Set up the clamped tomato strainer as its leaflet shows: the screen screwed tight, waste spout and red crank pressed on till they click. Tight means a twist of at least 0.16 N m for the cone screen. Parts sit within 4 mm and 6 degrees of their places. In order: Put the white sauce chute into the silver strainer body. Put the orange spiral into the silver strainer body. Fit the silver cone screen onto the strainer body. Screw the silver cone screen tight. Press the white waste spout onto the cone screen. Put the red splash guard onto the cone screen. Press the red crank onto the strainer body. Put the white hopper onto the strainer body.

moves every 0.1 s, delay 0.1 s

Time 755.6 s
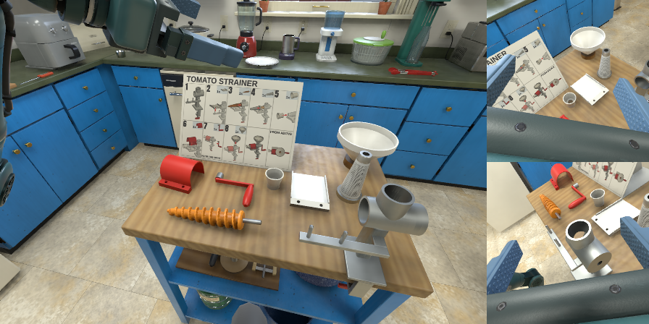C539 R595549305423539551558510580110e628581225 L495514332570536562551535421110e410552300

hold
B501502496
B503506485
B507513470
B510519456
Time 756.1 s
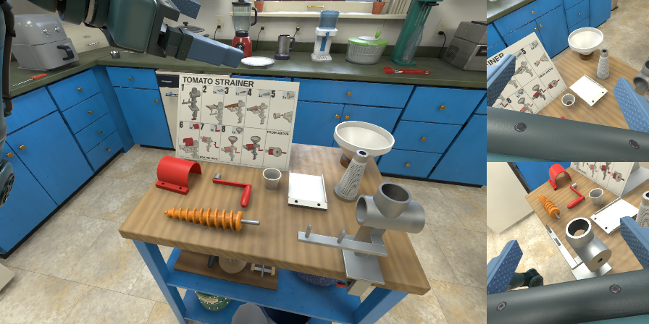C539 R595549305423539551558510580110e629581226 L495514332570536562551535421110e409552299

B513523445
B515527437
B516529432
B517529430
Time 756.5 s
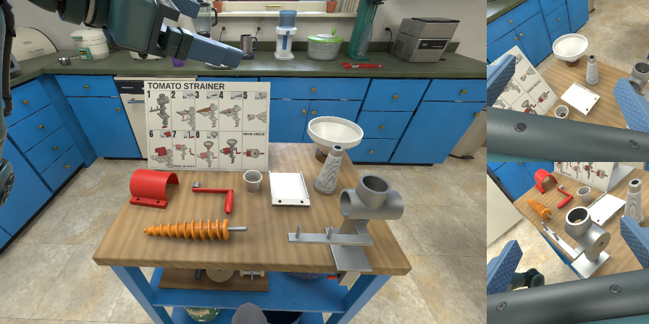C539 R595549305423539551558510580110e630581228 L495514332570536562551535421110e409552297

B517528431
B516527436
B513524443
B511519453
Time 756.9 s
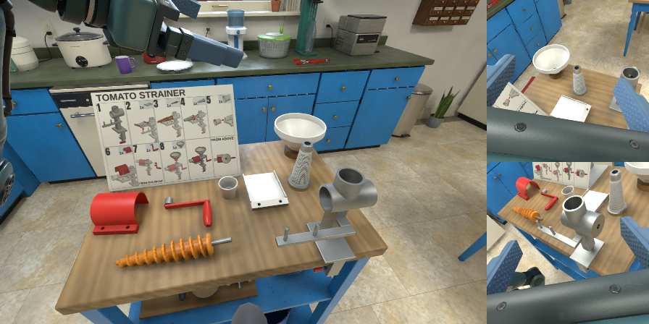C539 R595549305423539551559510580110e630581227 L495514332570536561551535421110e409552297

B508514466
B504508481
hold
hold
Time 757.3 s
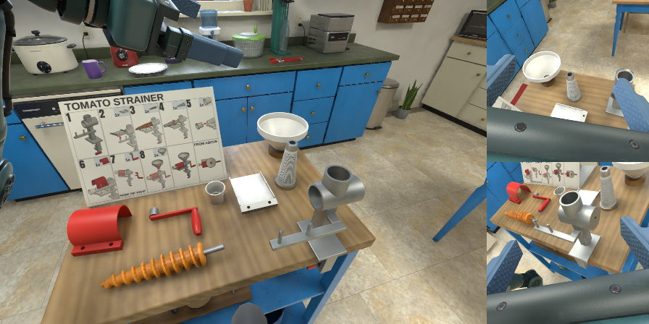C539 R595549305423539551559510580110e629581225 L495514332570535561551535421110e410552300

hold
hold
hold
hold
hold
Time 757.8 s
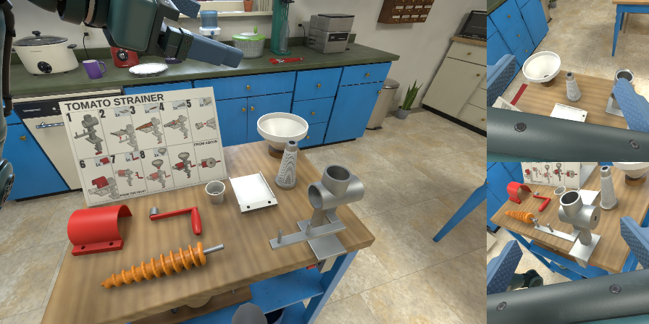C539 R595549305423539551558510580110e628581225 L495514332570535562551535421110e410552300

L502523503498501501460
L504545507497503503460
L504553509496504503460
L504553507496504503460
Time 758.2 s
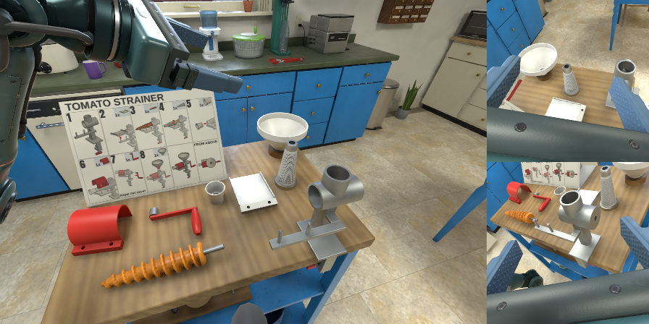C539 R595549305423539551558510580110e628581225 L496529334571540557547533418091e407562296

L504553507496503503460
L505552507496503503460
L504553508496503503463
L504553508495503503500
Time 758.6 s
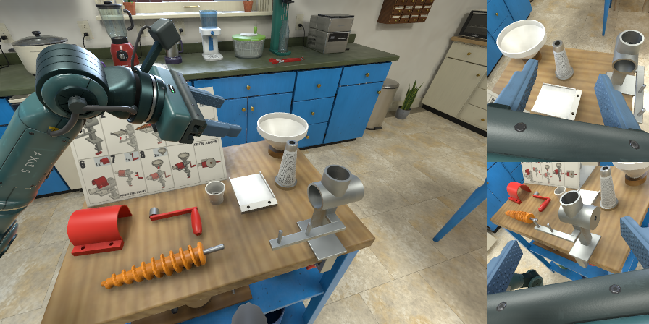C539 R595549305423539551558510580110e628581225 L498553337572546551541530414055e405575289

L504553507495503503500
L504552507496504503500
L504552507496504504500
L504552507496503504500
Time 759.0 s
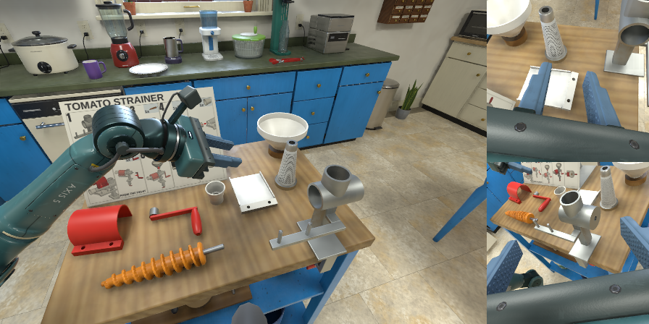C539 R595549305423539551558510580110e628581225 L499573340573552545536526410036e404581284

L505551507496503503500
L505551507496503503500
L507548507497503502500
L509542507498502502500
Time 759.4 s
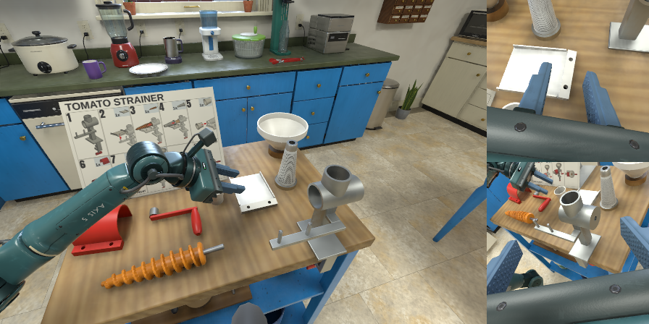C539 R595549305423539551558510580110e628581225 L502596343572558538530522407036e406588280

L513538508498501502500
L515531508
L509517505
L502505502500500500500
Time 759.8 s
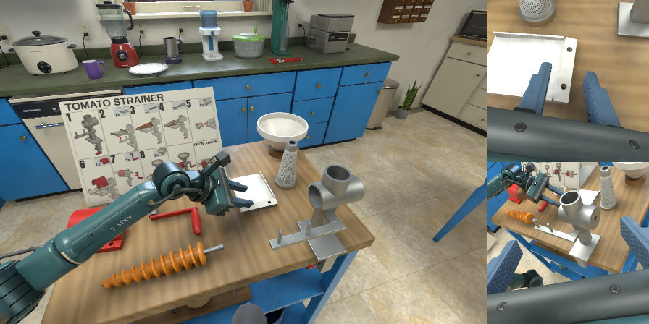C539 R595549305423539551558510580110e628581225 L507611346572560535528521406036e412593280

hold
hold
L505508502
L510516505
L511518506
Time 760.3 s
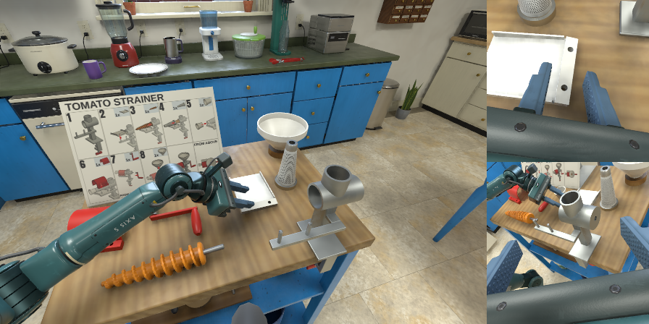C539 R595549305423539551558510580110e628581225 L508613347572560535528521406036e413594280

L510515506500500499500
L510513504
L509511504
L508510504
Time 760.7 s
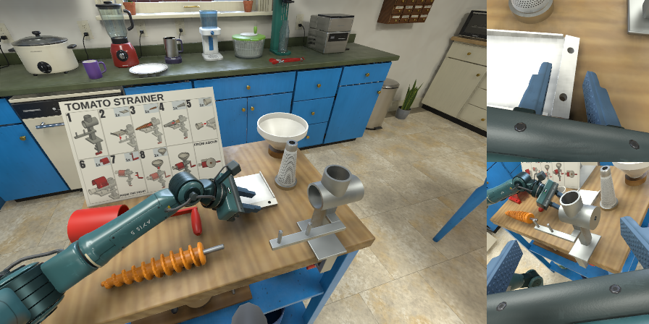C539 R595549305423539551558510580110e628581225 L513621350572560535529521406036e419596281

L507508504
L504504502
hold
L500500500
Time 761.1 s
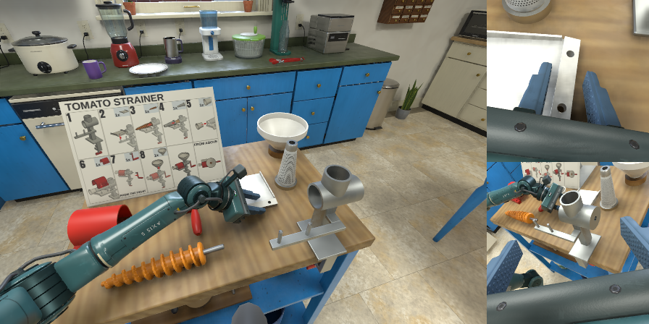C539 R595549305423539551558510580110e628581225 L516623351572560535529521406036e422597281

L500500500499500500464
hold
hold
hold
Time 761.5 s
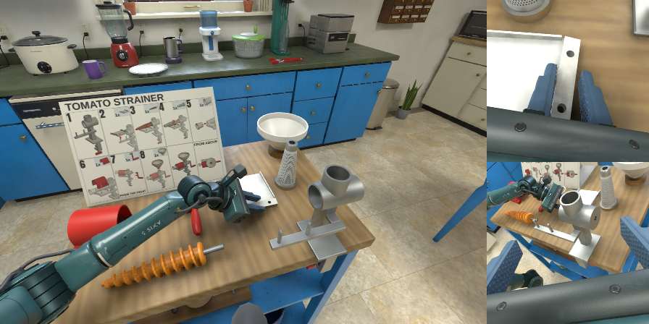C539 R595549305423539551558510580110e628581225 L516624351572560535529520406021e422597282

hold
hold
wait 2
L500486500501500501500
L500471500
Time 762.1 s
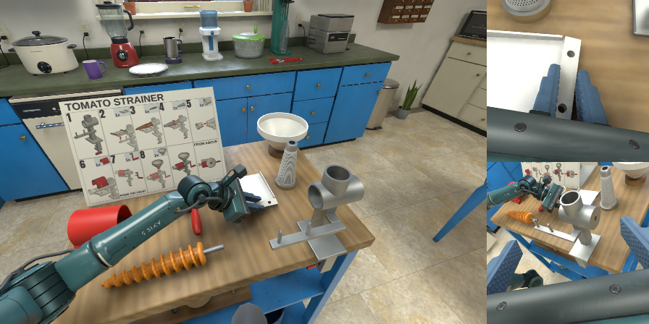C539 R595549305423539551558510580110e628581225 L516623351572560535529520406019e422597282

L499463500
L500461498
L503463488499500500500
L505465477497500499500
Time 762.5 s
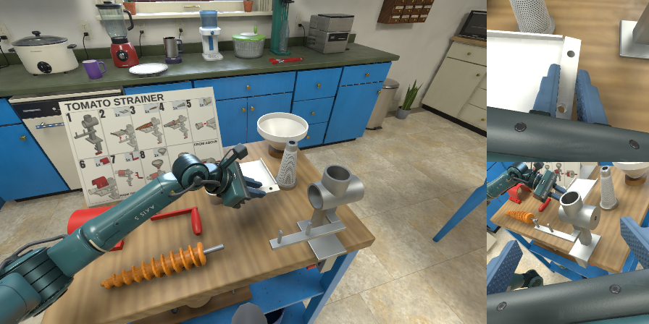C539 R595549305423539551558510580110e628581225 L516605348572561535528520406019e420591286

L507469467496500498500e499499500
L508472459495501498500e501502499
L510473456494501498500e502501501
L510472456494500498500
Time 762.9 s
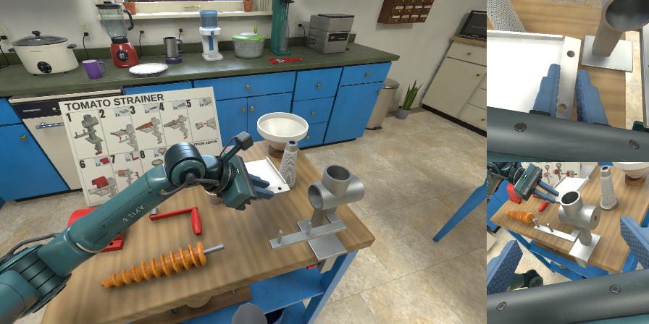C539 R595549305423539551558510580110e628581225 L519593334573561531529513405019e419591286

L510472456494500498500
L511474457494500498500
L514481464494500499500
L518491473495501499500
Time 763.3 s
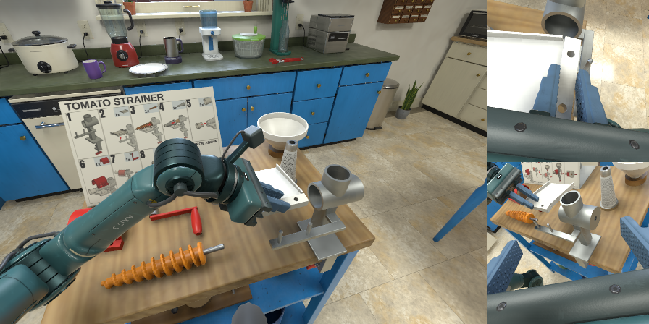C539 R595549305423539551558510580110e629581225 L525581314575562525529503404019e425590289

L517508487
L513521498
L507517501
hold
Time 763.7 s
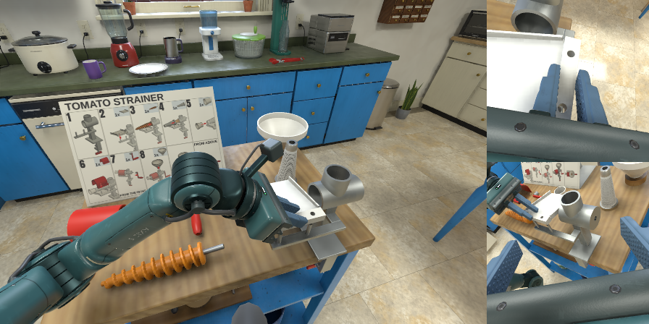C539 R595549305423539551558510580110e629581225 L530586311575562522528500404019e428593288

hold
hold
L500501501
L501503502500499499500
L501504502499499499500
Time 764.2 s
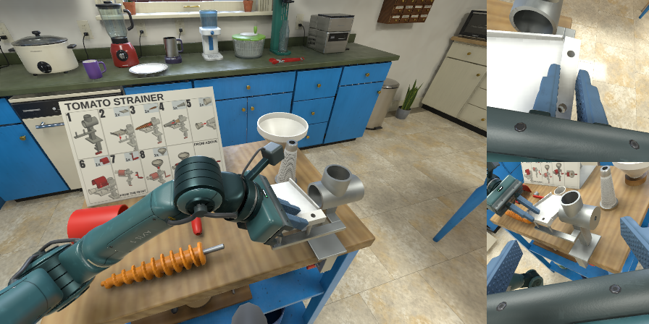C539 R595549305423539551558510580110e628581225 L530586311575562523529500404019e428594288

L500505501
L500505500
L500505500
L500505500
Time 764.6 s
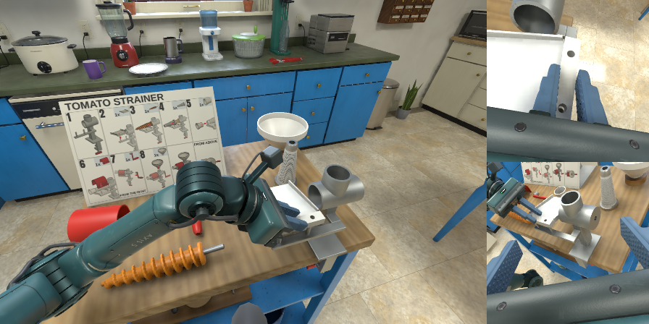C539 R595549305423539551558510580110e629581225 L531589311576561523529499404019e428595287

L500505500
L500507500
L500505500
L500505500
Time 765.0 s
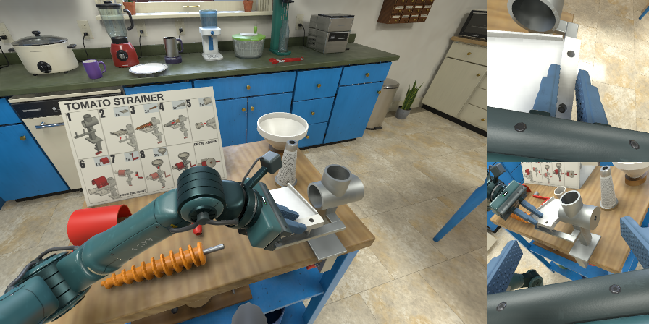C539 R595549305423539551558510580110e628581225 L531591311576561523529499404019e427596285

L500505501
L500505501
L500505501
L500505501
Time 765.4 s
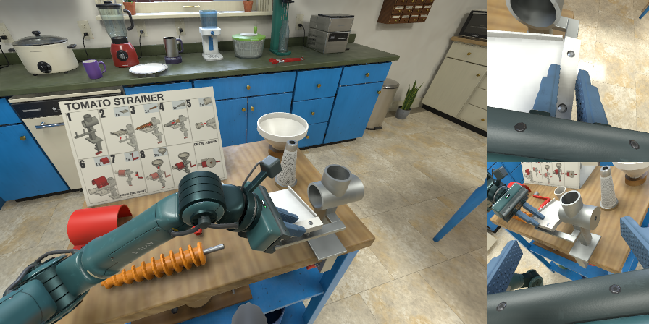C539 R595549305423539551558510580110e628581225 L531593311576561522529499404019e426596284

L500505501
L500506501
L500506501
L500506501
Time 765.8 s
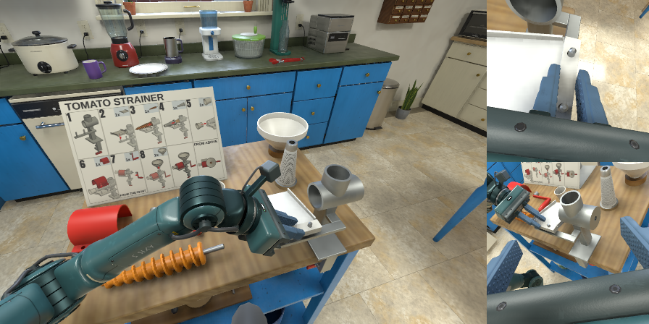C539 R595549305423539551558510580110e628581225 L531595311576561522529499404019e426597283

L500505501
L500505501
L500505501
L500505501
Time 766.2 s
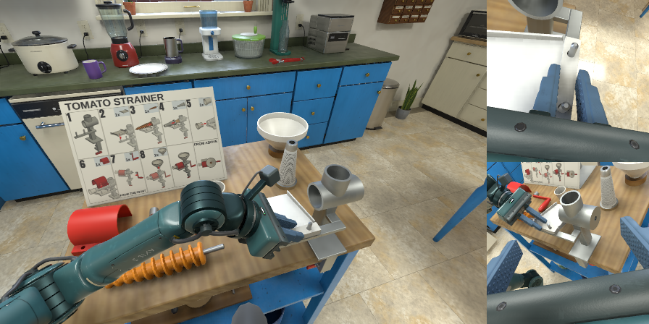C539 R595549305423539551558510580110e628581225 L531598311576561522529499404019e425598282

L500506501
L500500500500500500500
hold
hold
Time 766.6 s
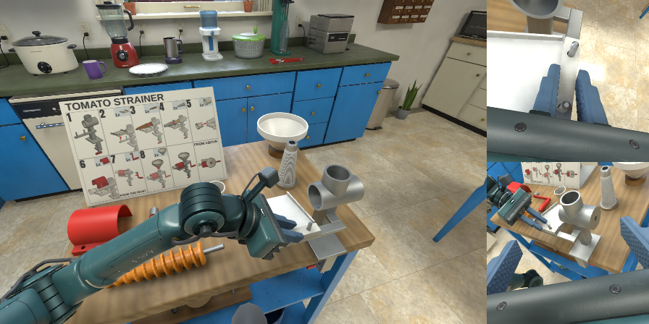C539 R595549305423539551558510580110e628581225 L530598311576561522529499404019e425598281

hold
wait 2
L500500501500500501517
hold
hold
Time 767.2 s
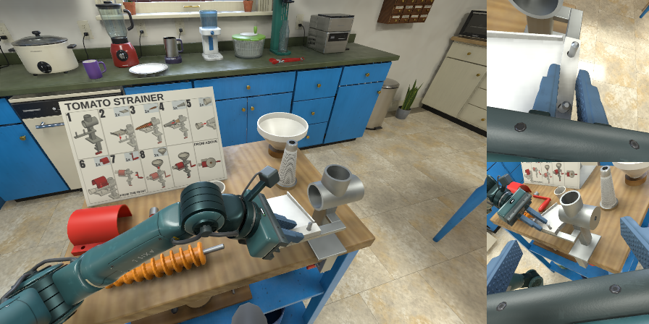C539 R595549305423539551558510580110e628581225 L530598311576561522529499404023e425598282

hold
L499499499
L492493497
L483486495500499500538
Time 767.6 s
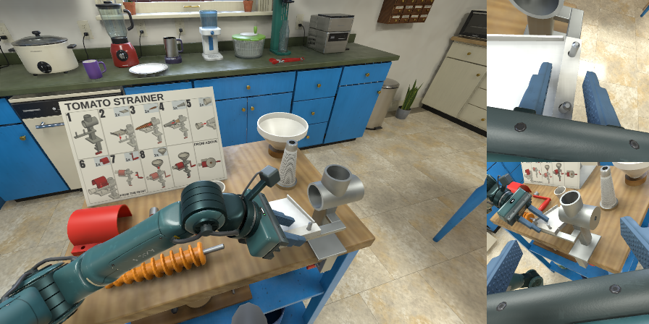C539 R595549305423539551558510580110e628581225 L530598311576561522529499404036e425598282

L477480495
L475478497
L468489505499501502500
L459504513498501505500
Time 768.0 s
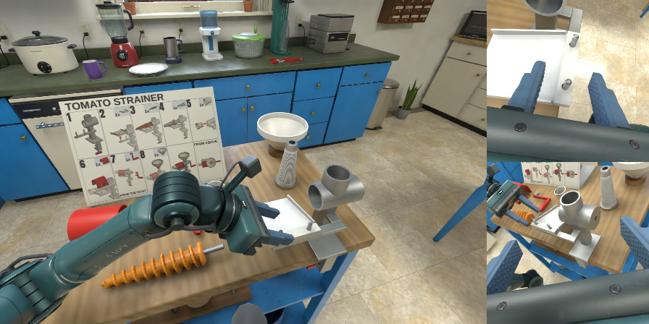C539 R595549305423539551558510580110e628581225 L521590309576561523530499405054e418595282

L452512516498500506500
L450514514499500506500
L450513509499500505500
L448512505498500505500
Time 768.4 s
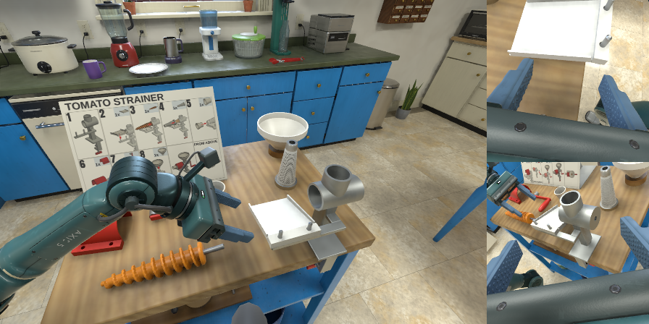C539 R595549305423539551558510580110e629581225 L501593315570568521529500404074e402588276

L446512501498501506500
L447511499499501506500
L448510494499500505500
L450509489498500505500
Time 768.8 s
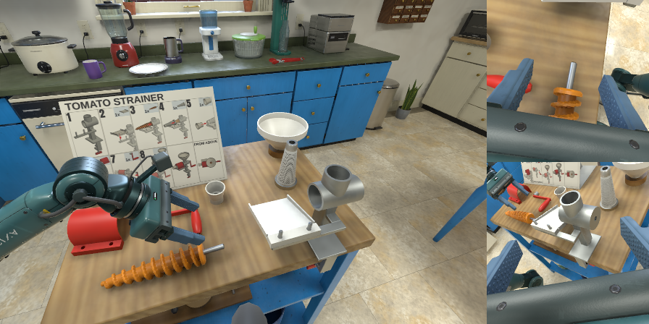C539 R595549305423539551558510580110e628581225 L478598316565574519528500404074e385579262

L452508483498500506500
L455507479499500506500
L464510479499500505500
L475514483499500504500
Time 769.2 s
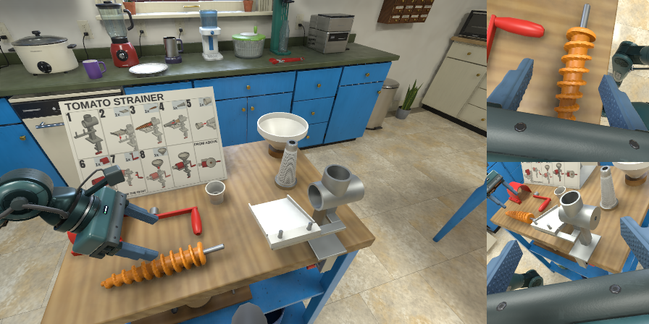C539 R595549305423539551558510580110e629581225 L457602309558579518529500404074e373560245

L489520490
L499525495499500501500
L502517499
L502506500
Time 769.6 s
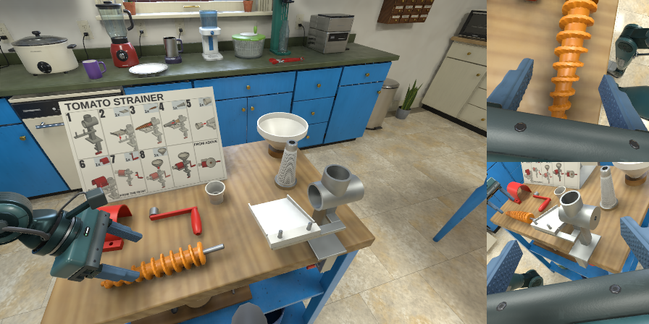C539 R595549305423539551558510580110e628581225 L451610303555581517528500404074e370551240

hold
L500500500
L500501500
L505507501
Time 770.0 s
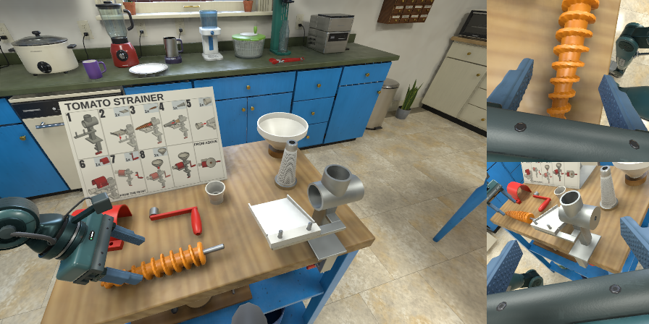C539 R595549305423539551558510580110e628581225 L451612303555582517529500404074e371553241

L510515502500501500500
L511518502
L511517502
L510515502
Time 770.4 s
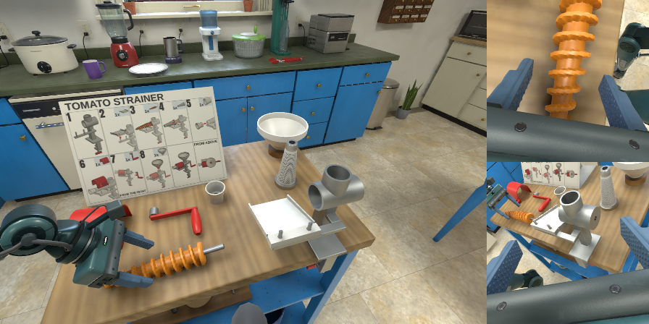C539 R595549305423539551558510580110e629581225 L455618304556582516528500404074e372561242

L508513502
L506511502
L506510502
L504506501
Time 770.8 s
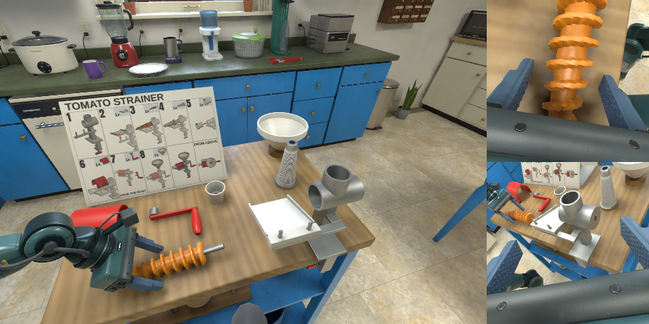C539 R595549305423539551558510580110e629581225 L458624305556582516528500404074e375569244

hold
hold
L500500500500501500460
L500500500500501500460
L500500500500500500460
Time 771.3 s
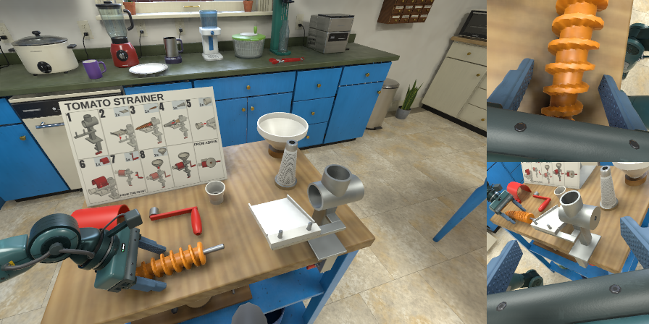C539 R595549305423539551558510580110e628581225 L459625305556581516527500404069e376571244

L500500500500500500460
L500500500500500500460
L500500500500500500460
L500500500500500500490
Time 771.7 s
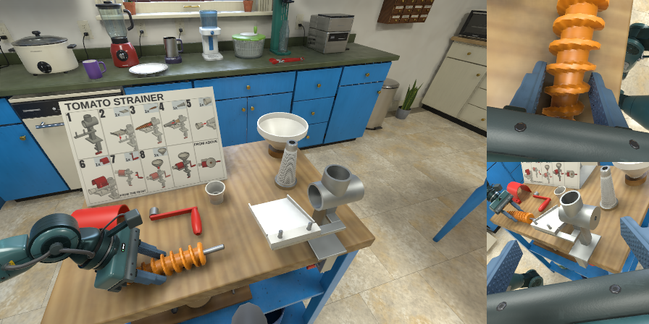C539 R595549305423539551558510580110e628581225 L459625305556582516527500404046e376571244

L500500500500500500490
L500500500500500500490
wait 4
L500486501499499500500
L502471501498499499500
L506462502498499499500
L510459504497500499500
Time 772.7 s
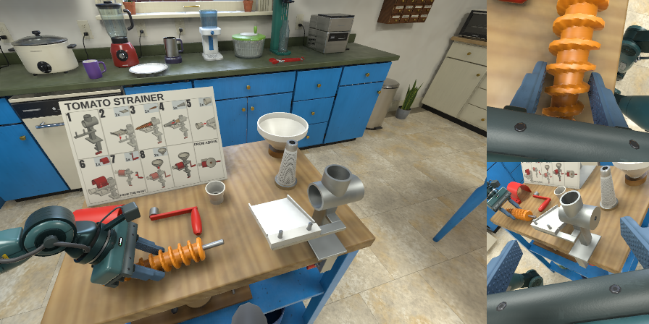C539 R595549305423539551558510580110e628581225 L460617305556582515528498404046e375568246

L514455505495500499500
L517454506494500499500
L519455506494500499500
L521457506493500499500
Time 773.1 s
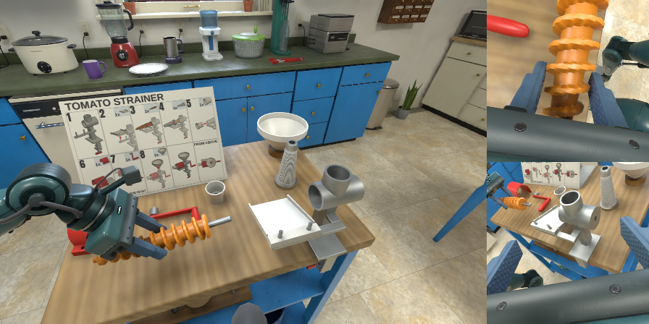C539 R595549305423539551558510580110e629581225 L466597308557582509528491405046e381572259

L527466505491501499500
L533476505489501498500
L540489506486500498500
L545500506485500498500
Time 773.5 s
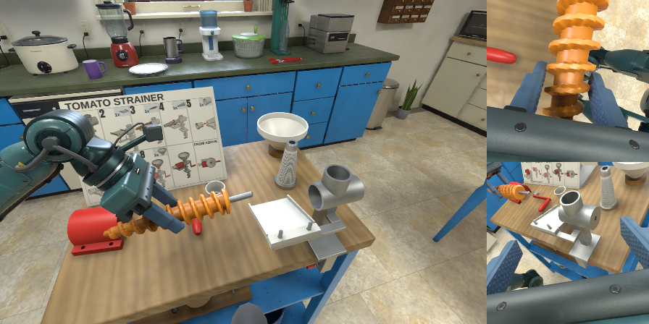C539 R595549305423539551558510580110e628581225 L476585310558582498527478406046e390574275

L545510506486501498500
L542517507487500498500
L537518507489500498500
L534516508492500499500
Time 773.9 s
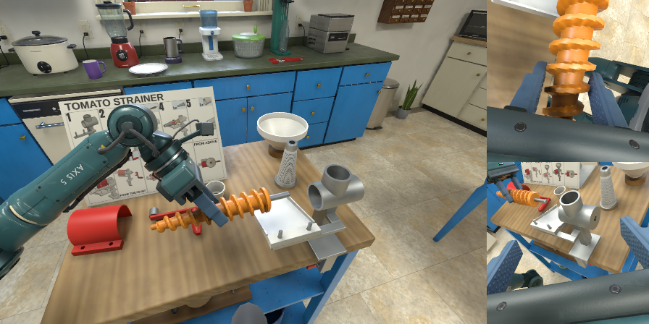C539 R595549305423539551559510580110e628581225 L496588313559578479526457414046e407579288

L531510508496499499500
L527503508
L526500508
L524500507500500500500
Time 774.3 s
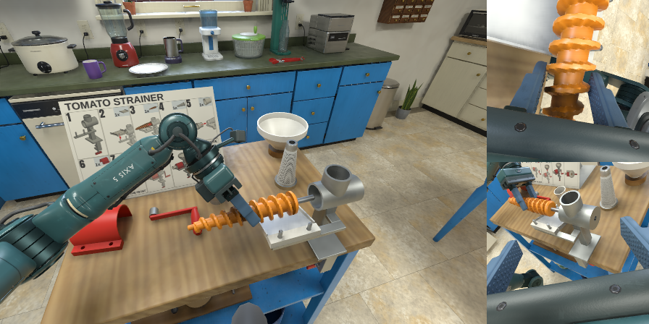C539 R595549305423539551558510580110e628581225 L509593317560575473526450417046e419581294

L515500504
hold
hold
hold
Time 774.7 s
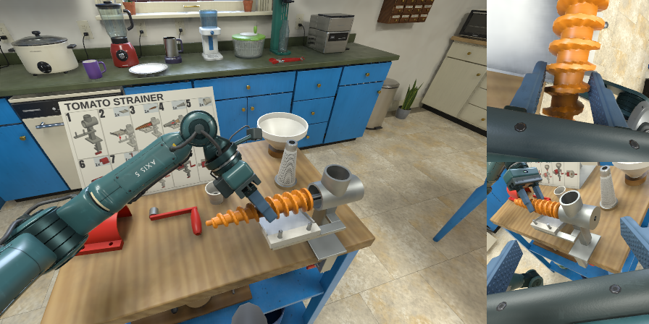C539 R595549305423539551558510580110e629581225 L516593319560575473526450418046e425580297

hold
L502499501
L504499502500501499500
L505500503
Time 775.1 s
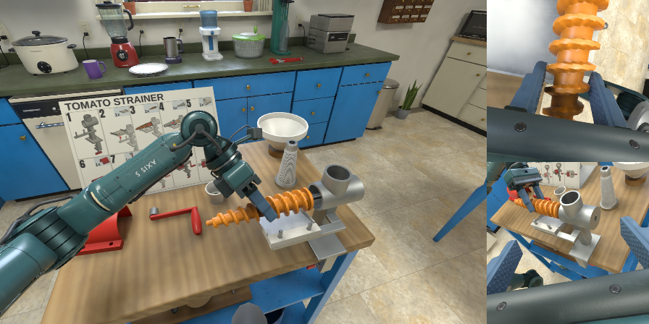C539 R595549305423539551558510580110e629581225 L517593319560575473526450417046e426580297

L505500503501501499500
L505500503
L505499502
L505499502
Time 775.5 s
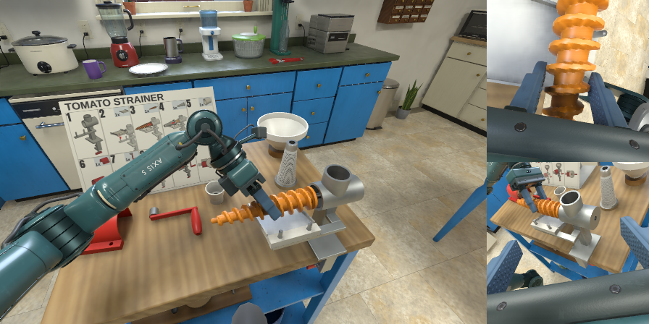C539 R595549305423539551558510580110e628581225 L519593320561575473524450417046e428580298

L505499502
L505500501500500499500
L505500501
L506500502
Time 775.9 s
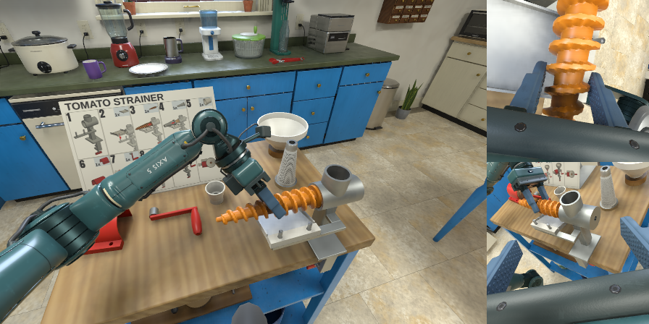C539 R595549305423539551558510580110e628581225 L521593321561574473524450417046e430580298

L506499502
L505499501
L505499501500500500500
L505500502
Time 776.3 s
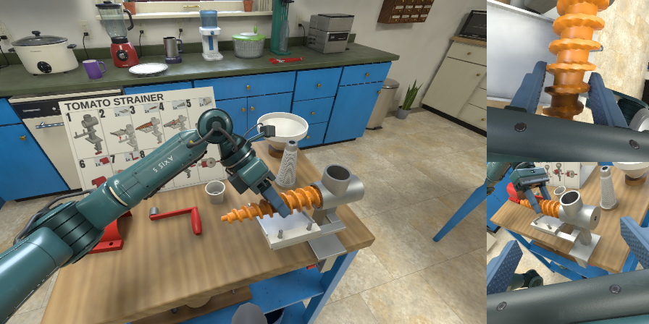C539 R595549305423539551558510580110e628581225 L524593322561574473524450417046e432579299

L505500502
L505499502
L506499501
L506500501
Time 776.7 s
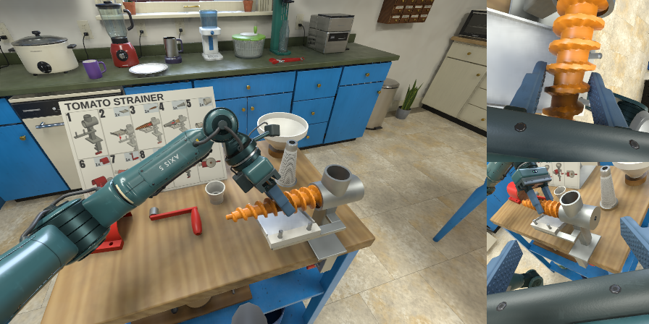C539 R595549305423539551558510580110e629581225 L527593322561574473524450417046e435579300

L505500502
L505499502
L505499501
L505500501
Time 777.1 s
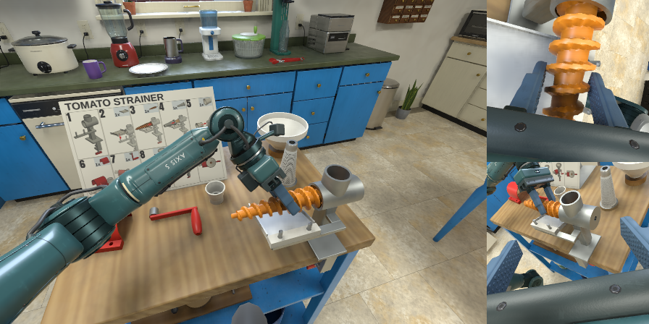C539 R595549305423539551558510580110e628581225 L529593323561574473524450417046e437578301

L505500502
L505499502
L505499501
L506499501
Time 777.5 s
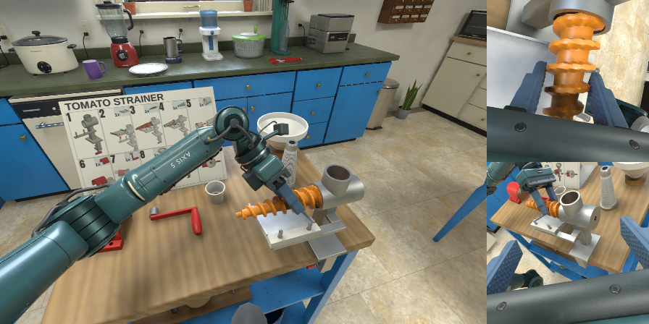C539 R595549305423539551558510580110e628581225 L531593324561574473524450417046e438578301

L506499502
L505499502
L505499501
L505499501
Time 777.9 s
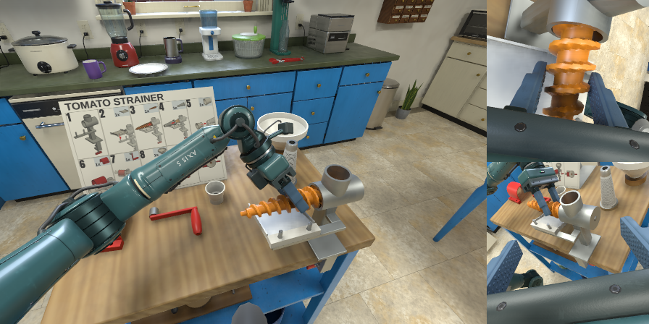C539 R595549305423539551558510580110e628581225 L533593325561574473524450417046e441577302

L506499502
L506500502
L505500501
L505499501
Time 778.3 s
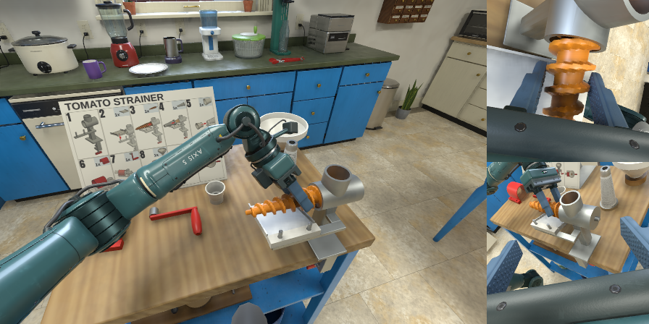C539 R595549305423539551558510580110e628581225 L536593325561574473524450417046e443576302

L505499502
L505499502
L505499502
L506499501
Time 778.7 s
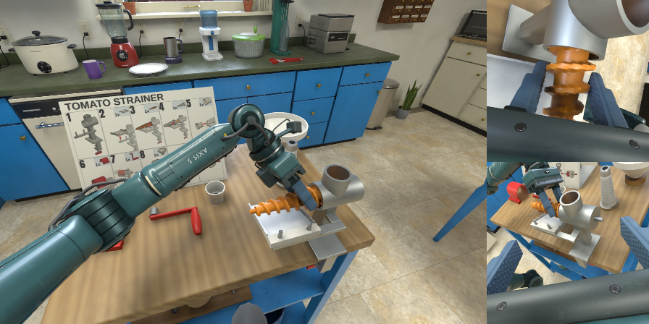C539 R595549305423539551558510580110e628581225 L538593326561574473524450417046e445576303

L506499501
L505499502
L506499502
L500500500
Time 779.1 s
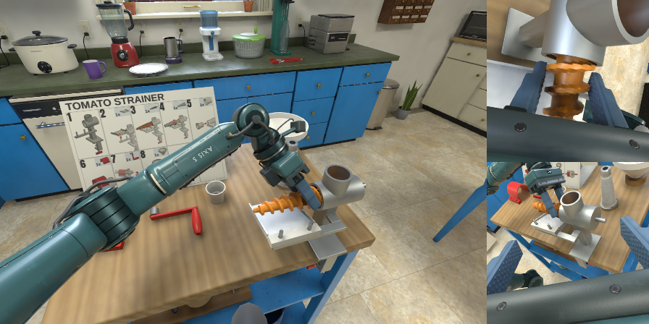C539 R595549305423539551558510580110e629581225 L540593327561575472524450417046e447575303

hold
hold
hold
hold
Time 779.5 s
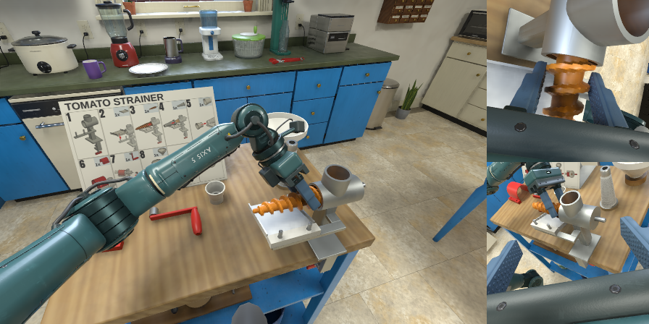C539 R595549305423539551558510580110e629581225 L539593326561574473524450417046e447575303

hold
L501500500500500500518
hold
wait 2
L498498501
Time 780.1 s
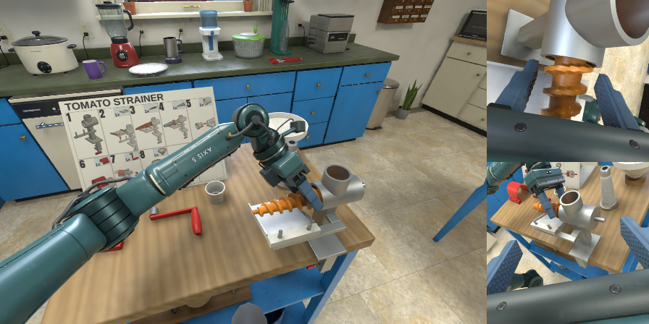C539 R595549305423539551558510580110e628581225 L540593326561574473524450417064e447575303

L491490504
L484480507500500500494
L482474508
L482472509500498502500
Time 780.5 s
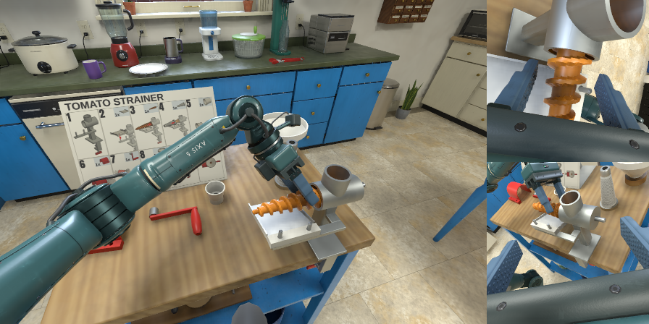C539 R595549305423539551558510580110e628581225 L536589328561574473524450417060e444573304

L478477513500493506500
L475485516499489510500
L472489519499487512500
L472489519500486512500
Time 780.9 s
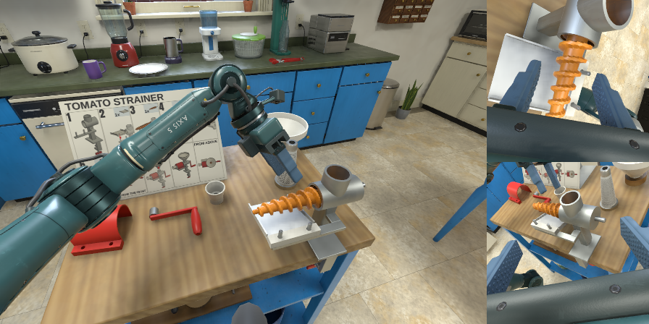C539 R595549305423539551558510580110e628581225 L526579334557579478536452420058e440565307

L472489519500485512500
L472490518500486512500
L471490519500486512500
L474490517500487511500
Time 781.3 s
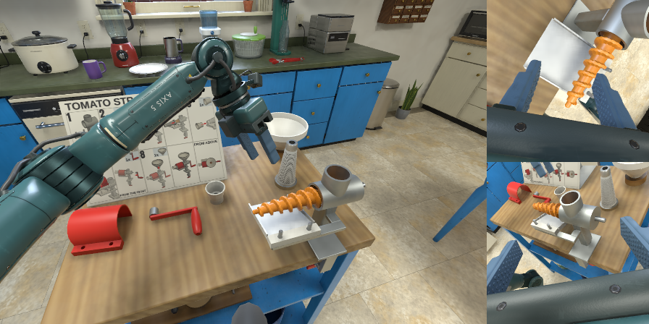C539 R595549305423539551558510580110e628581225 L512574343543590490563462432058e434555308

L485494510500492507500
hold
L500500500
hold
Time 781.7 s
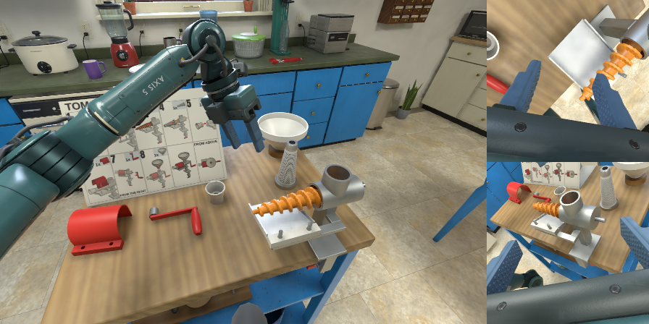C539 R595549305423539551558510580110e628581225 L506572347536593494572467439058e434552309

hold
B501497500
B502492500
B504487500
B506483500
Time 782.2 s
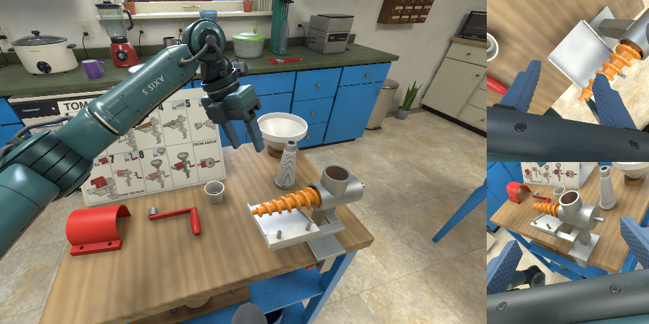C539 R595549305423539551558510580110e629581225 L507571347537593494572467439058e434552309

B507478500
B508474500
B509471500
B509468500
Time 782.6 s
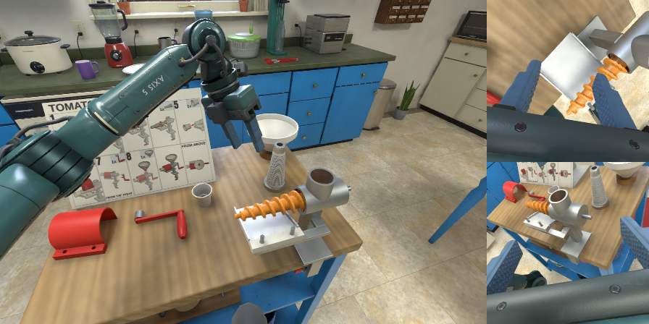C539 R595549305423539551558510580110e630581226 L506572347536593494572467439058e435552309

B510466499
B511465499
B511464500
B511464500
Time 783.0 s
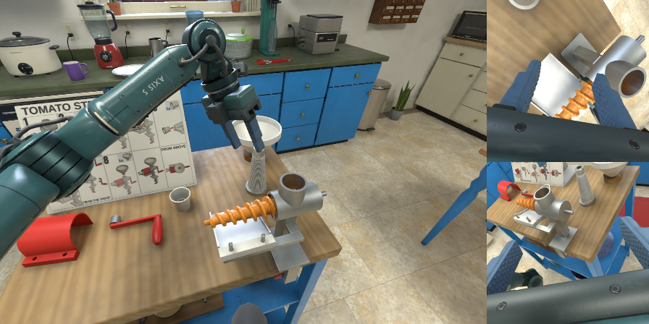C539 R595549305423539551558510580110e631581226 L506572347536593494572467439058e436552309

B511465500
B510466500
B509468500
B509471499
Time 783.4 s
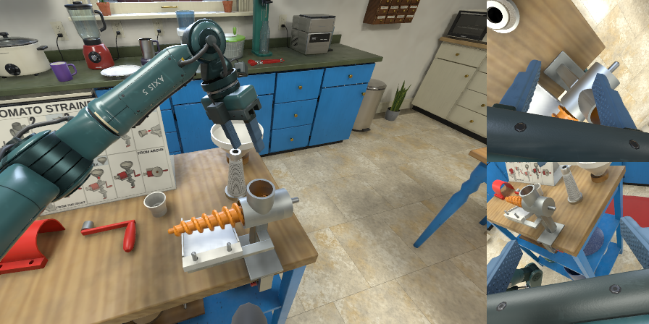C539 R595549305423539551558510580110e628581225 L506572347536593493572467439058e434552309

B508475499
B507479500
B505482500
B504487500
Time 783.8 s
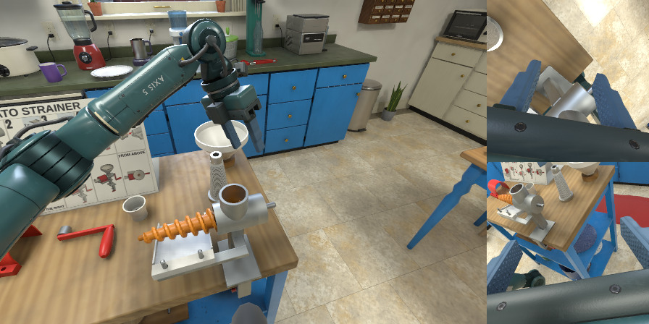C539 R595549305423539551558510580110e628581225 L506572347536593493572467439058e433552309

B502492500
hold
hold
hold
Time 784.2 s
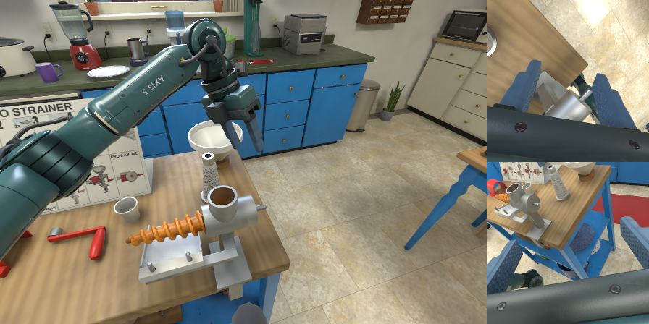C539 R595549305423539551558510581110e628581225 L506572347536593493572467439058e433552309

hold
hold
L489499507500495505500
L478498514500489509500e495484501
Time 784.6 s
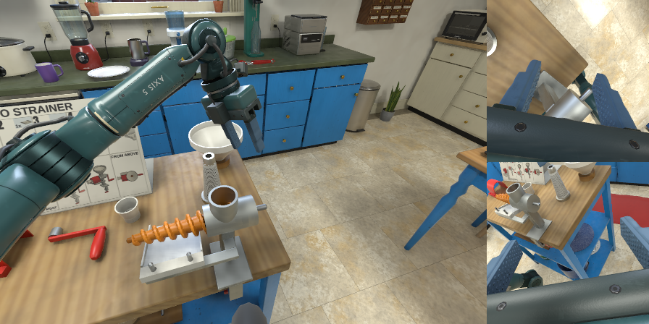C539 R595549305423539551558510580110e628581225 L505571348534594494575470441058e433551309

L474498516500487511500e492478500
L474498516499487511500e494476500
Re500501500 L474497516499487511500e496476499
L474496516500487511500e498477499
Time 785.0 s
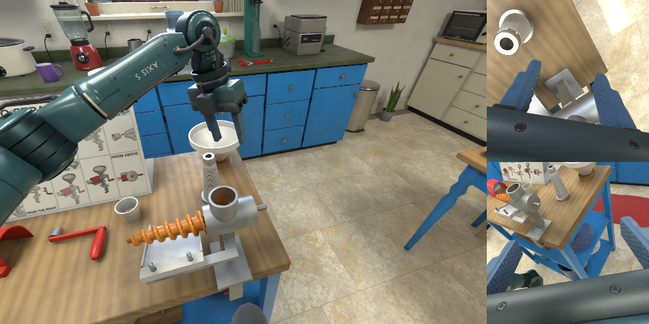C539 R595549305423539551558510580110e628581225 L495571354521598498587481456058e431543309

L474496515500487511500e499479498
L475498515500488510500
L479504513500490509500
L485512509500493507500
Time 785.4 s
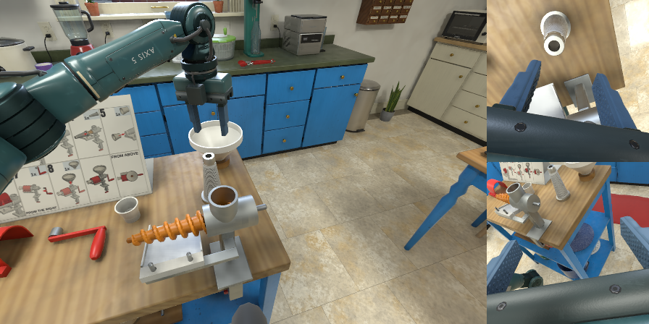C539 R595549305423539551558510580110e628581225 L482571361503600500597497474058e432534308

L492521505
L498526502500499501500
L500518500
hold
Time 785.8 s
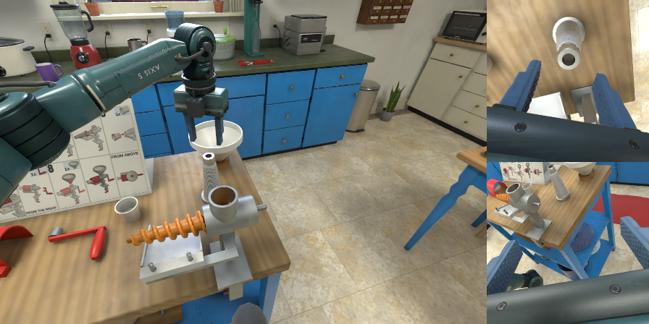C539 R595549305423539551558510580110e629581225 L480579362500600500597500477058e431538309

hold
L500500500
L500502500
L500512500
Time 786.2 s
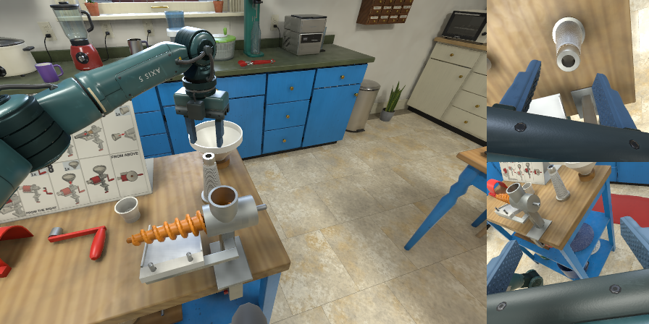C539 R595549305423539551558510580110e628581225 L480580362500600500597500477058e431538309

L500522500500500499500
L500524501
L500521500
L500518500
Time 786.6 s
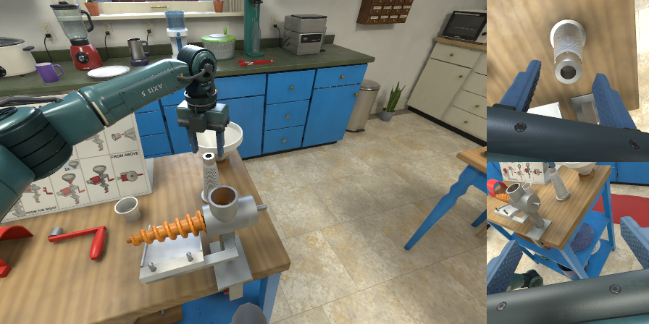C539 R595549305423539551558510580110e628581225 L481589362501600500597499477058e430543308

L500515500
L500509501
L500503500
hold
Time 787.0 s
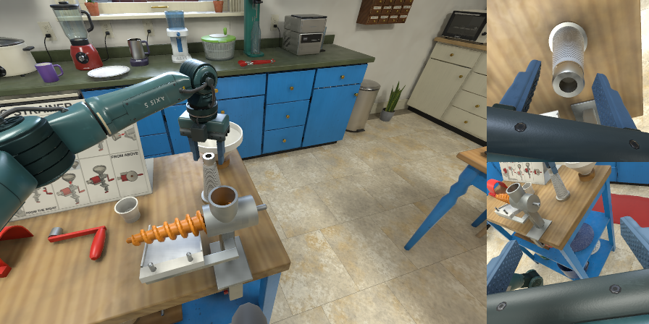C539 R595549305423539551558510580110e628581225 L480594362501600500597499478058e429545308

L500499500500500500460
L500500500500500500460
L501500500500500500460
L500500500500500500460
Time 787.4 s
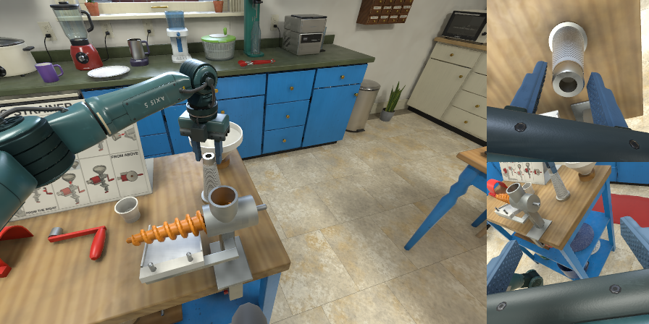C539 R595549305423539551558510580110e628581225 L481594362501600500597499478042e429545308

L500500500500500500463
hold
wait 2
L500486499500498500500
L500473499500497499500
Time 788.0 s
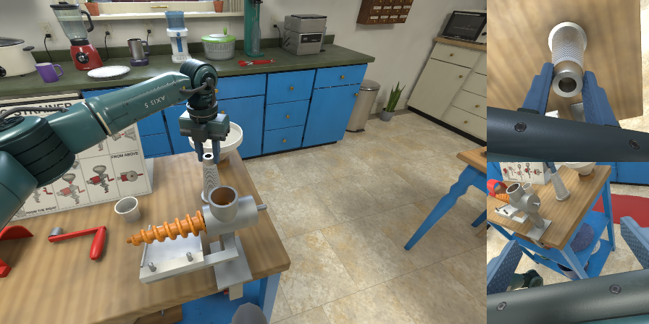C539 R595549305423539551558510580110e628581225 L481594362501600500597499478032e429545308

L499470498499494497500
L498474498499490496500
L499476498499487495500
L499478496498485493500
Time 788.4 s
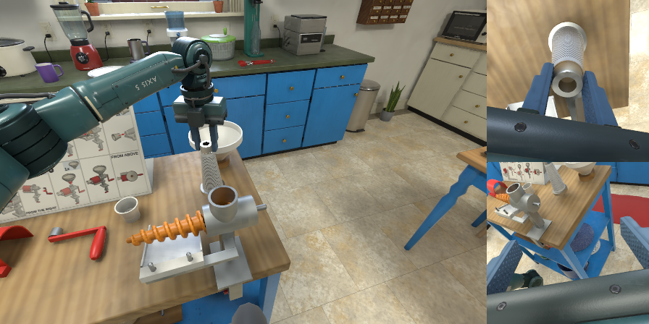C539 R595549305423539551558510580110e628581225 L480581362506600499599494490032e428540308

L498479496498484492500
L498479497498483492500
L499479497498483493500
L499479497498484493500
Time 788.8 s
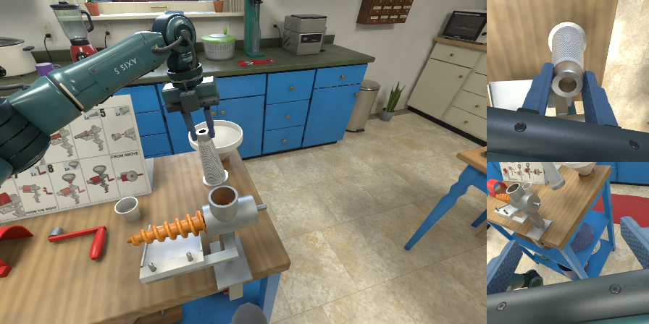C539 R595549305423539551558510580110e628581225 L480573360516599499598484512032e424538307

L498479497498484493500
L498479497498484492500
L498479497498483492500
L498479497498483493500
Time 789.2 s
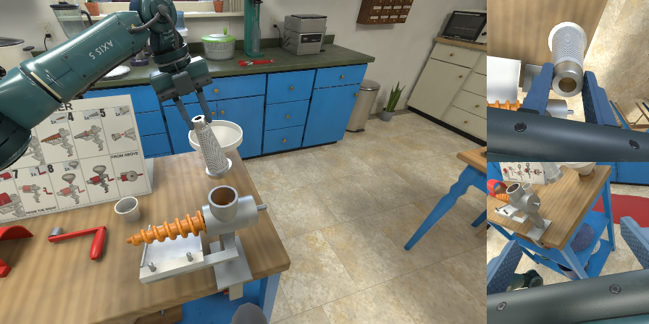C539 R595549305423539551558510580110e628581225 L479563359527596501589474537032e419537305

L499478498498484492500
L498479497498484492500
L496481496497484492500
L494483494497485492500
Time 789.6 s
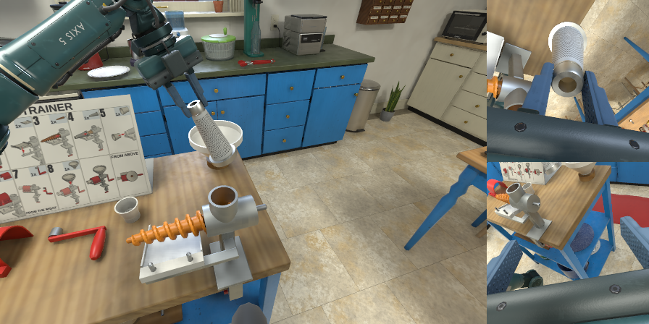C539 R595549305423539551558510580110e628581225 L478554358537593507573466559032e415535303

L491485491496485492500
L488488488494485492500
L485491485493486492500
L483494482492487492500
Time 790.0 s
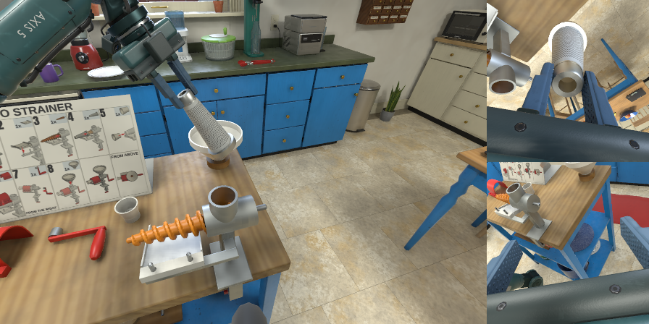C539 R595549305423539551558510580110e628581225 L474547354546588510553463577032e407535299

L480496479491487491500
L478498478490488491500
L477499477490488490500
L477499477490488490500
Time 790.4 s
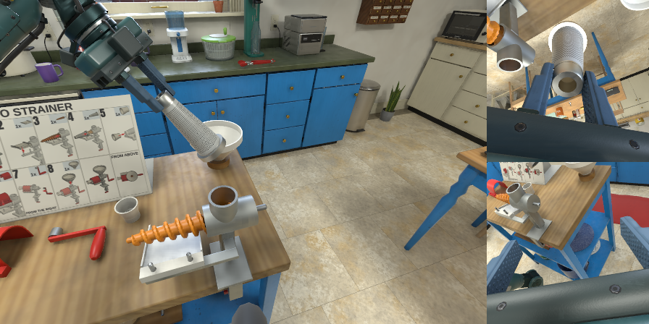C539 R595549305423539551558510581110e628581225 L466545345555583509531469590032e396539291

L476499476490488491500
L476498476490489491500
L477498477490489491500
L476499477490488490500
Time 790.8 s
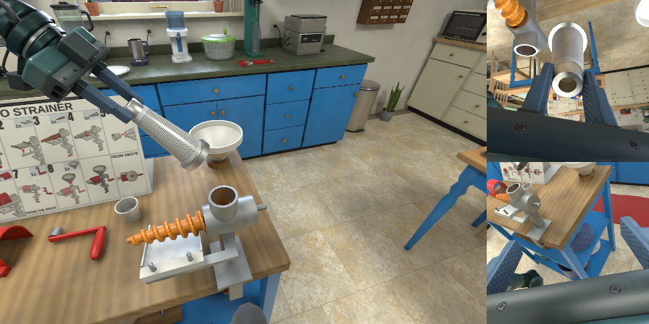C539 R595549305423539551558510581110e628581225 L455545335565576508510480598032e384543278

L476499477490488490500
L476498477490488491500
L477498477490488491500
L477499477490489490500
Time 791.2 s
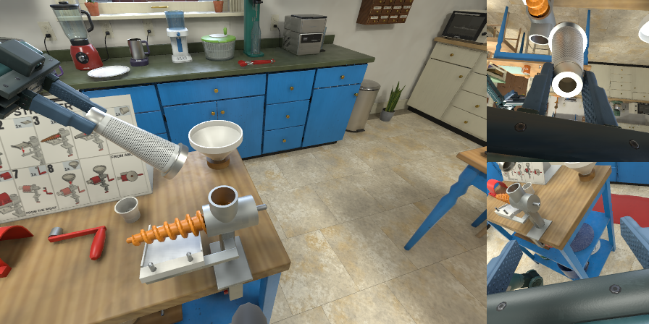C539 R595549305423539551558510581110e628581225 L445544324574567511489496599032e375544261

L476499478490489490500
L475498478490488491500
L476498477490488491500
L476499477490488491500
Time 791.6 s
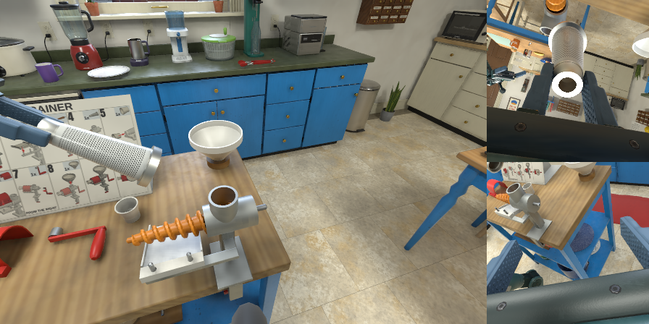C539 R595549305423539551558510580110e628581225 L433543313581557516470516594032e370539234

L477501479489489491500
L478503481489490490500e505489462
L481507483489491490500e506492467
L484510484488491491500e506494474
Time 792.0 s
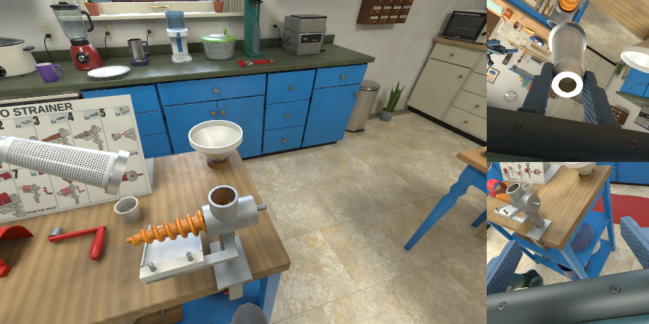C539 R595549305423539551558510581110e629581225 L424543305585549522459534585032e371534220

L487514487488493491500
L489518489487494490500
L491522491486495489500
L493524493486496489500
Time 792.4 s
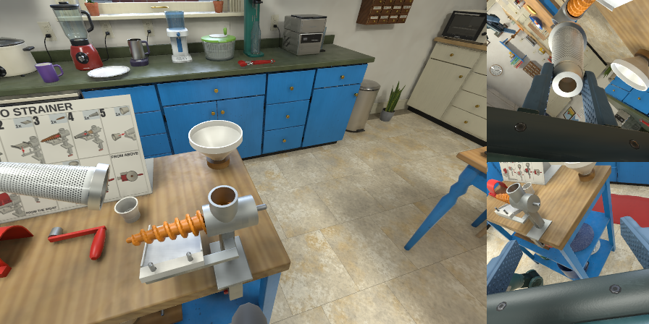C539 R595549305423539551558510580110e628581225 L418550299589540524456555571032e373531211

L494525494486496489500
L494525494486496489500
L494526494486497489500
L495526494486497489500
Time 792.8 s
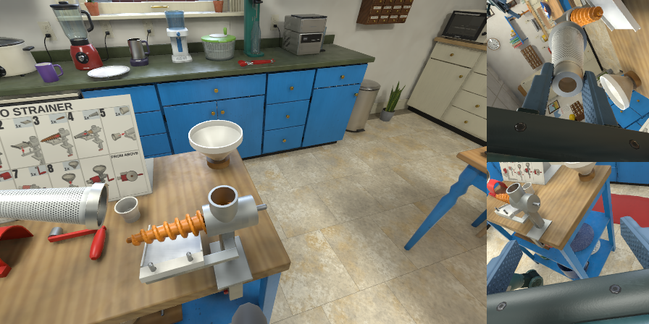C539 R595549305423539551558510580110e628581225 L415560295593529523463575554032e374530210

L495526495486496489500e498504504
L494525494486496490500
L494525494486496489500
L494526495486496489500
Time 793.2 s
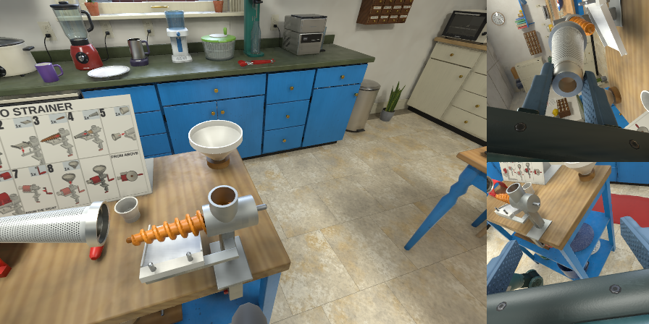C539 R595549305423539551558510580110e628581225 L413572293596518523475590534032e373531213

L494526495486497489500
L494525495486497489500
L497524496487497490500
L500521498489497492500
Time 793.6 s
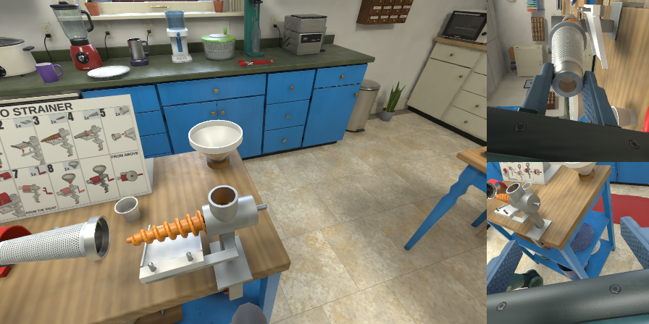C539 R595549305423539551558510580110e629581225 L410583290596506526490599513032e371533219

L508514501492498494500
L515508503495499496500
L512503502
hold
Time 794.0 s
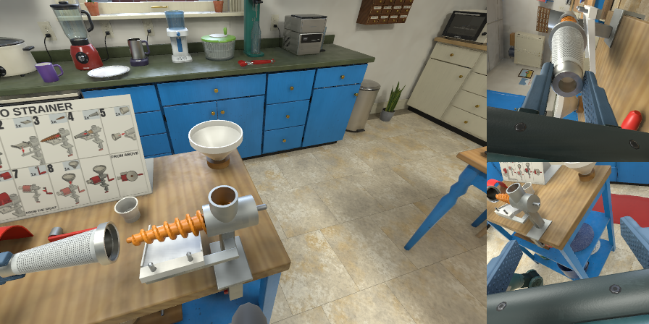C539 R595549305423539551558510580110e629581225 L413590291596501529499600500032e370536224

hold
hold
L511500503500499500500
L523500506
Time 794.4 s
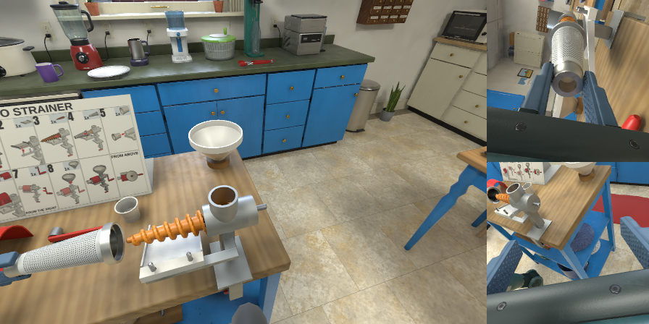C539 R595549305423539551558510580110e629581225 L414591291596501529499600499032e370536224

L531499508
L535499510
L537499511
L538499511
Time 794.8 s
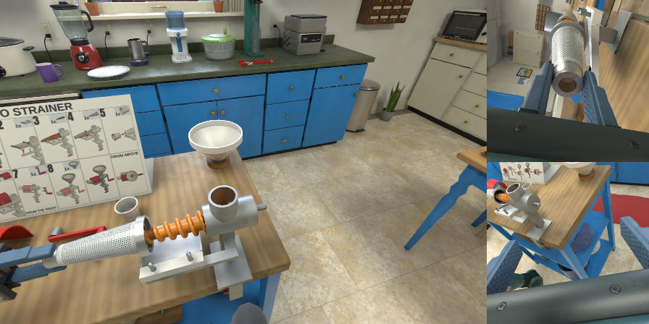C539 R595549305423539551558510580110e628581225 L429591295595501530499600499032e370537225

L535499510501500499500
L532500510
L528500509
L523499507
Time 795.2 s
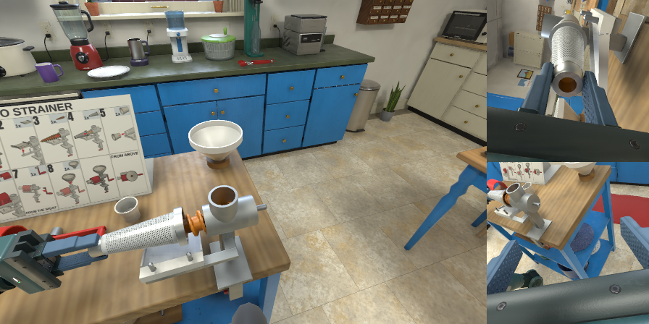C539 R595549305423539551558510580110e628581225 L444591299595500530500600500032e369541231

L513499503
hold
hold
L500499500
hold
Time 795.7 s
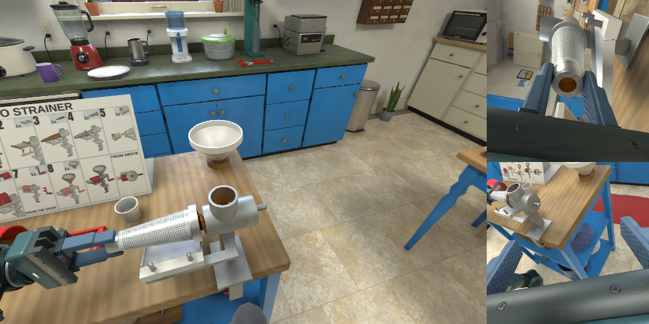C539 R595549305423539551558510580110e628581225 L448590301595500530500600500032e369542234

L502500501
L504500501
L505500501
L505500501
L505500501
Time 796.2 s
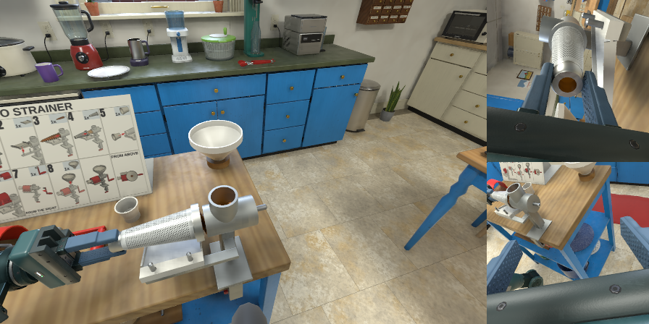C539 R595549305423539551558510580110e628581225 L450590301595500530500600500032e369543234

L505500502
L505499502
L505499501
L500500500
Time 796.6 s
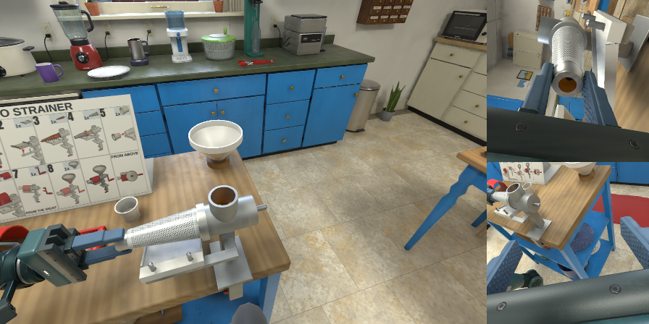C539 R595549305423539551558510580110e629581225 L452591302595500530500600500032e370544235

hold
hold
hold
hold
hold
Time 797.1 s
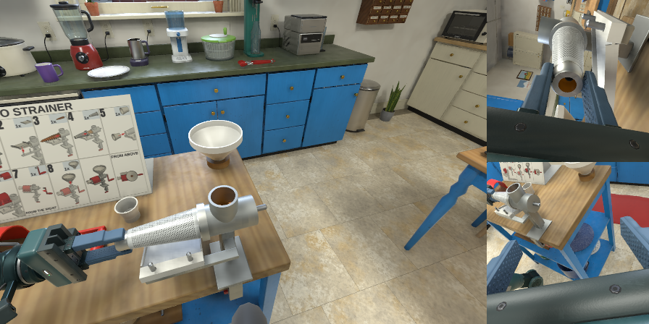C539 R595549305423539551558510580110e629581225 L452591302595500530500600500032e370544235

L500500500520500506500
L500500500541500512500
L500500500547500514500
L500500500547499514500
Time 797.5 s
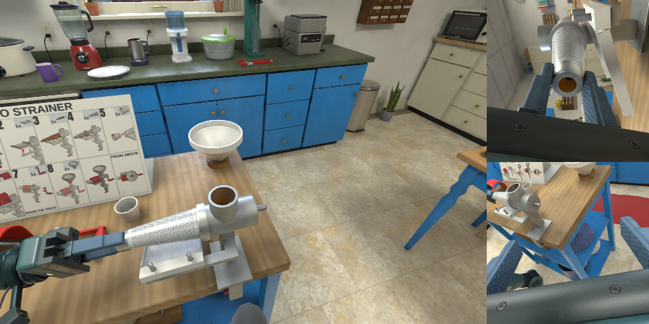C539 R595549305423539551558510580110e628581225 L452591302596501530488592538032e369544235

L500499500548499514500
L500499500548500514500
L500499500548500514500
L500499500548500514500
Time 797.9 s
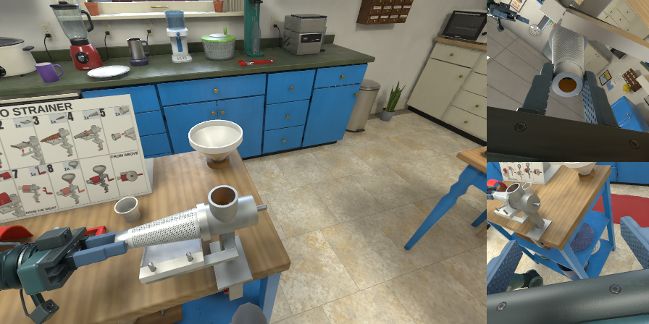C539 R595549305423539551558510580110e628581225 L452591302595501530472539588032e370544236

L500499500548500514500
L500499500548500514500
L500499500548500514500
L501499499548500514500
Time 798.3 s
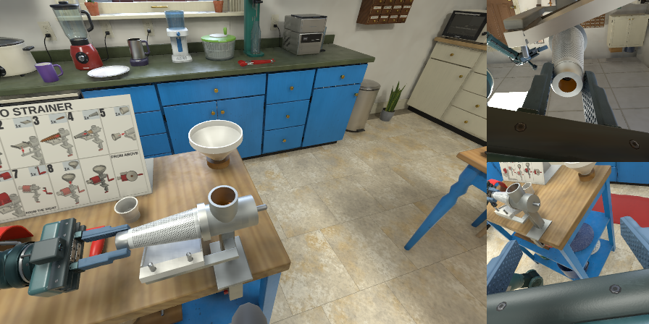C539 R595549305423539551558510580110e628581225 L452591302596501530473464589032e370544236

L501499499548500513500
L501499499548500514500
L501499499548500514500
L501500499548500514500
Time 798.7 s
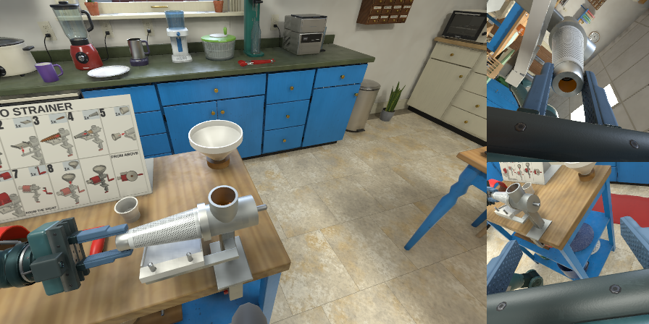C539 R595549305423539551558510580110e629581225 L452591302596501530488410541032e370544236

L501500499549500514500
L501500499548500513500
L501500499547500513500
L501500499548500513500
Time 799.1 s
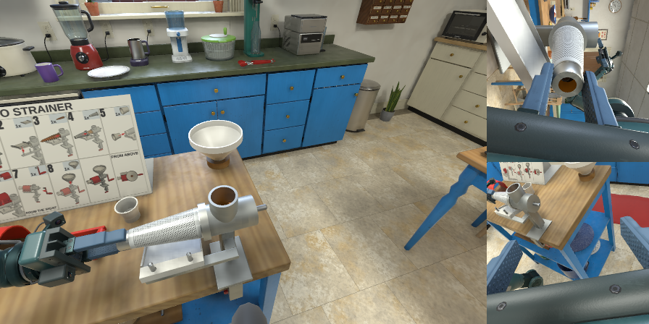C539 R595549305423539551558510580110e628581225 L452591303595501530510405470032e370544236

L501500499549500514500
L501500499549500514500
L501500499548500514500
L501500499548500514500
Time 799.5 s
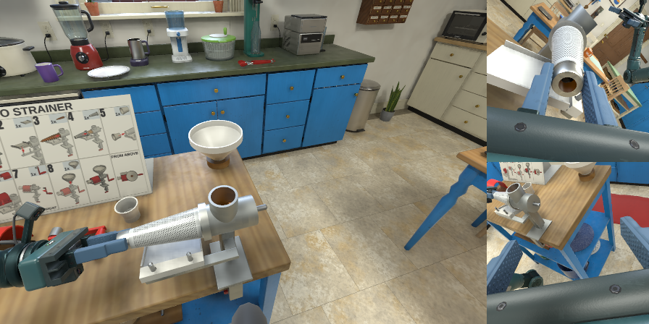C539 R595549305423539551558510580110e628581225 L453590302595501530527454415032e370544236

L501500499548500514500
L501500499544500513500
L500500499528500508500
hold
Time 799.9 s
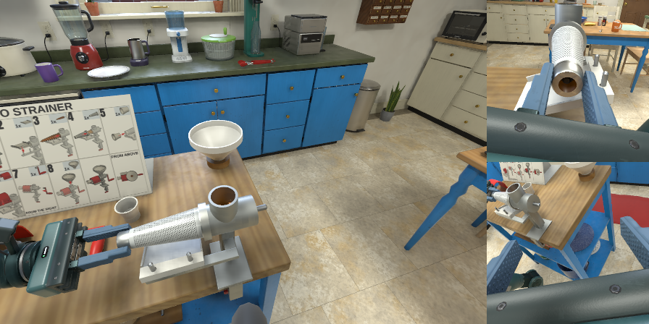C539 R595549305423539551558510580110e628581225 L453590302595501530529522407032e370544236

L500500500
hold
L500501500500500500515
L500501500500500500514
hold
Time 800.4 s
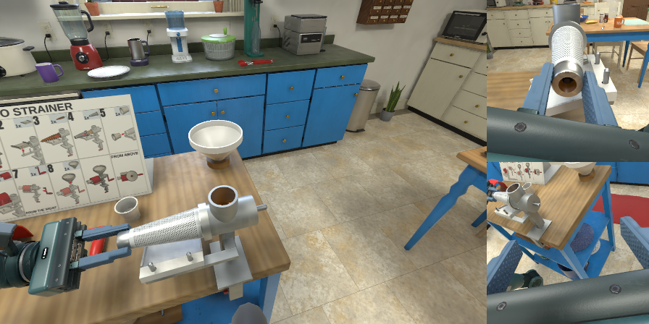C539 R595549305423539551558510580110e628581225 L453590302595501530529525408035e370544236

hold
L500500500497500499500
L500500500480500494500
L500499500461500488500
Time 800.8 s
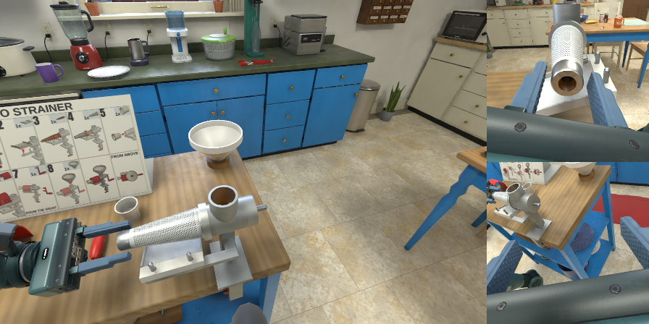C539 R595549305423539551558510580110e628581225 L453591302595501530529524407046e370544236

L500500500453500486500
L500500500452500486500
L500500501452500486500
L500500500452500485500
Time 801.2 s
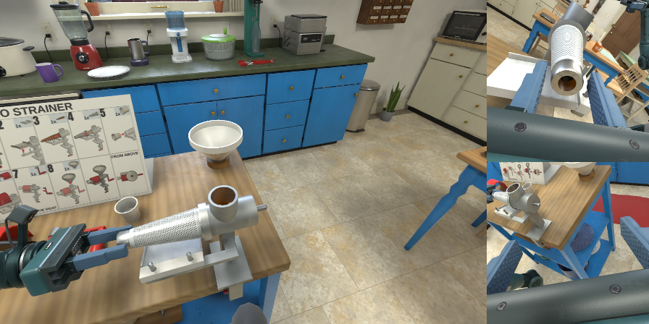C539 R595549305423539551558510580110e628581225 L453591302595501530527457414046e370544236

L500500500453500485500
L500500500453501486500
L500500500452501486500
L500501500452500486500
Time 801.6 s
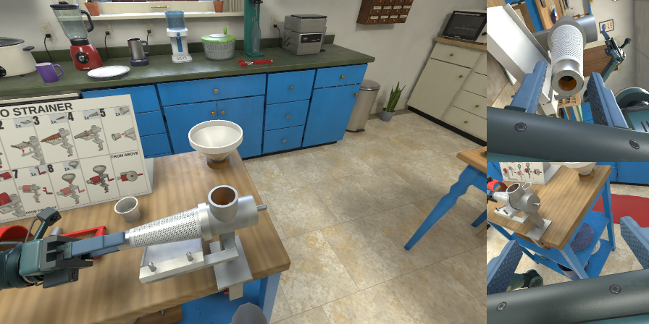C539 R595549305423539551558510580110e628581225 L453590302596500529511407466046e370544236

L500500500452500486500
L500500500454500486500
L499500500466500490500
L500500500478500494500
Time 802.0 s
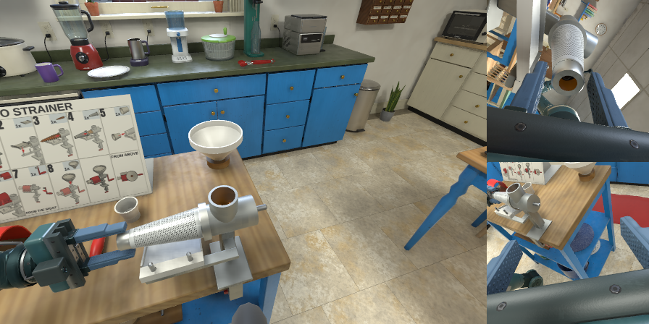C539 R595549305423539551558510580110e628581225 L453591302595500530487410542046e370544236

L500500500483500495500
L500500500484500495500
L500500500485500495500
L500500500485500495500
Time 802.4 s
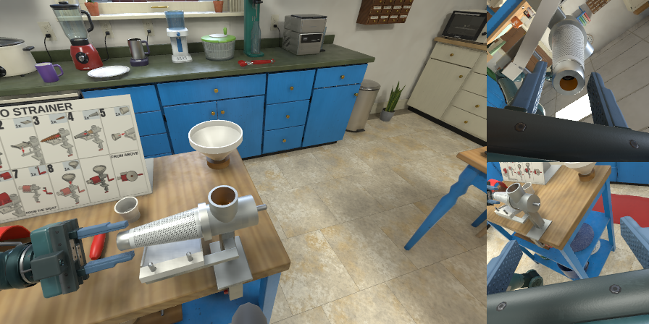C539 R595549305423539551558510580110e628581225 L453591302595500530481424562046e370544236

L500500500484500495500
L500500500484500496500
L500500500485500496500
L500500500485500495500
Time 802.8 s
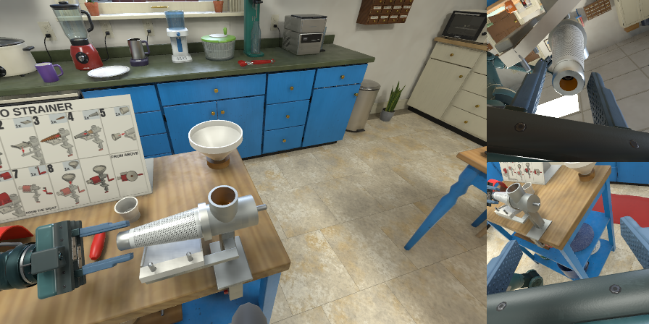C539 R595549305423539551558510580110e628581225 L453591302595500530475443578046e370544236

L500500500484501495500
L500500500482501495500
L500500500471500491500
L500500500459500488500
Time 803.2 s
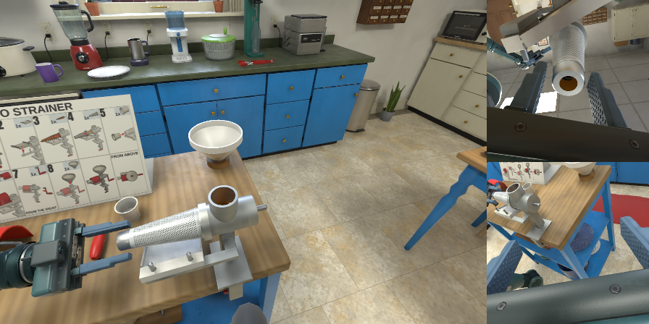C539 R595549305423539551558510580110e628581225 L453591302595500530472472592046e370544236

L500500500453500486500
L500500500454500486500
L500500500466500490500
L500500500478500494500
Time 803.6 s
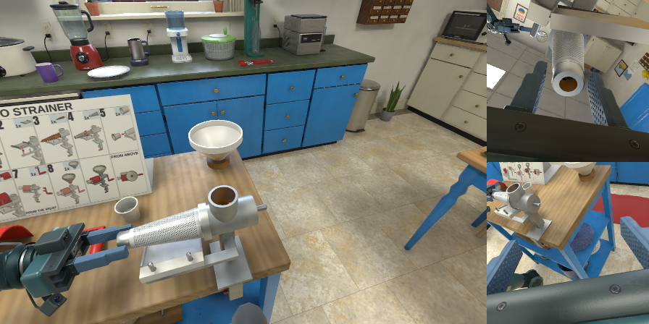C539 R595549305423539551558510580110e628581225 L453591302595500530471535589046e370544236

L500500500483500495500
L500500500484500495500
L500500500485500495500
L500500500482500494500
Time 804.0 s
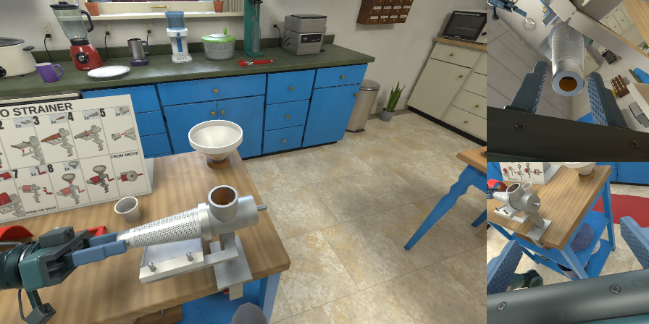C539 R595549305423539551558510580110e628581225 L453591302595501530476564573046e370543236

L500500500471501491500
L500500500459501488500
L500500500453500486500
L500500500456500487500
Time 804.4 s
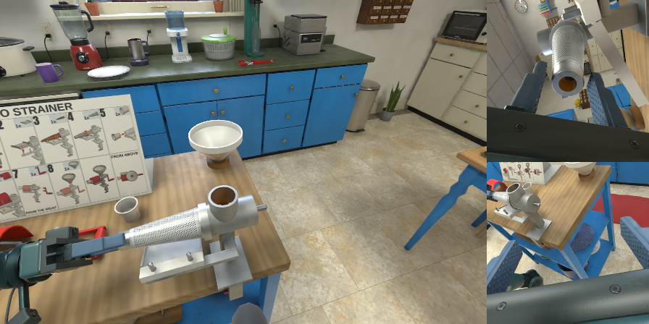C539 R595549305423539551558510580110e628581225 L453591302595501530487591540046e370543236

L500500500472500492500
hold
hold
L500499500500500500460
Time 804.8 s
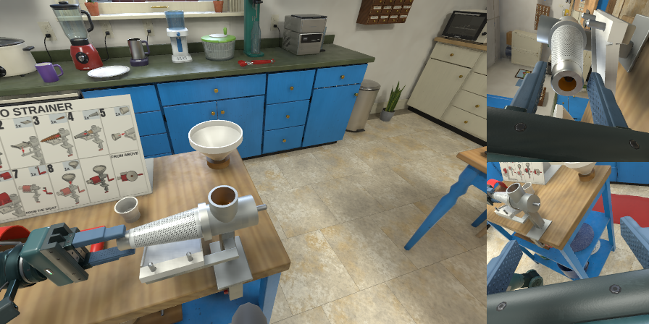C539 R595549305423539551558510580110e628581225 L453591302595501530499600499046e370543236

L500500500500500500460
L500500500501500500460
L500500500500500500464
hold
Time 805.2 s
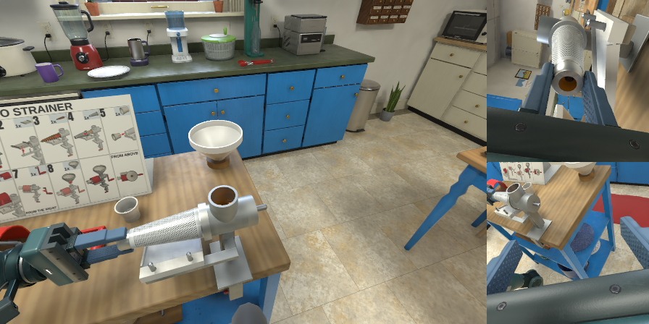C539 R595549305423539551558510580110e628581225 L453591302595501530499600499032e370543236

hold
L500500500504500501500
L500500500522500506500
L500500500539500511500
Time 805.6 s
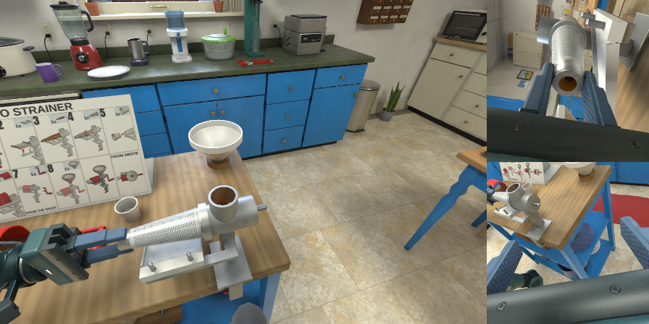C539 R595549305423539551558510580110e628581225 L453591302595501530497600506031e370543236

L500500500535500510500
L500500500523500507500
L500500500518500505500
L500500500517500505500
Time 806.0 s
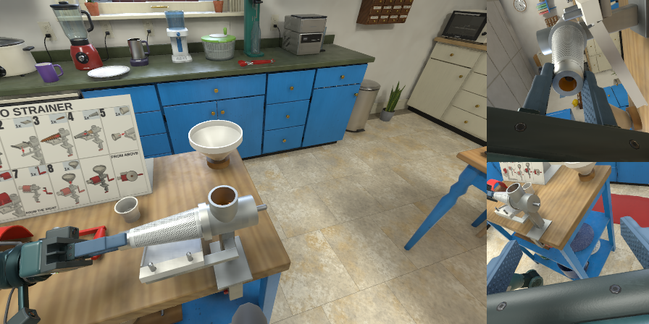C539 R595549305423539551558510580110e628581225 L453591302595501530484585549031e370543236

L500500500517500505500
L500500500517500505500
L500500500517500505500
L500499500517500505500
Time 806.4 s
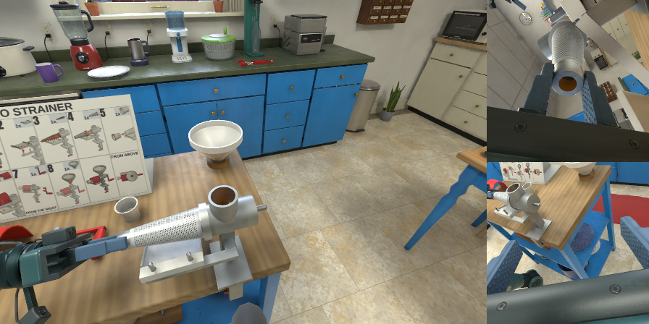C539 R595549305423539551558510580110e628581225 L453591302595501530477568570031e370543236

L500499500517500504500
L500499500517500504500
L500499500517500504500
L500499500519500505500
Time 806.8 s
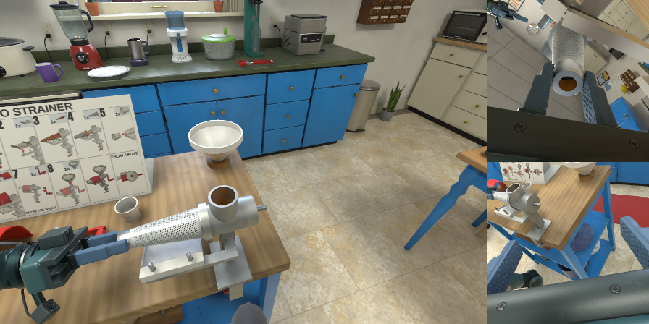C539 R595549305423539551558510580110e628581225 L453591302595501530473546585031e370543236

L500499500531500509500
L501499500544500513500
L501499500550500514500
L501499500549500514500
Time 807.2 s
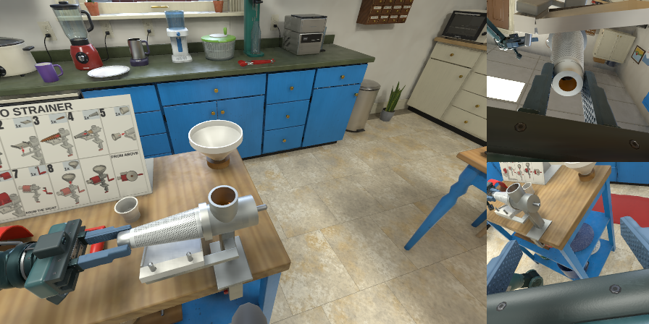C539 R595549305423539551558510580110e629581225 L453591302595501530470492595031e370544236

L501499500537500511500
L500499500524500506500
L500499500518500505500
L501499500517500505500
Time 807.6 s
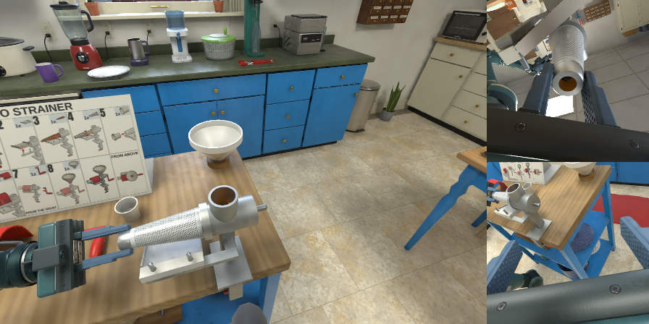C539 R595549305423539551558510580110e628581225 L453591302595501530476443579031e370544237

L501499500517500504500
L501499500519500505500
L501499500532500509500
L501499500545500513500
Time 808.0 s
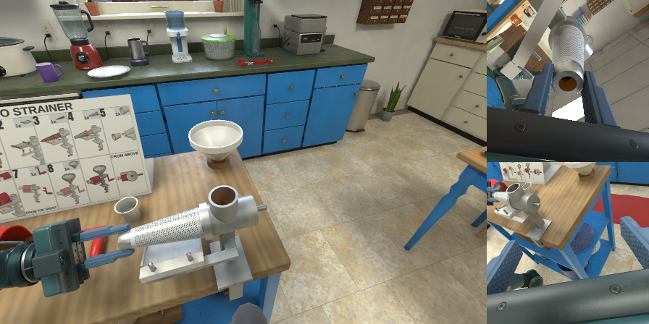C539 R595549305423539551558510580110e629581225 L453591302596501530483420558031e370544237

L501500500550500514500
L501500500551500514500
L501500500551500514500
L501500500548500513500
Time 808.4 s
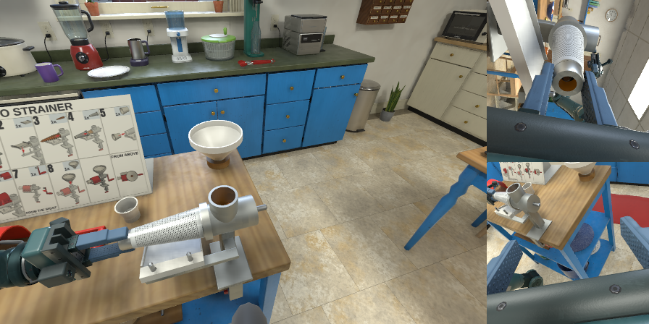C539 R595549305423539551558510580110e629581225 L453591303596501529505401487031e370544237

L501500500533500509500
L501500500516500504500
L501500500509500502500
L501500500508500502500
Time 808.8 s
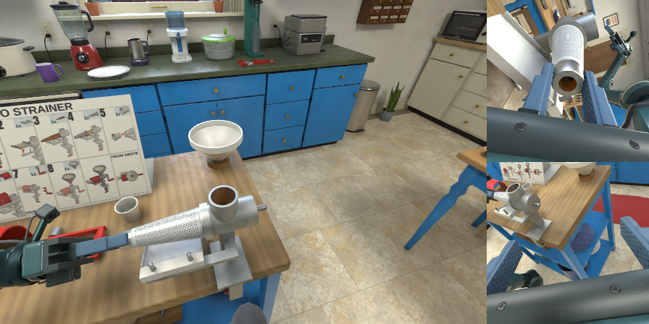C539 R595549305423539551558510580110e629581225 L453591303596501529517418446031e370544237

L501500500508500502500
L501500500509500502500
L501500500514500503500
L501500500520500505500
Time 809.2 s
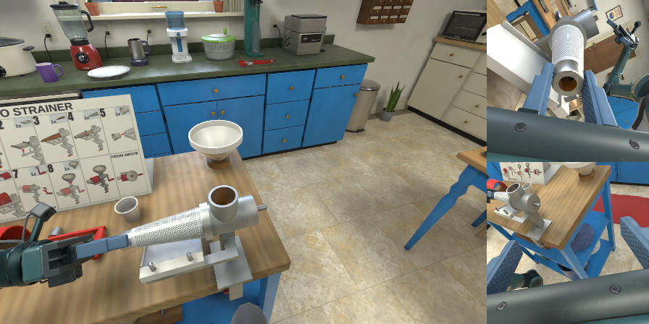C539 R595549305423539551558510580110e629581225 L453591303596501529520426436031e370544237

L501500500523500506500
L501500500524500506500
L501500500524500506500
L501500500523500506500
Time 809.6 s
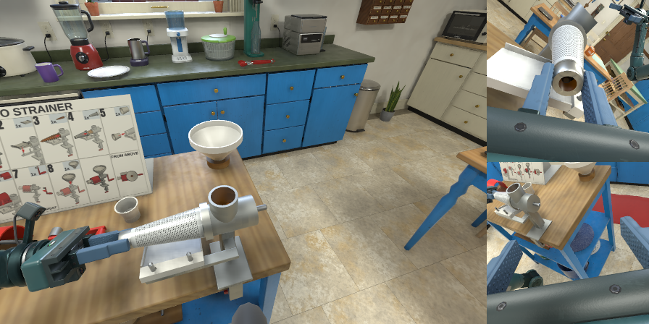C539 R595549305423539551558510580110e628581225 L453591303596501530527454415031e370544237

L500500500497500499500
hold
hold
hold
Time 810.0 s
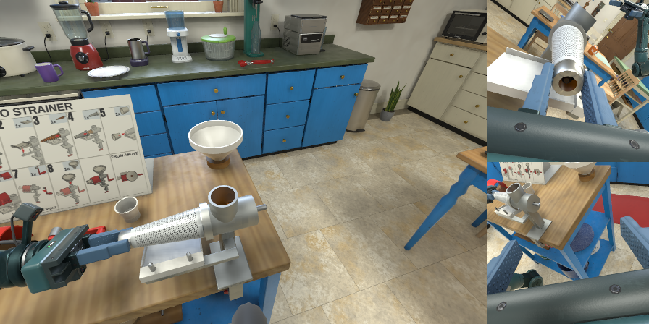C539 R595549305423539551558510580110e628581225 L453590303596501530527456414031e370544237

hold
L500500500499500500517
hold
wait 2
L499500500
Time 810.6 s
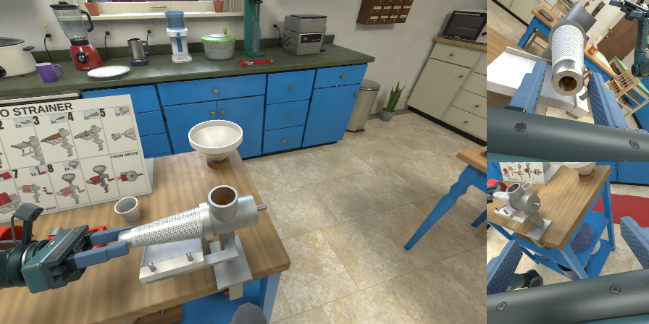C539 R595549305423539551558510580110e628581225 L453591302596501530527456415048e370544237

L489500497
L478499493500500500532
L473496493500500501500
L472492496500499502500
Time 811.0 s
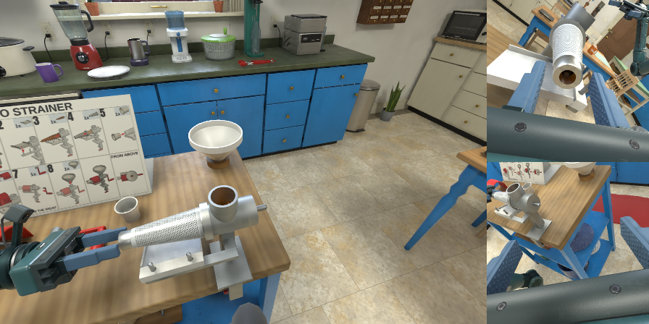C539 R595549305423539551558510580110e628581225 L449590301595501530527456415054e369541235

L475496508501496507500
L480504520501494513500
L482508525501492515500
L481508526502492516500
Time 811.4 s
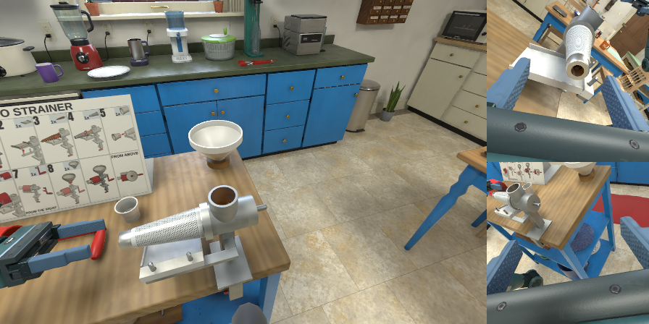C539 R595549305423539551558510580110e628581225 L438589304593512534536460416080e370534231

L480508526502492517500
L481509527501491516500
L481509526501491516500
L480509525501492516500
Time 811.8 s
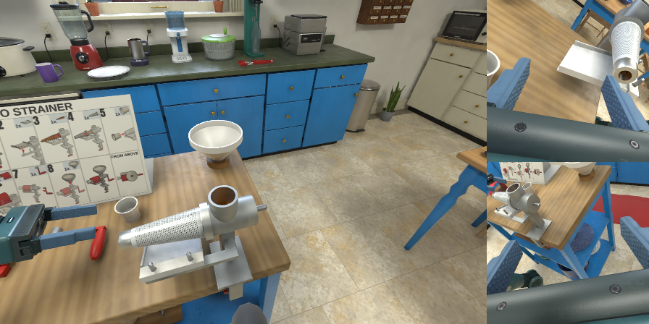C539 R595549305423539551558510580110e628581225 L429593316583533546555473421080e370533231

L480509525501492516500
L481509526501492516500
L485511524501493514500
L490514523501494512500
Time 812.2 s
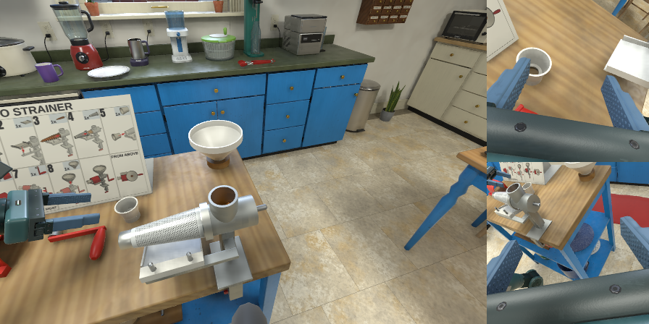C539 R595549305423539551558510580110e628581225 L419598328564552556569492428080e370534234

L498518521501495508500
L505521518500497504500
L505515511
L502505503
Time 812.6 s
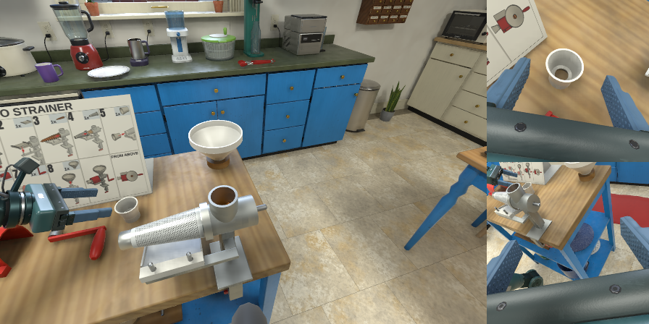C539 R595549305423539551558510580110e628581225 L419605336556557560574499432080e370542238

hold
hold
L506508504
L511515509
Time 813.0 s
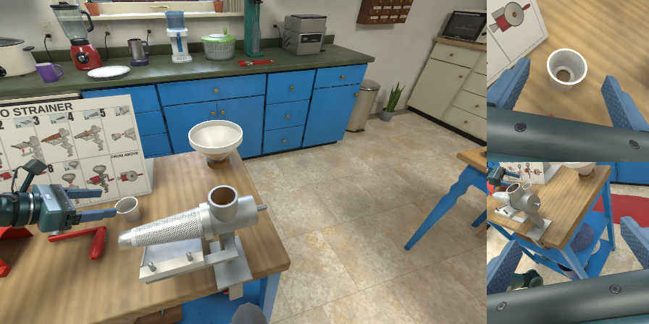C539 R595549305423539551558510580110e628581225 L420606337556557560574499432080e370544239

L511516510500501501500
L510514509
L509512508
L508511507
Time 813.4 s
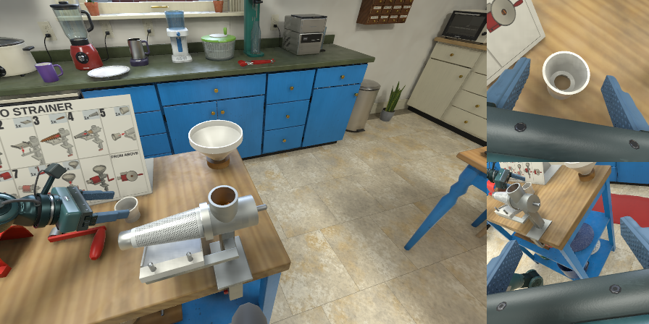C539 R595549305423539551558510580110e628581225 L424612341556558560573500432080e371554242

L507509507
L506508506
L503505504
hold
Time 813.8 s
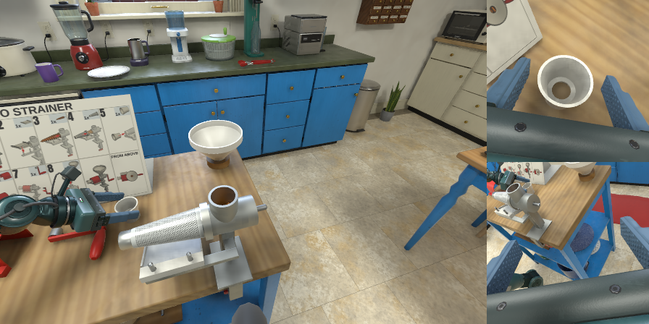C539 R595549305423539551558510580110e628581225 L427617344556558559573500432080e373560245

L500500500
L500500500500500500460
L500500500500500500460
L500500500500500500460
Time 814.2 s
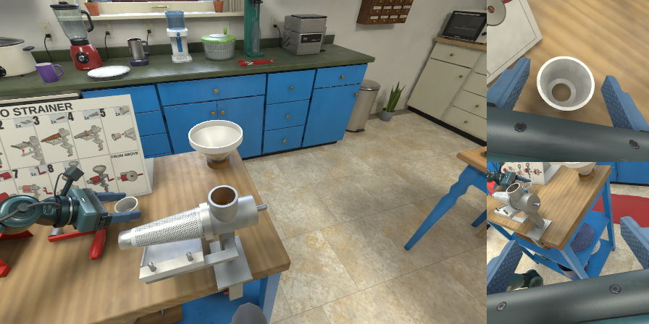C539 R595549305423539551558510580110e628581225 L428617344556558560573500432077e373560246

L500500500500500500460
L500500500500500500460
L500500500500500500490
L500500500500500500490
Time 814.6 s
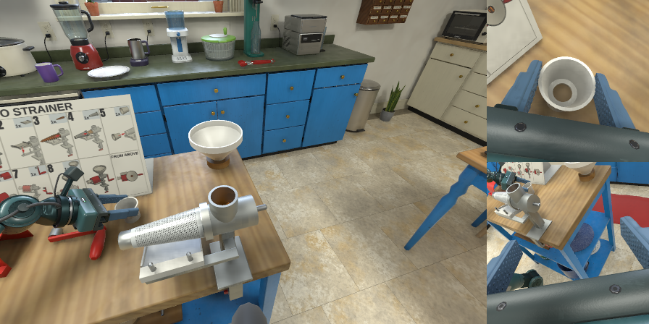C539 R595549305423539551558510580110e628581225 L428617344556558560573500432056e373560246

L500500500500500500490
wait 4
L499487499499499500500
L498475497498497499500
L497474494496495498500
L498481490494492497500
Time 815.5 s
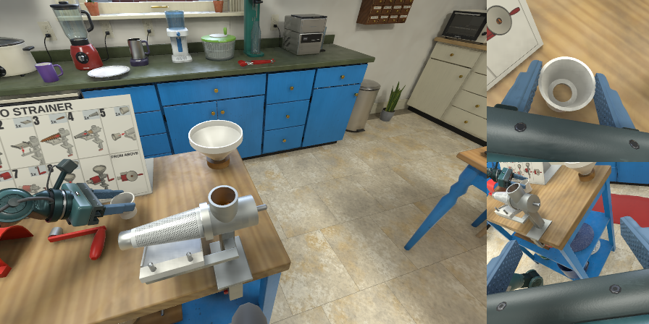C539 R595549305423539551558510580110e628581225 L427610344555558560575498434056e372556245

L498485487491490496500
L497488485489488495500
L497490484488487494500
L498491483488487494500
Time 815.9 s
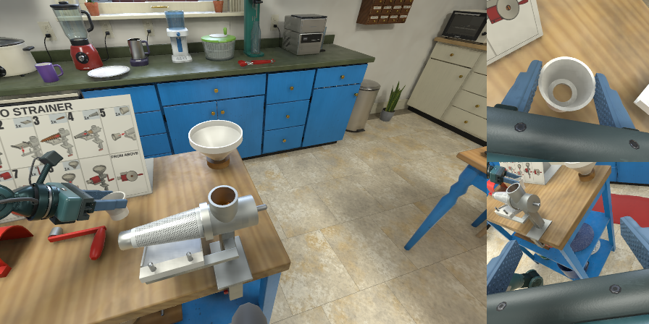C539 R595549305423539551558510580110e628581225 L426604338549564560584484448056e370547241

L498491483488487495500
L497490483488487495500
L497490483488487494500
L498491482488488494500
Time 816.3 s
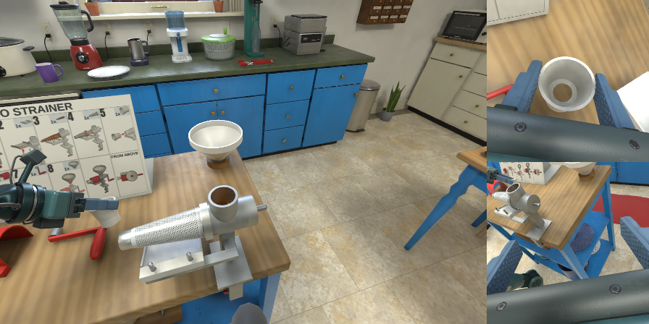C539 R595549305423539551558510580110e628581225 L425600330543571557590469470056e370539236

L498492483488488494500
L498492484488487495500
L499493485488487495500
L499495486489487494500
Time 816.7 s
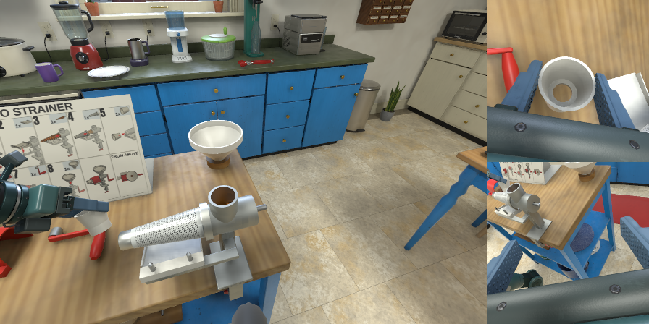C539 R595549305423539551558510580110e628581225 L424596322538577551591458495056e370531232

L499497487489487494500
L499497488488488495500
L499498489488488495500
L500500490488487494500
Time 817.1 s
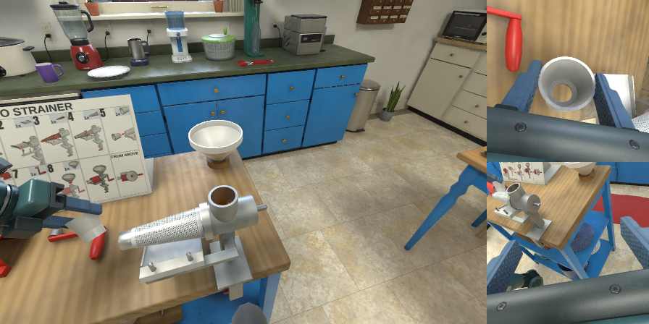C539 R595549305423539551558510580110e628581225 L424595317536582544585452521056e371527229

L500501490488487494500
L500500489489488495500
L501500489488488495500
L500500489488488495500
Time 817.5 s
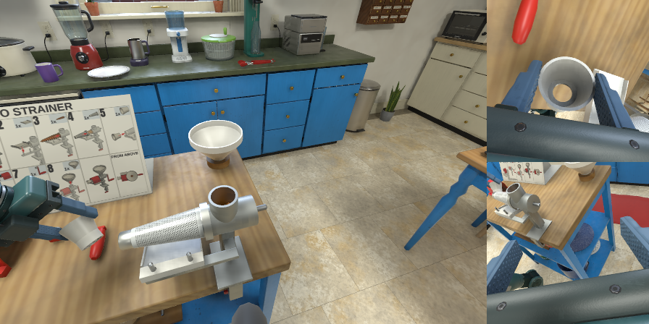C539 R595549305423539551558510580110e628581225 L424595312535587536575451545056e371525229

L500500490488488494500
L500500489488487494500
L501500489489487495500
L501499490489488495500
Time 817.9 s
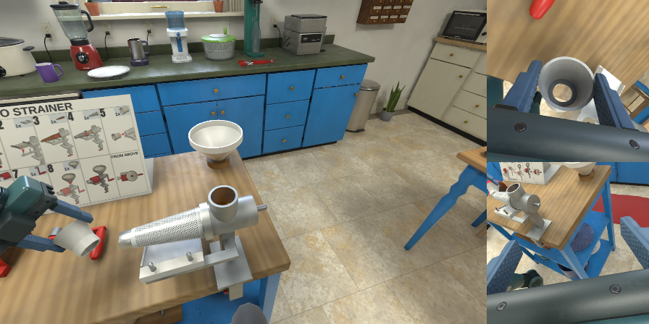C539 R595549305423539551558510580110e629581225 L424595307536589526559456567056e372524229

L501499490488488494500
L501500490488487494500
L502500491488487495500
L502499491488488495500
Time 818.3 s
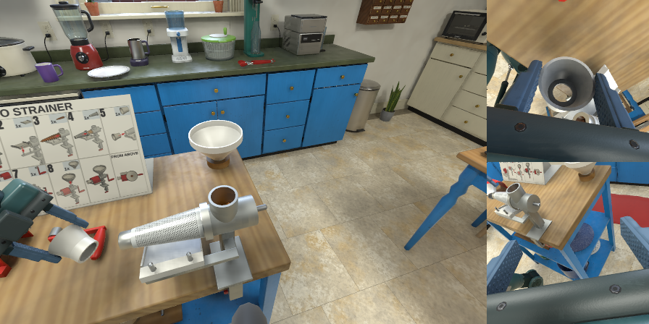C539 R595549305423539551558510580110e629581225 L424594303539590518541465584056e372523228

L503499492488488494500
L503499493488487494500
L504500494488487495500
L504500495489488495500
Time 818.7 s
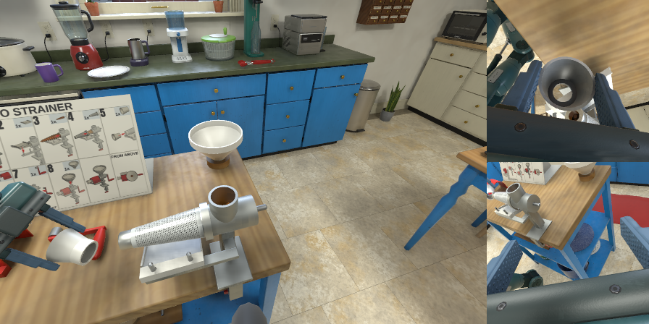C539 R595549305423539551558510580110e628581225 L426594299544589509521480596056e372522229

L504499496489488494500
L505499496488487494500
L505499496488487495500
L505499495488488495500
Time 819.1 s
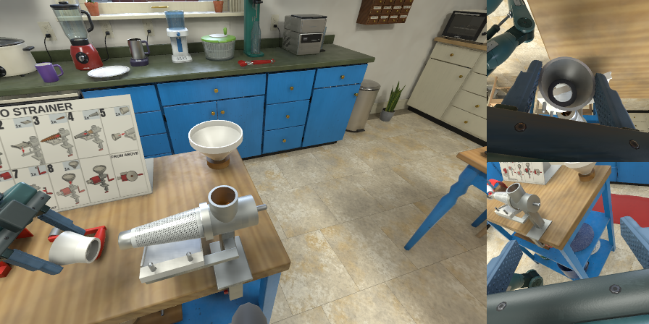C539 R595549305423539551558510580110e628581225 L428594298550586503500497600056e372523230

L505499495488488494500
L505499496489487494500
L505499497489487495500
L507499498489489495500
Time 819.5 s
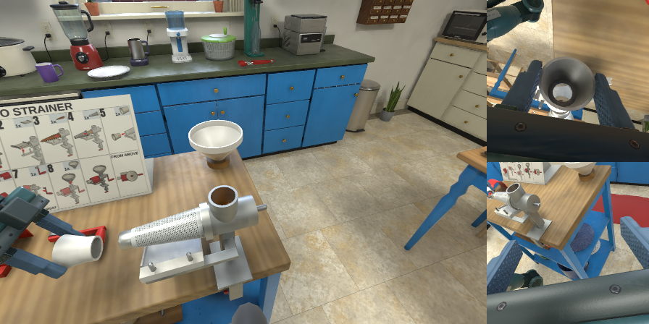C539 R595549305423539551558510580110e629581225 L430593296557582499481515597056e372523231

L513499501492492496500
L516500503496495498500
L512500502
hold
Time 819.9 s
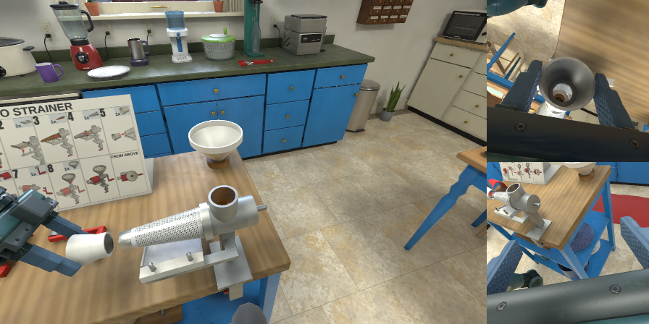C539 R595549305423539551558510580110e628581225 L435593296561579497472526592056e371526233

L500500500500500500500
hold
L500500500
L502500501
L504500501
L505501501
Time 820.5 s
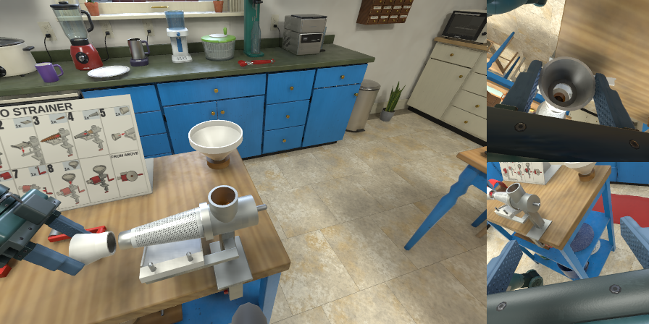C539 R595549305423539551558510580110e628581225 L436593296561579497472526592056e371528234

L505501501500500501500
L506500502
L506500502
L505500501
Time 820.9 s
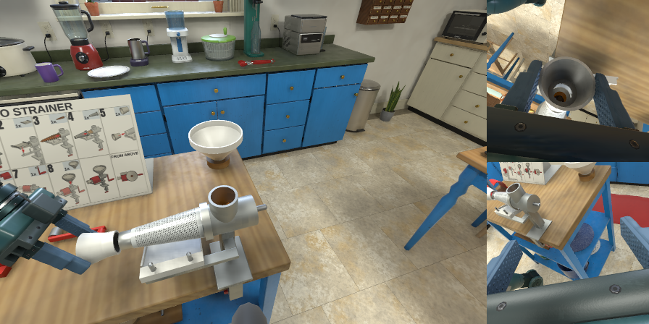C539 R595549305423539551558510580110e628581225 L438593297561579497472526592056e370530235

L505500501
L505500502
L505500502
L505500502
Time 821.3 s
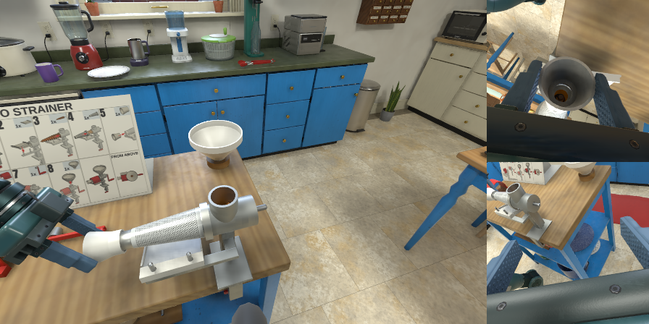C539 R595549305423539551558510580110e628581225 L441593298561580497472526592056e370534236

L505500502
L505500501
L505500501
L506500502
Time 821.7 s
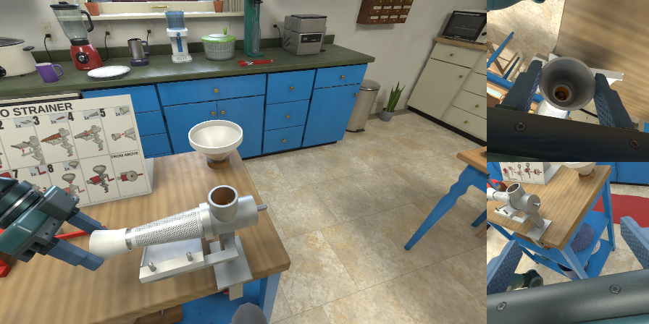C539 R595549305423539551558510580110e629581225 L443593298561580496472526592056e370539238

L500500500500500500500
L500500500
hold
hold
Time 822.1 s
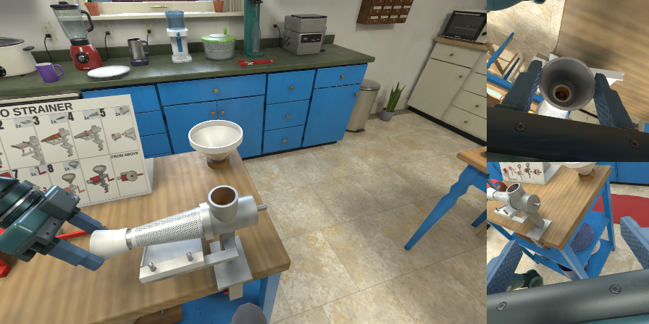C539 R595549305423539551558510580110e628581225 L443593298560580496472526593056e369538238

hold
hold
L500500500
L499500500
hold
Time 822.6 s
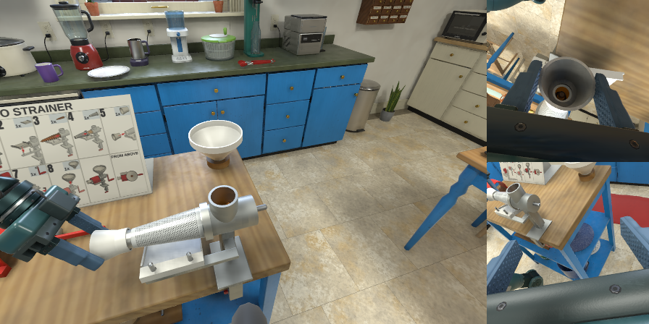C539 R595549305423539551558510580110e628581225 L443593298560580496472526592056e370538238

hold
L499500500500499500518
hold
hold
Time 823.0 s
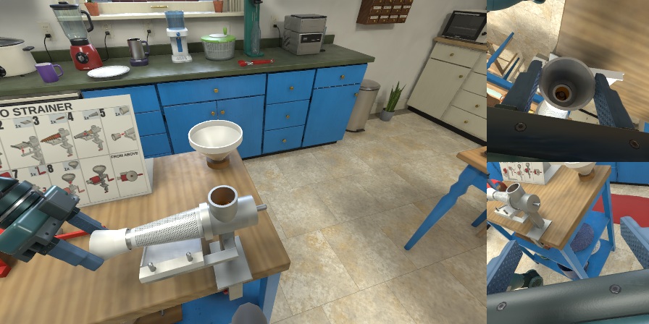C539 R595549305423539551558510580110e628581225 L443593298560580496471526592059e370538238

hold
L499499500
L493490500
L486480501500501500536
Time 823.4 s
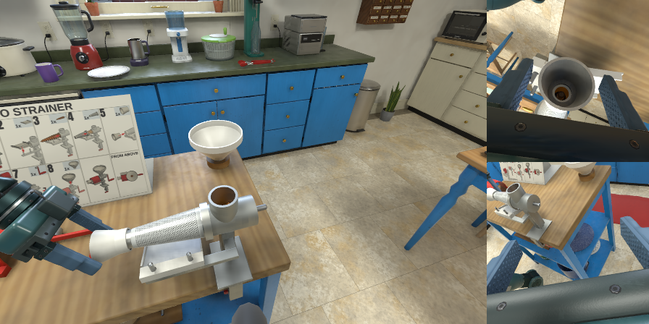C539 R595549305423539551558510580110e628581225 L442593298560580497471526592074e370537237

L483473501
L483472501501502499500
L483482501505507500500
L484495502508511501500
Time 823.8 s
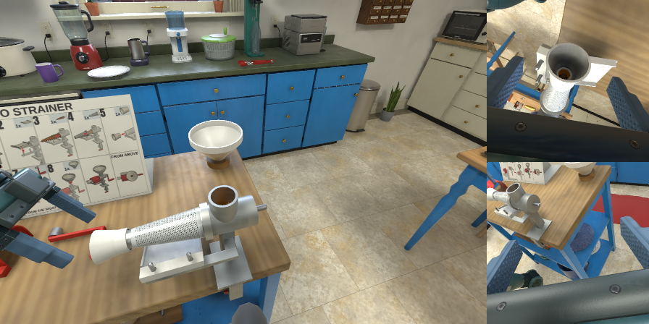C539 R595549305423539551558510580110e628581225 L435583299560580496473525593099e371527233

L484501503510514501500
L484504503511515500500
L484504503511515500500
L483504502511515501500
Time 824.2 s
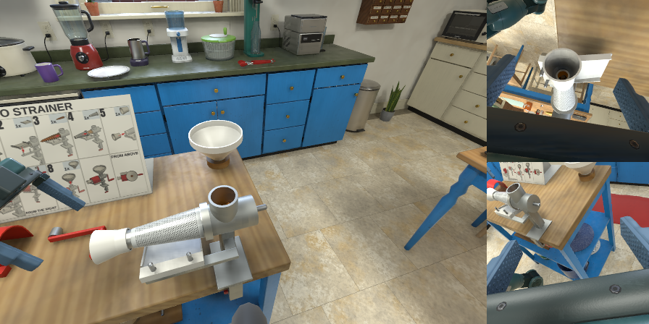C539 R595549305423539551558510580110e628581225 L428582300559581496492511599110e371526232

L483504502511515501500
L483503503511514501500
L484503503511514501500
L484504503511515502500
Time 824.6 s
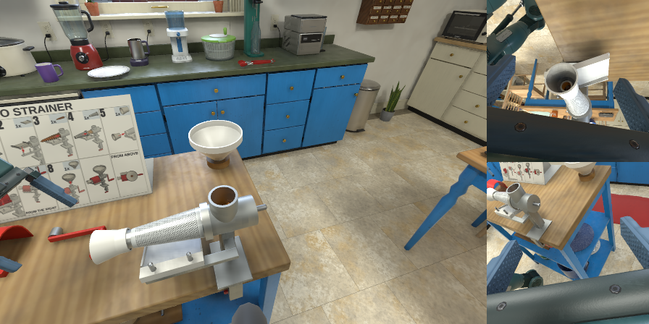C539 R595549305423539551558510580110e628581225 L420583301557582497517491598110e371527231

L483504503511515501500
L484503503511515501500
L484503503511515501500
L484504502510515501500
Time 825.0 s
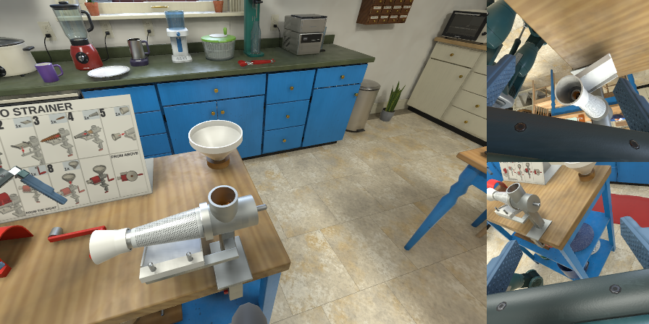C539 R595549305423539551558510580110e629581225 L413585302556583498537478590110e371527230

L483504502510515501500
L483504503510515501500
L484504503510515501500
L484503503510515502500
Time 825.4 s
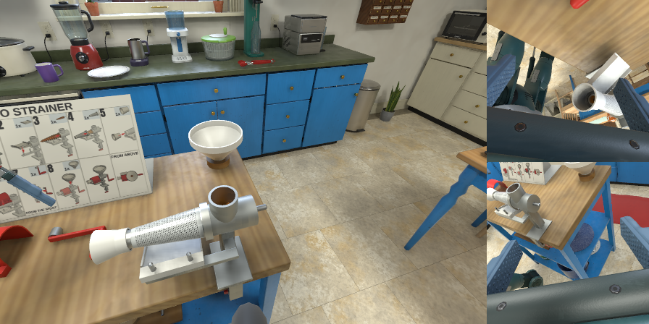C539 R595549305423539551558510580110e628581225 L406586303554584498557465575110e371529230

L484503503510515502500
L483504503510515501500
L483504502510516501500
L484503502510516502500
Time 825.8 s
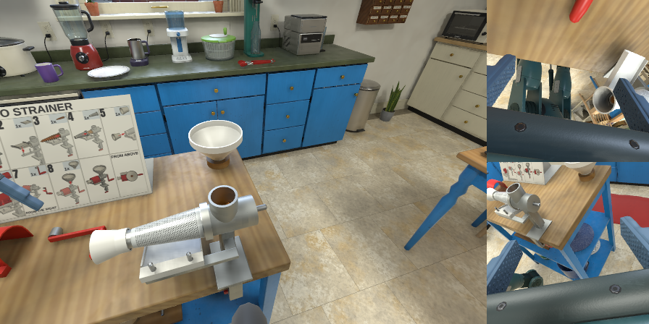C539 R595549305423539551558510580110e628581225 L398588305552585499573456553110e370530231

L484503503509515502500
L484504503509515501500
L484504503510515501500
L484504503510516502500
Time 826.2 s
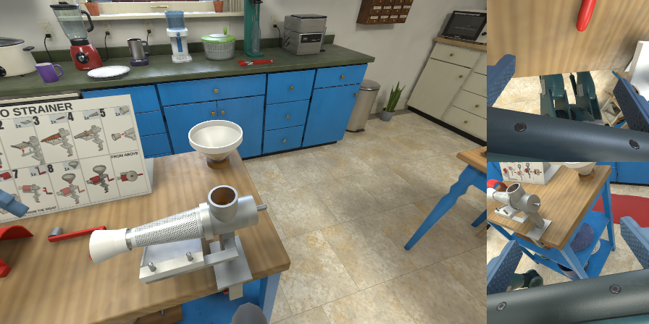C539 R595549305423539551558510580110e628581225 L390590306550586499584451524110e370533232

L483503503510516502500
L483503503510515501500
L483503503510515501500
L484504503510516502500
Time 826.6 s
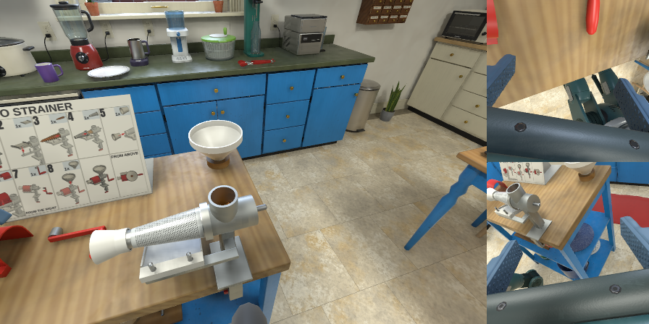C539 R595549305423539551558510580110e628581225 L384591307549587501587451499110e370534233

L484504503509516502500
L484504503509515502500
L484504503509515502500
L484503503509516501500
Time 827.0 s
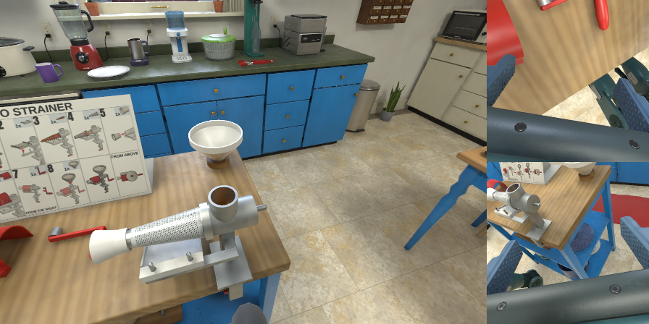C539 R595549305423539551558510580110e628581225 L376593308547588502585456471110e370537235

L483503503509516501500
L484504503509516502500
L484503502509516503500
L484503503509516502500
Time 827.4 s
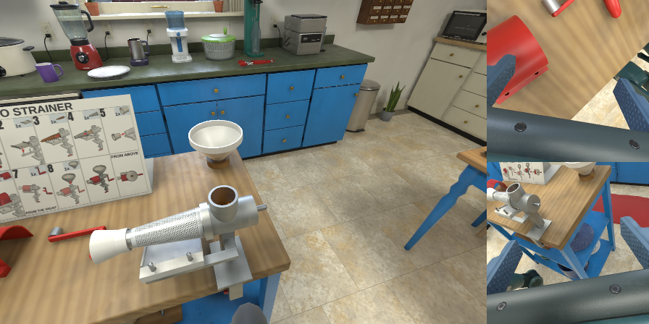C539 R595549305423539551558510580110e629581225 L369594310545589503575463445110e370541238

L484504503508516502500
L484504503508516502500
L483503503509516503500
L484504503509516503500
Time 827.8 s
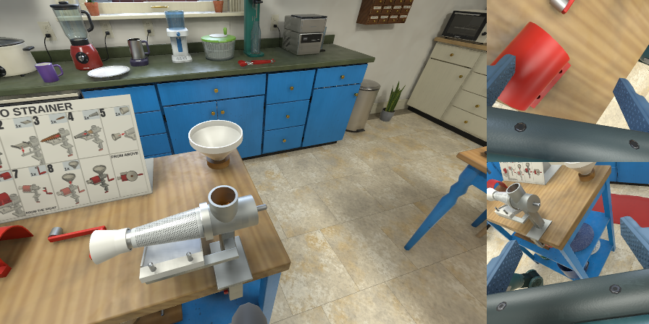C539 R595549305423539551558510580110e628581225 L361596311543590504558476422110e370546242

L484504503508516502500
L484504503508517502500
L485504503508516502500
L486505503508515502500
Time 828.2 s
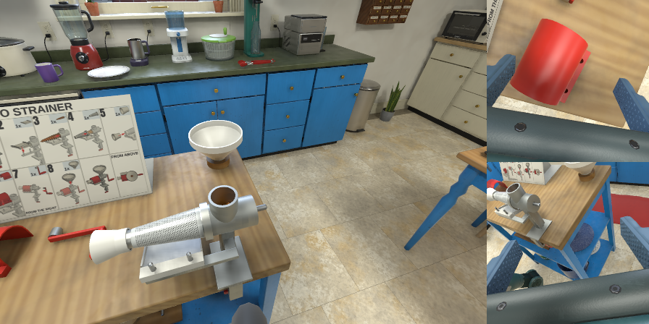C539 R595549305423539551558510580110e629581225 L354597312541591505539487409110e371549246

L489510503507513502500
L494515502505510502500
L499522502504507501500
L503525502502504501500
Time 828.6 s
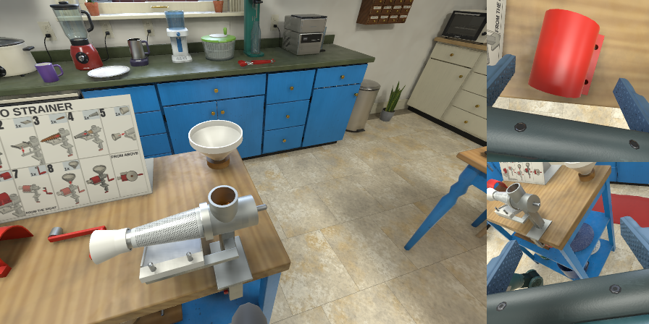C539 R595549305423539551558510580110e628581225 L350601313540591506520498402110e372552250

L503517501
hold
hold
hold
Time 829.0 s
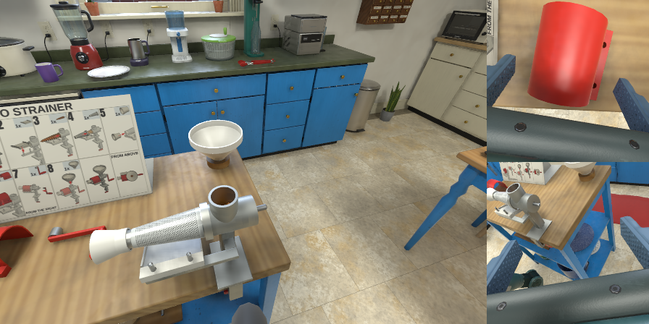C539 R595549305423539551558510580110e628581225 L350608314540592506517500401110e372554250

L505511502
L510522503501500500500
L510524503
L508519502
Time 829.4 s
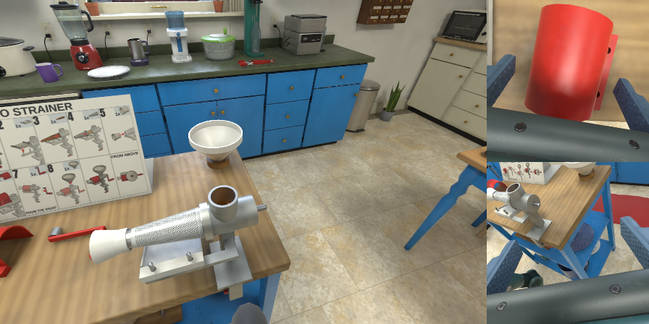C539 R595549305423539551558510580110e628581225 L353614314540592507517500401110e372555249

L507517501
L505515501
L503508501
hold
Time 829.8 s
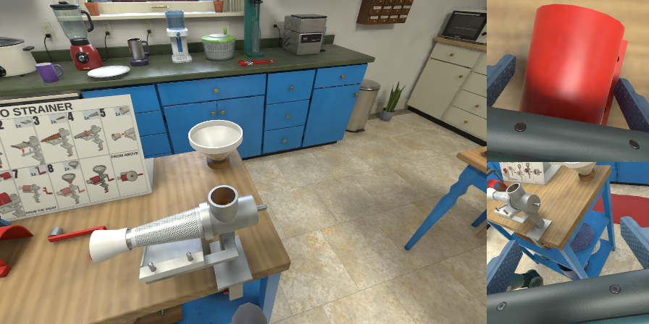C539 R595549305423539551558510580110e628581225 L356621315540591507517500401110e373558249

hold
L500500500500500501460
L500500500500500501460
L500500500500500500460
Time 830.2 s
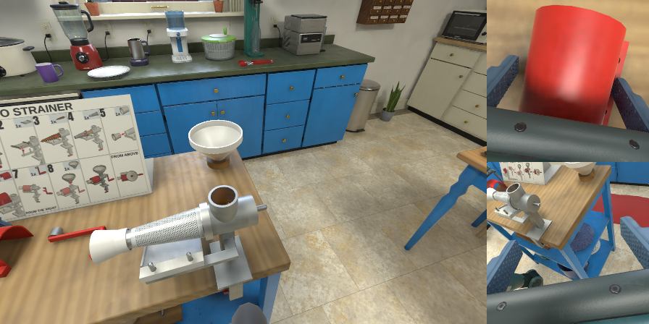C539 R595549305423539551558510580110e628581225 L356622315539592507517500401095e373557248

L500500500500500500460
L500500500500500500460
L499500500500500500490
L500500500500500500490
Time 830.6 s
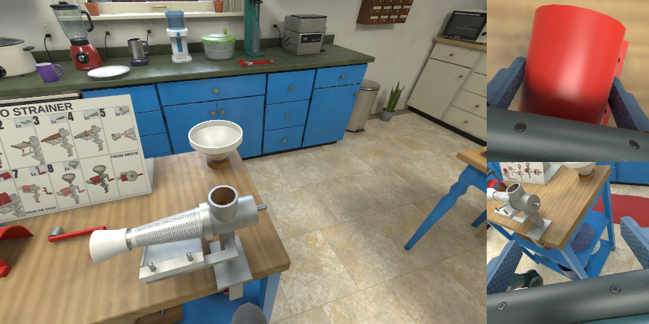C539 R595549305423539551558510580110e628581225 L356622315539592507517500401087e373558248

L500500500500500500490
hold
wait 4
L502485500500500499500
L506469499
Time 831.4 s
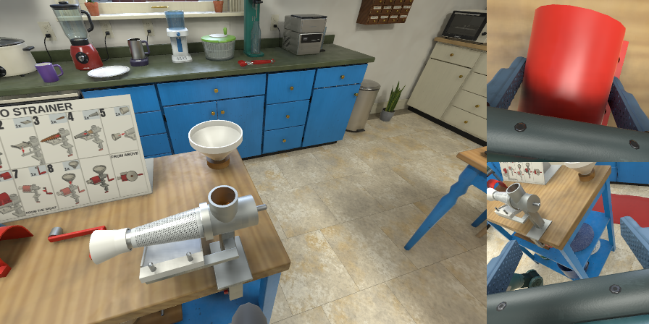C539 R595549305423539551558510580110e629581225 L356621315539592507517500401087e373558248

L511461498
L517460498
L523457498500500499500
L528456497500499499500
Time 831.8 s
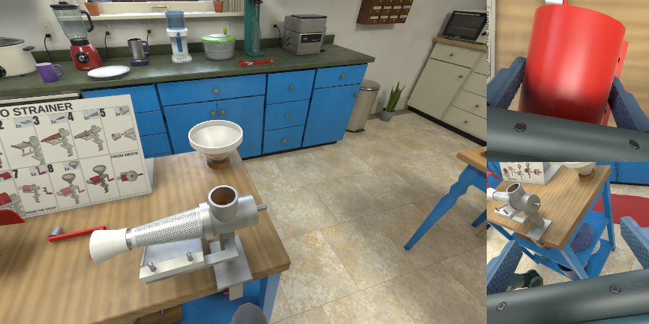C539 R595549305423539551558510580110e629581225 L362604315540592507517500401087e371549243

L530455497
L529456497500499499500
L529456498
L530458498500499499500
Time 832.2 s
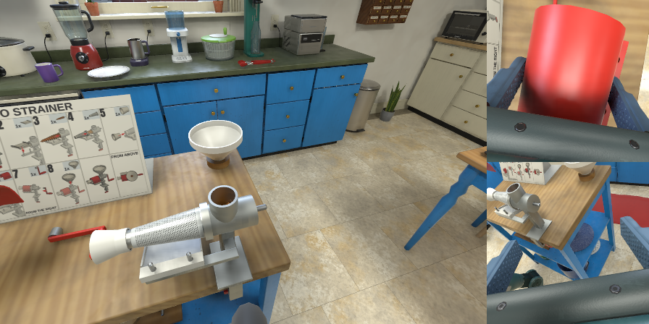C539 R595549305423539551558510580110e628581225 L375584313540591508518500402087e370538237

L532461497500499500500
L535466497500499500500
L538472497
L541479497500499499500
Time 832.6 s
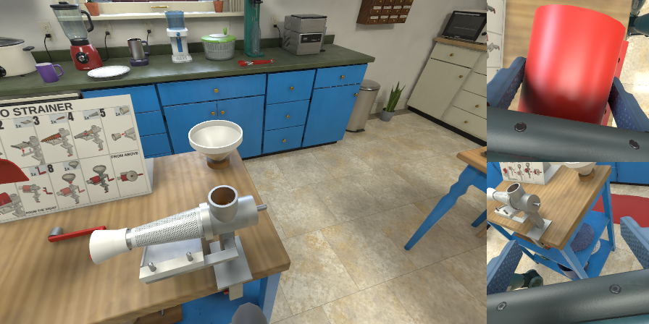C539 R595549305423539551558510580110e628581225 L390568312539592508520500402087e370536235

L545485497500498499500
L548490497
L550495497500498500500
L552499497e502521524
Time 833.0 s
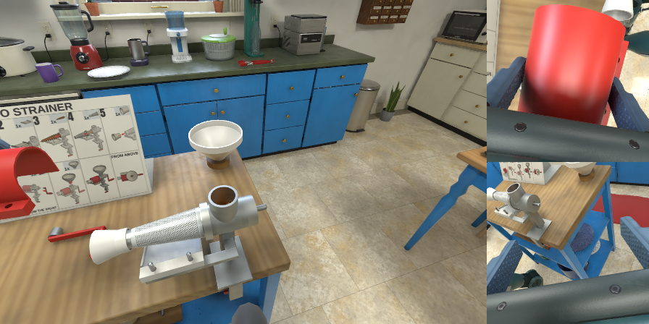C539 R595549305423539551558510580110e628581225 L414562311539591509523500403087e370542241

L552502497500498499500
L552504497500498499500
L552506497
L552508497500498500500
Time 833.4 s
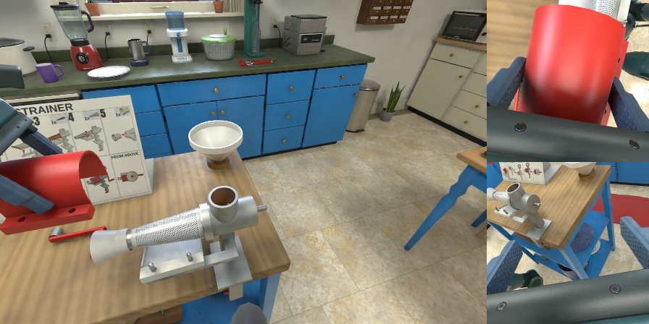C539 R595549305423539551558510580110e628581225 L437565309539591511525500403087e373553255

L552510497
L550512497500498499500
L546515497
L540517497500499500500
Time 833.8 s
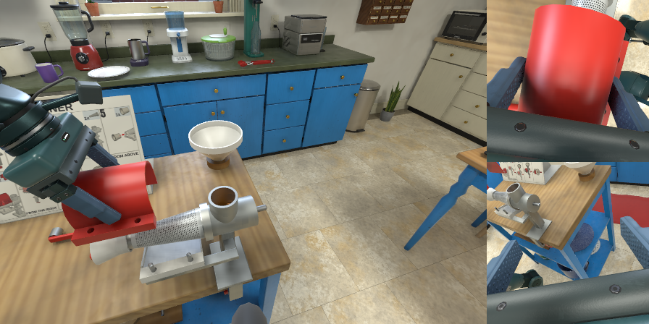C539 R595549305423539551558510580110e628581225 L456569308539591511528500404087e380559268

L531520498500499500500
L521523499
L511525499
L505525500
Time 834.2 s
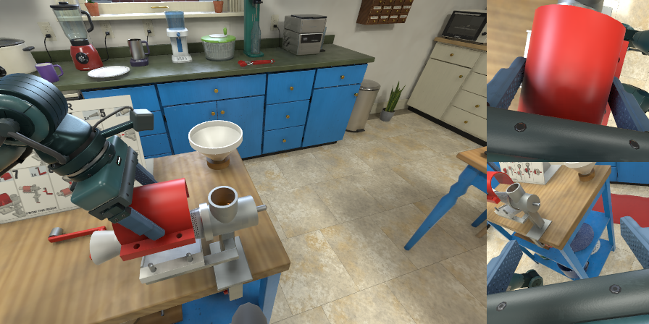C539 R595549305423539551558510580110e628581225 L468579307539591512529500404087e387565276

L501516500
L500505500500499500500
hold
hold
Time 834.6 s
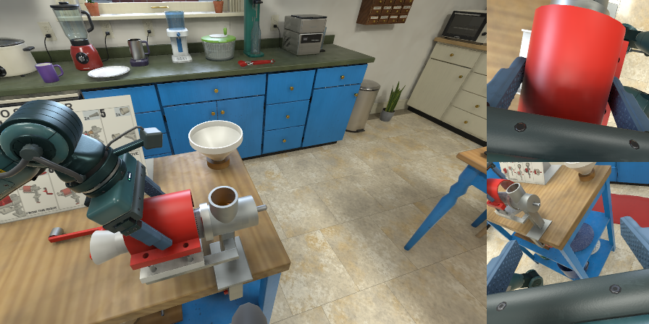C539 R595549305423539551558510580110e628581225 L469584307539591512529500404087e387568274

hold
L500502499
L500504499
L500505500
L500505500
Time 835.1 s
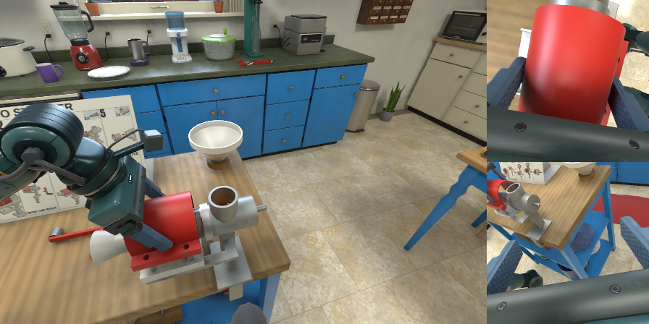C539 R595549305423539551558510580110e628581225 L469585307539591512529500404087e387569274

L500505500
L500505500
L500505500
L500505500
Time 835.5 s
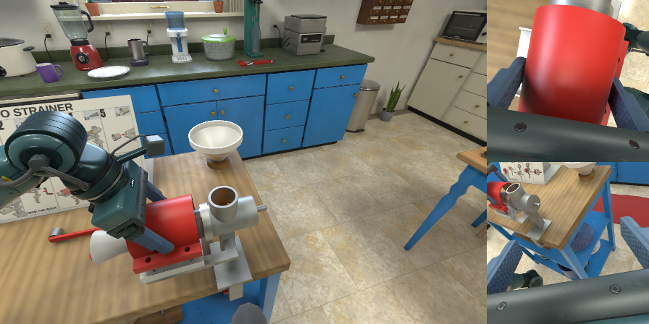C539 R595549305423539551558510580110e628581225 L469588307539591512529500404087e386569273

L500505500
L500505500
L499504500
L499504500500500501500
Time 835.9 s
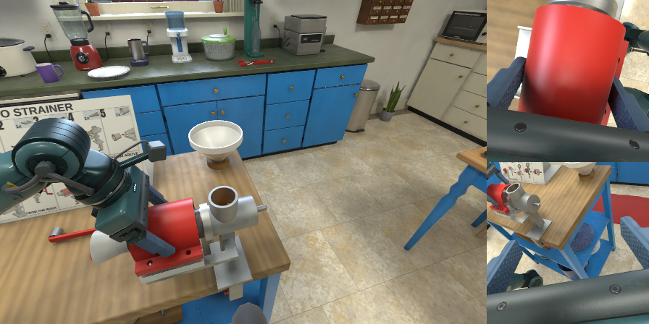C539 R595549305423539551558510580110e628581225 L469590307539591512529500404087e386570272

L500505500
L501505500
L500505500
L500505500
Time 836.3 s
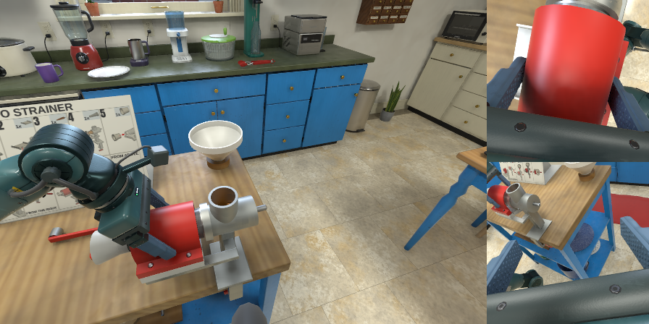C539 R595549305423539551558510580110e628581225 L469592307538592512529500404087e386571271

L499505500
L499506500
L500500500
hold
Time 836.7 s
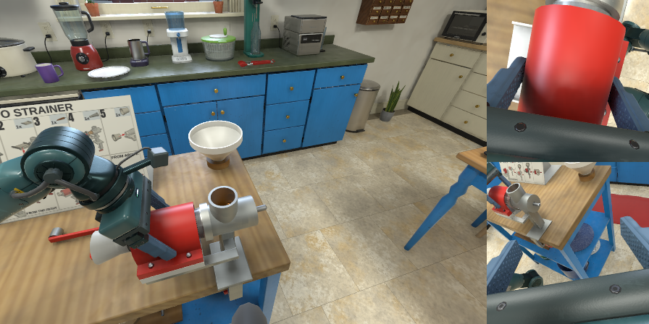C539 R595549305423539551558510580110e628582225 L469593307539591511529499404087e386571271

L500500500
L500500500500500500500
hold
hold
L499500500500500500517
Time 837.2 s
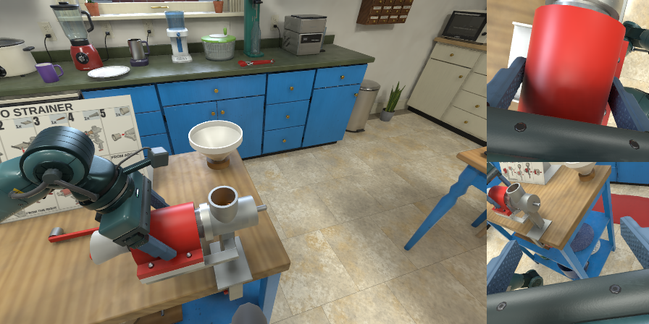C539 R595549305423539551558510580110e628581225 L469593307539591512529500404087e386571271

hold
hold
hold
hold
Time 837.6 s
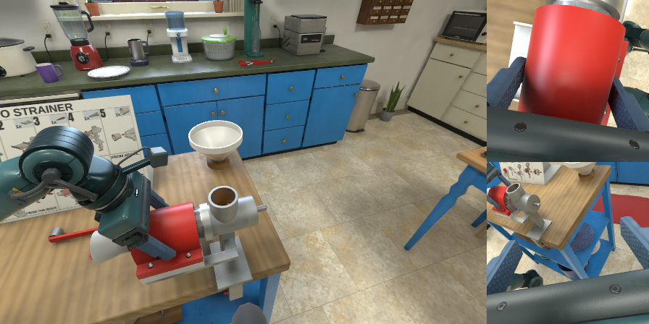C539 R595549305423539551558510580110e628581225 L469593307539591512529500404087e386571271

hold
hold
hold
L498495499
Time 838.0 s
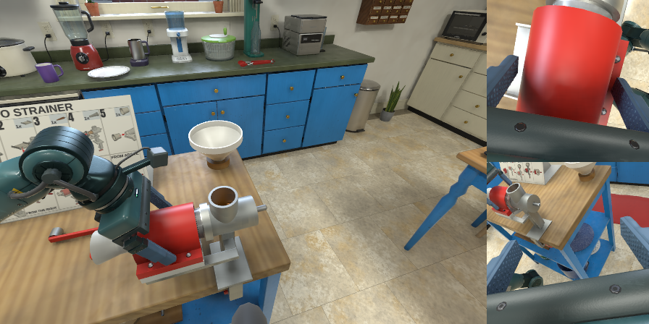C539 R595549305423539551558510580110e628581225 L469593307539591512529500404104e386571271

L494485498
L490475497
L488468497
L482468499500500498460
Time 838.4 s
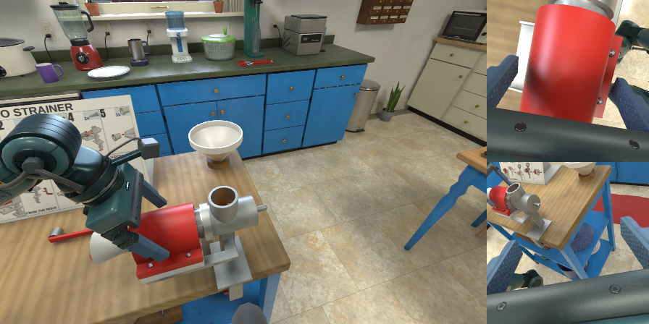C539 R595549305423539551558510580110e628581225 L467587306539591512529500404104e384568271

L470472503501500495460
L460478507502500493460
L455481508502501491500
L453485508502501490500
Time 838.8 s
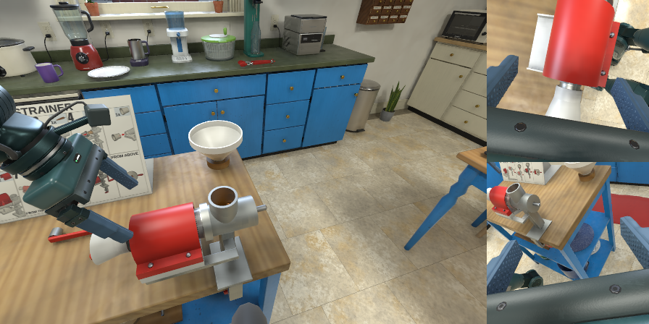C539 R595549305423539551558510580110e628582225 L454574307545588514530500404104e376559260

L452488509502500491500
L453490509502500491460e494438453
L452492510503500491460e501448464
L452497510503500491460
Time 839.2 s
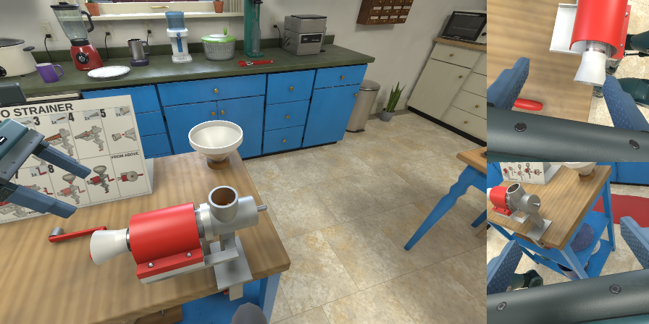C539 R595549305423539551558510580110e628582225 L431568312558580516529498404073e370532233

L453503509503500491460
L455509509502500492465
L459516508502500492500
L464523507502500493500
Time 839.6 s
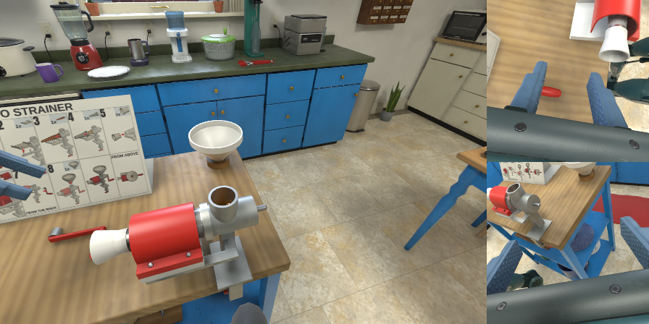C539 R595549305423539551558510580110e628581225 L412569316567571519530498405041e371529230

L467529507501500494500
L469535506501501494500
L472540506501500495500
L474543506501500495500
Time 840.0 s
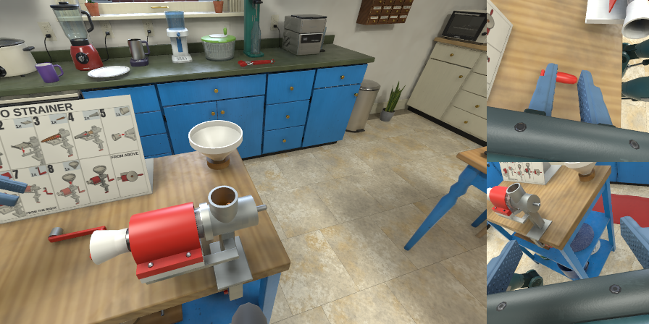C539 R595549305423539551558510580110e628581225 L397581318575563521529497404024e370536234

L475543505501500495500
L478542506501500496500
L485540506501500497500
L496536506501500498500
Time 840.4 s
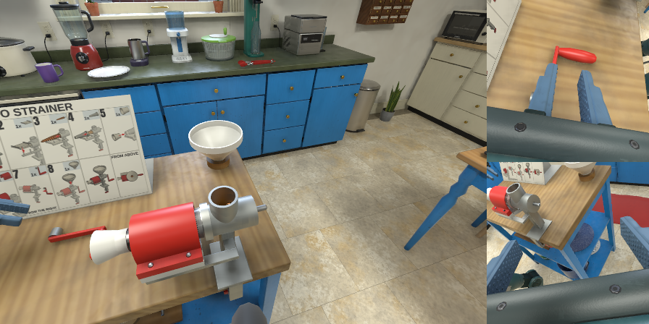C539 R595549305423539551558510580110e628581225 L385600321579557522529497404024e370549242

L506532506500500499500
L509524505
L505511503
hold
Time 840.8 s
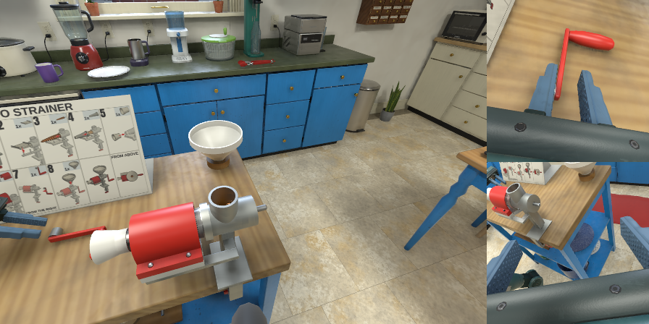C539 R595549305423539551558510580110e628581225 L386614323581555522529497404024e373559248

L500500500
hold
L503503501
L508509503
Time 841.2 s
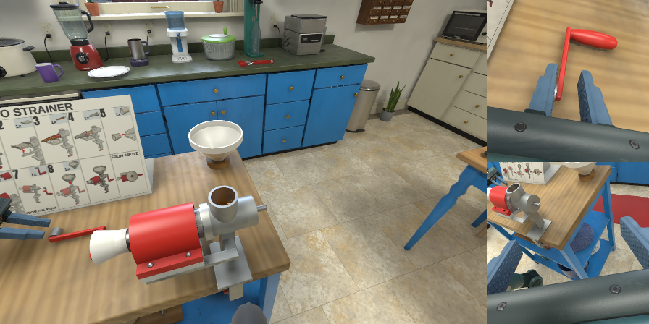C539 R595549305423539551558510580110e628581225 L387615324580555523529497404024e373559248

L513514505
L514515506
L512514505
L510512503
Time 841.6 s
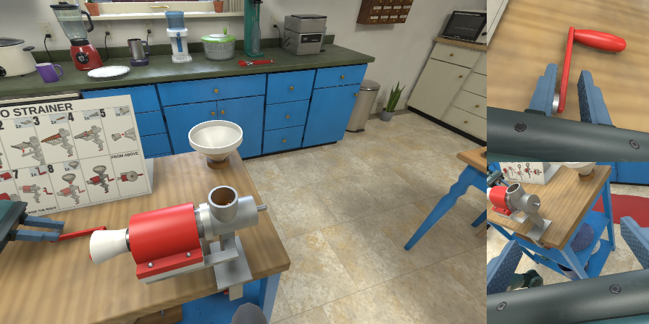C539 R595549305423539551558510580110e628581225 L392620326581555522529497404024e374562249

L510510503
L509508503
L507506502
hold
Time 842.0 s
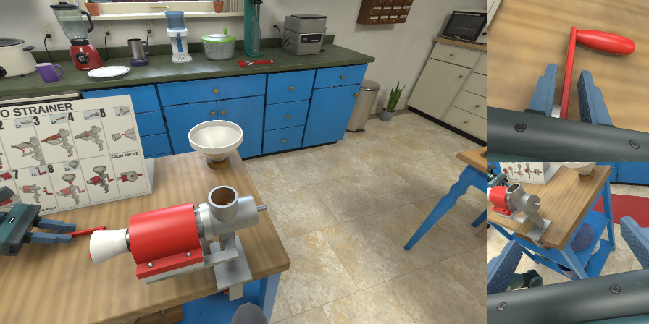C539 R595549305423539551558510580110e628581225 L396624327581555522529497404024e375564250

hold
L500500500501500500476
hold
hold
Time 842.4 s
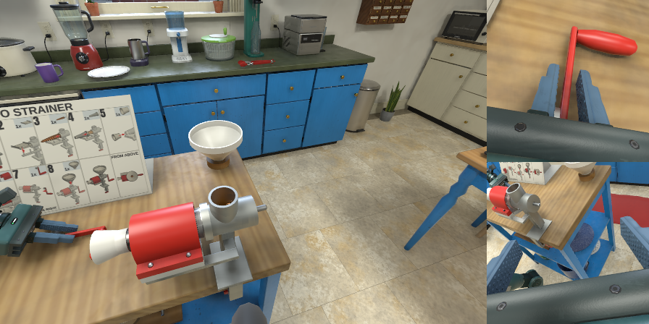C539 R595549305423539551558510580110e628581225 L396625327581555523529497404017e375565250

hold
hold
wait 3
L501487502499499500500
L502475504497497500500
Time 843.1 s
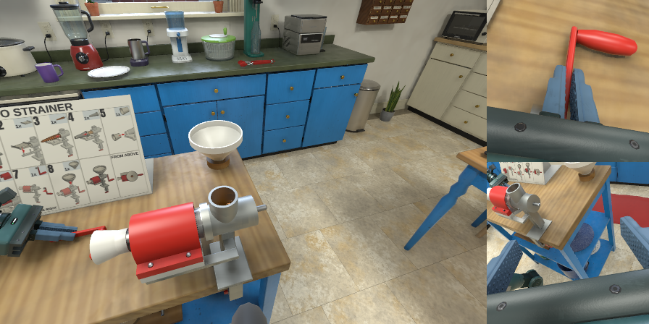C539 R595549305423539551558510580110e628581225 L396625327581555523529498404007e375565250

L505472508495495502500
L508476514493493503500
L511480519491491504500
L513483522490489505500
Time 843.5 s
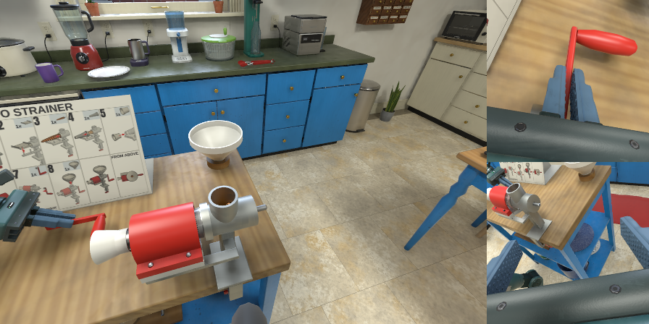C539 R595549305423539551558510580110e628581225 L399613332576560525538490408007e373558249

L514484524489488506500
L515484524489488506500
L519485522489488506500
L522487519490488506500
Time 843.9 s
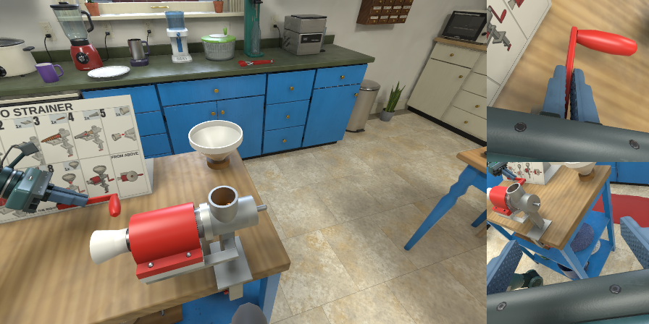C539 R595549305423539551558510580110e628581225 L405607341567569526552481417007e374558253

L527490515490489505500
L531492512491490505500
L537494510492491505500
L541496507492492504500
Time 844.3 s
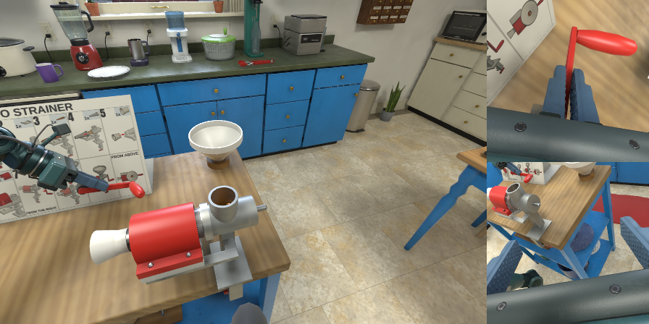C539 R595549305423539551558510580110e628581225 L418602349555580525569475432007e377559262

L545498504492492504500
L549500503493492504500e513501524
L550500502494492503500
L550500501493493503500
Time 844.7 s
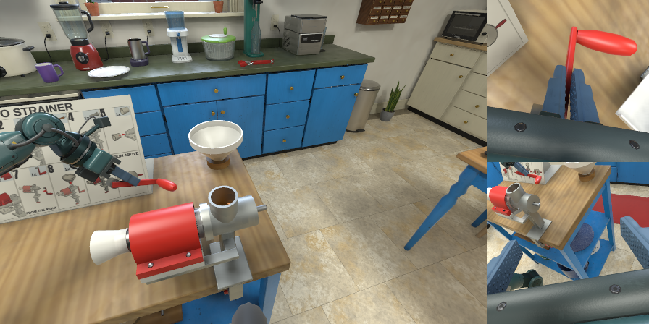C539 R595549305423539551558510580110e628581225 L439602351547586522578472444007e383560273

L550501501493493504500
L550500502493492504500
L550500501494492503500
L550500501494493503500
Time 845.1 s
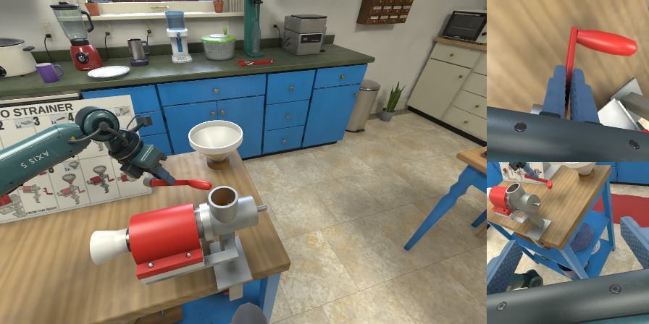C539 R595549305423539551558510580110e628581225 L458603351540590518584471454007e391562283

L550500501493493504500
L551499501493492504500
L550500500493492503500
L549500500494493503500
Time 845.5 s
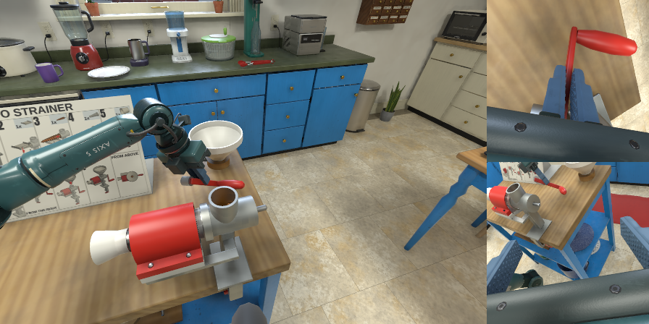C539 R595549305423539551558510580110e628581225 L481603352533594512590472467007e407562296

L548500499494493504500
L545500497493492504500
L541499494493491504500
L537500491492491504500
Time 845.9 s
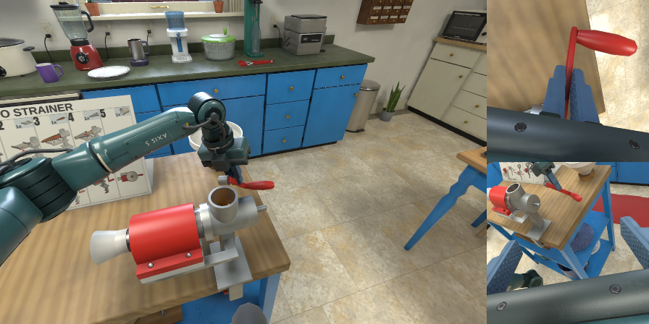C539 R595549305423539551558510580110e628582225 L502603352526596505595475481007e428560306

L533500487491490505500
L529500483491490505500
L524499480490489505500
L520499477489488506500
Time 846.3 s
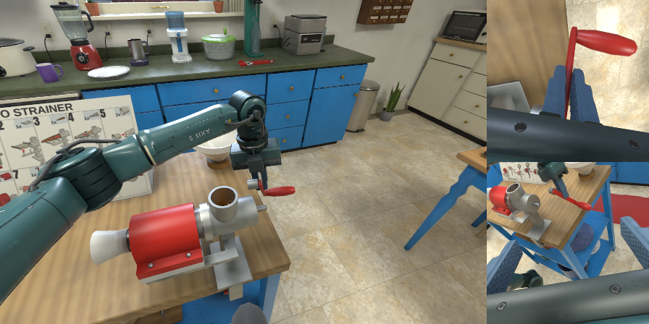C539 R595549305423539551558510580110e628581225 L517603346519598495598481498007e444558309

L518500476489488506500
L517500475489489506500
L513500476490490506500
L509500478491491505500
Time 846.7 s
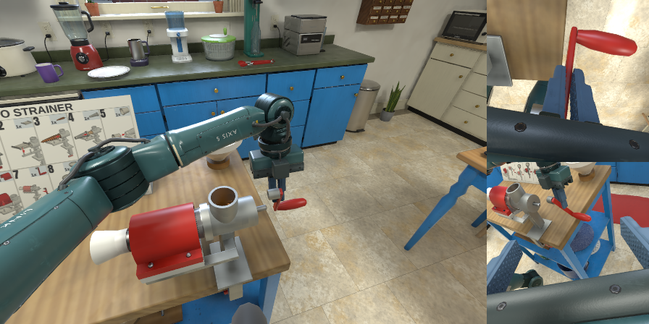C539 R595549305423539551558510580110e628582225 L526603334511597479598494521007e457558308

L498500482494493503500
L489499487496496501500
L490499494498498501500
hold
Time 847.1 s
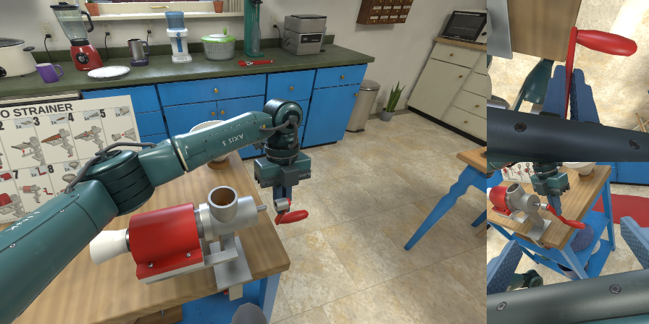C539 R595549305423539551558510580110e628582225 L525603328509596473596500529007e455559308

hold
hold
hold
L498500500500501499500
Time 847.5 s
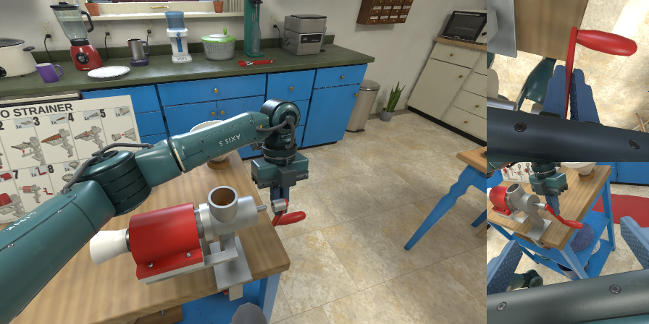C539 R595549305423539551558510580110e628582225 L525603327508596472595501530007e455559308

L496501500
L495501500499501499500
L495501501
L495500500
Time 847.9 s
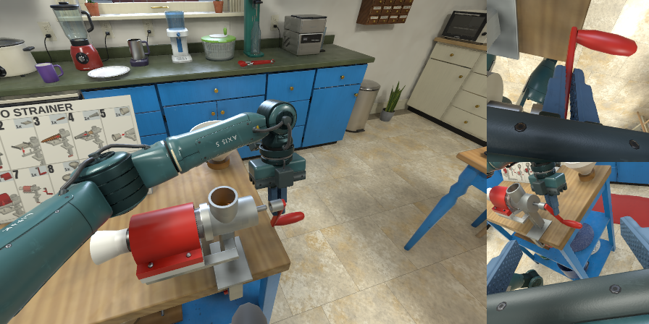C539 R595549305423539551558510580110e628582225 L523603327509595471596500529007e453560308

L495500499
L495500498
L494500499
L495499499
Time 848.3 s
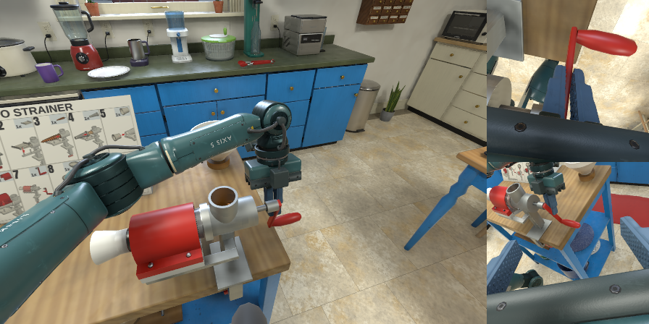C539 R595549305423539551558510580110e628582225 L521603327509595471596500528007e450561308

L495499498
L495500499
L495500499
L495500498
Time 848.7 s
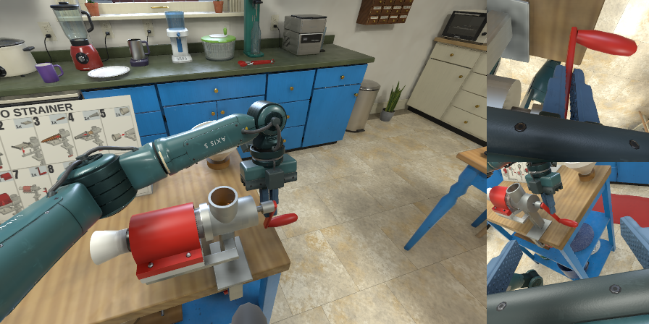C539 R595549305423539551558510580110e628582225 L518603326509595471596500529007e448561308

L495499498e492495501
L495499499e493492502
L495500499e493495501
L494500498e492498500
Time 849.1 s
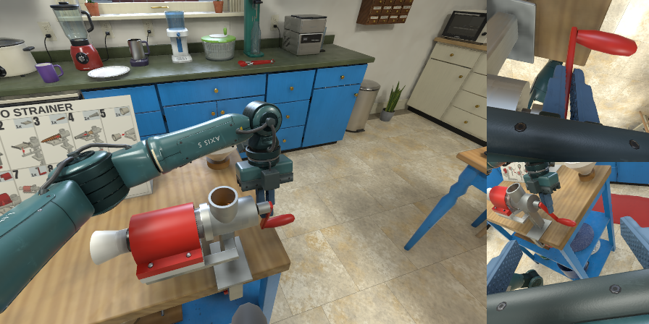C539 R595549305423539551558510580110e628582225 L516603325509595471596500529007e445559308

L494500499
L494500499
L492499498
L499499500500500500500
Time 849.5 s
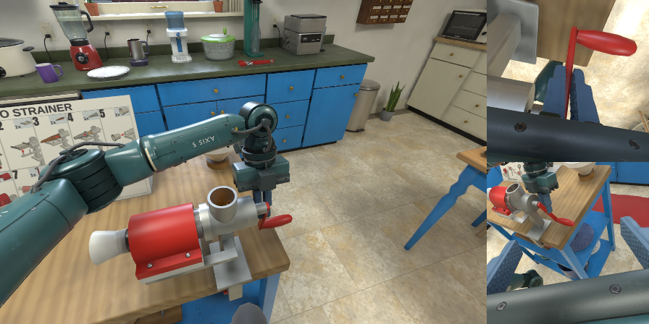C539 R595550305423539551558511580110e628581225 L515603325510595471596499529007e442559308

hold
hold
hold
hold
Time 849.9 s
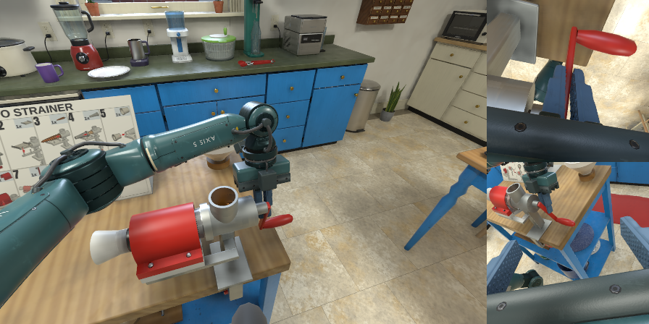C539 R595549305423539551558510580110e628581225 L515603325510595471596499529007e443559308

hold
L500500500500501501500
L501500500
L501499501
hold
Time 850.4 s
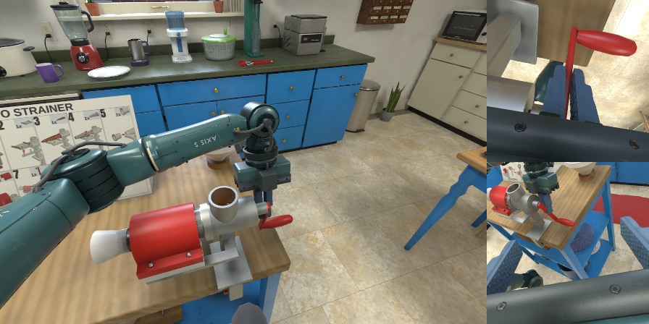C539 R595549305423539551558510580110e628581225 L516603325509595471596499528007e444559309

hold
hold
L500500500500500500516
hold
hold
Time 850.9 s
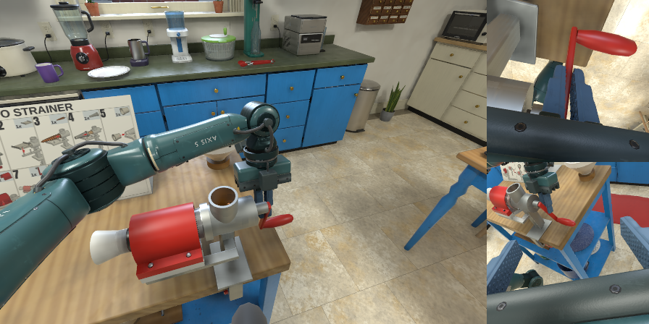C539 R595549305423539551558510580110e628581225 L516603325509595472596499529015e444559309

hold
L500498500
L499488503
L498477507
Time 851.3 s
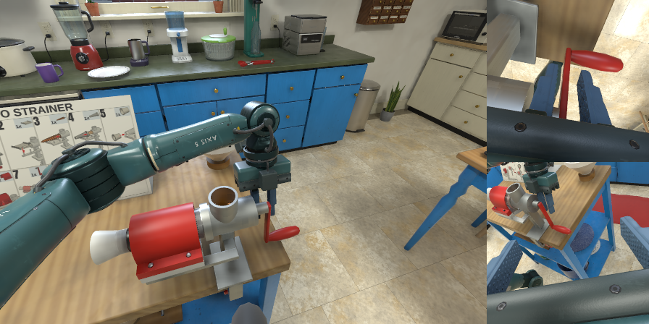C539 R595549305423539551558510580110e628582225 L516603325509595472596499528023e444559309

L497470509e501476504
L496469512501501500503e501471504
L493477526506501501500
L490488541510502502500
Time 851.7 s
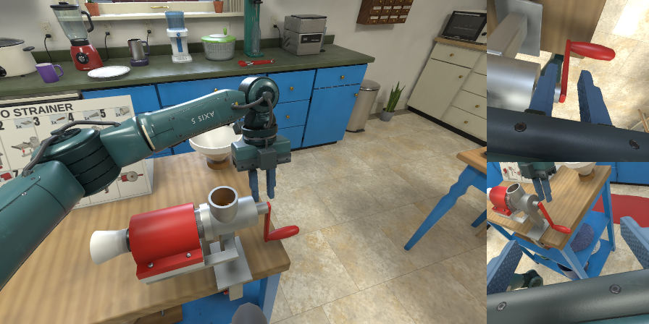C539 R595549305423539551558510580110e628582225 L514591330509596472596499528026e444549310

L487495550513502503500
L486498552515502503500
L484498552516503502500
L483498550516503502500
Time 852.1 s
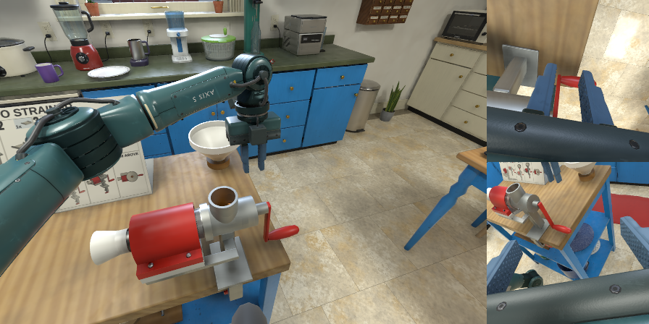C539 R595550305423539551558510580110e628582225 L509588350505599490597498525026e448542310

L482498546516503503500
L480498544517503503500
L477497541518503503500
L475496537518503503500
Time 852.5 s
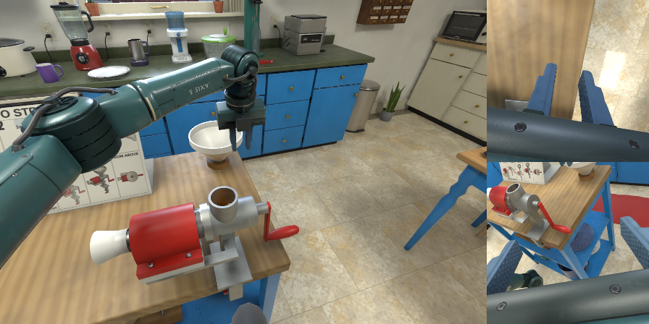C539 R595550305423539551558510580110e628582225 L499587373500599517598496519026e446539310

L473496534518503502500
L472496531518503503500
L471496526518503503500
L470495521519503503500
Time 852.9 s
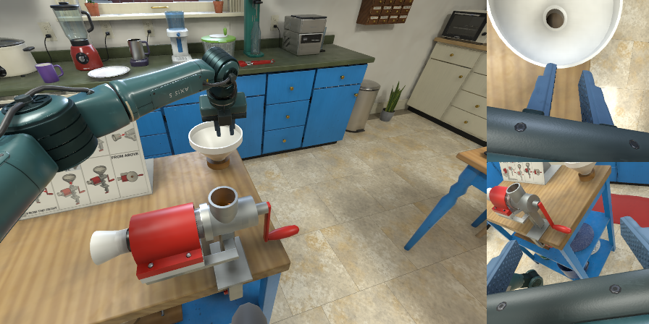C539 R595549305423539551558510580110e628582225 L489585386498592540599496514026e439539310

L467495515518503503500
L465496509518502503500
L465496503518502502500
L465496500517503502500
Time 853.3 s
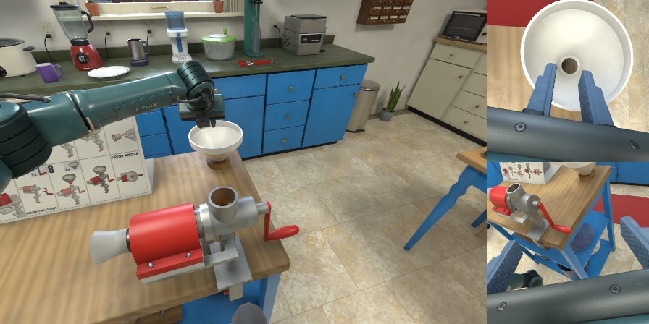C539 R595549305423539551558510580110e628582225 L474583393496577564600498509026e422540306

L468499501514503503500
L475505505511502502500
L483513511508501501500
L490517514505501501500
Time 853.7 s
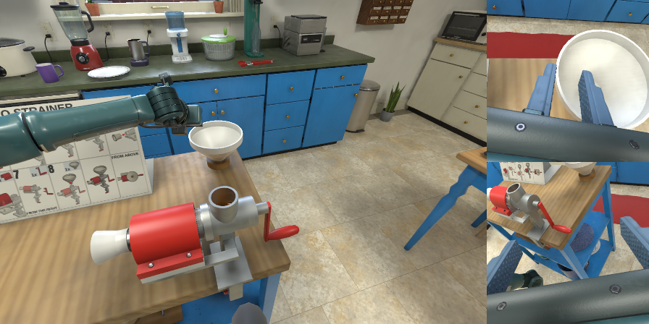C539 R595549305423539551558510580110e628582225 L461583393497561579600500505026e408543300

L496512510
L499504503
hold
hold
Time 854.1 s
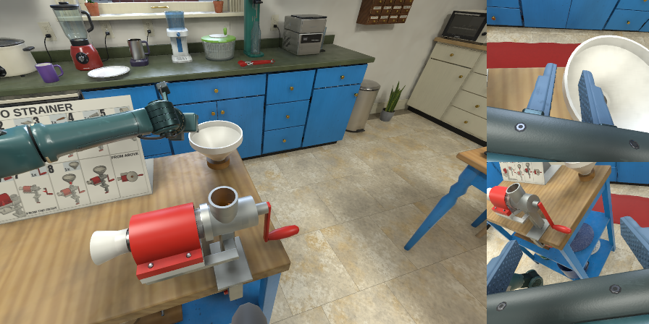C539 R595550305423539551558510580110e628582225 L458588397497557582600500504026e408547300

L500508506
L501516511
L502519512499500500500
L501517511
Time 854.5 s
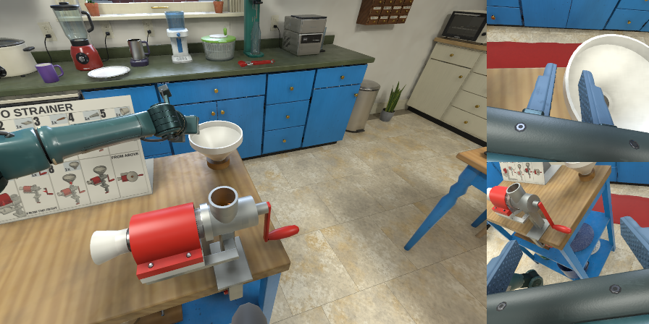C539 R595549305423539551558510580110e628582225 L458592399497558582600500504026e410549301

L500514510
L500511509
L500510509
L500508508
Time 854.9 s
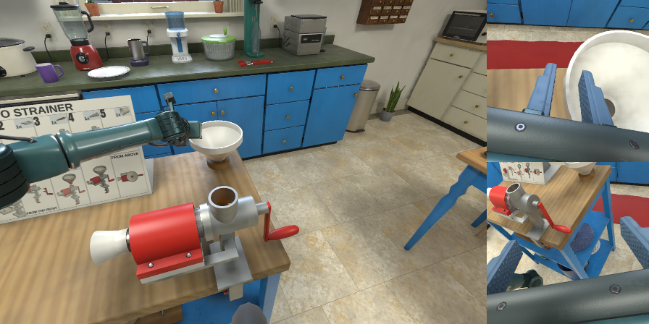C539 R595549305423539551558510580110e628582225 L459599405497558581600500504026e415552303

L500504504
L500501501
hold
L500500500500499500474
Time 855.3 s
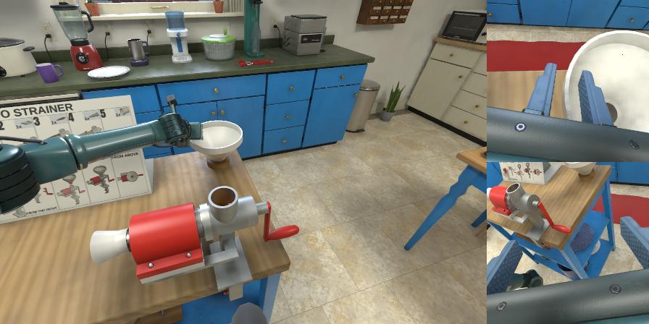C539 R595549305423539551558510580110e628582225 L458600406497558581600500504026e416553303

hold
L500500500
hold
hold
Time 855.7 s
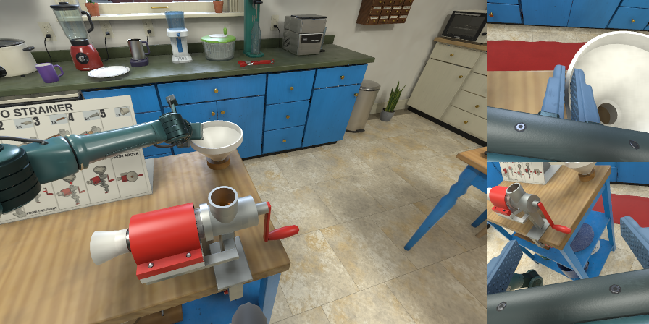C539 R595549305423539551558510580110e628582225 L458600406496558581600500505005e416553303

hold
hold
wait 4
L501500501
hold
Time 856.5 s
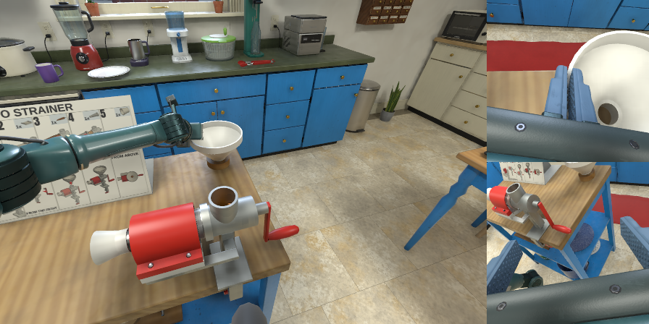C539 R595549305423539551558510580110e628582225 L458601406496558581600501505004e416553303

hold
hold
L500486499500501499500
L500472498e492484498
L501463496501502499500e490479498
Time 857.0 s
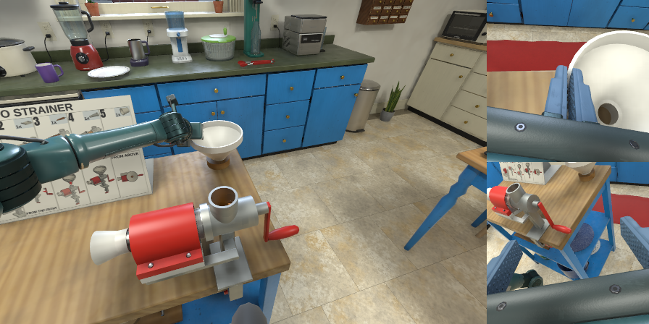C539 R595550305423539551558510580110e628582225 L459599406497558581600500504004e416552303

L502462493501503499500
L503459490500505499500
L505455487500507500500
L507455483500507500500
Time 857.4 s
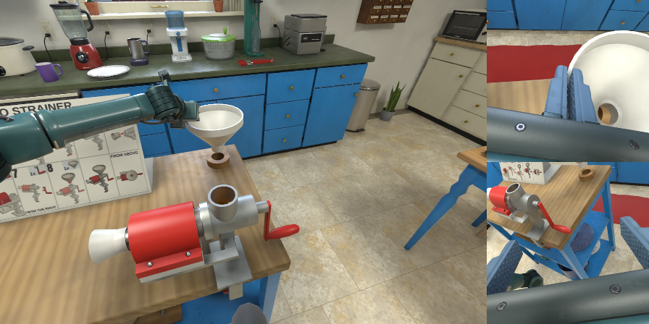C539 R595548305423539551558510580110e629581225 L460578403502558582600500497004e409540301

L508454482500508499500
L508453482500508499500e488479491
L507453481500508500500e490477491
L508457479500509500500e490480490
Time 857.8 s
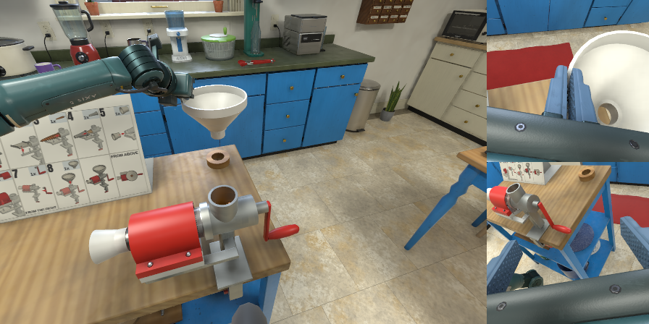C539 R595549305423539551558510580110e628581225 L463561396511558581599500487004e405534298

L509462478500510499500
L510467475500511499500
L511473472500512500500
L512481468500514500500
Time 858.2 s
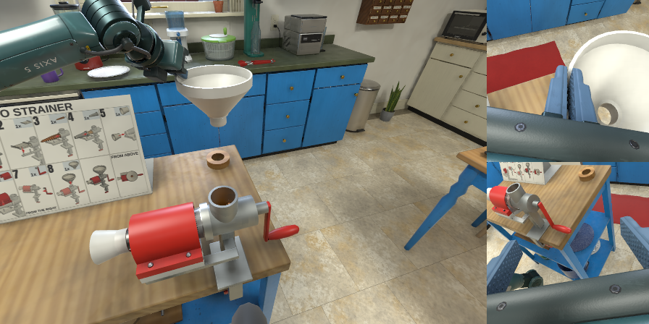C539 R595549305423539551558510580110e628581225 L467544386523558578596500472004e400527293

L514488465499515499500
L515494462500516499500
L515498460500517500500
L515500459499517500500e486504487
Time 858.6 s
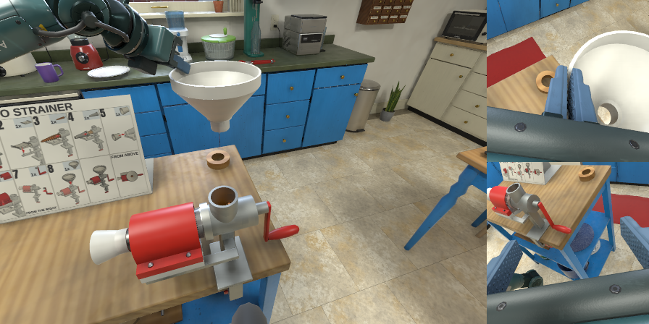C539 R595549305423539551558510580110e628581225 L473537370541557571587500451004e394527287

L516501458499517499500e487503487
L516501458500518499500e488503487
L516502458499518500500
L514503462499516500500
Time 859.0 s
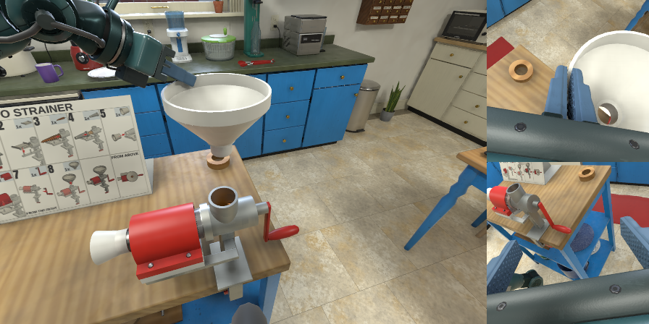C539 R595549305423539551558510581110e628582225 L480537350560557556569500427004e387529280

L513507466499514500500
L509513475499510499500
L505517486499506499500
L502512494
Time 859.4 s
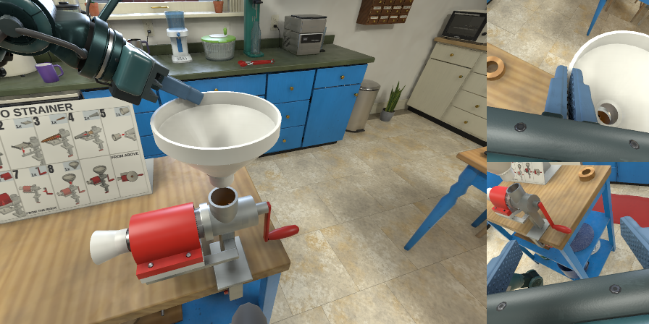C539 R595549305423539551558510580110e628581225 L485540337568558545555500417004e385531278

L501504499500501500500
hold
hold
hold
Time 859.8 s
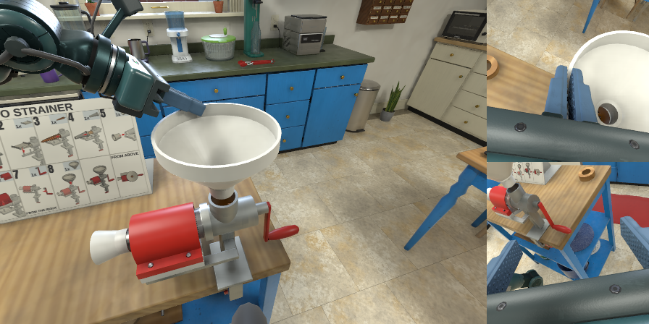C539 R595549305423539551558510580110e628581225 L485543336570558543553500415004e384533278

L500502499
L500504499500500499500
L499505499
L499505500500500499500
L500505500
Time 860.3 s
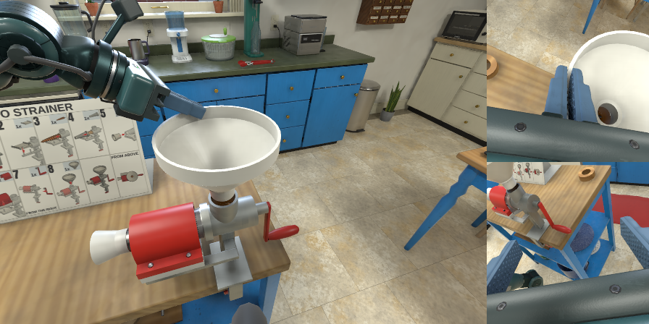C539 R595549305423539551558510580110e628581225 L485545335570557543553500415004e384534277

L500505500
L500505500
L500505499
L500506499
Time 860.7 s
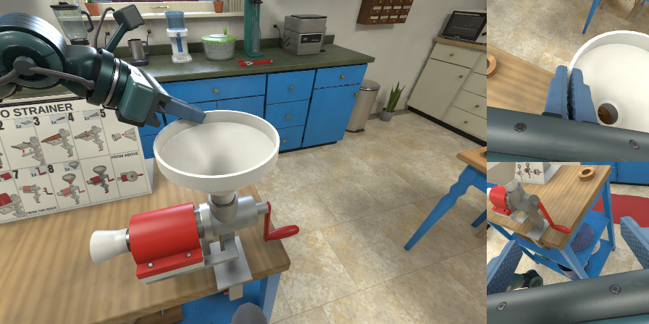C539 R595549305423539551558510580110e628581225 L485547335570557543553500415004e384535277

L500506500
L500505500
L500505500
L500505500
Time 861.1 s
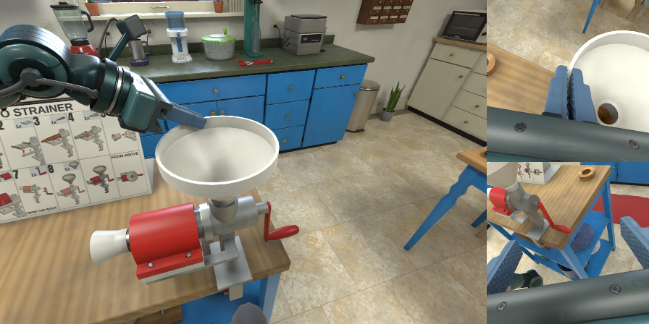C539 R595549305423539551558510580110e628581225 L485550335570557543553500415004e383536276

L500505500
L500505500
L500505500
L500505500
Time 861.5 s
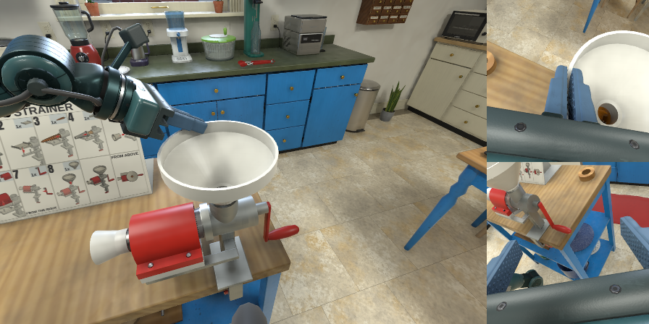C539 R595549305423539551558510580110e628581225 L485552335570557543553500415004e383537276

L500505500
L500505500
L500506500500500500500
L500500500500500500500
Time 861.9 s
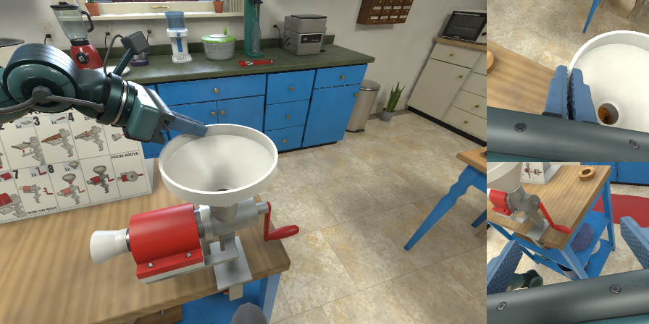C539 R595549305423539551558510580110e628582225 L485554336570556544553500415004e383538276

L501499499
hold
hold
hold
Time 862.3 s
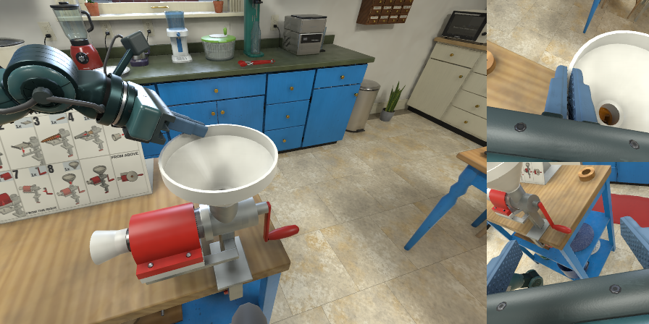C539 R595549305423539551558510580110e628582225 L485554336570556544553500415004e383538276

hold
L500500500500500500516
hold
L500500499
hold
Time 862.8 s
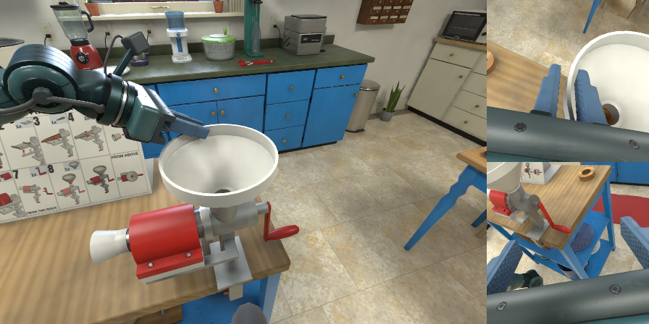C539 R595549305423539551558510580110e628581225 L485554336570556544553500415020e383538276

hold
L495496497
L488490493
L484485490
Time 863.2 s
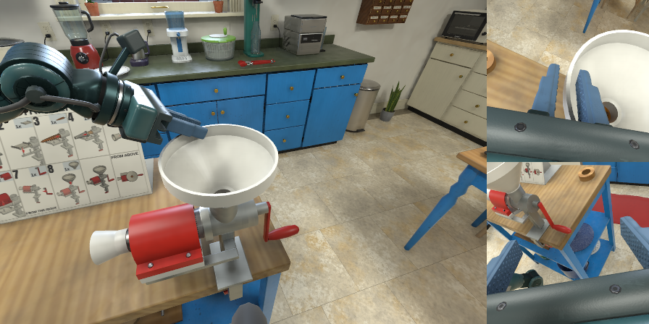C539 R595549305423539551558510580110e628581225 L484553334570556544553500415020e382538275

L483483489
L481482488
L478482486
L475486484
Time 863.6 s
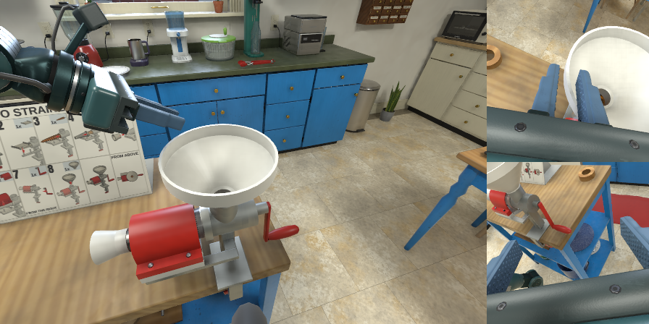C539 R595549305423539551558510580110e628581225 L476545329570556544553500415020e378536268

L472491483
L479495488
L492498495
hold
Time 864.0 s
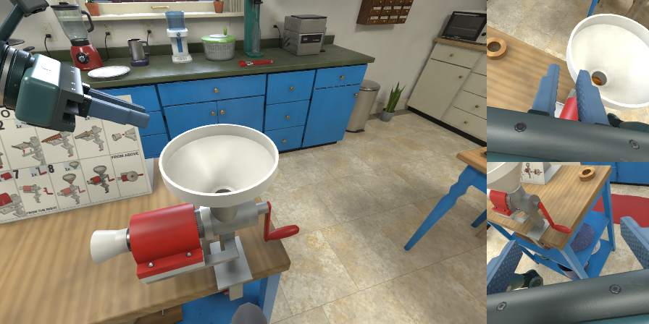C539 R595549305423539551558510581110e628582225 L466541323570556544553500415020e373537256

hold
hold
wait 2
L499501500
hold
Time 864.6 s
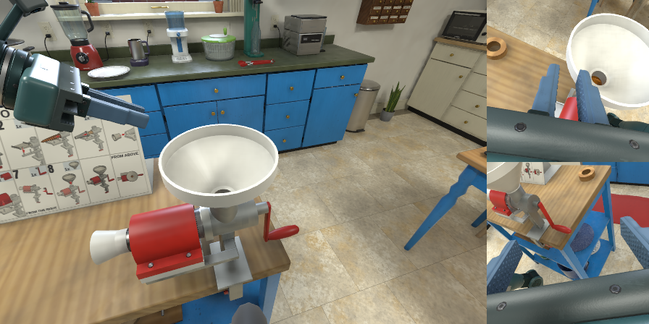C539 R595549305423539551558510580110e628581225 L466541323570556544553500415020e373537256

hold
hold
hold
hold
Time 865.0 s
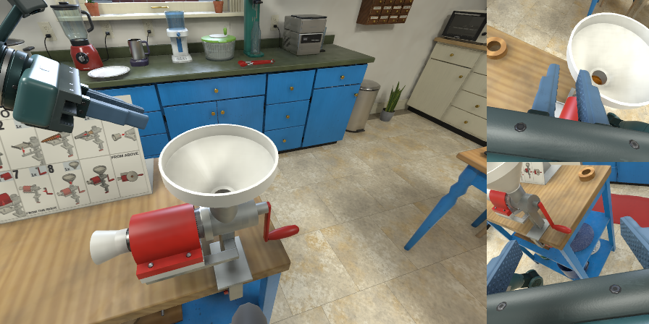C539 R595549305423539551558510580110e628581225 L466541323570556544553500415020e373537256

hold
hold
hold
hold
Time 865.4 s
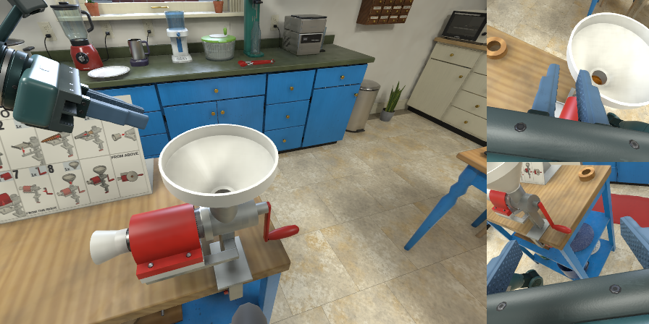C539 R595549305423539551558510580110e628581225 L466541323570556544553500415020e373537256

hold
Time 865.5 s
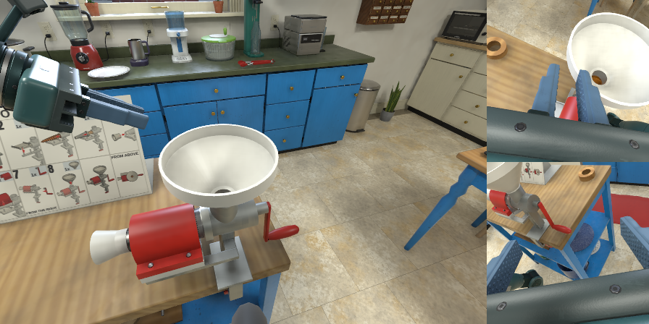C539 R595549305423539551558510580110e628581225 L466541323570556544553500415020e373537256

hold
hold
hold
hold
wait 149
done
